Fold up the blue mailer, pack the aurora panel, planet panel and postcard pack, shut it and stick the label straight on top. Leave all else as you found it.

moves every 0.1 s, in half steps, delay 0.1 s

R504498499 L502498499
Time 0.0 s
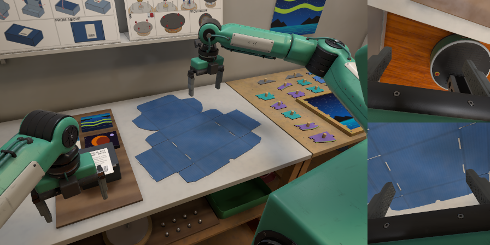C536 R526613458500600500586500551110e617569438 L446624340500600500586500551110e428584250

R501498497
R498498494497502503500
R492500490495506508500
R487502483492508512500e503504501
R479500474487512518500e505504502
R470496466482516522500e505506502
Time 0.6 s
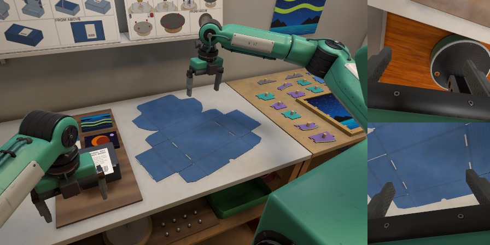C536 R523614455494600495588508546110e618569439 L446625340500600500586500551110e428584250

R466494459476520526500e508508504
R460488455470524528500e514512503
R456480450464530530500e518514504
R452470445457534533500e517514504
R451456444451538533500e521518505 L504498499
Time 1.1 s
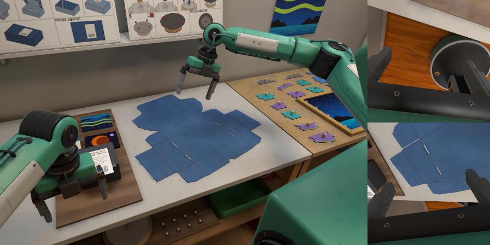C536 R511611443466590474590539518110e622572440 L446625340500600500586500551110e428584250

R453442447442542533500e521518505
R455428453433546532500e527520505
R456416463425550528500e529522504
R463406475415550525500e529524504
R471398492408552524500e531522503
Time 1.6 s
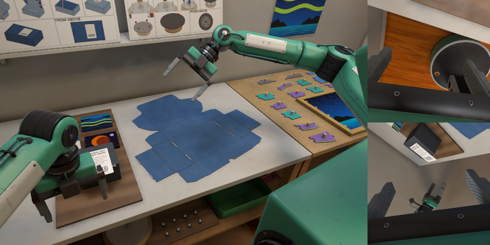C536 R498593431429552453571552452110e630576441 L446624340500600500586500551110e428584250

R479394512401552520500e529518502
R489398532393550517500e532520501
R496408551390548514500e526520501
R503422565386548510500e528520500
R509444576388546508500e525512499
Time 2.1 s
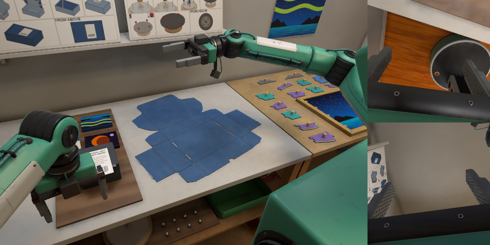C536 R493567439405500470529482406110e639579441 L446625340500600500586500551110e428584250

R516468582389544505500
R520496582390544503500
R525520578394544501500
R530544570399544497500e510500498
R536566557401546492500e510498498
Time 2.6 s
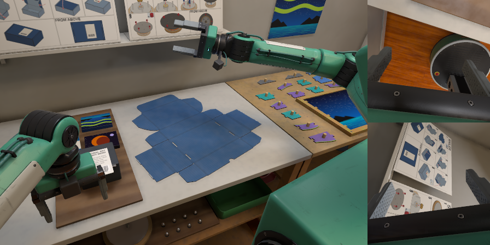C536 R498566460402493521499407463110e644579440 L446625340500600500586500551110e428584250

R543584541404546489500e510496498
R552596525409546485500e507488497
R564606512412548482500e509488496
R577608499416550480500e509490496
R586604489421552478500
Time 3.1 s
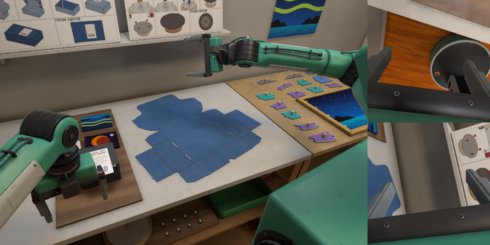C536 R512591469422539549490415551110e648578439 L446625340500600500586500551110e428584250

R592594483426554479500
R597584479430558479500
R600572477433560480500
R600558475437558481500
R597544474444558482500e518514497
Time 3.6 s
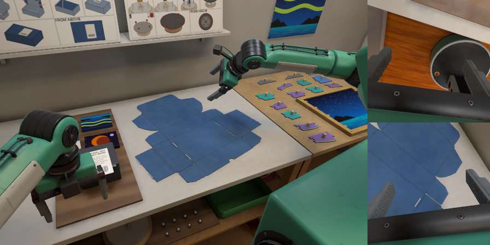C536 R538615464460582540519465592110e654578439 L446625340500600500586500551110e428584250

R593532476451558482500e516518498
R585524477457554482500e512512498
R576516480462548484500e514510497
R564508482469542486500e510514498
R554502484474536488500e510514498
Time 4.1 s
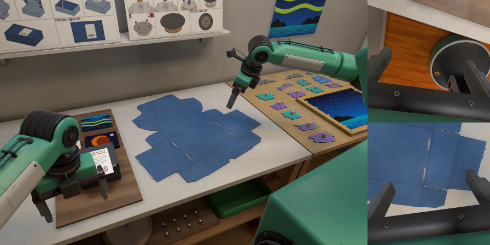C536 R560622457489598515561495579110e659582438 L446624340500600500586500551110e428584250

R546500487479530489500e510512498
R536500489484522491500
R526500490489516493500
R517498494493510494500
hold
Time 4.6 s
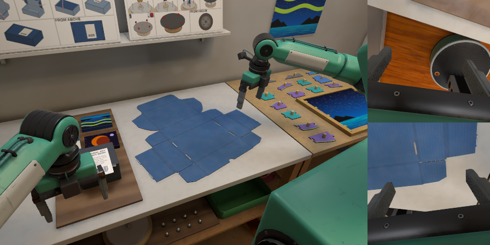C536 R570622454499600501577500564110e661584437 L446624340500600500586500551110e428583250

R502498499500502500500
R502498499
hold
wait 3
R503496497
hold
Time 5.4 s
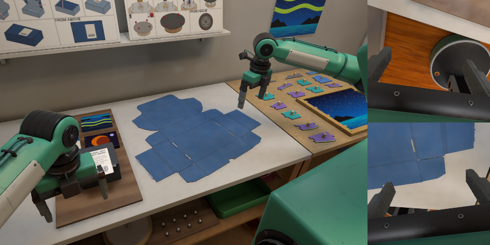C536 R571622454500600500578500563110e661583437 L446624340500600500586500551110e428583250

hold
hold
L535496532500498500496
L567494565500496500491
L581496581500494500500
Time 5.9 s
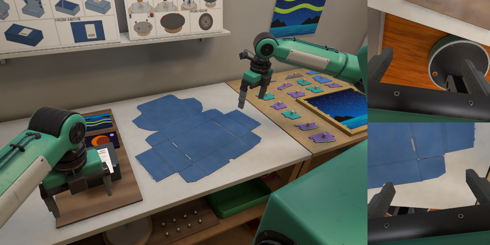C536 R571622454500600500578500562110e662583437 L453624347500600500585500552101e426581259

L581496579500494500496
L579494575500494500500e499476616
L579494573500496500496e507474615
L579494575502496499500e515476614
L578494578502494499496e521480614
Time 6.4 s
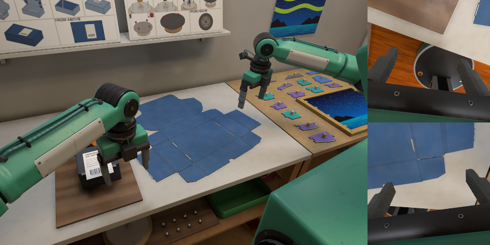C536 R571622454500600500578500563110e662584437 L474623369500600499582501557093e426575290

L578494578502494499500e527484612
L577496576500496500495e536484613
L577496576501496502500
L577496576503494501496
L577496576502494499500
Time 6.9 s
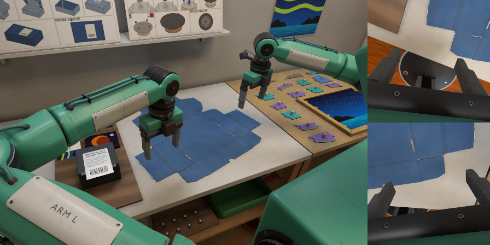C536 R571622454500600500578500563110e662584437 L495622391499600499579501561080e435570320

L572494571502496499500e554490589
L546496543502498499500
L515498511
hold
hold
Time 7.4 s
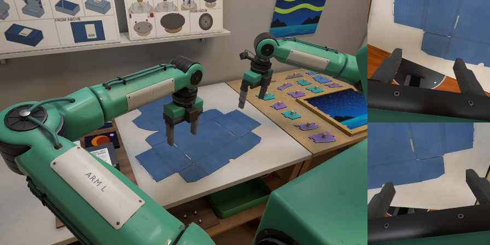C536 R571622454500600500578500563110e662584437 L505622401500600500578500563080e443569332

hold
hold
hold
L500496496
R499498498
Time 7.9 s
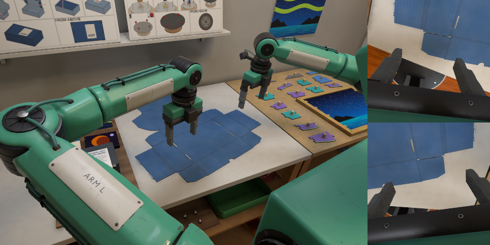C536 R571622454500600500578500563110e662584437 L505622401500600500578500562080e443569332

hold
hold
R482522526498500501494 L507526531500540500497
R463546555498500501488 L518554566500582500495
R453558569498500501500 L525568583500598500500e544544567
R454556566499500503494 L524564581500600500500
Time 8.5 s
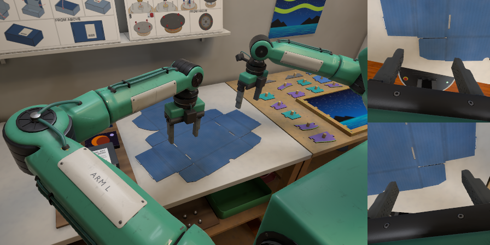C536 R566629462500600499578501562098e654587439 L508629410500600499596500528075e448576342

R455552562 L524560576503600501500
R455552562501500504494 L524562576503598501496
R454554564e433522510 L522564577502598499500e556542554
R454556566499502503495e428520508 L521562573502592499500e558540551
R457554561e425522505 L515554552503566501500e546534538
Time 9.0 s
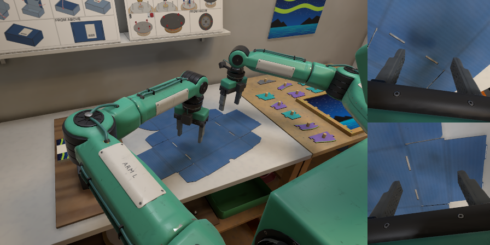C536 R553644480498600497578504562081e638593442 L514647432501600499580499440071e463587357

R460554553501500502500e426524502 L508548527503538501500
R472550534 L502540510503516501500
R484546515 L500534500
R493528503 L501520497
hold
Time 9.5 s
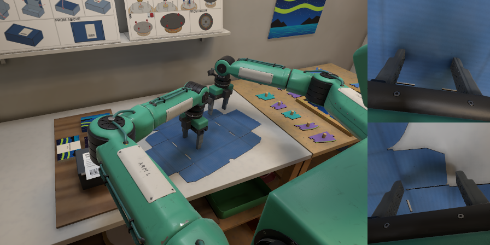C536 R546658490497600496578505562081e627599441 L516658438500600500562500422071e466592360

hold
L499510498
hold
hold
hold
R497496499
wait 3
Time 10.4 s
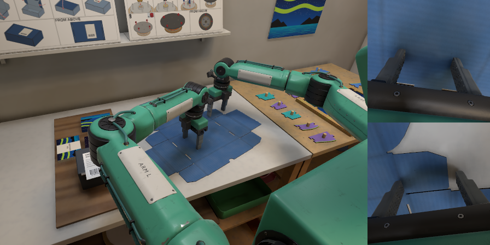C536 R545658490496600497578505562081e626599441 L516658438500600500562499422071e466593360

R496510500 L499512498
R491518499501502502500 L499516498
R490514497
R489510493
R486510490498498501497
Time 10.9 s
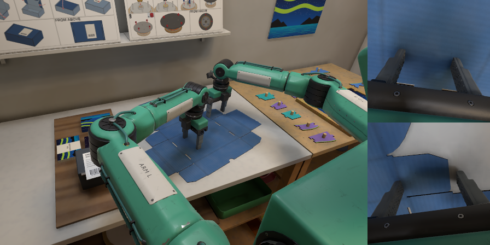C536 R545660490497600498579504561083e625600441 L516658438500600500562500422071e466593360

R485508489
R484500487
R488490490
R493480494499500503500
R492472495501500502500
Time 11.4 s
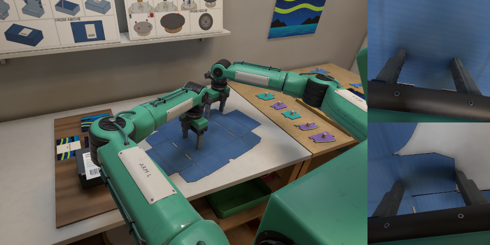C536 R543658489498600498579503562080e624599441 L516658438500600500562499422071e466593360

R488466492502500499500
R484462487
R478460482501500497500
R473460478
R466462472499498503500e478478500
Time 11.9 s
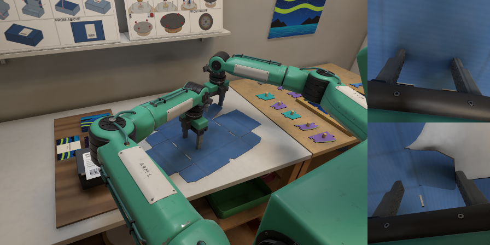C536 R540648486500600500579500561081e621594441 L516658438500600500562499422071e466593360

R460466468495498508500
R455472466489500515500
R452480463484500519500
R451490461481500524500
R452500463480500527500
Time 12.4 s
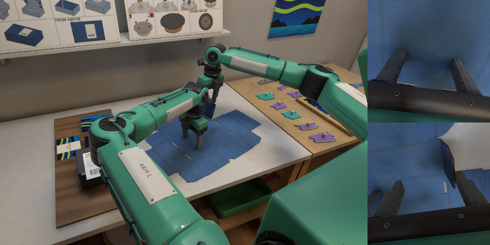C536 R529640478488599491578515561079e619593441 L516658438501600500562500422071e466593360

R458514467480500527500
R461528470483500523500
R473546478489500515503
R482550485
R490544491e492522496
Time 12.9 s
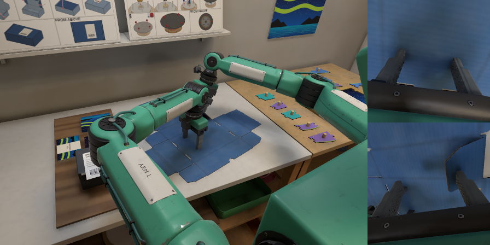C536 R520648471473594479574534558081e618602440 L516658438500600500562499422071e466593360

R494538496e492516496
R497528497e493510498
R499516498
R506486504501500497500
R514460510504500494500
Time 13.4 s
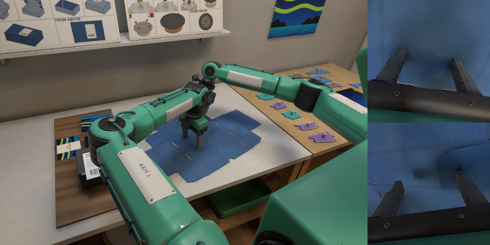C536 R520653471474594479574534558081e618603440 L516658438500600500562499422071e466593360

R523450515509500490500
R529452519510500488500
R527466520511500485500
R523480515511500485500
R517484511508500488500
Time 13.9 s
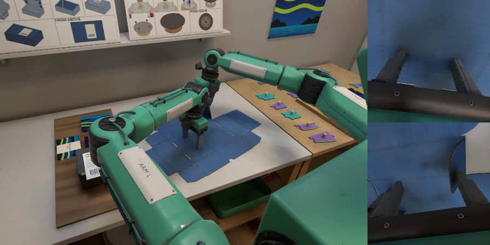C536 R526642476485598489577519561081e619595441 L516658438500600500562499422071e466593360

R515482507507500491500
R534472500507500489500
R560464488507500489500
R588478473505500492500e583486505
R604500459504500494500e609496500
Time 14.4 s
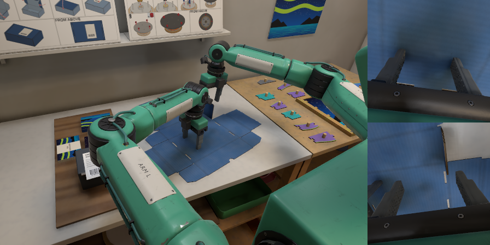C536 R539636474493600495579508561081e629590442 L516658438501600500562499422071e466593360

R608520447503500497500e615506493
R600534437501500497500
R592542431
R589548428
R585550430
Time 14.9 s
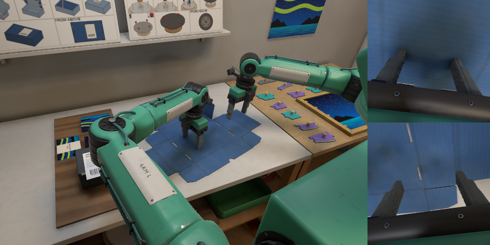C536 R567645458495600498579505561081e660594438 L516658438500600500562499422071e466593360

R574552436
R547556455e545514479
R519556476
R505536490
hold
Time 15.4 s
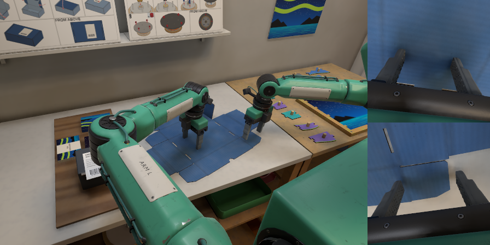C536 R578658448495600497579506562081e672599433 L516658438500600500562499422071e466592360

hold
hold
R496508500499498498500
R491518499501498497500
R490514497
R489510493
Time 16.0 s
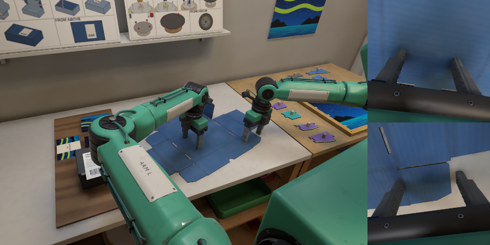C536 R578660448497600497578504562082e670599433 L516658438500600500562500422071e467592360

R486508490
R483504489497498503497
R486498490
R491490493
R492480495499500503500
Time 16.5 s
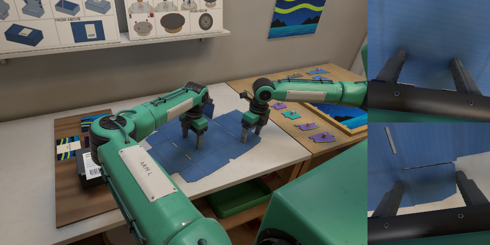C536 R576660447498600497578503562082e669599434 L516658438500600500562499422071e466592360

R491472493502500499500
R488466490
R482462487502498499500
R478462482502498499500
R473462478
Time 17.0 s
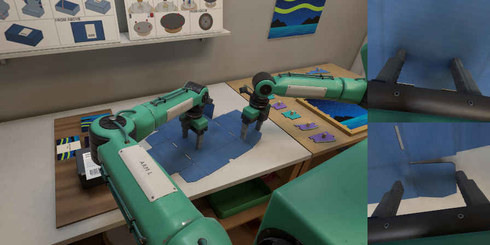C536 R574651446501600500579500562081e666596435 L516658438500600500562499422071e466592360

R466464472497498503500
R460468468495500508500
R455474466490500514500e483494506
R452480463484498519500
R451490461481498524500
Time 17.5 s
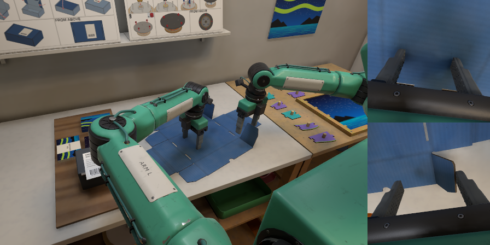C536 R565641439495600496579506562081e660593437 L516658438500600500562500422071e467592360

R452500463478500527500
R455514466478500527500
R461528470482500526500
R473546478489500517500
R482548485
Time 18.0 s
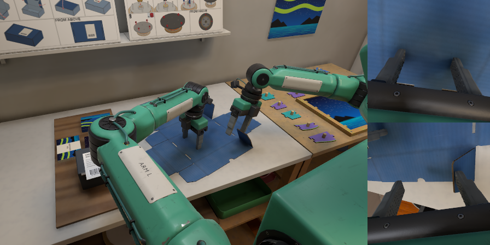C536 R554644430475595480575532558080e660601437 L516658438500600500562499422071e466592360

R488544490
R493538494
R497528497
R500516500500500500496
R511486507510502503500
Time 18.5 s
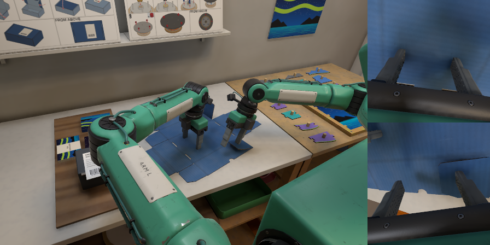C536 R552654428474594479574534558080e660605436 L516658438500600500562499422071e466592360

R523462515519506506496e531472493
R541462523529508502500
R555476526535506496496
R560490524538506494500
R561500520538506494496
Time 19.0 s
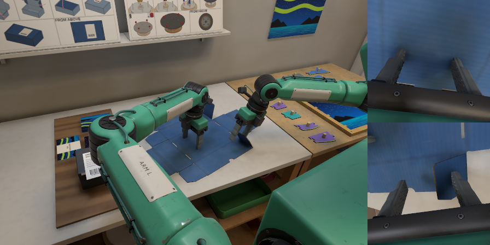C536 R562647434473596503577520561068e672598433 L516658438500600500562499422071e467592360

R551506515533502490500
R535506513527500488496
R515504507516502492500
R505500502507502497496
R502500499502500499500
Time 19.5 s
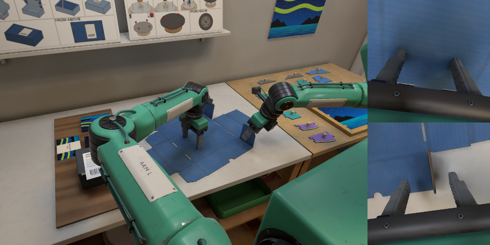C536 R572648438479594527579500562056e676598431 L516658438500600500562499422071e467592360

R499500498500500500496
hold
R499498498499500498496
R499498498
R497500499500500500496
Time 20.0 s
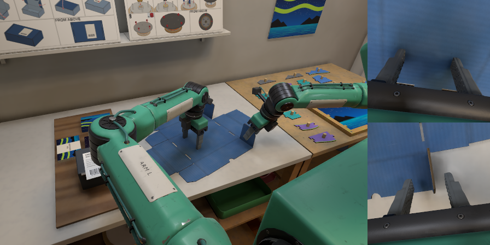C536 R572648438480594527579499562048e676598431 L516658438500600500562499422071e467592360

hold
R499498498500500500496
R499498498
R500498500500500500496
hold
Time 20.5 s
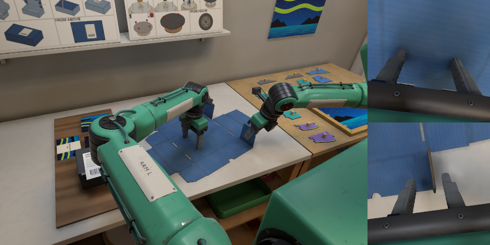C536 R572648438479594527579499562036e676598431 L516658438500600500562499422071e467592360

R499500498500500500496
hold
R497500499500500500496
hold
R499498498500500500496
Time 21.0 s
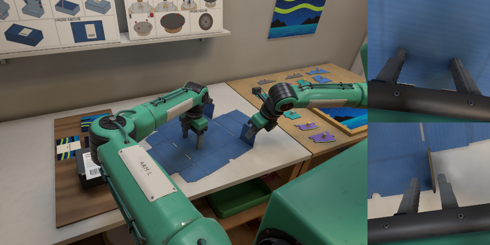C536 R572649438479594527579500562028e676598431 L516658438500600500562499422071e467592360

hold
R500498500500500500496
hold
R499500498500500500496
R499500498
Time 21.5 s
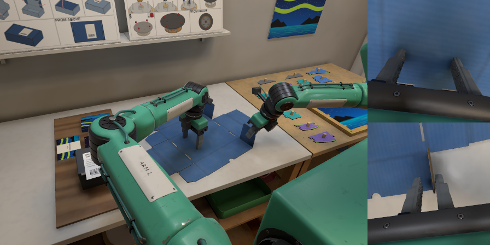C536 R572648438479594527579500562016e676598431 L516658438500600500562499422071e467592360

R499500498500500500496
hold
R498498501500500500497
hold
R499498498500500500497
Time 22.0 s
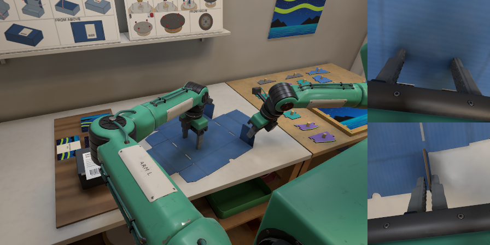C536 R572648438479594527579500562009e676598431 L516658438500600500562499422071e467592360

hold
R499500498500500500497
hold
hold
R493494503497498499506
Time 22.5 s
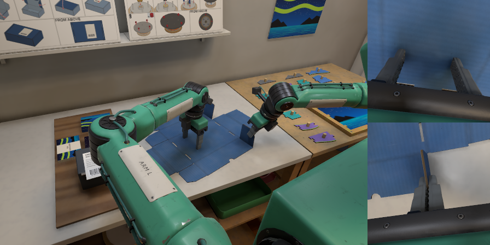C536 R572648438479594527579500562002e676598431 L516658438500600500562499422071e467592360

R489488511494498496500
R482482520494500496500
R477480524494500496500e470486516
R473482529492498496500
R470484533490500495500
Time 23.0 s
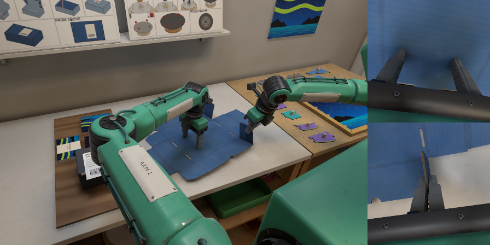C536 R569645442485597521578499562003e669595434 L516658438500600500563500422071e467592360

R468488533490500495500
R466492534492500495500
R466500534492500496500
R468508533492502496506
R470516533490502497500
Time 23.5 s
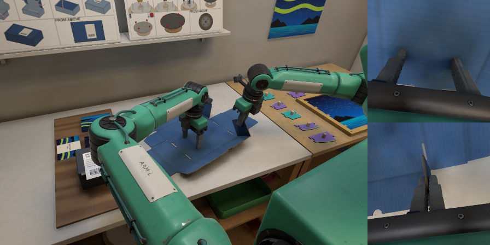C536 R562644451492599512578499563004e658595438 L516658438500600500563500422070e466592360

R471522532490502495500
R474528527492500495500
R477530524492500495500
R482534520492502495500
R484534515493502494500
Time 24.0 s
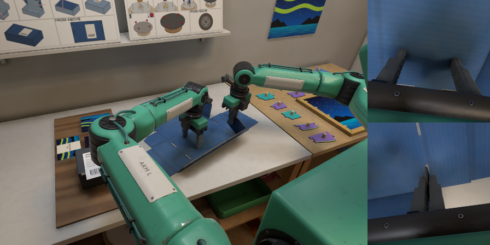C536 R556649459499600502578499563003e647597440 L516658438500600500563500422070e466592360

R490536508494500496500e475512503
R496536501e485512501
R500540496497502499500e491518499
R502542493495502498506e489520500
R504538492e497516499
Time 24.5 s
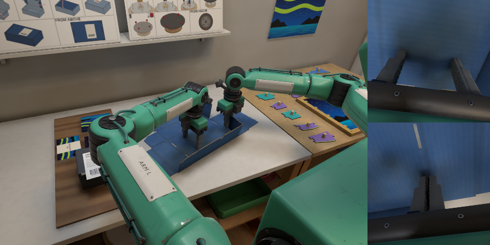C536 R554657461502600498578499562004e643599441 L516658438500600500562500422071e467592360

R504532492
R504524492
R504522492
hold
hold
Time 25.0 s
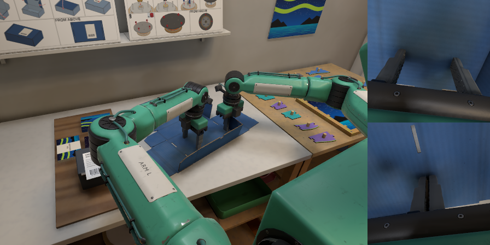C536 R554660461502600498578499562003e644600440 L516658438501600500562500422070e467592360

R504520492497500499492 L500486496501500502492
R504518492 L500458496
L499432496503498501492
L499428492500494500500
L497436475500482500492e484464487
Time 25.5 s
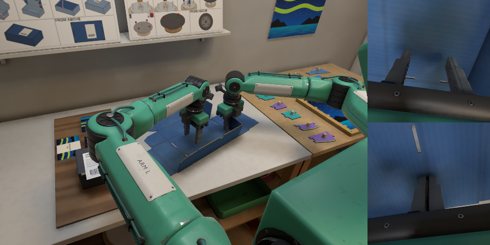C536 R554660461502600498578500563003e644600440 L516648437500600500563500422054e465587359

L497444456500464500500e472462476
L491456424500438500492e454470462
L491468397499418498500e436476443
L490480382499406498492
L492494381499404498500
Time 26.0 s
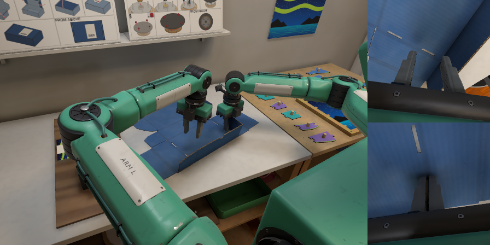C536 R554660461502600498578500563003e644600440 L514636419500600501593500464030e452578346

L496516393497406499492
L500538408497408499500e462508456
L497552446497404499492
L488552485497406499500
L471536526499440498494
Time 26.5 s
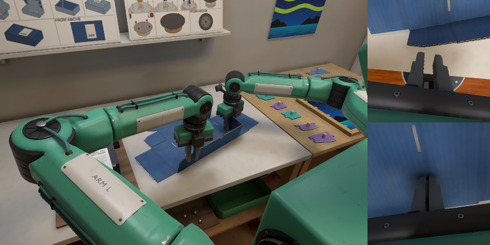C536 R554660460502600498578500563003e644600440 L513644397500600500586500551014e443581337

L458516552500478500500
L464504558500496500497
L480502555e517502522
L496500551501502502500e524498530
L504502550e526498531
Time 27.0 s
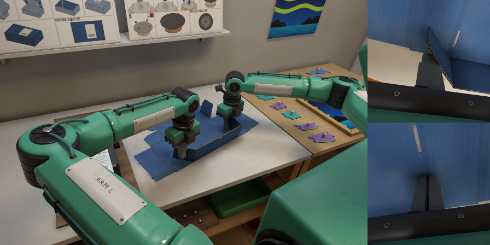C536 R554660460502600499579499562002e644600440 L506647410501600500576500565000e446582341

L514504548
L522504543
L530504536
L537504529
L539504519
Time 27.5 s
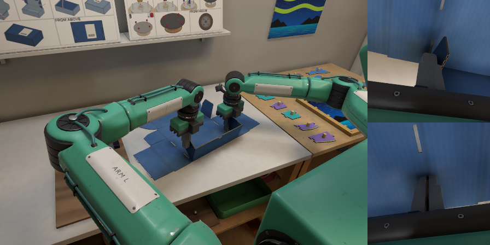C536 R554660460502600499579499561002e644600440 L511647421500600499576500565000e455583350

L540502511
L536500504
L525494497502500499507
L491468493
L458444490502500499524e473470474
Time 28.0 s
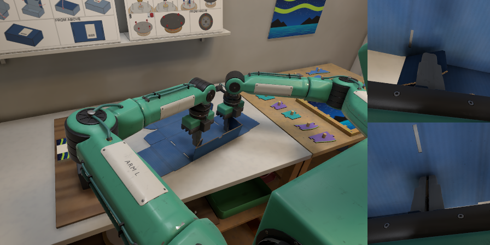C536 R554660460502600498579500562002e644601440 L519646423500600500576500565004e458582353

L441450496501500497500e469472469
L441468507501500497528
L442482515501500497500
L441486518503500497526
L439494521503500497500
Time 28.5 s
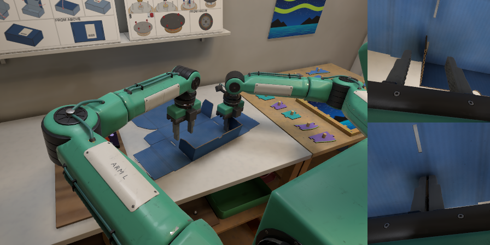C536 R554660460502600498579499562002e644600440 L504636425502600502576497565062e451579345

L439502525503500497508
L436522535
L433542542
L435558548e516532520
L442564545e518534521
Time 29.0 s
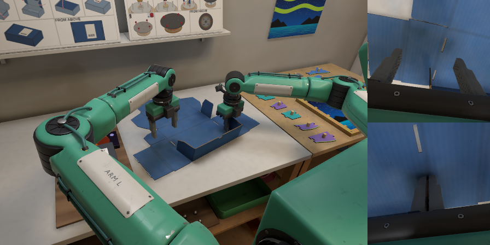C536 R554660460502600499579499562002e644601440 L486642434504600503576495565080e451585346

L463564531e515536518
L485558516e514530514
L498536505e507520508
hold
hold
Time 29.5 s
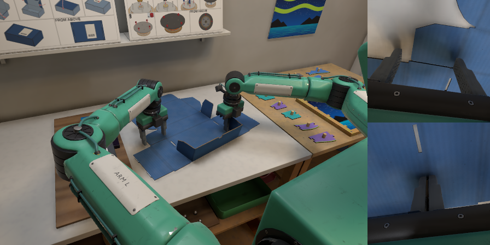C536 R554660460502600499579499562002e644601440 L479656439504600503576495565080e453591348

L500498500
L501502502
L500502511500504500500
L497502520501508502500
L500510517503508501500
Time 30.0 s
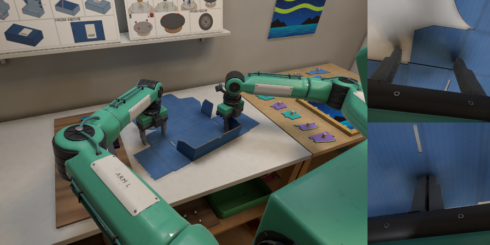C536 R554660460502600499579499562002e644601440 L479656441504600503577495563080e455591350

L503518507
L506514504500500500500
L508506505
L512504508
L514502510
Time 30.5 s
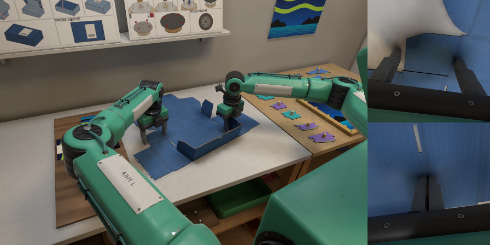C536 R554660460502600499579499562002e644601440 L479658443503600503579496562081e457592352

L511494507
L508486504
L510476503502500499500
L510472505500500500500
L514466508499500503500
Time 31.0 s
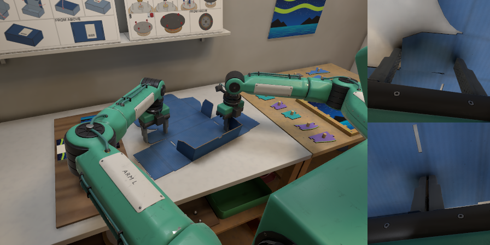C536 R554660460502600499579499561002e644601440 L480655444502600503579496561082e458591353

L518462508499500503500
L524460512499500503500e524478519
L528462517e531478525
L534462523501500497500
L540466526505500492500
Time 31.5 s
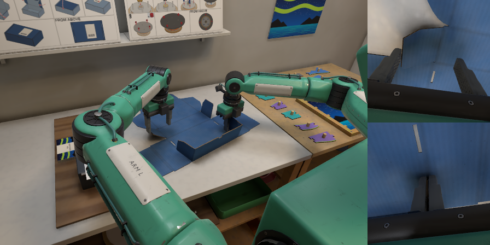C536 R554660460502600499579499561002e644601440 L485645447499600501579500561082e464585357

L544470531510500486500
L544476531515500482500
L546482532518500478500
L546490532519500476500
L544504533519500476500e500528500
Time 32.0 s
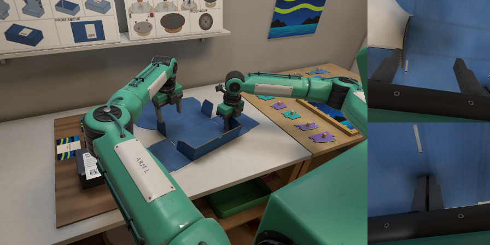C536 R554660460502600498579499562002e644601440 L496639456514598512578481560081e466587359

L538520528517500477500e499530503
L527534520510500486500
L517546511
L511542507502500499500
L505540502
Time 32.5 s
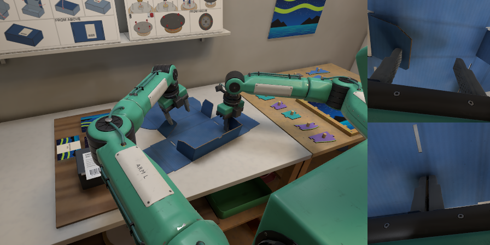C536 R554660460502600499579499562002e644601440 L504647462527594521574466558080e467594360

L501530502
L497516499500500500492
L488486490494502500500
L476462481488502502492
L459462475481502507492
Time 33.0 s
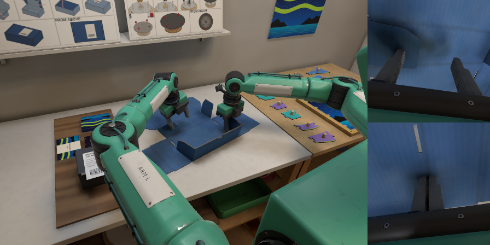C536 R554660460502600499579499562002e644601440 L503649461527595518575468558067e467594360

L445476472476504511492
L437490474473504512492
L437500479471502515492
L447506484475500518492
L462506489478500517492
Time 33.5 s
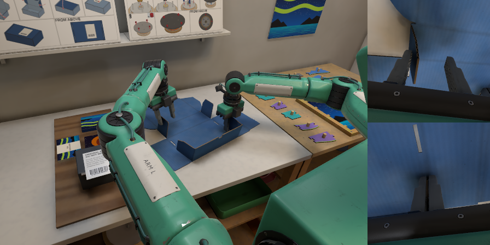C536 R554660460502600499579499562002e644601440 L488646455517598495578490561048e475590365

L480502492487500511492
L494500496496500506492
L497500497499500503492
L499500498500500500492
L501500497500500500492
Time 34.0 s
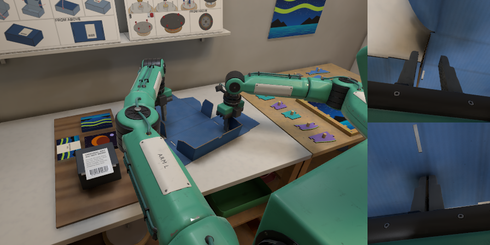C536 R554660460502600499579499562002e644601440 L484646454510599487579500562027e480590368

L501500497500500500492
L501500497500500500492
L499500498500500500492
L499500498500500500493
L501500497500500500495
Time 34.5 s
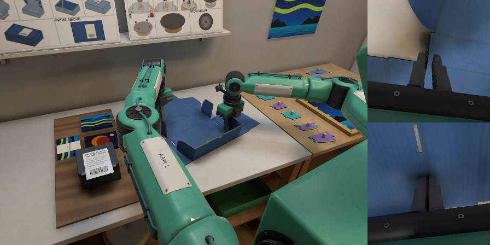C536 R554660460502600498579499562002e644601440 L484647454511599487579500562008e480590368

hold
L499498496500500500497
hold
hold
hold
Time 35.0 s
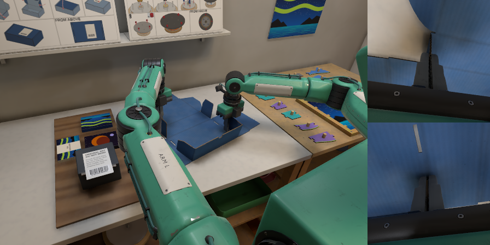C536 R554660460502600498579500562002e644601440 L484646454510599486579500562002e480590368

Re496512500 L506494493506500504500e479488489
L512488487514502508500
L518484478517502511500
L522484473519500510500
L527484471521502511500
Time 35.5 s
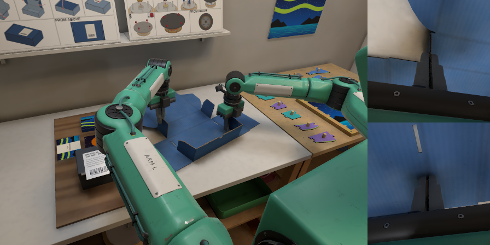C536 R554660460501600498578500563002e645601440 L486644450499600499578502562002e467584360

L532486467522502513500
L537492463522504513500
L540498464523506511500e468478471
L540504464522506509500e474484476
L540512464521504511500
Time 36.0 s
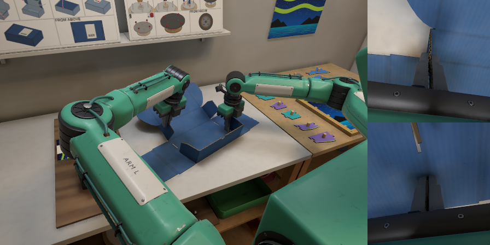C536 R555660460502600498577499564003e645601440 L492641442480596522578501563004e456577350

L538522464521504511500
L535530468521506511500
L530538472519506512500
L525544476518506513500
L521548482517506511500e502518506
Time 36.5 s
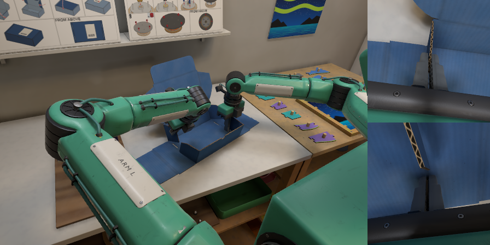C536 R555660460502600498577500564003e644601440 L499644434465584542578501563004e454575348

L515548488516506509500e502518506
L509538496
L503524503500504500500
hold
hold
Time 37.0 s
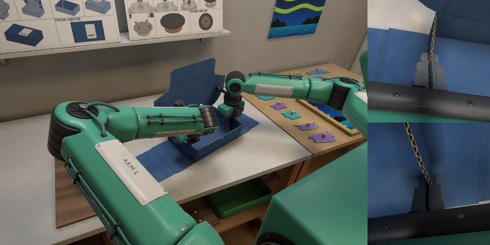C536 R555660460502600499578499562003e644602440 L501649432461578549578500562003e454577349

R499518498497500499506 L501524504500500500506
L501534504503496503500
L495540508503498503500
L490538512503500501500
L486536514
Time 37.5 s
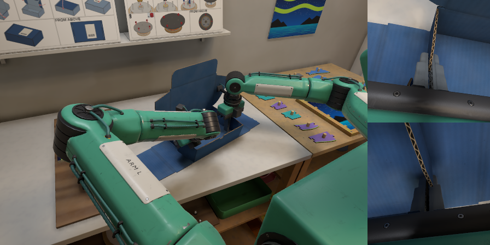C536 R555660460502600498578499562003e644602440 L501652432458575550577500564003e456580350

L485540516
R499518498497500499500
R499518498497500499519 L486538514503502501500
L486536514
hold
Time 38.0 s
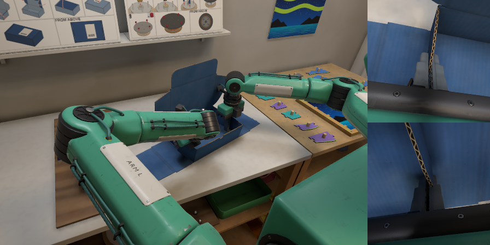C536 R554660459502600498578499562021e643602440 L500653433459577549577500564003e456580350

hold
R503510503
R501472504500500500500
R501426508503498501500
R499394509504498505500
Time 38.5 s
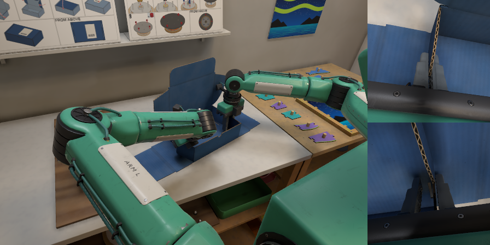C536 R554652461502600498578500563022e644599441 L500654434460578549577500563003e455581350

R504398511503498507496e509456501 L496522501
R523426532504498516500e537470495
R541454557504502528496e570492487
R558474574505504537500 Le504512505
R558482574505502537496
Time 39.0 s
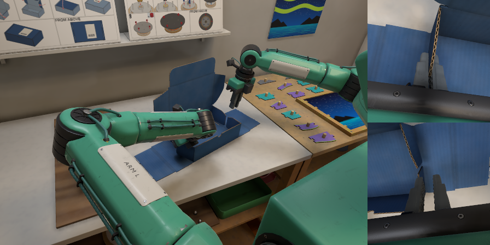C536 R562635472482598502577513563014e658593438 L500654434460578549577500563003e455581350

R537488548504500522500
R512498515501500508500
hold
hold
hold
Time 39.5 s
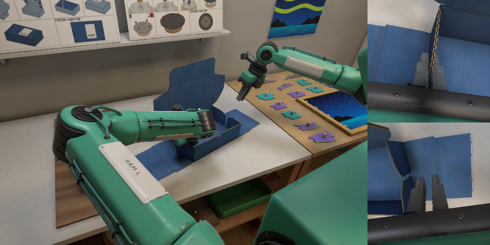C536 R567633478471596503575521563010e665594436 L500654434460578549577500563003e455580350

hold
R497502499
R497504499
hold
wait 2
R536512527494502507503 L496520500514498497490
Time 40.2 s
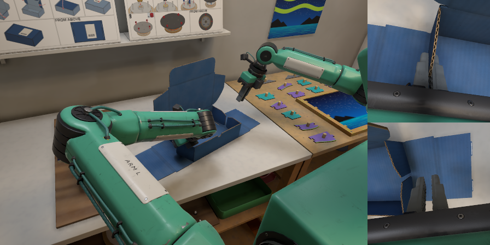C536 R566634478471596503575520563010e665594436 L500654434460578549577500563003e455580350

R572528554488502513490 L496518500519498489500
R585536562487502518500 L497518499522498485500
R576540555489502517500 L497520499522498485500
R553554540489502515500 L498520501516498492500
R527568520490502512500
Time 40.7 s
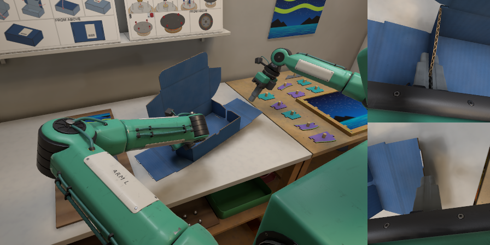C536 R584645492458590492572538558000e674601431 L499654434470576558576482563002e449584344

R503572501490502514500
R482564485489500515500
R458538469487500518500
R444512459485500518500e491520499
R460496468490500512500e493504503 L498520501503498507500
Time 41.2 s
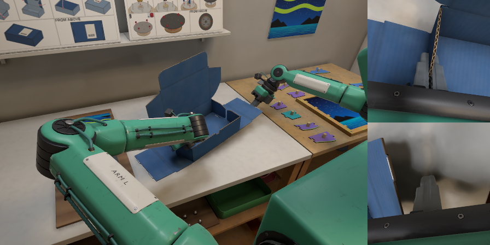C536 R578658487445582482565555552000e674609430 L499654434470576557576483563002e449584344

R482488485e496498501 L499520503497498516500
R493480494 L501518502494498519500
R490476491 L499518503494498519500e533498532
R482470485 L499518503498498518500
R476464481 L498518501501498515500
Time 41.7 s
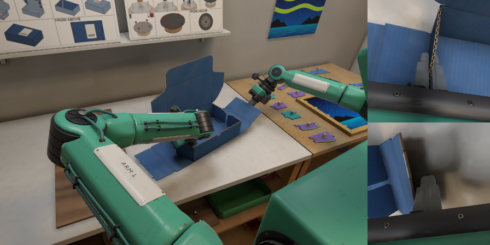C536 R574653484443580481564557551000e674608431 L500654434462577550578497563002e454580349

R470462477 L496518501504498509500
R464462473
R460464468503500497500
R458466467506500493500
R455472466505500492500
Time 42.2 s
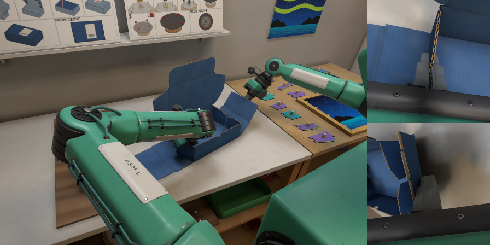C536 R565643477445582483566554552000e671605432 L500654434461578549578499563002e455580350

R453480464505500492510e471482515
R455488466504500494500
R461496470502500499525
R476504481495500508500
R491508493490500514532
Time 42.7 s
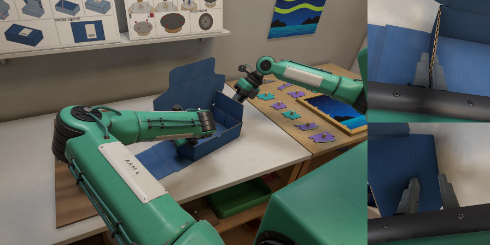C536 R555640469447583485567552553034e667603434 L500654434461578549578499563002e455580350

R505514502491500510500
R508514505
R506510504
hold
hold
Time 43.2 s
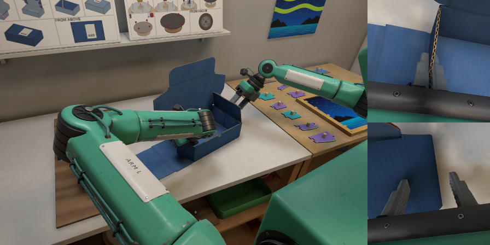C536 R557643470443580481564557550062e668606433 L500654434460577549577500564002e455580350

hold
R496496495498500505508
R489492489493500509504
R477498479490500514500
R465506470487500518496
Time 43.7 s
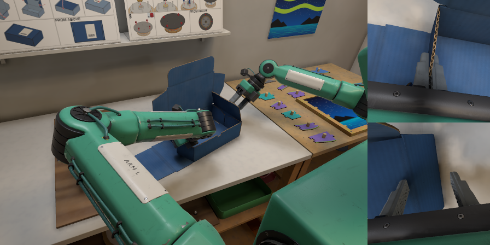C536 R555642469438575478561564547064e669607433 L500654434461577550577498563003e454580349

R460506468485500518500
R458504467489498515500
R469506475498498501500
R484508487511500485503
R488512492522500473500e478470515
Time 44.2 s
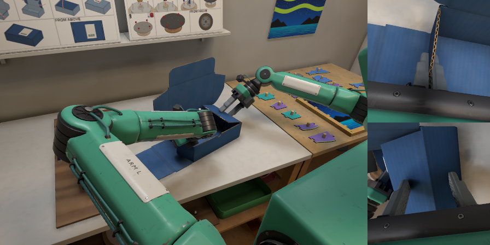C536 R548644463435572475558568545063e667610433 L500654434459577549577500564002e455580350

R488516492526500467503e468466518
R489516493532502465500e468468516
R489518493537506467500e471468515
R492524496541508472500
R495528498544506475489
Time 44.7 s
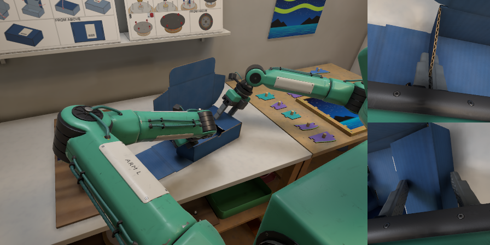C536 R546649462458591503575532558066e659602437 L500654434460577549577500564002e455580350

R498528501544506481500
R501528504544504486483
R505526507538502488500
R502524506530500489490
R507520508524500489489
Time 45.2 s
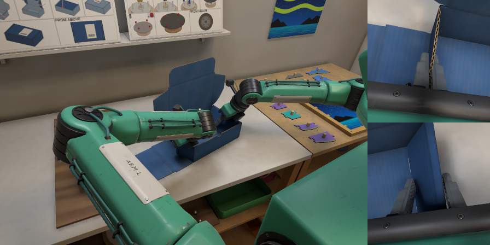C536 R548654464471587540579498561036e656601438 L500654434459577549577500564002e455580350

R511514507519498489490
R510510505514500491490
R511510507508502493490
R512510508504502492490
R512510510504504492490
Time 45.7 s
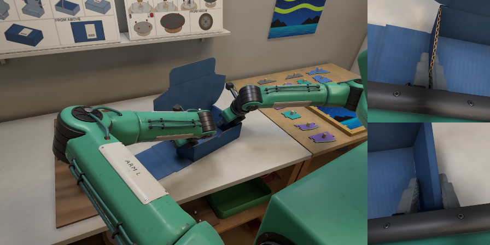C536 R549654465473584547577490562030e657601438 L500654434460577549577500563002e455580350

R512512508499504498500
R510512509495502504490
R509512507494502507490
R509512507494502507490
R507510508496504501490
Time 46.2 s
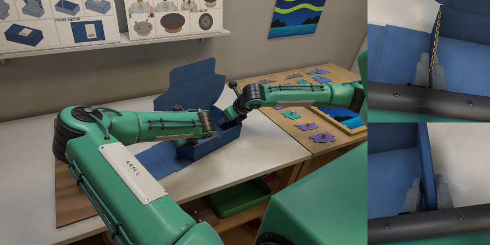C536 R550654465466584542578500563018e661602437 L500654434460577549578500563002e455580350

R507510506499504498491
R507510506500502496492
R507510506500500496492
R507510506500500496492e496496501
Re496496501
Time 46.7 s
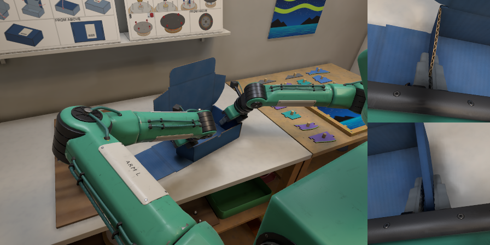C536 R550654465466585541578502562014e661602437 L500654434460577549578500563002e455580350

hold
hold
R501510502507502489517
R498510501514502480500
R497506499517500477500
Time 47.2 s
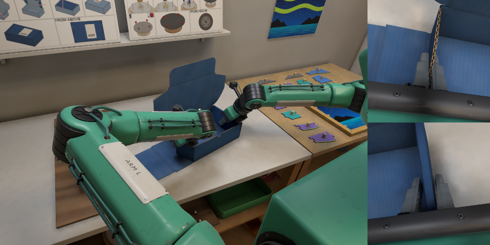C536 R550655465472585545579494561031e658601438 L500654434460577549578500563002e455580350

R500500500516500479469
R503500501510500486500
R505502502
R503506501
R500506500500502496500
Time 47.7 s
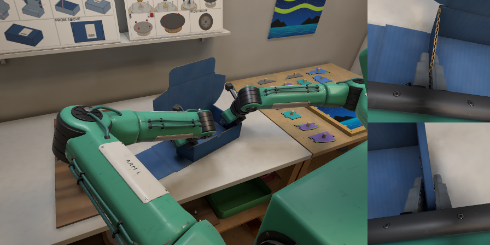C536 R551655466478583550577484561016e656600438 L500654434460577549578500563002e455580350

R499504498497502503500
R497504499490502512500
R500504500485502516500
R500502500487502516500e525502493
hold
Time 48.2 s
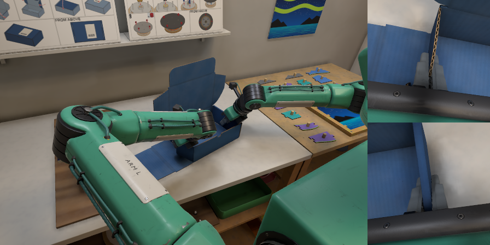C536 R550655466467585541579501562009e661602437 L500654434460577549577500563002e455580350

R501500502500500500500
hold
R501500502500498500500
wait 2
R500500500500500500506 L496518501506500504518
L497514499
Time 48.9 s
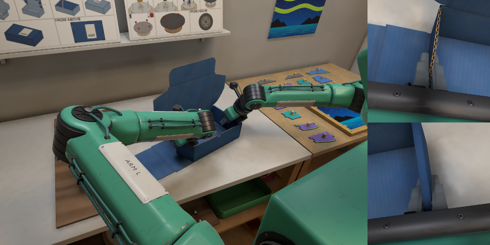C536 R550655466468585542579499561009e661601437 L500654434460577549577500563002e455580350

L504494492
L511468483506498504500
L525442469e503466497
R501502497 L530428455503498501496e498454490
R501512497 L516430445495500491500e478460470
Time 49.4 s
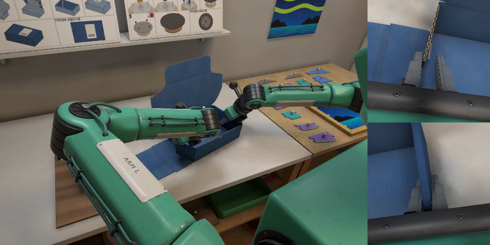C536 R550655466468585542579499561009e661601437 L504646429459576550577500563020e455573348

R499524496 L491438441486502480496e450470442
R499534496 L460444438476504464500e428484411
R499540496 L443452440471504457500
R499544498 L458470462480504469500
R497546499
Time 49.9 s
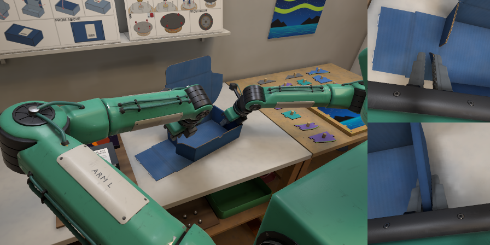C536 R551657466469585541579499561010e660602437 L497630413482591538578490562012e440569328

L499502503
R498542501 L500502504500500500503
hold
L498500501500500500496
hold
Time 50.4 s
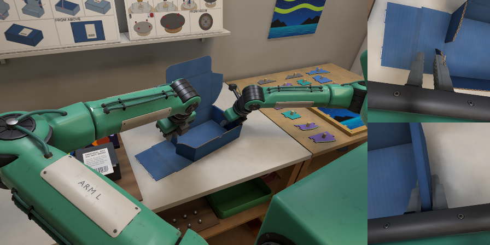C536 R551657466470586541579499561010e660602437 L496630412484592536578489561015e440570328

hold
hold
hold
hold
R496540501 L499500503500500500503
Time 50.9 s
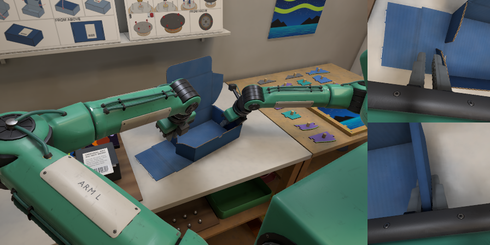C536 R551658466470586540579499561009e660602437 L496630412484592536578489561011e440570328

L498502505
L498502505498500501497
hold
L501500502
hold
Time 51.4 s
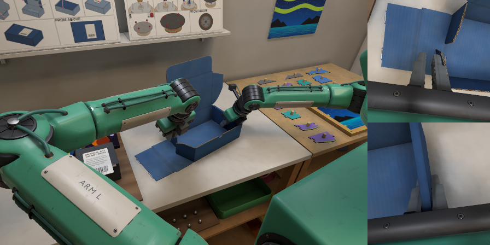C536 R551658466470587540579499561009e660602437 L496630413484592536578490561010e440570328

hold
hold
R501520502500500504490 L500500506
R510502505498504505500 L502500512500502500500
R528498513500510504500 L511500530500510500500
R546498519501516502500 L520496548502516499500
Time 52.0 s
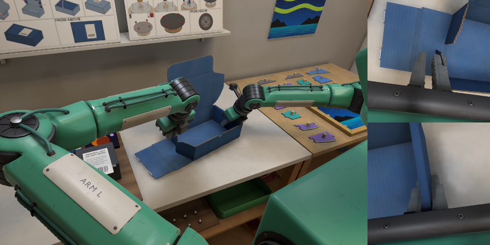C536 R553658467471587539581501558009e662602436 L497631417485592536580490559010e441570330

R560498524498520507500 L526496565502520499500
R567498526496522512500e555496477 L521500573501522497503e529510544
R565498525494520513500e551496477 L483516562499524485500
R553500521496518512500e547496478 L434530546498522471489
R530498512496512512500e532500484 L399538521497516465500
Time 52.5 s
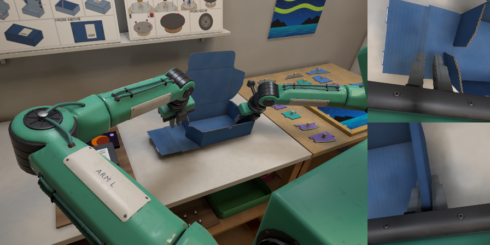C536 R570657474471587541590511541009e676601431 L494633434503593536589481542002e443577335

R513498506498506511500 L394540501497510465500
R507498502498502507500 L418550492499504468500
L450566491503502473500
L484576497505500479500
L513574506508500480500e501556497
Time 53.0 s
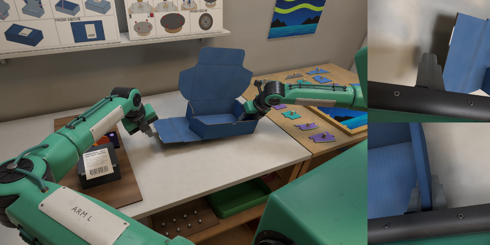C536 R572657475468586540591516539009e679601429 L476649433530588536582457537000e435596324

L548548519511500477500
R499500498 L565518525511500477500
R497500497504500494500 L549496518507500485500
R497502497506500487500 L522486507
R496504495507500485500 L510480503
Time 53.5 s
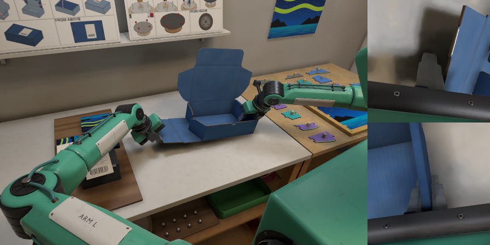C536 R571657475473587542591510539009e677601430 L487655438543580542574442533000e437603326

R496506495510500486500 L512476504
R497510497508500488500 L519470506
R497516497507500491500 L527464509
R499518498 L533462513
R499520498505500496500 L536462516e517478528
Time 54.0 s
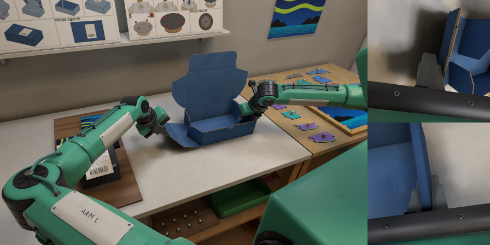C536 R571658475480587544592501540009e673601432 L493647441543580542575442533000e439600330

L543464518499500503500e522472537
L548464520498500507500
L553470521497500510500
L553474523495500510510
L551486522
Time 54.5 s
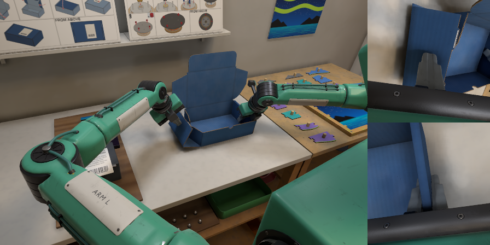C536 R571658475482587545592499540009e672600432 L505638446538584539578449535000e446592340

L545496517500500500535
L528504511505500492500
L510508503507500485531e493524494
Re502512499 L492512496504500488500
L484514491
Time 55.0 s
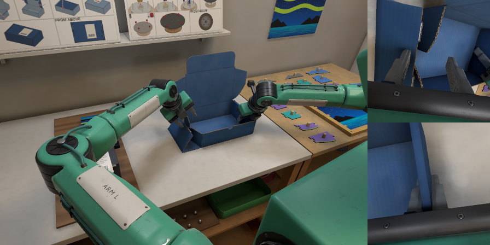C536 R571658475482587545592499540009e672601432 L511639449543580542575443534062e447594342

L489510493
hold
hold
hold
L488468492
L478436481
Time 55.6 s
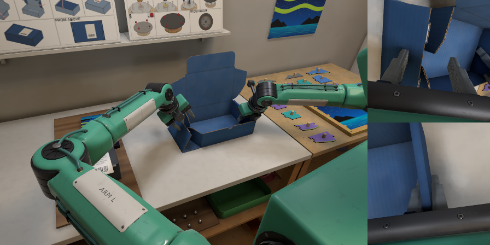C536 R571658475482587545592499540009e672600433 L509640448543580541575443534062e445594340

L476422475
L477430479496500506500
L482446485485502516500
L486460492474504527500
L491472499467504536500
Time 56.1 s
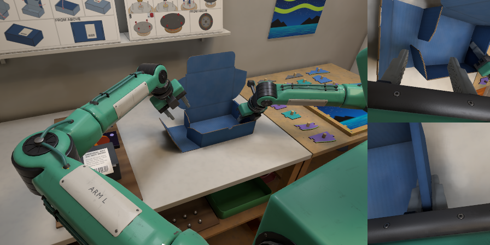C536 R571658475482587545592499540009e672600432 L503623442537586535579451536062e446581340

L490478502465506543503e573428564
L491482504462506546500e591432571
L493482503461506544500
L496488501474502529500
L497496499492500512500
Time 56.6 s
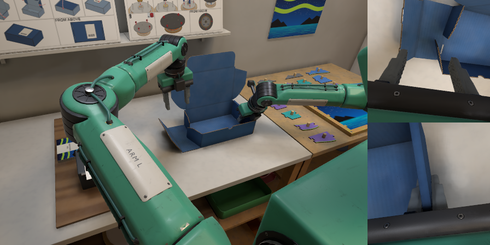C536 R571658475482587545592499540009e672600433 L501617443503600502591497541065e466567356

hold
hold
hold
hold
hold
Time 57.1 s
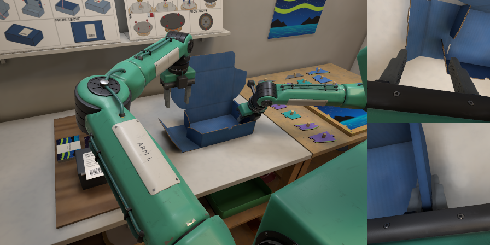C536 R571658475482587545592499540009e672600433 L501617443500600500591499541065e466567356

hold
hold
hold
L499498496
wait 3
L494528496
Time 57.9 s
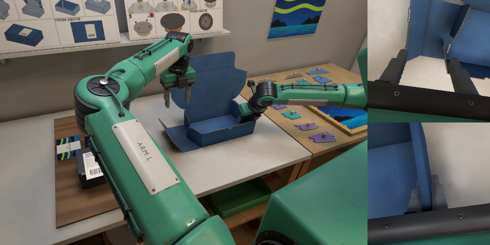C536 R571658475482587545592499540009e672600433 L501617442500600501591499541065e466566356

L486554492
L482566492
L484562491e486530497
L484562491e489526498
L482562492
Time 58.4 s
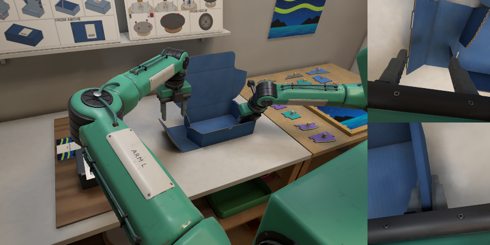C536 R571658475482587545592499540009e672600433 L497633441500600500591500541065e461574354

L484564491
L489558493500500500460
L513528506500500500460
L535500515500500500460
L530490512500500500460
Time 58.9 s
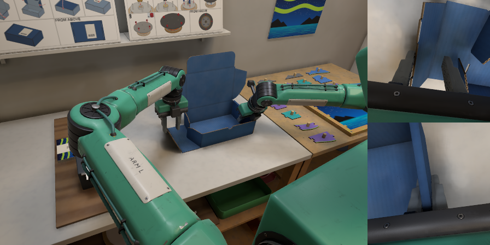C536 R571658475482587545592499540009e672600432 L498644441500600500591499541024e462580356

L512496504500500500476
hold
hold
hold
L503498501
L505490502
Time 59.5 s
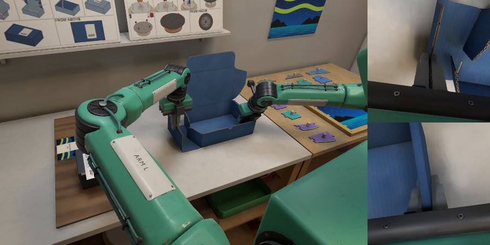C536 R571658475482587545592499540009e672600433 L499643442500600500591500541002e463580357

L508480504
L512470504501500497500e508484504
L517466506e514480508
L522464509
L530464512
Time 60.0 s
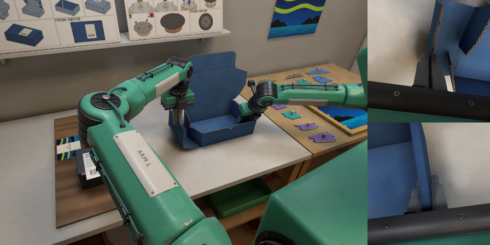C536 R571658475480587544592501540009e673600432 L502637443498600499591502540003e466575358

L535464515
L538464516
L540466517
L545470517
L547474517
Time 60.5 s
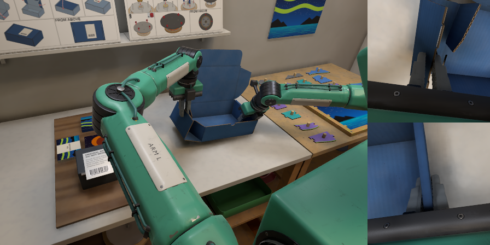C536 R572658475475587543591506542012e676601431 L509630447498600499592503540013e473573362

R494522496508506486500 L544480514
L523488504
L487500494
L478506493
Le494500496
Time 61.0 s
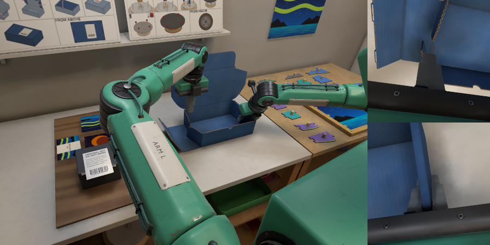C536 R571657475481587545592500540009e673600432 L512628447500600500591500541000e474573362

L499500498
hold
hold
R500500500500500500500
hold
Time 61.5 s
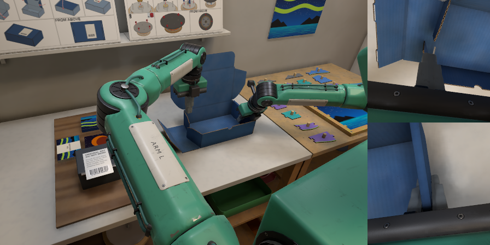C536 R571657475481587545592499540009e672600432 L512628447501600500591499541000e473572362

hold
hold
hold
R499500496
L499502492
L497520463
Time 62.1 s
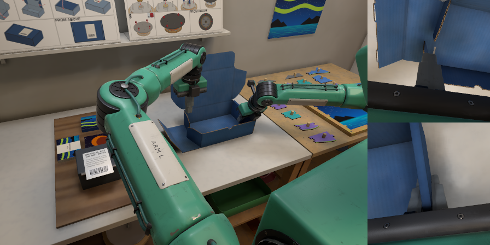C536 R571657475481587545592499540009e672600432 L512628447501600500591499541000e473572362

L493540436
L491552437
L494556455
L499562475498500501500e487526494
L504560492
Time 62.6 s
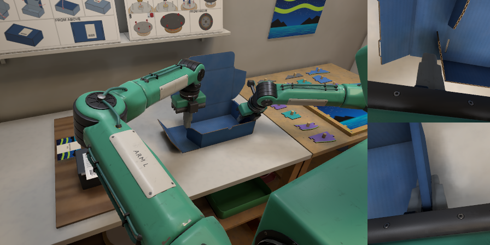C536 R571658475481587545592499540009e672600432 L511640435500600501591500541000e462577356

L516536515
L528514530
L539500535
L539498530
L540498521
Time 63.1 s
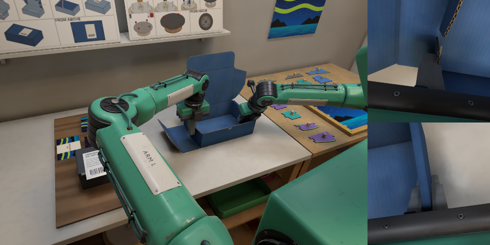C536 R571658475481588545592499540009e672600432 L517647441500600499591500541000e471581362

L541498512e538500522
L542498504
L539498496
L534500489
L531500486
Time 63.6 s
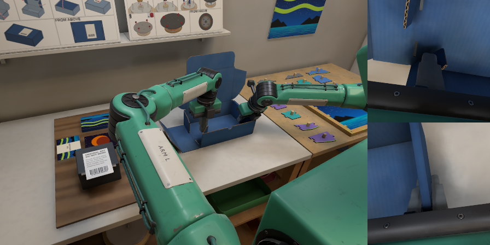C536 R571658475481588544592499540009e672600432 L528647444500600499591500541000e478581366

L524498485
L518498485
L509498490
L500496496
L479486508
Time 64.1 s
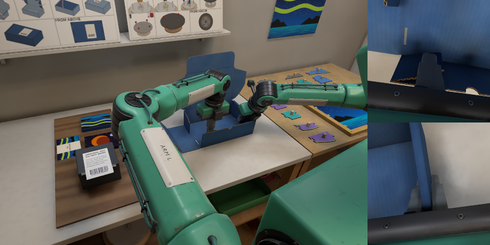C536 R571658475481588544591500540009e672600432 L533647441500600500591500541000e479581366

L459470515
L447450511e485476489
L441438503500500500524
L430446494
L417462490500500500540
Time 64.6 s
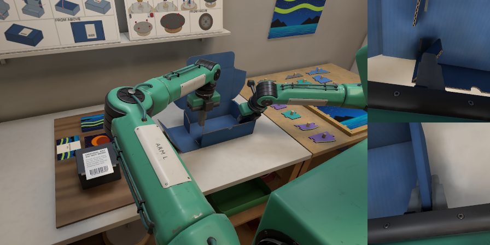C536 R571658475481588544592500540009e672600432 L521636444500600500591500541018e472575362

L410474487
L409482485500500500519e456492467
L408496483e458494469
L417506484e461508470
L448506487
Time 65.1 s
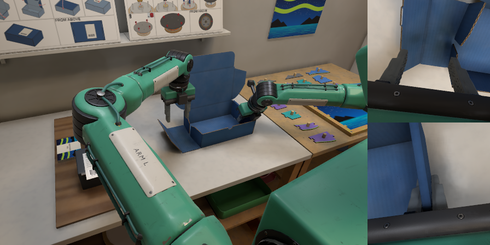C536 R571658475481588544592500540009e672600432 L497632440500600500591500541064e460574353

L483502494
hold
hold
hold
hold
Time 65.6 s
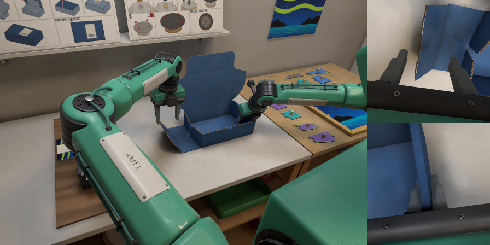C536 R571658475481588544592500540009e672600432 L492633439500600500591500541064e459574352

hold
L500496496
hold
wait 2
L499526498
L501552497
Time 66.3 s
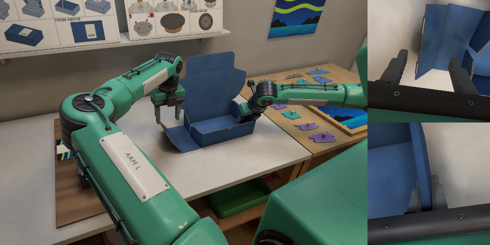C536 R571657475481588544592500540009e672600432 L493635439500600500591500541064e459575352

L501564497
L506554500502500499460e506526511
L527526509502500499460
L542494516501500502460
L532486511500500500460
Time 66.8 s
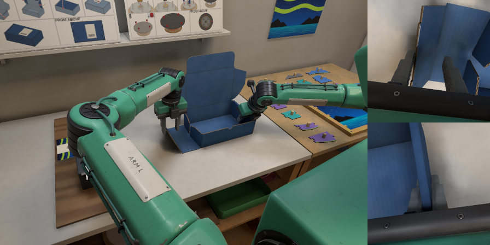C536 R571658475481588544592500540009e672600432 L498645441500600500591500541024e462580356

L511492502500500500476
hold
L501496497502500499500
L504488499
L507476502
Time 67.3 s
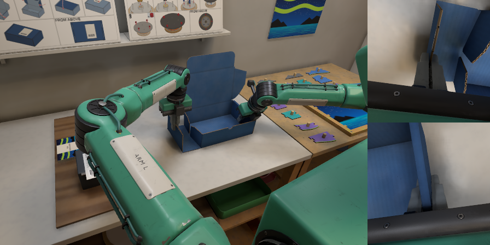C536 R571658475481588544592499540009e672600432 L499643442500600500591501541002e463580356

L512468504
L515466505
L522464507
L527462509
L532464511
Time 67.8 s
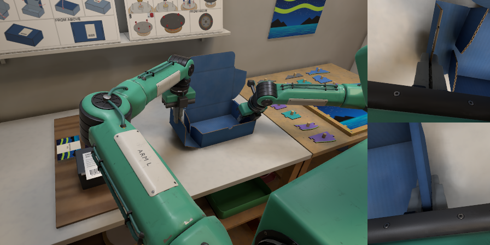C536 R571658475482588545592499540009e672600432 L503635443498600499591502541002e466575358

L535470513e527484515
L540476515e530488517
L542480516
L540486515
L535492513
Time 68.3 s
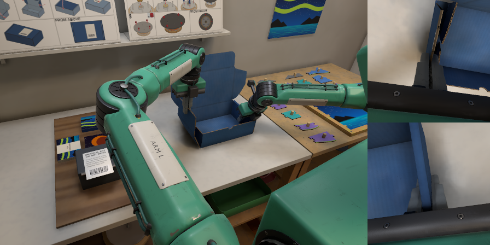C536 R571658475481588545592499540009e672600432 L512628447499600499591502541002e474572363

L514500503
L489506493
L474510488
L474512486502500499540
L484510491502500499540
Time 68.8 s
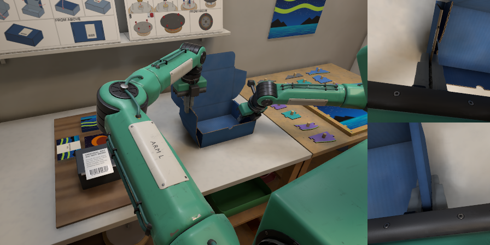C536 R571658475481588544592499540009e672600432 L510628447499600500591501540007e472573362

L494506496502498499540
L499498498502498499521
hold
hold
L497492497
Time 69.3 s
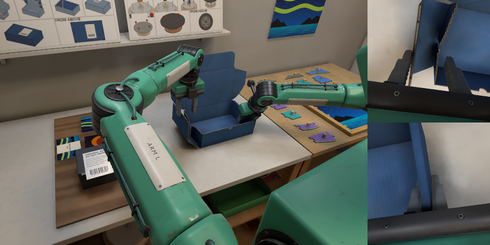C536 R571658475481588544592499540009e672600432 L509629446500600500591500541050e471573361

L492464495501500497500
L484440491504500494507e485476484
L472458487519498482500e444490459
L462494484534496470507
L458520484541496461500
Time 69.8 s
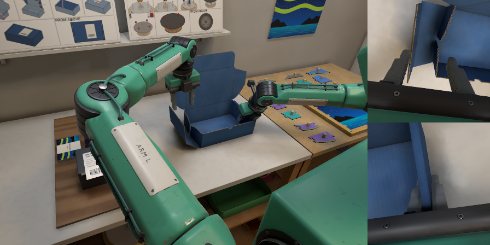C536 R571658475481588544592500540009e672600433 L504621444511598514590484541064e459572351

L465532487543496454500
L482548492537496452500
Re494502502 L497562497530496450500e446606437
L507574502524498450500e468614450
L511574502521500454503e485618461
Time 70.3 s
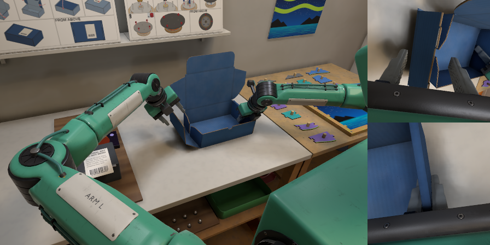C536 R571658475481588544592500540009e672600432 L499635444549575545570436532064e440597332

L517560504515500467500e499588481
L522540509508500482500e511556500
L535514513e518524519
L544500514502500499497e519502527
L542486514
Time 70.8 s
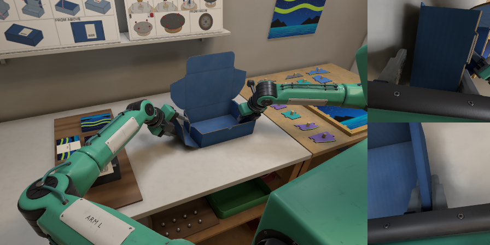C536 R571658475481588544592500540009e672600432 L507645447560563550559423526064e442610332

L535478515
L535478513499500503500
L539482513497500503495
L542492514499500503500
L539502513499500503500
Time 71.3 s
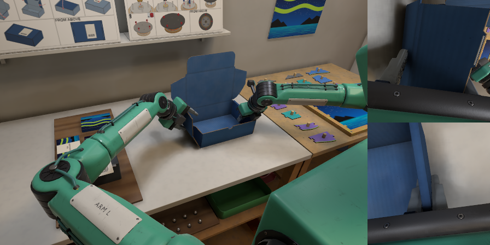C536 R571658475482588544592499540009e672600432 L515639451558565549561425527063e446605339

L524508506
hold
L506512498
hold
hold
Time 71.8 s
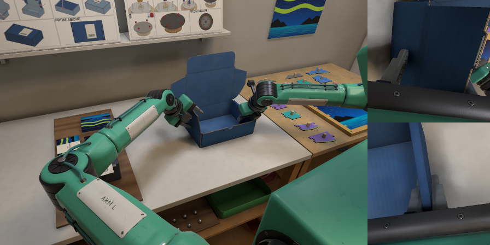C536 R571658475482588544592499540009e672600432 L519639452557566549561426527062e448604341

L501510497
hold
L501508497501500497512
L501498497504500492500
L501486497505500485525
L499474498510500481500
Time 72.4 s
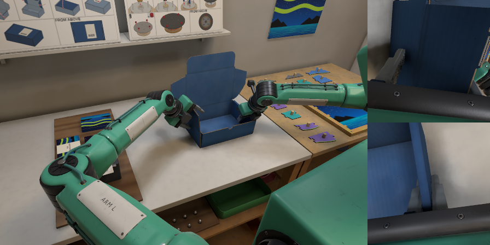C536 R571658475481588544592499540009e672600432 L519639452560563550558423526084e447607340

L499476498509500479511e494528485
L501474497511500477500
L501476497511500477511
L501478497509500479500
L501482497508500480500
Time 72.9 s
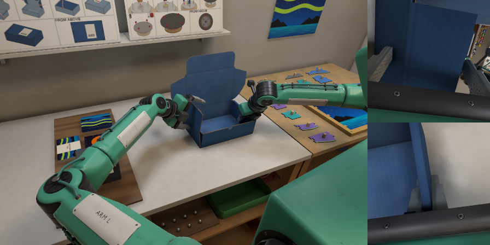C536 R571658475481588544592499540009e672600432 L518633452571545554542411519110e446616335

L501488497506500487500
hold
hold
L501498497501498497500
L499496496507490491500
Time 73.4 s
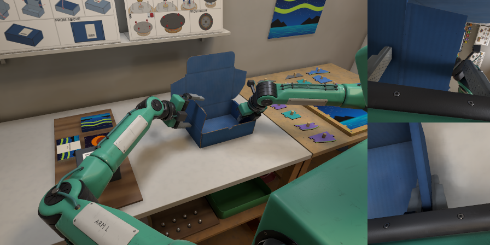C536 R571658475481588544592499540009e672600432 L518631452573538556536408516110e446619334

L494492496513482484500
L491492493516480481500
L491494493515480482480
L493504494512484487500
L496510495507488491469
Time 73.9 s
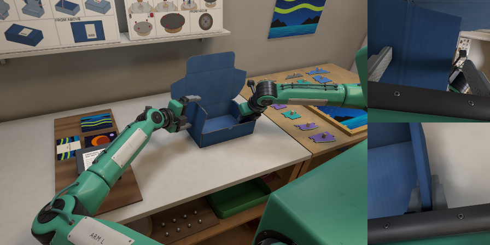C536 R571657475480588544591501540009e673600432 L516630451567522571522403510091e444627326

L499516496
L503516497
hold
L504504499
hold
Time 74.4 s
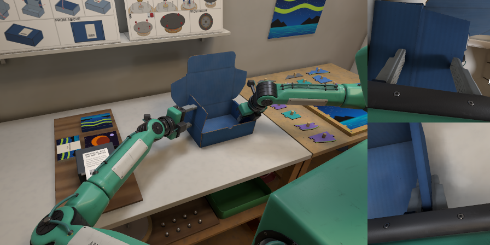C536 R571658475481588544592499540009e672600432 L515634450565519574519402508070e444630324

hold
L509506501493506511493e498472518
L511512502486512525490
L512516504481516530500
L512518504480516531500
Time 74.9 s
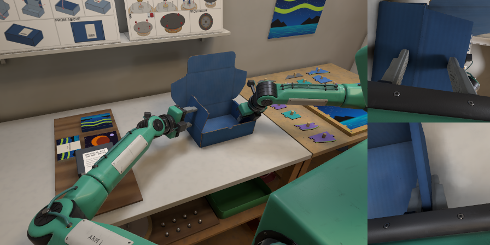C536 R571658475481588544592499540009e672600432 L516636451566531569531406514061e443620329

L512516504480514531500
L511514502477514530500
L511514502479512529500
L510512503481508529500
L507512502485504527500e524450540
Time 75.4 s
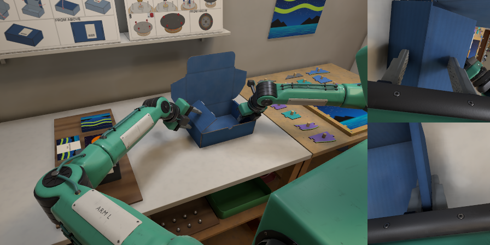C536 R571658475482588544592499540009e672600432 L518640452560561552557422525061e447606340

L505510502487502528503e524448536
L507512502487500533500e530442540
L507514502485498540500
L507516502485496546500
L506516504490494548500
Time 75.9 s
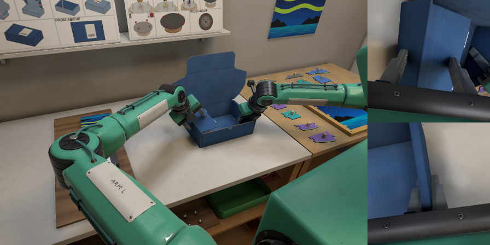C536 R571658475482588544592499540009e672600432 L520643453538583541578447535064e455589351

L503522503495494549500
L499526503500494551491
L494528502506494549500
L493526498511496545483e549466529
L488526496508498540500
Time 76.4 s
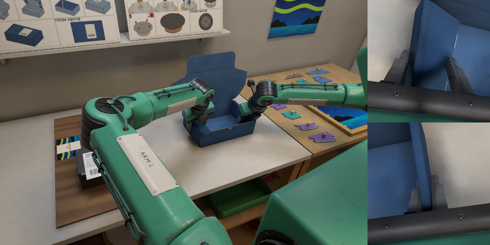C536 R571658475482588544592499540009e672600433 L520649454494591541590487541049e469577360

L490522495506500534487
L483516494504500528500
L486512492502500523490
L486506492500500517468
L484506491498498511500
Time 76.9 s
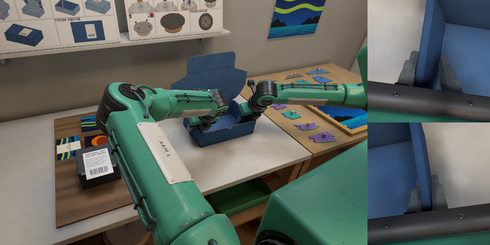C536 R571658475481588544591499540009e672600433 L518652453472585545591509540032e474573363

L482506492
L483506494
L485508495497496503500
L488508496501498497500
L490508495502498493500e486506492
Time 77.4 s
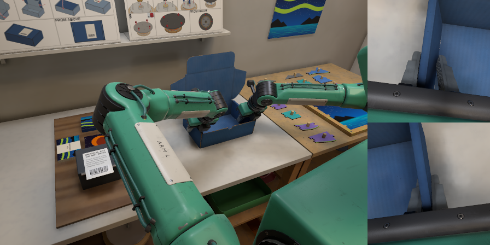C536 R571658475481588544592499540009e672600433 L516652452474584547591506540020e471574361

L492510496503498490500e490508495
hold
L497510499498500501500
hold
hold
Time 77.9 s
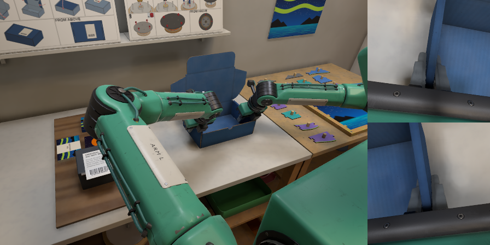C536 R571658475481588544592500540009e672600433 L515652452478584549591500541009e469574360

L497520499500500500506
L497532499
L497542499
L497540499
L497540499500500500500
L497542499
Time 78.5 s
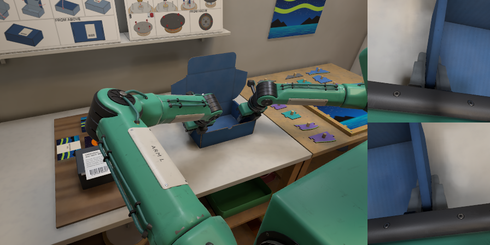C536 R571657475481588544592499540009e672600433 L516655452479585547591500541010e469576360

L496542500
hold
hold
R498500501503500501515 L496538501508500504514
hold
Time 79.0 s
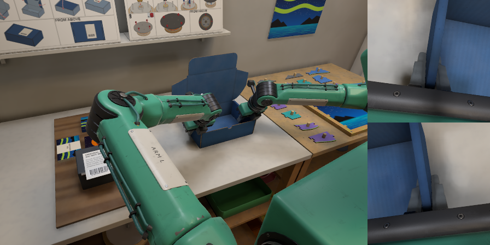C536 R571657475481588544592499540009e672600433 L516656451480587546591500541012e469577360

R498500501
hold
L494536502
hold
hold
R499472498 L494510502
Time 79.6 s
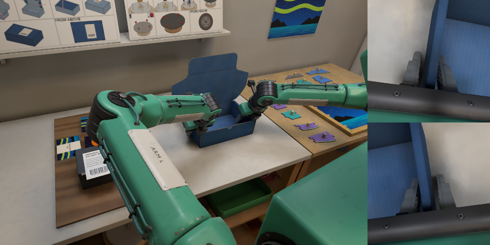C536 R571657475481587545592500540024e672600433 L516656451481587545591499541024e469577360

R502440493 L495484498e499484496
R510412475 L503452484e494464489
R519402454499498498500 L513424465508500504500e489452483
R529410457496490495500 L515414454503504501500e485450478
R539430473492480490505 L509424456496508501503e485454476
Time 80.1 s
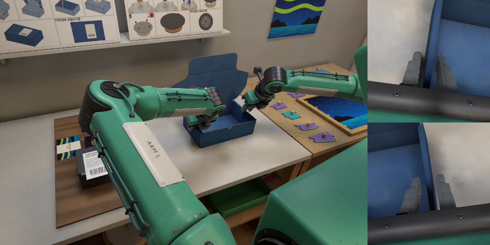C536 R575637468481588543590499543024e677593431 L518642445479585548592500540024e466567356

R554456501482462481500 L497444465485520499500e480468475
R566476522475448473503 L484462474474534499503
R572486533472442470500 L471474479466544500500
R577486533472440470504 L466478478461548500503
R578484533472438470500 L464480479461550500500
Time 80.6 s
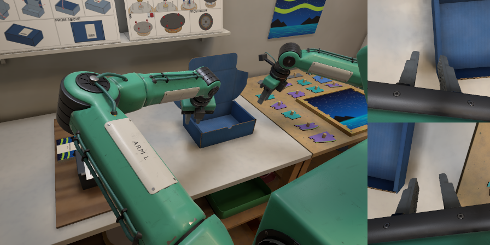C536 R592629474489598514560495580036e683588427 L513632438492595530600506507033e460563350

R575486530474442471500 L466480478461550500503
R545492517485464482500 L464480479461550500500
R515496505495488493500 L465480481466548500500
L477488485478530500500
hold
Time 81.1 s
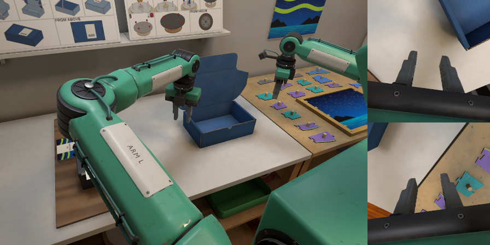C536 R603627478499600500535500594036e681587429 L505627434500600501594500465036e460567351

L500500496498502501500
L499498498
hold
hold
R497498497 L498500494e503496501 B501500499
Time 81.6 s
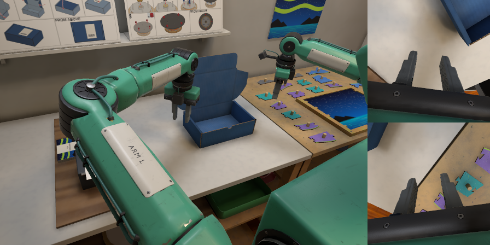C536 R603627478500600500536500593036e681587429 L505627433500600500593500464036e460567351

R492498496500498500500 L495500491501498502500 B501501496
R488498496 L491498488500496500500 B502502493
R483498496500496500500 L489498483500496500500 B503503491
R477498496500494500500 L486498480502496499500 B504503489
R475498496500494500500 L483500477502494499500 B505503487
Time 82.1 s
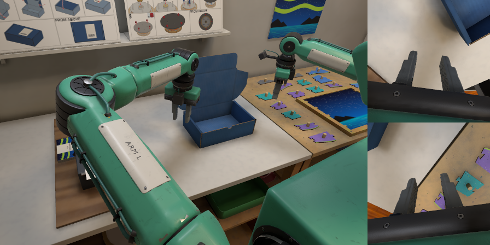C536 R602627478500600500535500594036e680587428 L505627433500600500593500464036e457565352

R473498495502494499500 L482500475500494500500 B506504484
R468498495502494499500e475494514 L481498471500492500500 B507505482
R466498494500492500500e475494514 L477498468500492500500 B507505481
R464496494500492500500e473494514 L474498465500492500500 B508505480
R462498495500492500500 L476500464498492501500 B508505478
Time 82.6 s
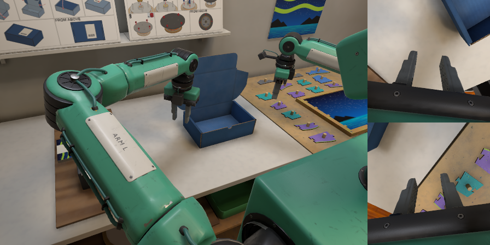C536 R602627478500600500535500594036e679586427 L504627433500600501593501464036e451565357

R460498496500492500500 L476498464497492499500e476494475 B508506477
R459498494500490500500 L476498464499490498500 B508506477
R459496492500490500500 L475498460500490500500 B509506477
R459498494500490500500 L473500461500490500500 B509506477
R460500496500492500500 L474498465500492500500 B508506477
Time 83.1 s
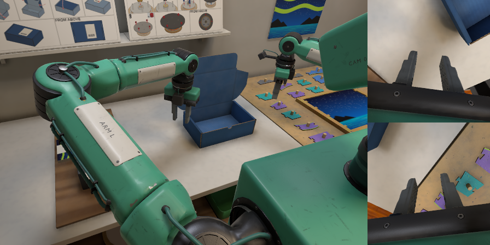C536 R602627478500600500535500594036e678585425 L505627433500600500594500465036e443563363

R462498495502492499500 L477498466500492500500 B508505478
R463496492502492499500 L478498465500492500500 B508505479
R466498494500492500500 L479500467500492500500 B507505481
R468498495500492500500 L479500472500492500500 B506505482
R473496495501494502500 L481498473500494500500 B506504484
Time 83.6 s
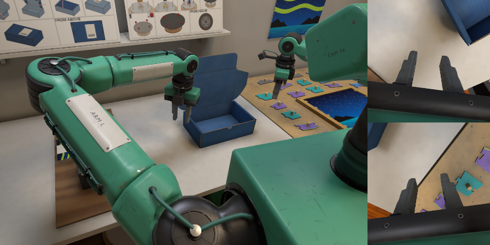C536 R602627478500600500535500594036e677585424 L505628433500600501593501464036e437563369

R477498496501494502500 L485498476499494498500 B506504486
R480500497 L489498481e491496488 B505503488
R482498498500496500500 L490498485498496501500 B503502490
R488496496 L493498488 B502502493
R494498496 L496498491 B501501496
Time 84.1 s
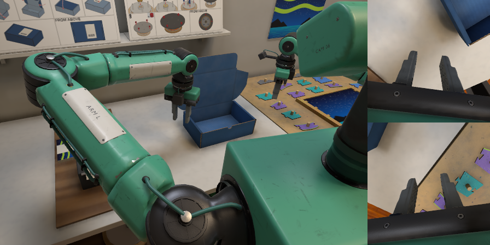C536 R603627478500600500536500593036e677585423 L505628433500600500593500464036e435562373

L496498495
hold
hold
hold
L482502496500468500516
L464506494500434500532
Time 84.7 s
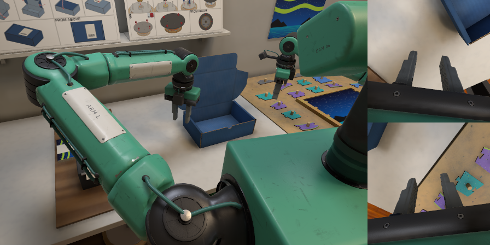C536 R603627478500600500536500593036e677586423 L505628433500600500594500467036e434562372

L455506493500422500500e478500476
L455506493500422500517e480494475
L455506493502424499500e482494475
L454508496500424500514
L449506500500424500500
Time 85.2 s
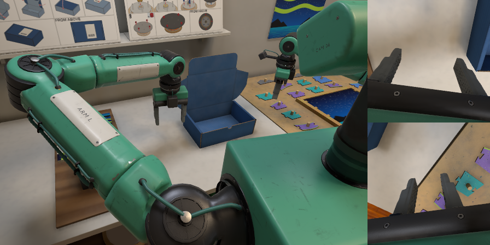C536 R603627478500600500536500593036e677586423 L493630432500600500593500537091e428562365

L446504503501424502510
L441506507501426502500
L435506514500428500504e487502482
L420504526500432500500e487504483
L407504537500434500500e489508489
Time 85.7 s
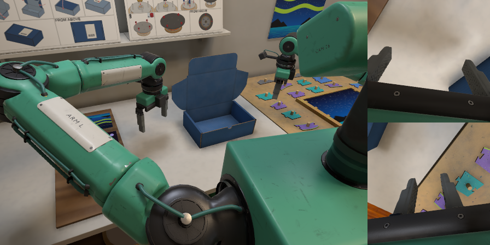C536 R603627478500600500536500593036e677586423 L476632435500600500546500589110e423563358

L396504547501436502500e495510498
L388504555503440501500e500512506
L384502556503440501500e505512513
L386502555501442502500
L396506552501450502500
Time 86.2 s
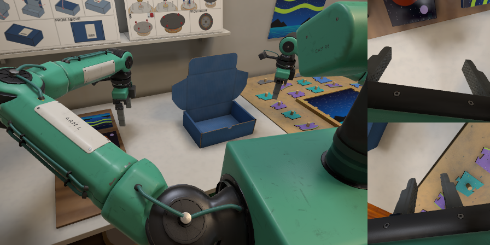C536 R603627478500600500536500593036e677586423 L446633448501600500489501599110e423566359

L405516548503460501500
L419530541503478501500
L432540536501492502500e523532538
L440546533e528534545
L445544529
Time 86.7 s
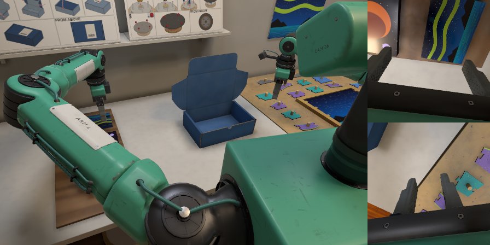C536 R602627478500600500536500593036e677585423 L423641460501600499463501593110e427573368

L466528517
L491508505503502501500
hold
hold
hold
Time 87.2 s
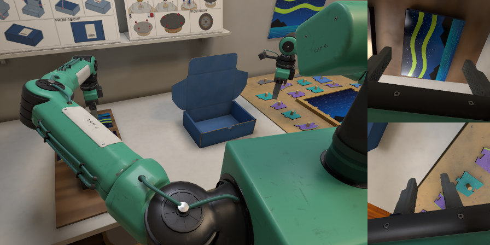C536 R603627478500600500536500593036e677585423 L417646463501600500464500593110e429577371

hold
L504500499
L504498500
hold
hold
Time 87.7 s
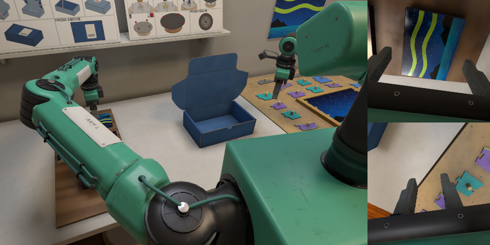C536 R603627478500600500536500593036e677585423 L417647463500600500464500593110e429577371

hold
L499520496
L496540495499502503500
L497542497
L499530498
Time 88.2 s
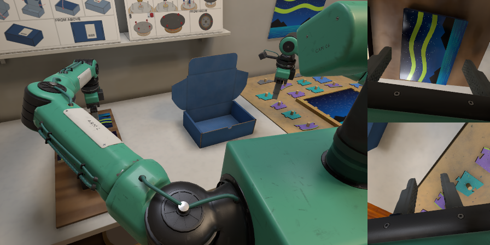C536 R603627478500600500536500593036e677585423 L416652463499600499465500594110e429580372

L501516497
hold
hold
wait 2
L500496496
hold
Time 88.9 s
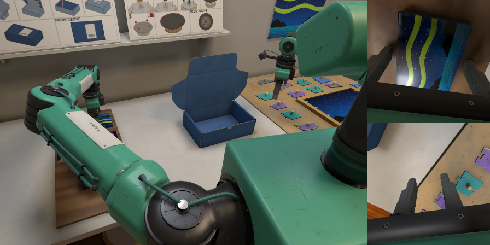C536 R603627478500600500536500593036e677585423 L416656463499600500465500594110e429581372

hold
hold
L501498497500500500460
L501498497500500500460
L501498497502500499460
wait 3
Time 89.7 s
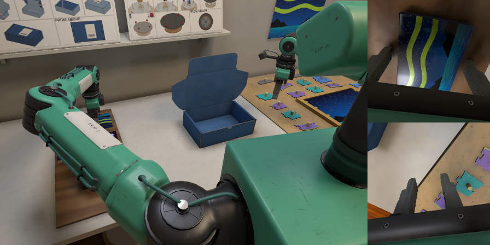C536 R603627478500600500536500593036e677585423 L416656463500600500465500594100e429581372

L501496497500500500460
L501498497500500500490
L501480497500500500490
L501446497500500500490e507478506
L516426492e502460495
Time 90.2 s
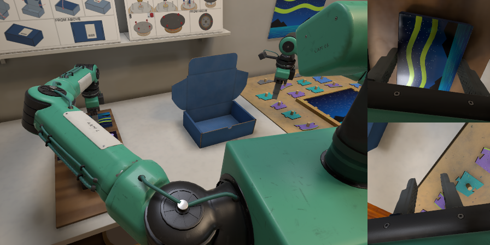C536 R602627478500600500536500593036e677585423 L416651463500600500465500594089e429579371

L543426478
L566434465
L582444457
L596458449497498499500
L607474445e493470475
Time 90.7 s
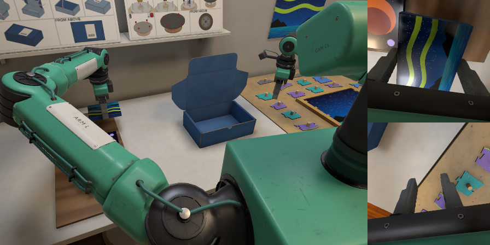C536 R603627478500600500536500593036e677585423 L434635454499600500465499593089e424567362

L615486442499498498500e495474481
L616492439e497480486
L618494439499498498500e502482495
L616496439e508486504
L618496450e517484517
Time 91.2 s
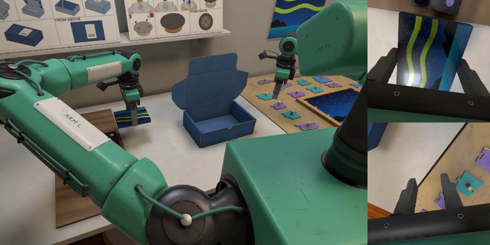C536 R603627478500600500536500593036e677585423 L465632439499600501463499593089e423561357

L618498462499498498500e529482532
L618498484e542482550
L616500508499498498500e557486566
L613502528e573492580
L612504543500498500500e582498582
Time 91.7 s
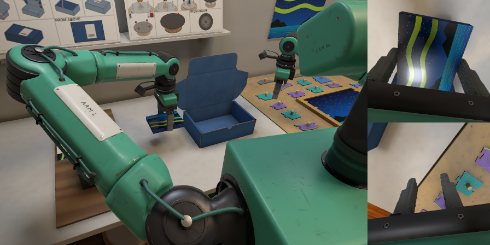C536 R603627478500600500536500593036e677586423 L497632438499600500462500592089e436556371

L611504550e588502580
L611502552502498499500e593506576
L611502552e597510571
L611504552502498499500e601514565
L610502553e605518559
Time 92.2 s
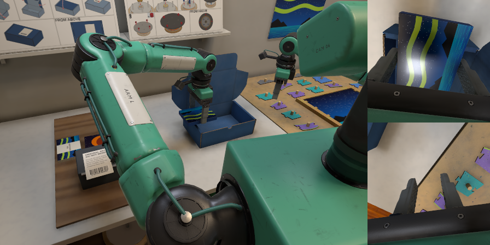C536 R603627478500600500536500593036e677586423 L527634453499600499460500592089e461557391

L610502553e608524554
L584502541e587522538
L539500518
hold
L495496498502498499500
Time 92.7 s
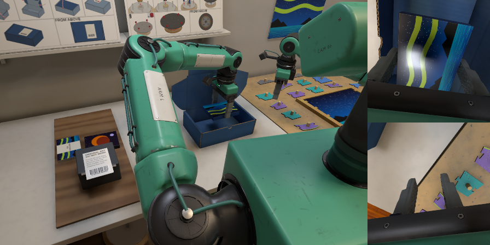C536 R603627478500600500536500593036e677586423 L545635462500600499460500591089e478560399

hold
hold
L499526498
L499554496
L497566497
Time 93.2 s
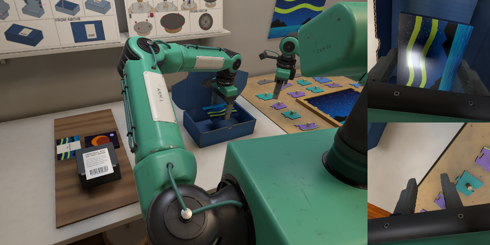C536 R603627478500600500536500593036e677586423 L545641462499600500459500591089e478563400

L497564497
L499560496e506534511
L500552496e507528508
L499538496e505526507
L497526497500500500513e504520505
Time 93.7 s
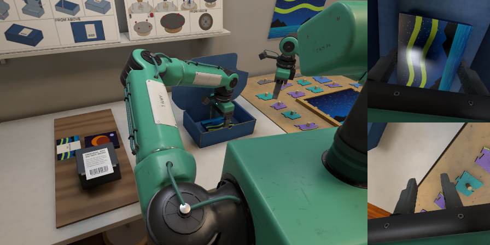C536 R603627478500600500536500593036e677586423 L545656461499600500459500591089e479571402

hold
L499506498
hold
hold
hold
L499464498
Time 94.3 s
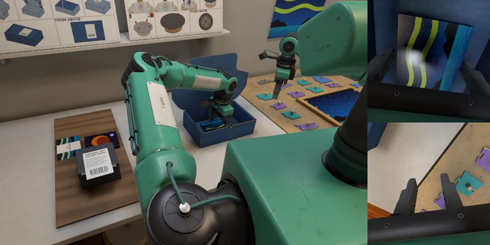C536 R603627478500600500536500593036e677585423 L544658461499600499459501591102e479572402

L500426496
L502398493e497448486
L495396487e494446483
L463418475e463456475
L426452462500502500503e430472466
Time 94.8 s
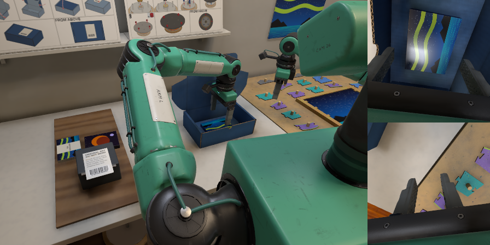C536 R603627478499600500536500593036e677585423 L544637460499600500459500591102e474559397

L394478450e403482453
L380494442e394490444
L375496440497502499500e393496437
L374498438497502499503e397500430
L375498440e403504423
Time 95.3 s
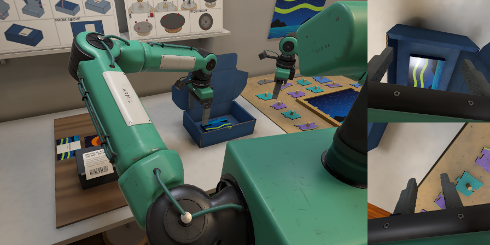C536 R603627478500600500536500593036e677585423 L514632446500600500461500592108e446555380

L375498440498502501500e408510419
L373498447e416516418
L371502457e424520417
L368504473498502501500e438522425
L367504486e447528432
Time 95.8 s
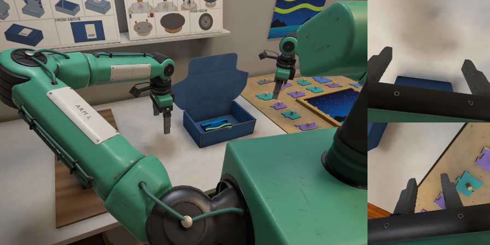C536 R603627478500600500536500593036e677585423 L480632432500600500462500592108e424559356

L366506495500502500500e457530441
L370508500501502502500e467526452
L381510502e477524466
L396514501e483524477
L406518499e487520483
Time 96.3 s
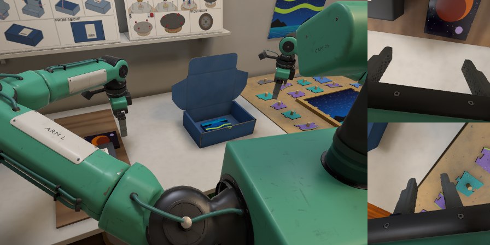C536 R603627478500600500536500593036e677585423 L445635431500600500463500593108e415566343

L416518499e491516488
L451510499
L485502499
L502498499500502500500
hold
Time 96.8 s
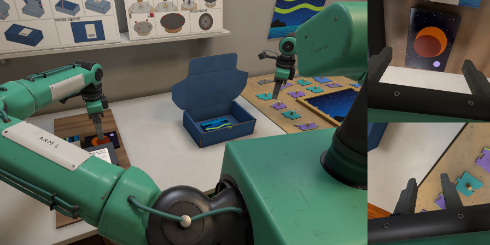C536 R602627478500600500536500593036e677586423 L431638431500600500463500593108e413568340

hold
L498524501
L496550501501500502500
L496562501
L497558499500502500500
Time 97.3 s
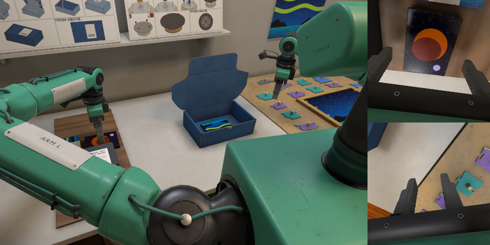C536 R602627478500600500536500593036e677586423 L430645431499600500464500593108e413572342

L499548498e504512516
L499534498
L501516497
L501506497
hold
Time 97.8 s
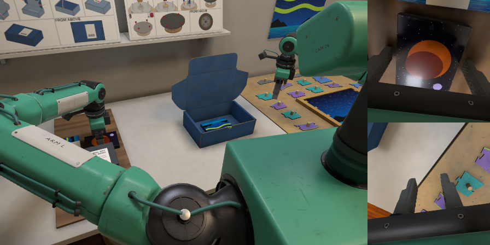C536 R603627478500600500536500593036e677585423 L430656432500600500465500594108e413574343

hold
L502496499500500500460
L501496497500500500460
L501496497500500500460
L501498497500500500460
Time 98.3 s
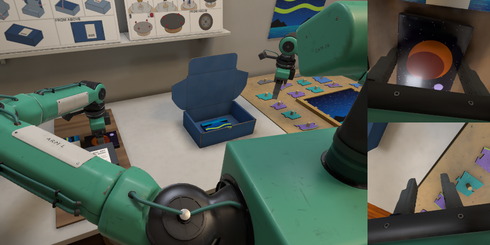C536 R603627478500600500536500593036e677585423 L430656432500600500465500594089e413574343

L502492499500500500490
L502466499501500502490
L506438498501500502490
L527426498
L552430497e510472509
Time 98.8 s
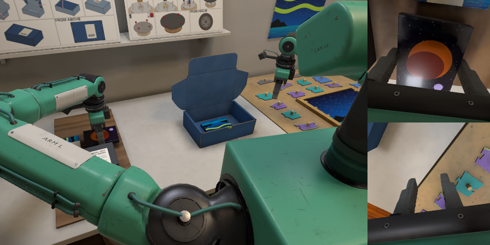C536 R602627478500600500536500593036e677585423 L432645432499600500465500594089e413571342

L576440497e515468518
L593448497499500498500e521466526
L607462496499498498500
L614476496
L618486496500498500500
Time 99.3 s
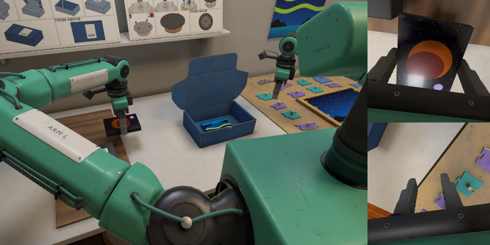C536 R603627478500600500536500593036e677586423 L458633432499600500464500593089e418563348

L619492498e538478556
L618496507499498498500e548476565
L615496517e558480574
L613500528502498499500e563486577
L608500538502498499500e570492578
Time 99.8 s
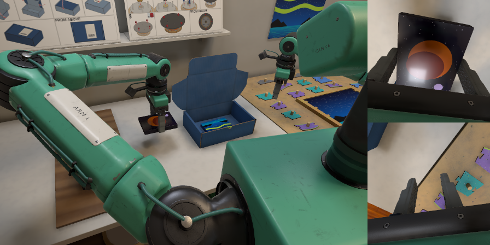C536 R603627478500600500536500593036e677585423 L490633436499600500462500593089e431557366

L606500544e576496578
L606502548502498499500e582500576
L604504551e588504574
L604504551502498499500e592510570
L604502549e597514566
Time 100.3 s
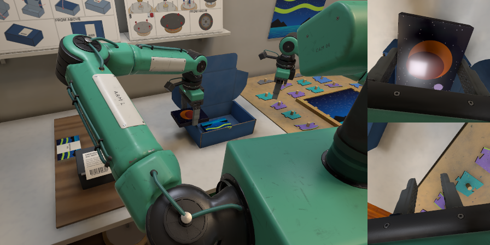C536 R603627478500600500536500593036e677585423 L519634450499600499461500592089e454556386

L604502549502498499500e599518559
L604502549e603518553
L597502547503498501500
L560500529
L518498508502500499500
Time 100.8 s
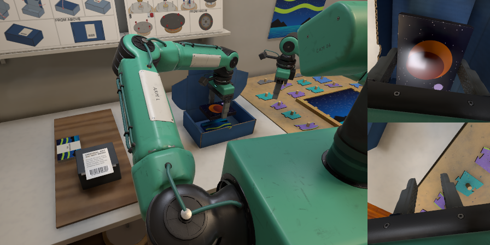C536 R603628479499600500536500593036e677585423 L544635462499600499459500591089e478560399

hold
hold
hold
hold
hold
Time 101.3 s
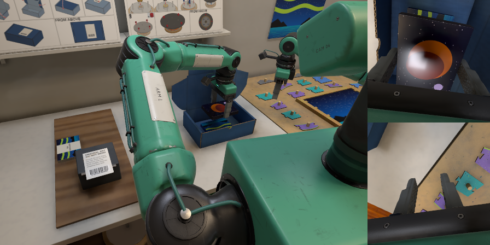C536 R603627478500600500536500593036e677585423 L544635462499600500459500591089e478560399

L495498498
hold
hold
hold
L499530498
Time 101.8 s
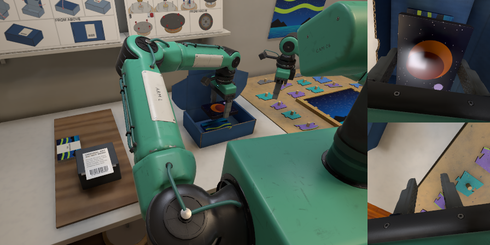C536 R603627478500600500536500593036e677585423 L544635462499600500459500591089e478560399

L499562496
L500576496
L501568497e509538512
L499550496e511528511
L499528496500500500513
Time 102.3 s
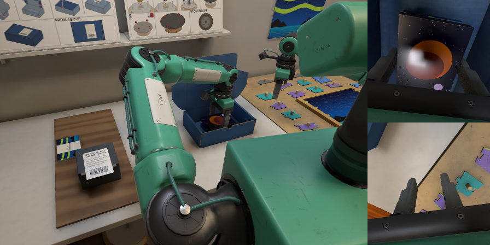C536 R603627478500600500536500593036e677585423 L544652462499600500459500591089e479569402

L497512497
hold
hold
hold
hold
hold
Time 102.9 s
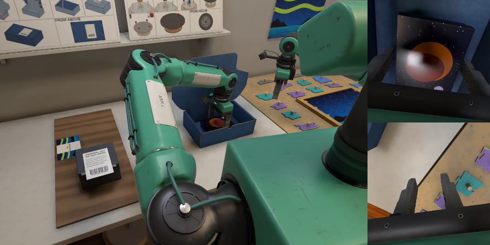C536 R603627478500600500536500593036e677585423 L544654462499600500459500591102e479570402

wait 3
L499462496
L500426494
L498406488502502499500e494450485
L489408481500508500500
L448434470500522500500
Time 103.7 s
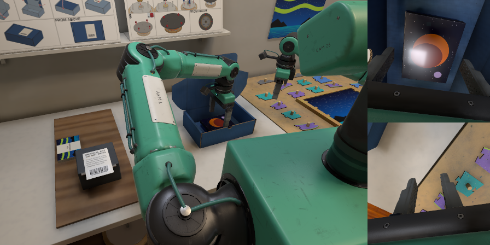C536 R603627478500600500536500593036e677586423 L543639460499600500461499592102e476560398

L406470454497538499500
L383492444497548499500e392498451
L378498441498552501500e393500442
L378498441498554501500e394508435
L379498440498552501497e396516428
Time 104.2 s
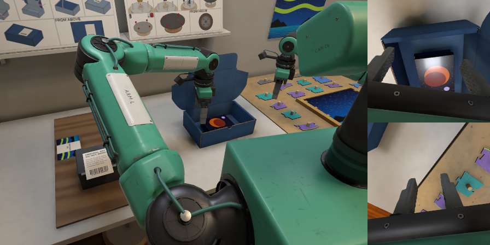C536 R603627478500600500536500593036e677586423 L517632448499600501499499600102e448558383

L378498441498552501500e403518423
L376498444498552501500e412518418
L374500449498550501500e419522415
L373500458498548501500e428526416
L371500469498544501500e438528421
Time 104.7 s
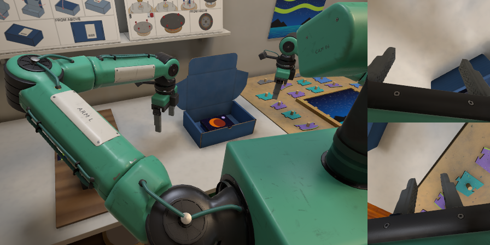C536 R603627478500600500536500593036e677586423 L483632433500600501546500589099e424563359

L368502477498542501500e449528427
L367502481498540501500e457528431
L368502485498538501500e467526440
L367502488501538502500e474522448
L367502488501538502500e478522453
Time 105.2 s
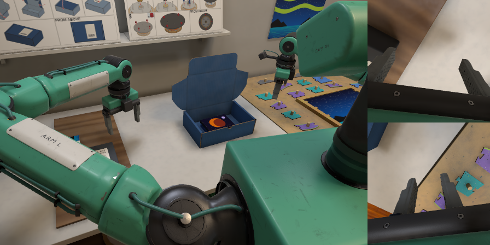C536 R603627478500600500536500593036e677586423 L447633427500600500576500565099e412570339

L374504488501536502500e484518463
L378508488501532502500
L393518489501520502500
L407530490499510503500
L418536492
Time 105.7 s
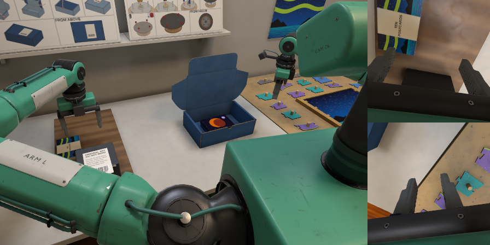C536 R602627478500600500536500593036e677586423 L415637424500600500590500543099e409576330

L429534492e499510503
L457522495
hold
hold
L502496499
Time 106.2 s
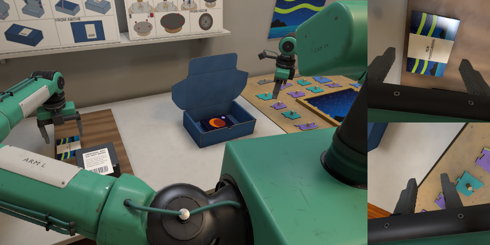C536 R602627478500600500536500593036e677585423 L402643423499600500591501542099e408578330

L502502499
L506528498502500499500
L507552497
L505556496
L503544497
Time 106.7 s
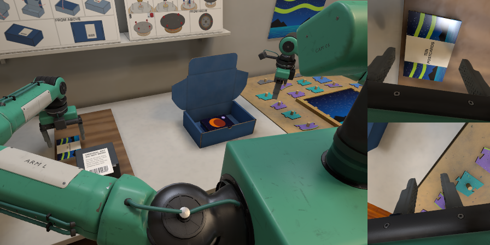C536 R602627478500600500536500593036e677585423 L403651422500600500591500542099e408581330

L503522497
hold
hold
L502498499
L502498499500500500460
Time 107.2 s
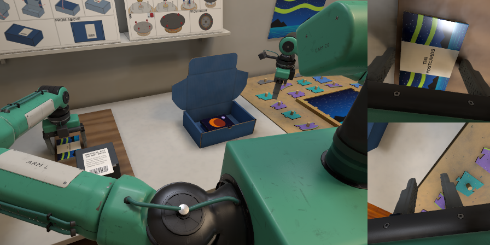C536 R602627478500600500536500593036e677585423 L403655422500600500591500542099e408582330

L502498499500502500460
L502496499500502500460
L501496497500500500490
L501492497500498500490
L502466499500500500490
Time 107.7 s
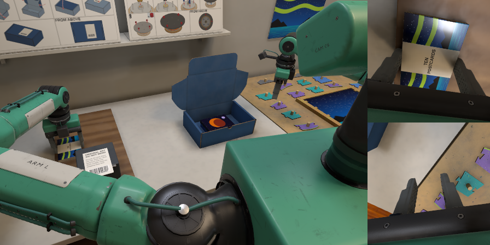C536 R602627478500600500536500593036e677585423 L403655422500600500591500542078e408582330

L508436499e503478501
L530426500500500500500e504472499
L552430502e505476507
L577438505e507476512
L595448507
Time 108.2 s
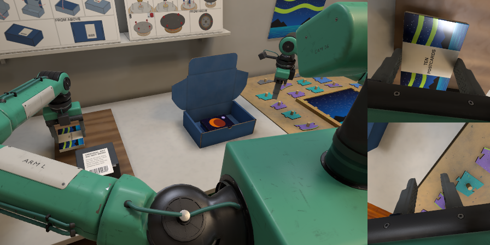C536 R602627478500600500536500593036e677585423 L411640423500600501591500542078e409576330

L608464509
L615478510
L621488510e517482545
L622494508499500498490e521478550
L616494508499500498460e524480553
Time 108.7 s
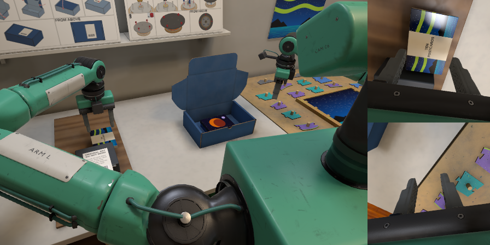C536 R602627478500600500536500593036e677585423 L441633427499600500591501541068e412571339

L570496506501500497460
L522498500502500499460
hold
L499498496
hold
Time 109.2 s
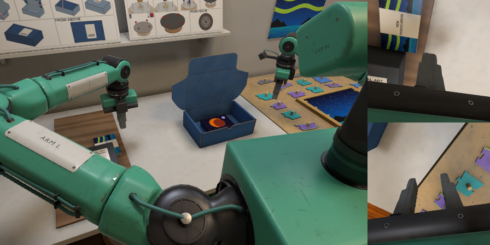C536 R602627478500600500536500593036e677586423 L453633428499600501591500542000e414569343

L499498498500500500525
L487506499
L471516496500500500539
L464522494
L462522495500500500531
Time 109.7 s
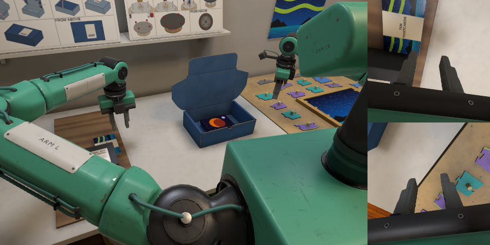C536 R603627478500600500536500593036e677586423 L449635427500600501591500541051e413571341

L463522497
L463522497500498500525
L464524496
L467528497500500500504
L478540498e499512503
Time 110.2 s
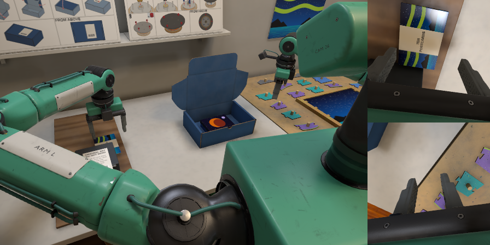C536 R603627478500600500536500593036e677586423 L439642427500600500591500542100e411576338

L490554497e501512508
L497556497
L499546498
L501526497
hold
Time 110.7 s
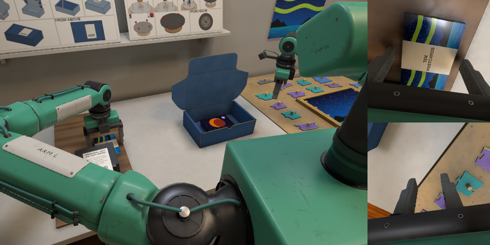C536 R602627478500600500536500593036e677586423 L436655427500600500591500542100e411579339

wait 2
L502498499
hold
L502498499
L504498500
hold
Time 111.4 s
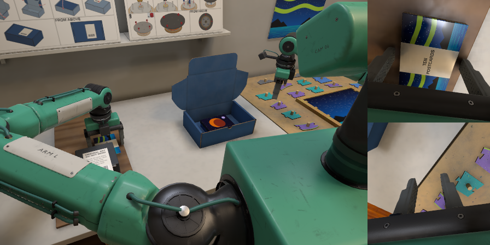C536 R603627478500600500536500593036e677586423 L436656427500600500591500542100e411579339

hold
hold
L501498497500500500460
L501498497500500500460
L501498497500500500460
L502498499500500500460
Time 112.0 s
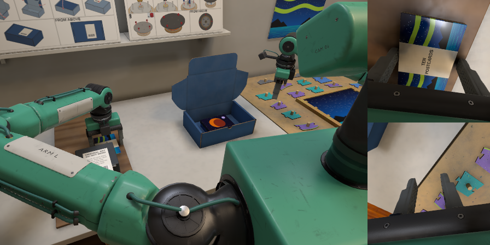C536 R602627478500600500536500593036e677586423 L437656427500600500591500542079e411579339

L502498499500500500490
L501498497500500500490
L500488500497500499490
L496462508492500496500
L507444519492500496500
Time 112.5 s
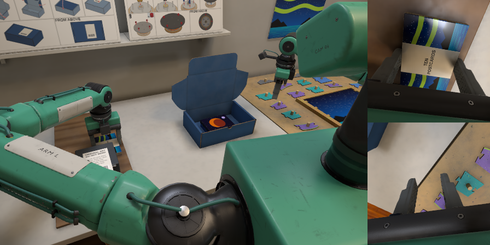C536 R602627478500600500536500593036e677586423 L436652428501600498591500542078e411578341

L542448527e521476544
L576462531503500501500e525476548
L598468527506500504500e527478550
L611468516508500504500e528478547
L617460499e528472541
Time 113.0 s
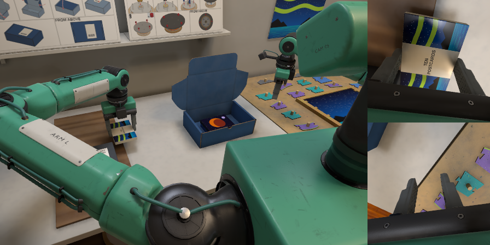C536 R603627478500600500536500593036e677586423 L457642435500600499591500542078e417572352

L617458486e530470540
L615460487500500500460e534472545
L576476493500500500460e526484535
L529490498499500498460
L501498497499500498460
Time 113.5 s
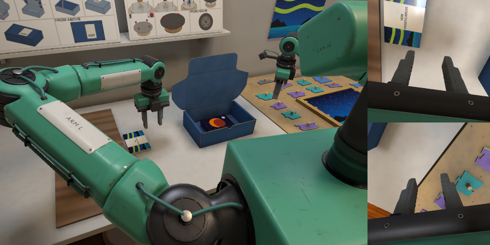C536 R603628478500600500536500593036e677585423 L480634434500600500591500542025e424566360

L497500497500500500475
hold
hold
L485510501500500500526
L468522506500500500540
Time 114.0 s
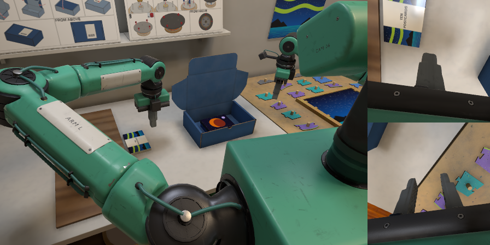C536 R603627478500600500536500593036e677585423 L478635434499600500591501542010e423566360

L462528506500500500540
L462526506500500500540
L462526506500500500528
L463526505500500500528
L467530504
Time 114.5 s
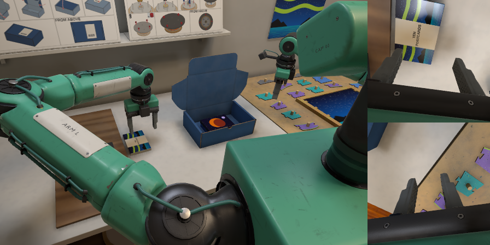C536 R603627478500600500536500593036e677585423 L468643436500600499591501542098e420571357

L472534504
L482544503502500499500e500516504
L494552500
L499542498
L501526497
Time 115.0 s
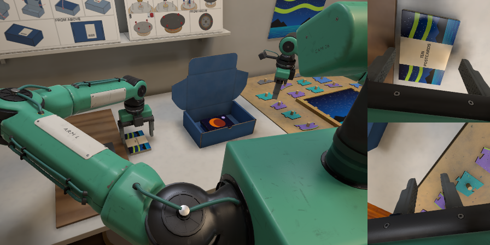C536 R603627478500600500536500593036e677586423 L464655437500600500591500542098e420576358

L506510500
L511502502
L514504503
L514506503
L511508502
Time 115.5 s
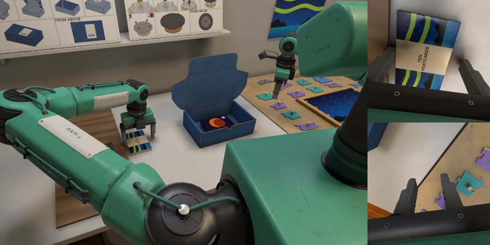C536 R603627478500600500536500593036e677586423 L466657438499600500591501542098e421577360

L504506500
hold
L499500498
hold
hold
hold
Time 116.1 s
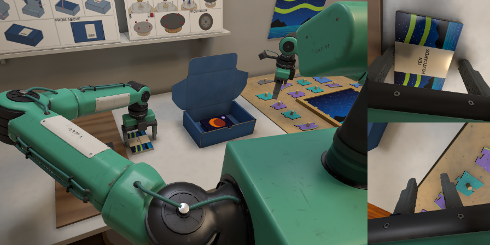C536 R603627478500600500536500593036e677586423 L466658438500600500591500542098e421578360

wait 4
L499498498500500500460
L499498498500500500460
L501498497500500500460
L501498497500500500490
L501490497500500500490
L504478499500500500490
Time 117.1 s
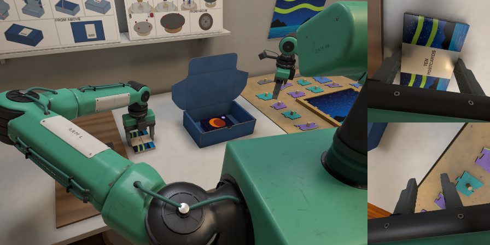C536 R603627478500600500536500593036e677586423 L466658438500600500591500542078e421577360

L506470500
L507468502
L504476500e507486506
L502488499
hold
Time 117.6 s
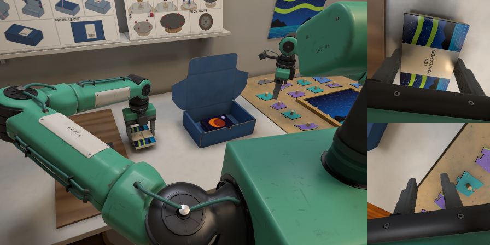C536 R603627478500600500536500593036e677586423 L467652438500600500591500542078e421574360

hold
L528476494
L557452492
L567442492
L567444490
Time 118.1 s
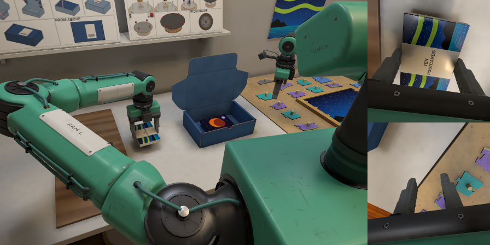C536 R603627478500600500536500593036e677586423 L475645437500600500591500542078e424571362

L566450494e530470529
L568456500
L574466509500502500500
L577476516
L580488526e558490557
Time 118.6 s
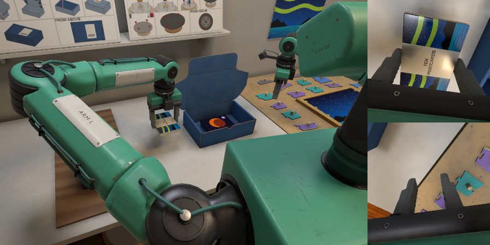C536 R603627478500600500536500593036e677586423 L494634438500600500591500541078e433564372

L581496534e566492561
L584498537e567498558
L585500539e571506559
L584500537e574506556
L584500537e577506550
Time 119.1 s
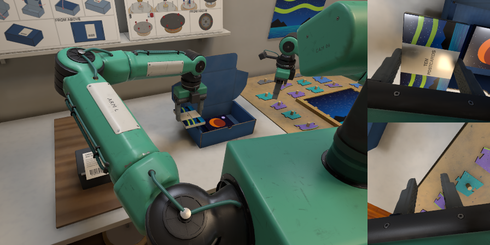C536 R603627478500600500536500593036e677585423 L517634449500600499591500541078e451563388

L584500537e580508547
L584500537
L584498537503502501500
L577500535
L546500521
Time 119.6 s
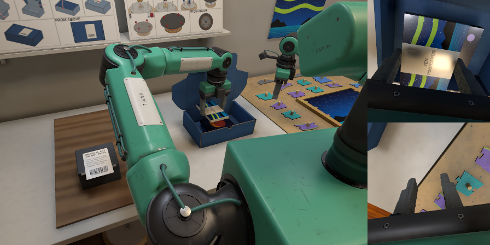C536 R603627478500600500536500593036e677586423 L540634459499600499591501540078e473566399

L515498505
hold
hold
hold
hold
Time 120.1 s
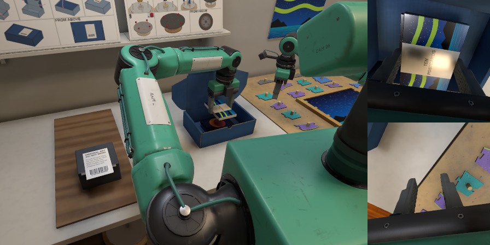C536 R603627478500600500536500593036e677586423 L544634461500600500591500540078e475566400

L499526496e504512505
L497554497e503526507
L497562497e503532507
L499552498
L499538498
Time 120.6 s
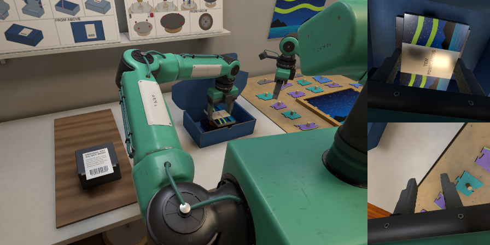C536 R603628478500600500536500593036e677585423 L544645461500600500591500540078e476572401

L499522496500500500514
L499510496
hold
hold
hold
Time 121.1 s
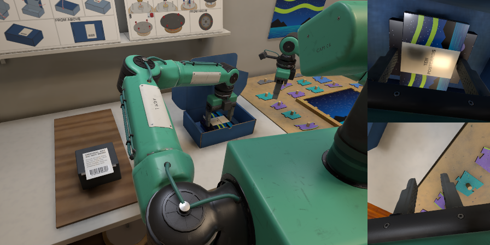C536 R603627478500600500536500593036e677585423 L544650461500600500591500540092e476574402

hold
R475478520499478515500 L499472496
R454458543499456530500 L498442494
R446448550498448535500 L499418492e501458491
R445448548500448534500 L496412489502504499492e495454487
R445448548501450536500 L470422481509524495500e454464474
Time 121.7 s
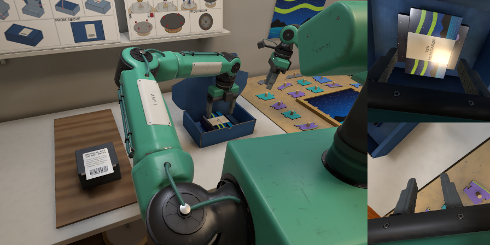C536 R592618489476597493500507600036e669586427 L544634460500600500592500539091e474565399

R447452546501450536500 L435442475516546492484e410480459
R446458539499454532500 L417452471518556491500e393490448
R450472532500460528500 L418452469518558491492e395498441
R461500515501474519500 L423450471520558490500e400510439
R469530497501488508500 L423452471520560490492e405516435
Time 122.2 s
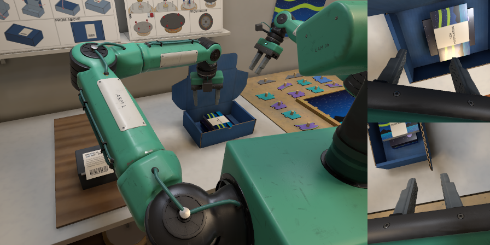C536 R579610499456587477461504592036e651586433 L524620453512598516599490490067e447562384

R472546487 L425452470518558491500e413518432
R473546485 L425452470518558491492e422524433
R483528489 L426456485520558490500e435530441
R494508496 L430464503520558490492e451534454
L435472526518558491500
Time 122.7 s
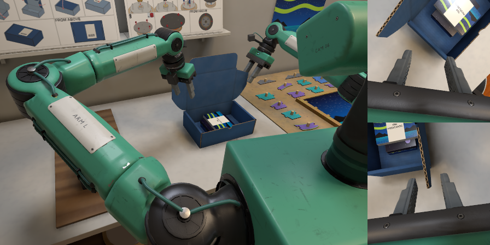C536 R573619496455587477459503591036e651591434 L504608449531592522577489437043e427568366

L442478545519558493493
L451488557519554493500
L463500555517546494500
L489520538511528496500
L514538520506512498500e515518522
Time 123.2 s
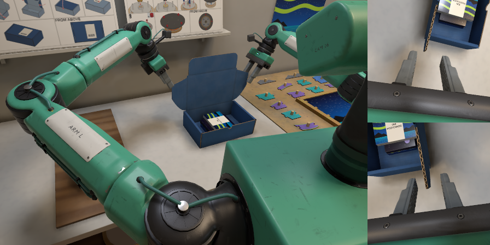C536 R573619496455587477459503591036e651591434 L492608461546587518542496409036e427578369

L528548511
R503498497 L528546507
L518530504
hold
hold
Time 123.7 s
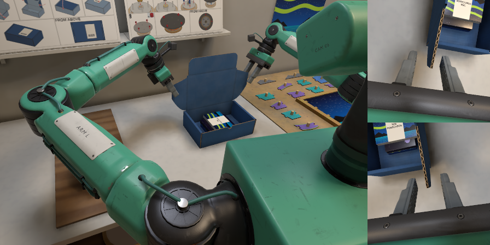C536 R573619496455587477459503591036e651591434 L497617464547587518541497409036e429581372

hold
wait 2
R501496497
R503496497
hold
hold
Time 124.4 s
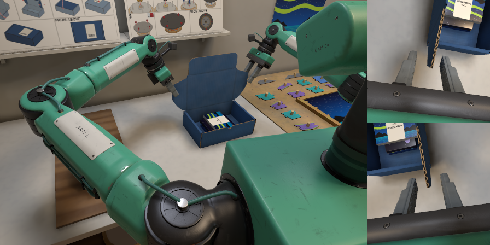C536 R574619496455587477459503591036e651591433 L497617464547587518541497409036e429581372

hold
R499498498500500500464 L501498497500500500464
hold
hold
hold
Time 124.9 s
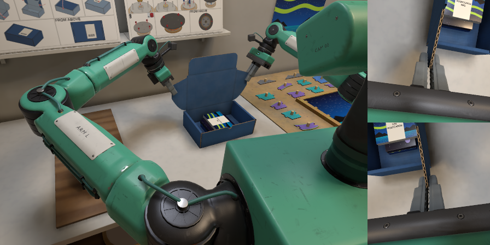C536 R574619496455586477459503591002e651591434 L497617464547587518541497409003e429581372

R501500491500510500500 L502500495500490500500
R503502484502528499500 L506502487501472502500
R502504476502544499500 L512504481501456502500
R502502471500554500500 L515504477498446501500e489476481
R500502470500558500500 L519504478498442501500e495468487
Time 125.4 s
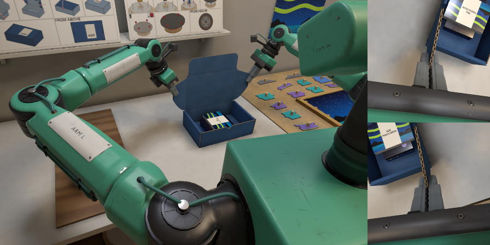C536 R575619492451587492488502599002e663593430 L499617461538587532566499425002e425577367

R495502470500560500500 L522504479496440501500e503470497
R491502469499560498500 L523504483496440501500e514468510
R489500470497558499500 L526504484496440501500e525466521
R487500471497558499500 L527504488496442501500e532468529
R483500472497558499500e506480498 L528504489496442501500e539470537
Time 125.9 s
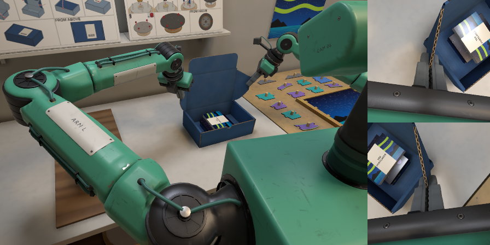C536 R573619485456587520544502590002e674592424 L506617457514587547596499472002e429568368

R482502470503558501500 L530506489501442502500e545472541
R483506466511556507500 L531510486510444503500e547474540
R484510463514554510500 L532514484517446504500
R484512463515552511500 L533516486518446504500
R486516467516550515500 L534518487523448504500
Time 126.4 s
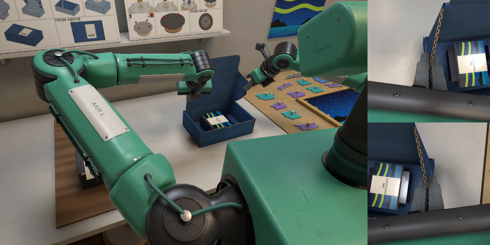C536 R570621477469581551584498554002e676590424 L514618454484580557597501525002e441561379

R486518469520544518500 L531522486527454503500e566498550
R491522469524532519500 L523526483530468506500e554506542
R498524473528518517500 L516528479531484510500e542512533
R505526474530506517500 L511532477532494511500e537516529
R508530476533500515500 L511534477533498513500e539520530
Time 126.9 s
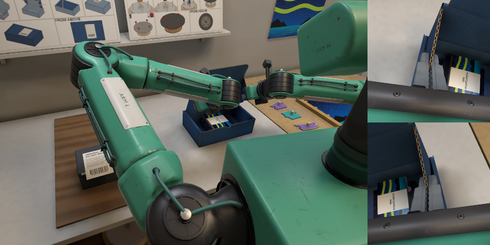C536 R569627470472559576595504532002e677599423 L520624450463558572587495549002e455561389

R507530478535500515500 L509536478533500515500e542526531
R506530481533500515500 L506536481532500516500e546530532
R504530483531500514500 L504534483529500515500e544536531
R503528486530500512500 L504534488528500513500e547538529
R500520489522500509500 L501526491521500509500
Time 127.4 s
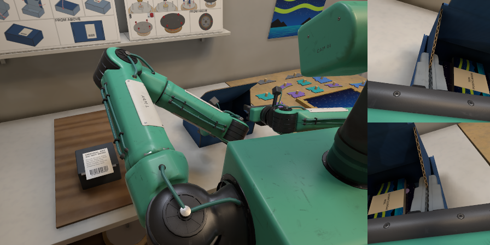C536 R571636466466527590594507533002e682614417 L522633446457527586588493546002e467569397

R500508494508498505500 L500514494
L499506496500498500500
hold
hold
R499498496500500500520
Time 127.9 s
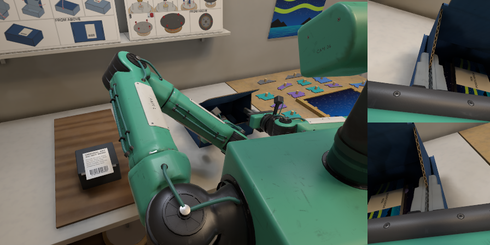C536 R571637465466522591594508534002e682616416 L522634445456522587588492546002e469570399

hold
R497496499498498501500
hold
R506494481
R518488451e515496488
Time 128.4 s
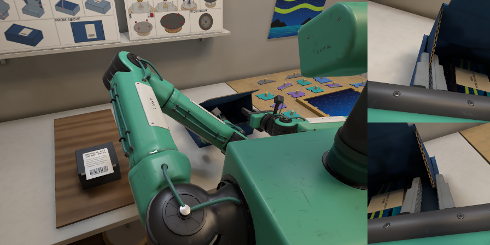C536 R571637464465523591594508534022e683616415 L522634445456521587588492546002e469571399

R529476440498494490497e533474481
R536462454495482476500e559440469
R541452478492468462494e574412453
R546444498490458450500e579396438
R542436510488454445504e564392444
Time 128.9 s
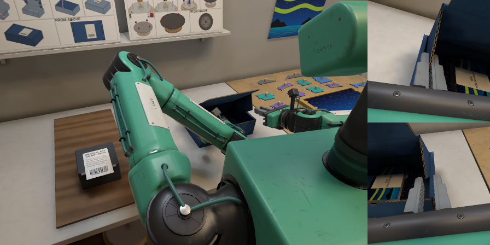C536 R582627455455538581584487553015e699599405 L522634445456521587588492546002e469570399

R518430519489454447500
R493426528489456448511
R477422534489454447500
R465418539487452443511
R448430526486452441500
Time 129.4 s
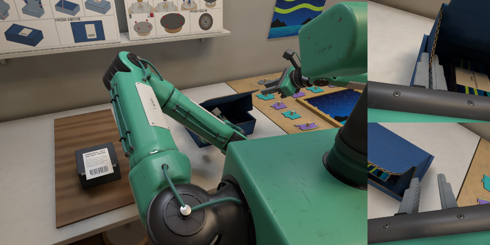C536 R581607464453570554539462584038e696574407 L522634445456521587588492546002e469571399

R428450508487452443514
R410476487488452445500
R398496472489454447514e354440567
R391506466489456447500e342446557
R391510466489456448503e333456545
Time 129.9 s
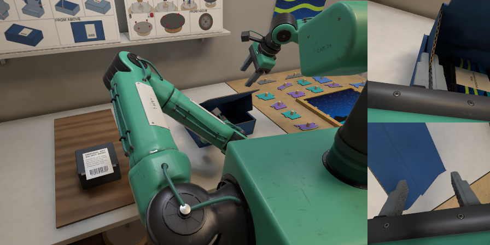C536 R557601461478594527479468592066e660556424 L522634445456521587588492546002e469571399

R427520463493470464500
R480530458499488485500
R513536465
R514538475501500502505
R508540486
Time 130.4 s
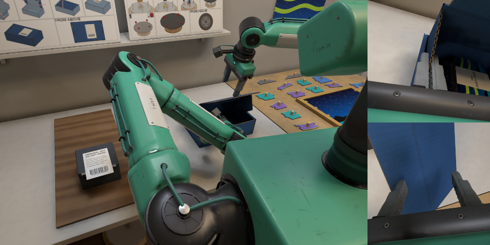C536 R549608452490597523461475589074e647555428 L522635445457521587589492546002e469571399

R502544495
R501544502e498518507
R498542507500502500491
R496536508
R495532508501500502489 L501498497
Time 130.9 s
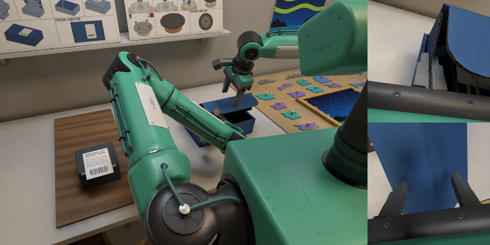C536 R549618452491597521461477589066e647558429 L521635445455521587588493547002e469571399

R495534510
R495526510503500501496
R496520508
R498514505503502501504
R501504497
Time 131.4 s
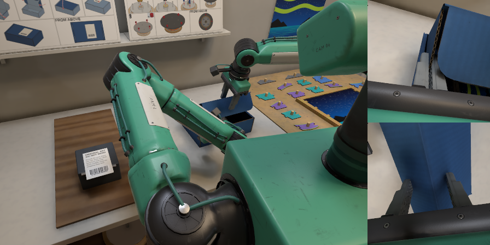C536 R548623454491597522461476589052e646562430 L521635445455522586588493548002e469571399

R506492487501500502503
R508482482
R508480482
R506486487502502499500
R502494493
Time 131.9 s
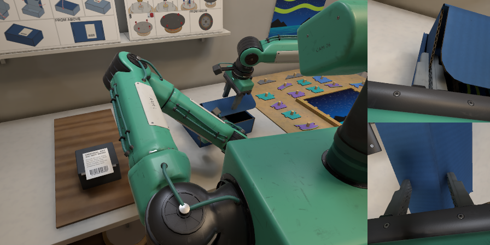C536 R550620451490597522461476589055e648560429 L522635445455523587588493547002e469571399

hold
hold
L501498497502502499520
hold
hold
hold
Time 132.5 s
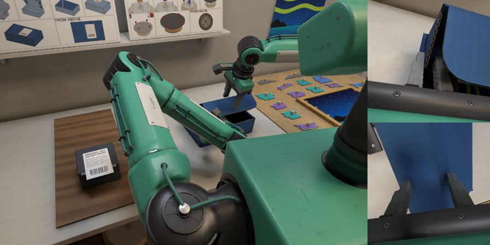C536 R550620451491597522461476589055e648560429 L522635445456522587588493546022e469571399

L503496490
L518490461
L522482438496502500495e510496503
Re499498498 L501480440482510503500e475470486
L467480457465522504493e422444450
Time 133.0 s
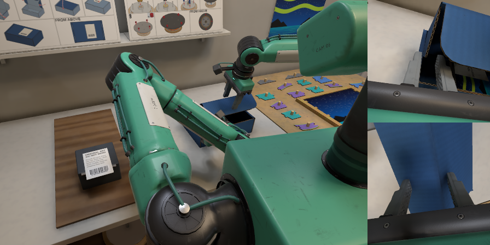C536 R550620451490597522461476589055e648559429 L525633436458525587589494545017e469568398

L431480475449532506500e362422404
L412484494437540509500e341420365
L421494529434544507500e367438366
L440502563436542507497
L453504586441538507500
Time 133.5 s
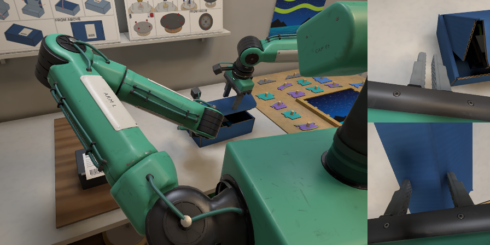C536 R550620450491597522461476589055e648559429 L507630437482566573598516509004e437551369

L462506593446536505495
L467506594449536506500
L472506592449536506500
L492510586452534507500
L521516584455532506500
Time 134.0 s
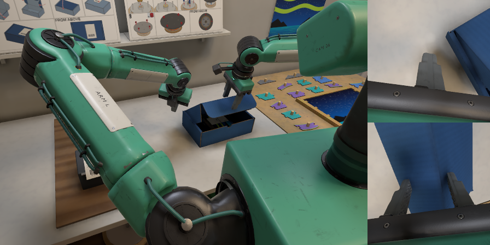C536 R550620451491597522462476589055e648559429 L497632462497594535594515468000e443553377

L555522580462528506500
L579524573468524506500e633556600
L593526566472520506500
L598526562477516507500
L599528546485512506500
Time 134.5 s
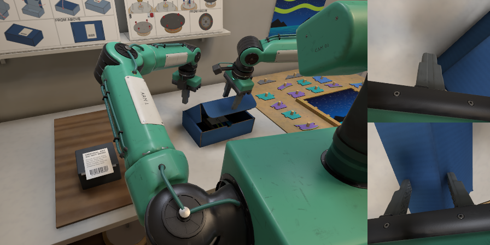C536 R550620451490597522462476589055e648559429 L514639483498600501583502444000e478570402

L599528525493506503500e627552531
R497506503 L576520497499502503500
R492516514500500500495 L547510472
R490524519 L517502470
R489528515503500501497
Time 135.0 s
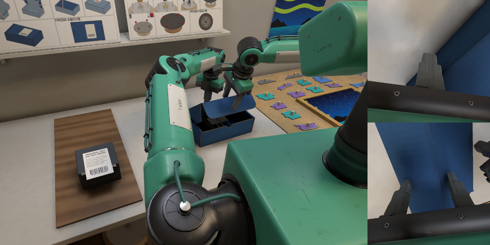C536 R550622453490597522462476589051e647561430 L534645485496600496580501440000e492574405

R494528507510500505500 L502498493
R499526498520500508500
R504526492528500511500
R504526488528500511496e520506497
R504526488528500511500e515508499
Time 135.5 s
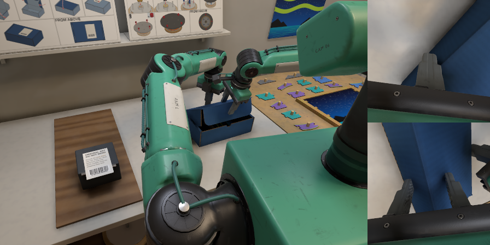C536 R549629453484592536463461584047e650563430 L534645484496600496580501440000e492574405

R504526488526500512497e511514500
R504526488523500511500
R504524488520500508524
R503520486499500498500 L490480502
R503512484470500488520 L473450508
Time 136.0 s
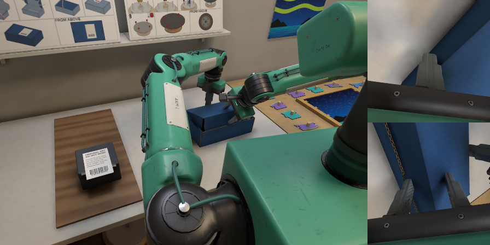C536 R551636450477581553467442575070e652566430 L534644484496600496580500440000e492573405

R503510484457500482500 L451438495503500497500
R503512484458500484500 L438448466506500493500e413452473
R501518485462500484500 L428462444510500492500e386446457
R502518489464500484500 L425470432511500489500e377454446
R501522491472498489500 L425472426511500489500
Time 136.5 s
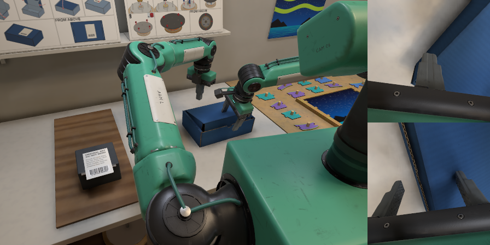C536 R552639447491597522462476589080e647567431 L520631477501600502580501440000e467560395

R500524494 L425472426511500489500
R500522496497500499500 L425472426511500489500
R501516497 L426472427511500489500e400488420
R499510498 L445478446508500493500
L478490474
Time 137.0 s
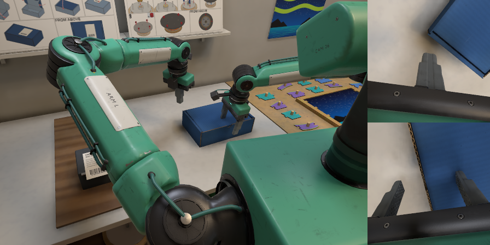C536 R552644446494599514461485591080e646570432 L500624458510599514580501440000e440555374

R501508497
hold
hold
L499498498
hold
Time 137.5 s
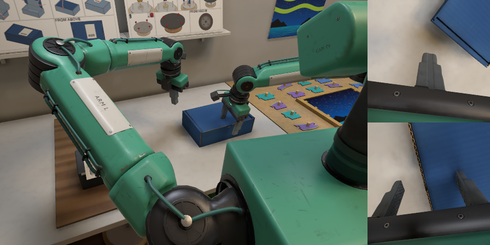C536 R552644446494599515461484591080e646570432 L499624456510598514580501440000e439555374

R501492497
R501470497
R500448500497500499500e498476494
R500442504497502499507e500472494
R497442516495506498500e490480497
R495444532490510497506e483486500
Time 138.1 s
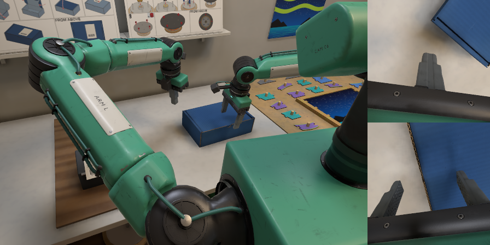C536 R552634448495599512462487591087e646564431 L499623456510598514580501440000e439555374

R492446541489512498500e475486501
R491448544490514497507e468484501
R492446546490514495500
R492446546490514495500
R493460533493512498500
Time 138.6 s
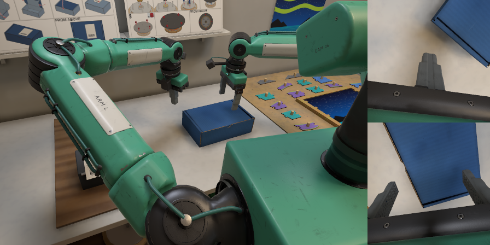C536 R549619459499600502473498596100e638560431 L499624456510598514580501440000e439555374

R497482514
L501498497
hold
R503498497500500500500
R504498499 L503498501 B500500501
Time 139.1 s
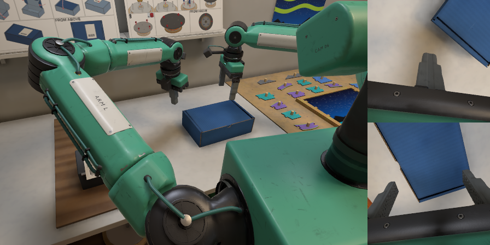C536 R548616463500600500477500597100e637560431 L499624456510598514580501440000e439555374

R505498502 L504498505 B499499503
R507500506500502500500 L505498509500502500500 B497498505
R509498507500504500500 L509498512500504500500 B495497507
R514498510500504500500 L515498516500506500500 B494495510
R518498513500504500500 L517496522500506500500 B493494512
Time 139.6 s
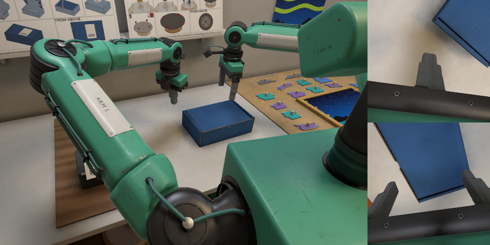C536 R548616463500600500477500597100e637560431 L498624457510599514580500440000e441556372

R519500516500506500500 L519498527500506500500 B491494514
R520498518500508500500 L518498532500506500500 B490493516
R520496520502508499500 L518498532502506499500 B490492518
R525498521502508499500e508500499 L522496535503508501500e536506533 B489491520
R526500522500508500500e510500498 L525498538501508502500e539508537 B488491521
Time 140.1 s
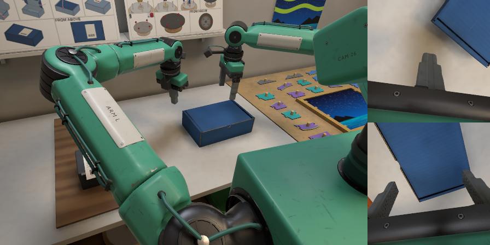C536 R548616463500600500477500597100e637560431 L499623457511598514580500440000e449558367

R526498524500508500500 L525498540500508500500e540514538 B487491521
R527498526500508500500 L524498542502510499500 B487491522
R526498524500508500500 L524498540503510501500 B487490522
R526498524500510500500 L525498540501508502500 B487490522
R526498524500510500500 L525498540500508500500 B487490522
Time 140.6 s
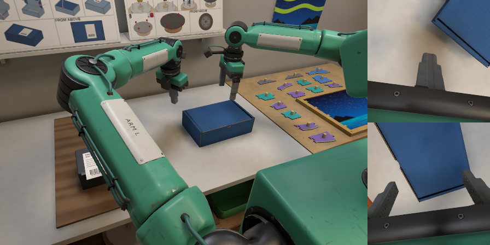C536 R548616463500600500477500597100e637561431 L499624457510599514580500440000e461561362

R526498522500508500500 L525496538502508499500 B488491521
R523498521502508499500 L520498535500508500500 B489491520
R521498522502508499500 L520498535501508502500 B489492519
R520498520500506500500 L520498531503506501500 B490492517
R519498516500506500500e504500500 L518498525502506499500e540510528 B491493515
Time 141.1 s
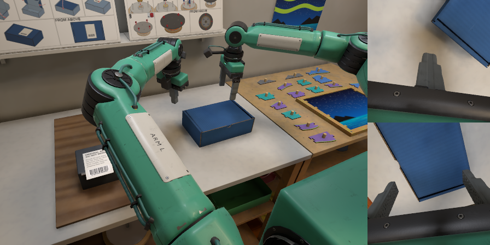C536 R549616463500600500477500597100e637562431 L499624457510599514580500440000e473565358

R516498513500506500500 L513498523500506500500e540510526 B492494514
R512498510500504500500 L511496519 B493495512
R509498507500504500500 L507496514501502502500 B495496509
R507498506 L506498511503502501500 B496497506
R503498503 L506500504502502499500 B497498504
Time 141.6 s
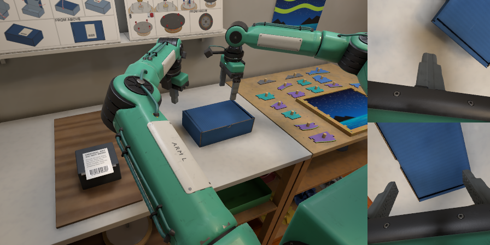C536 R549616463500600500477500597100e637562431 L499623457510599514580500440000e481566356

L502498499
hold
hold
hold
hold
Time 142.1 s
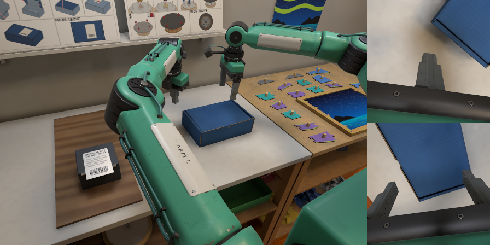C536 R549616463500600500477500597100e637562431 L499624457510598514580500440000e481567356

hold
R492498512500496500500 L479500461507504508510
R482498526502494499500 L457504424517508517507
R480498520502494499500 L445504403520510520509e402456402
R490498508 L443504393521512522500e412456396
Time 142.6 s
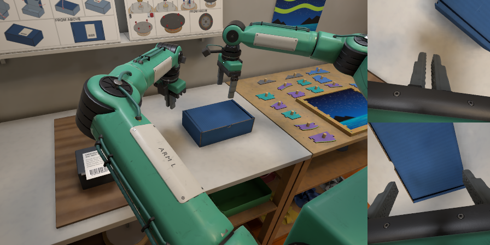C536 R546616467500600500473500596100e633563431 L492624444500597524576515437005e466560341

L444502391522512524506e420462389
R504498499 L444502391524512523500e430470387
L442504391524512523504
L442502391522512524500
L444502391522512526504
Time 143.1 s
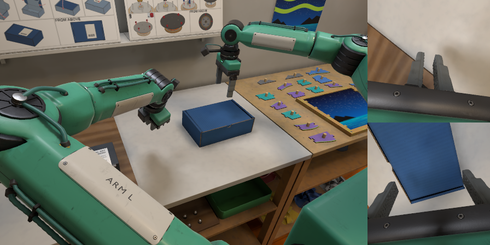C536 R546616467500600500473500596100e632563431 L476625415482587546562546437015e447552309

L447502392522512526500
L447502394522512524503e446556368
L446502396524512523500e452584360
L445508399524512525504e464598353
L448514406525512527500e482596355
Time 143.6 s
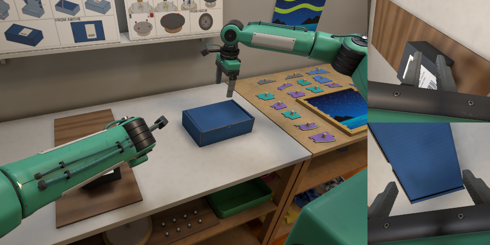C536 R546616467500600500473500596100e632563431 L461626386469568567540573445026e435569269

L451520414525512527504e501592359
L453528421527512526500e516594360
L465524441521510522500e521572396
L485510471511504511500
hold
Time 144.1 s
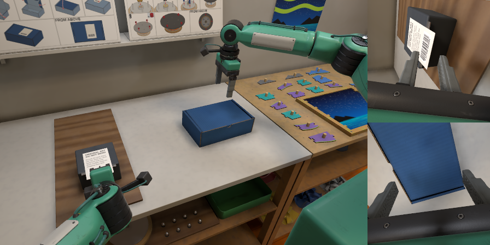C536 R545615467500600500473500596100e632563431 L450632368464547581520588457030e438588239

hold
hold
hold
hold
R504496499
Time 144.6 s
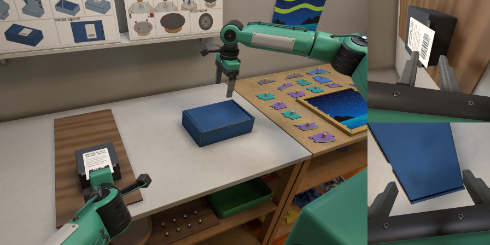C536 R545616467500600500473500596100e632563431 L450632369464547580520588457030e438588239

hold
hold
hold
L488510519501502502500
L476522539
L476526543499502503500
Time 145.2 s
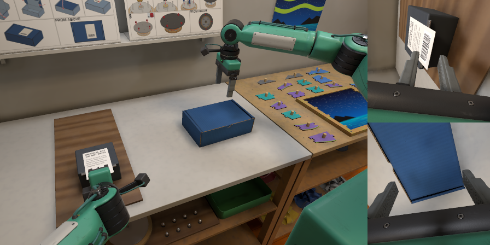C536 R546615467500600500473500596100e632563431 L447634373464547581519589457030e437587243

L483520534
L494508517
R503496497
L501496497
hold
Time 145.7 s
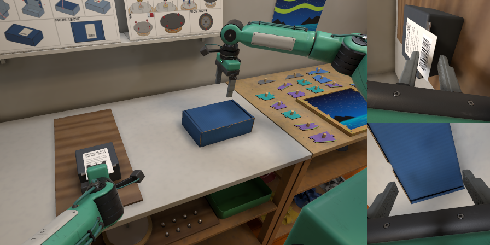C536 R546615467500600500473500596100e632563431 L445637378464547581518588457030e435587248

L502498499500500500470
hold
hold
hold
L502502499
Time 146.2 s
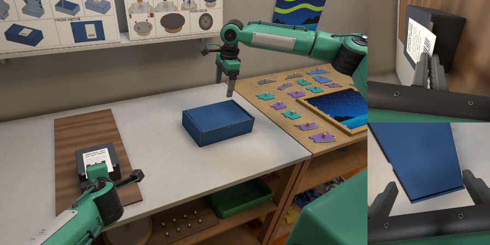C536 R546615467500600500473500596100e632563431 L445636378464546581518589458004e435587248

L501490502
L500472504
L498460507500500500500
L498448507505500502500e501482504
L498436511513500506500e501484502
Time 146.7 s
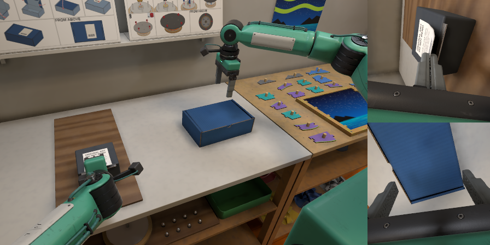C536 R546616467500600500473500596100e632563431 L444629379464545582518590459000e436585247

L499432513518500508500
L498456507513500506500
hold
hold
hold
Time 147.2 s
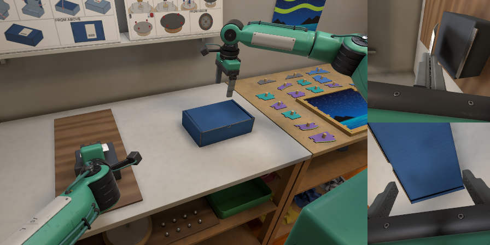C536 R546616467500600500473500596100e632563431 L443619381462536585514593467000e436584246

L504498500
L510496505
L547494529503500501500
L588490557505500502500
L606486571506500504500e487472642
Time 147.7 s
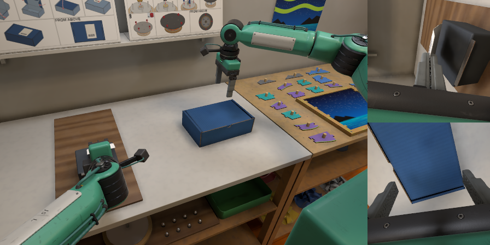C536 R546615467500600500473500596100e632563431 L452619387462534586513594469000e434582258

L608486573506498504500e494472650
L608486571506498504500e506478654
L609490568506500504500e522484656
L607494569508500504500e533492652
L606496571507500502500e547496649
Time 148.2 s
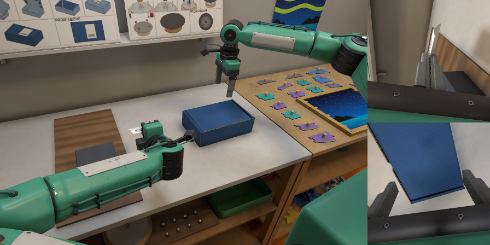C536 R546616467500600500473500596100e632563431 L481616408460527588511596475000e437577299

L606498571505500502500e558502643
L608502571506500504500e566508636
L607504569508500504500e576514628
L605506570508498504500e580518617
L604508568506500504500e584522605
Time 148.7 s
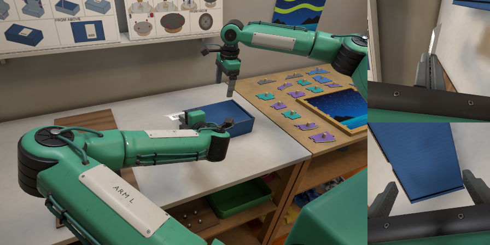C536 R546616467500600500473500596100e632563431 L510617428459522589509598480000e455579335

L602510567505500502500e591524596
L599514563507500502500e591524583
L596518562508500504500e597530577
L593522561506500504500e595536567
L588524559505500502500e591536556
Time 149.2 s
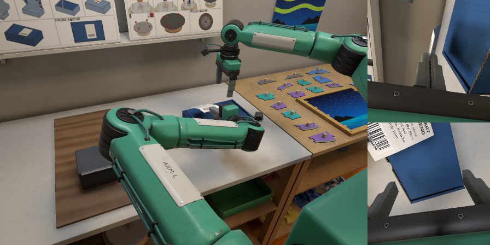C536 R546615467500600500473500596100e632563431 L537622447458516589506599485000e481586359

L568534545e575538540
L545538530503502501500e555530526
L520524514e528518513
Le508512504
L497498497
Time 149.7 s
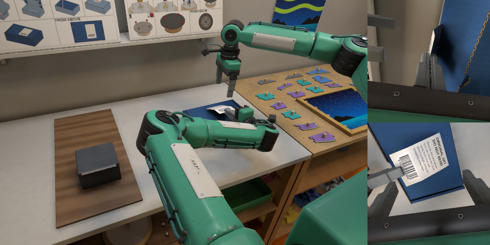C536 R546616467500600500473500596100e632564431 L548629455458514590505599487000e493592365

hold
hold
hold
hold
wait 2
R493518503500500504475 L492498496
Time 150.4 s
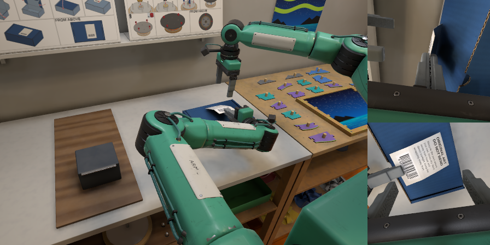C536 R546616467500600500473500596100e632564431 L548630455458514590505599487000e493592365

R484538508497502510460e492524507 L488498496502498499500
R481546511497502510460 L492506496
R481544511498500511460 L499516496
R481546511498500511466 L500520494
R483544513498500511460 L500516496
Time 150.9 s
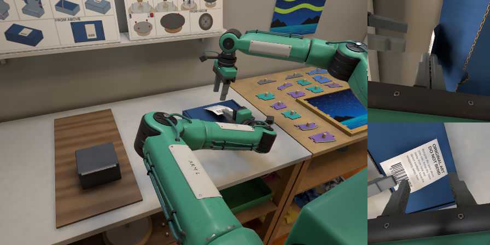C536 R542627470492600497474500596048e631571433 L546632454457514589506599488000e492594365

R482542509498500511469 L499510496
R485542510497500510481
R488538507498500507500e488524502
R492532501
R499526498 L499494498
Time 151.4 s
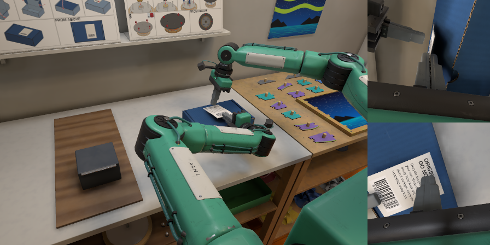C536 R538638473484599495473501596000e630578434 L546634454457514589506599488000e492595365

R501524497 L498494501
R499514498
hold
hold
L499498498500500500514
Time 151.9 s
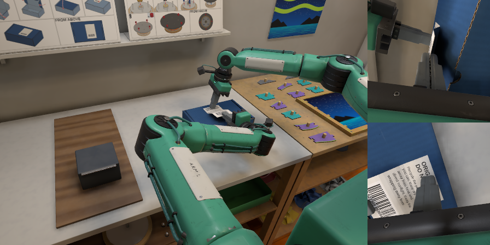C536 R538641473483598495474500596000e630580434 L546634455457514589506599488000e492595365

hold
hold
hold
L506498487
L515496465
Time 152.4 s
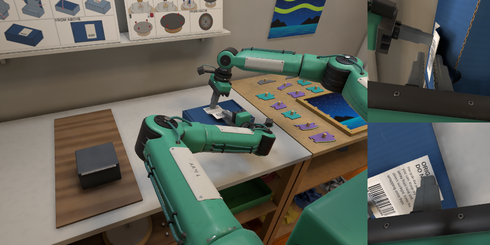C536 R538641473483598495474500596000e630580434 L546634454457514589506599488014e492595365

L511490445
L494478434e472480489
R501504497 L474470435500500500503
R501490497e497492499 L459466436
R507478485500502500518 L447464439500498500512
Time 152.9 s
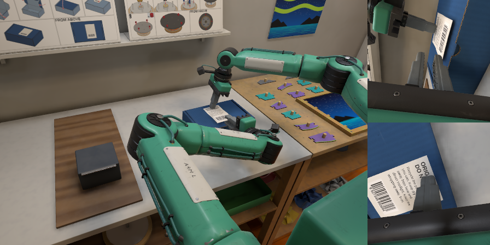C536 R538641473484599495473500596000e630579434 L545629439458514590506599487017e484590361

R519472459 L436464443
R533482439500500500526 L429466448500500500512
R538492430 L425466453e426472444
R531504441 L440476465e447476456
R518514463 L470488483
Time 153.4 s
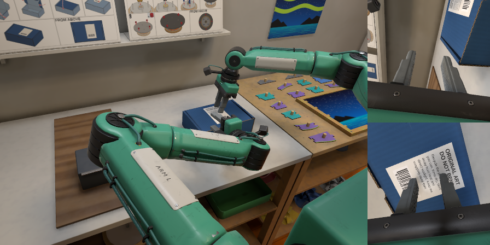C536 R545637461483599496474500597033e644575434 L528620425458514590506599487040e466582348

R509520484 L494498496500498500500
R502518495
R501512497
R500504496
hold
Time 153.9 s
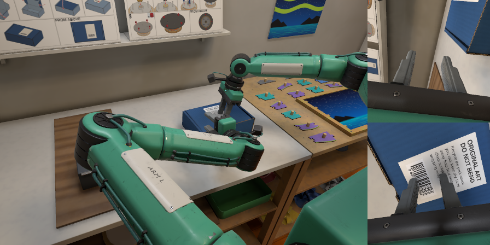C536 R547641458483599495474500597034e645577434 L526620424457514589506599488040e466582348

hold
R501476497500500500500
R509448501500502500506e499474496
R535436513500508496500
R562442524501516491506
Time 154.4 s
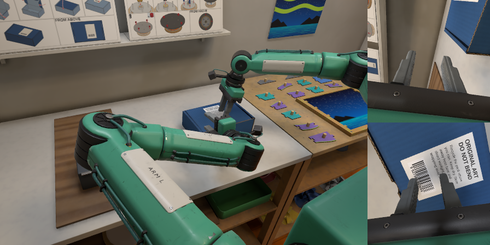C536 R548635459484599496476500597040e648573433 L526620425457514589506599487040e466583348

R581448534500520489500
R589450539500522489507e543478490
R592450540500524487500e540474487
R591450538501524487507e536474487
R591450538501524487500
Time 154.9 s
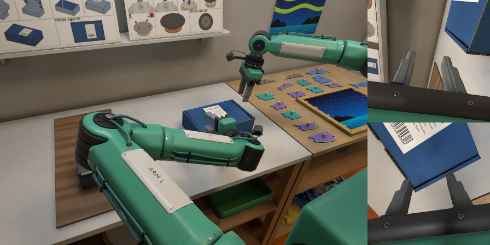C536 R571621470493600499496501600060e661566430 L526620424457514589506599487040e466583347

R584452535502522489500
R553470521502514493500
hold
R499498498499500498500
hold
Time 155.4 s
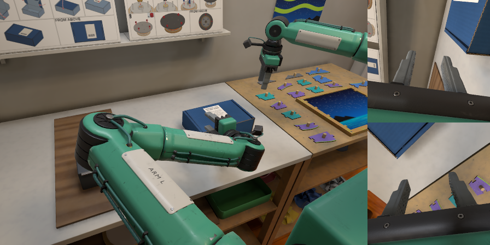C536 R585613476500600500509500600060e666564428 L526620424457514589506599487040e466582347

hold
hold
hold
hold
hold
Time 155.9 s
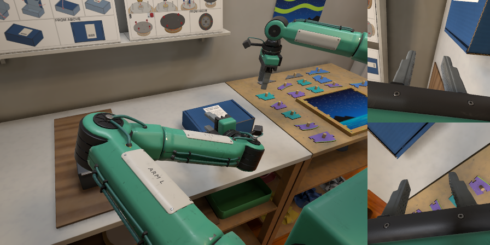C536 R585613476500600500508500600060e666564428 L526620424457514589506599487040e466582347

hold
hold
hold
hold
hold
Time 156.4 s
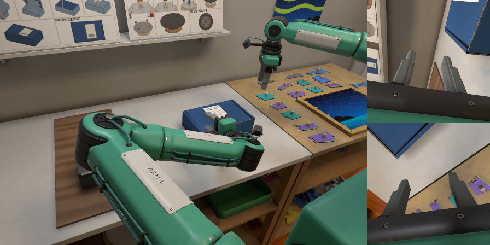C536 R585614476500600500508500600060e666564428 L526620424457514589506599487040e466582347

done
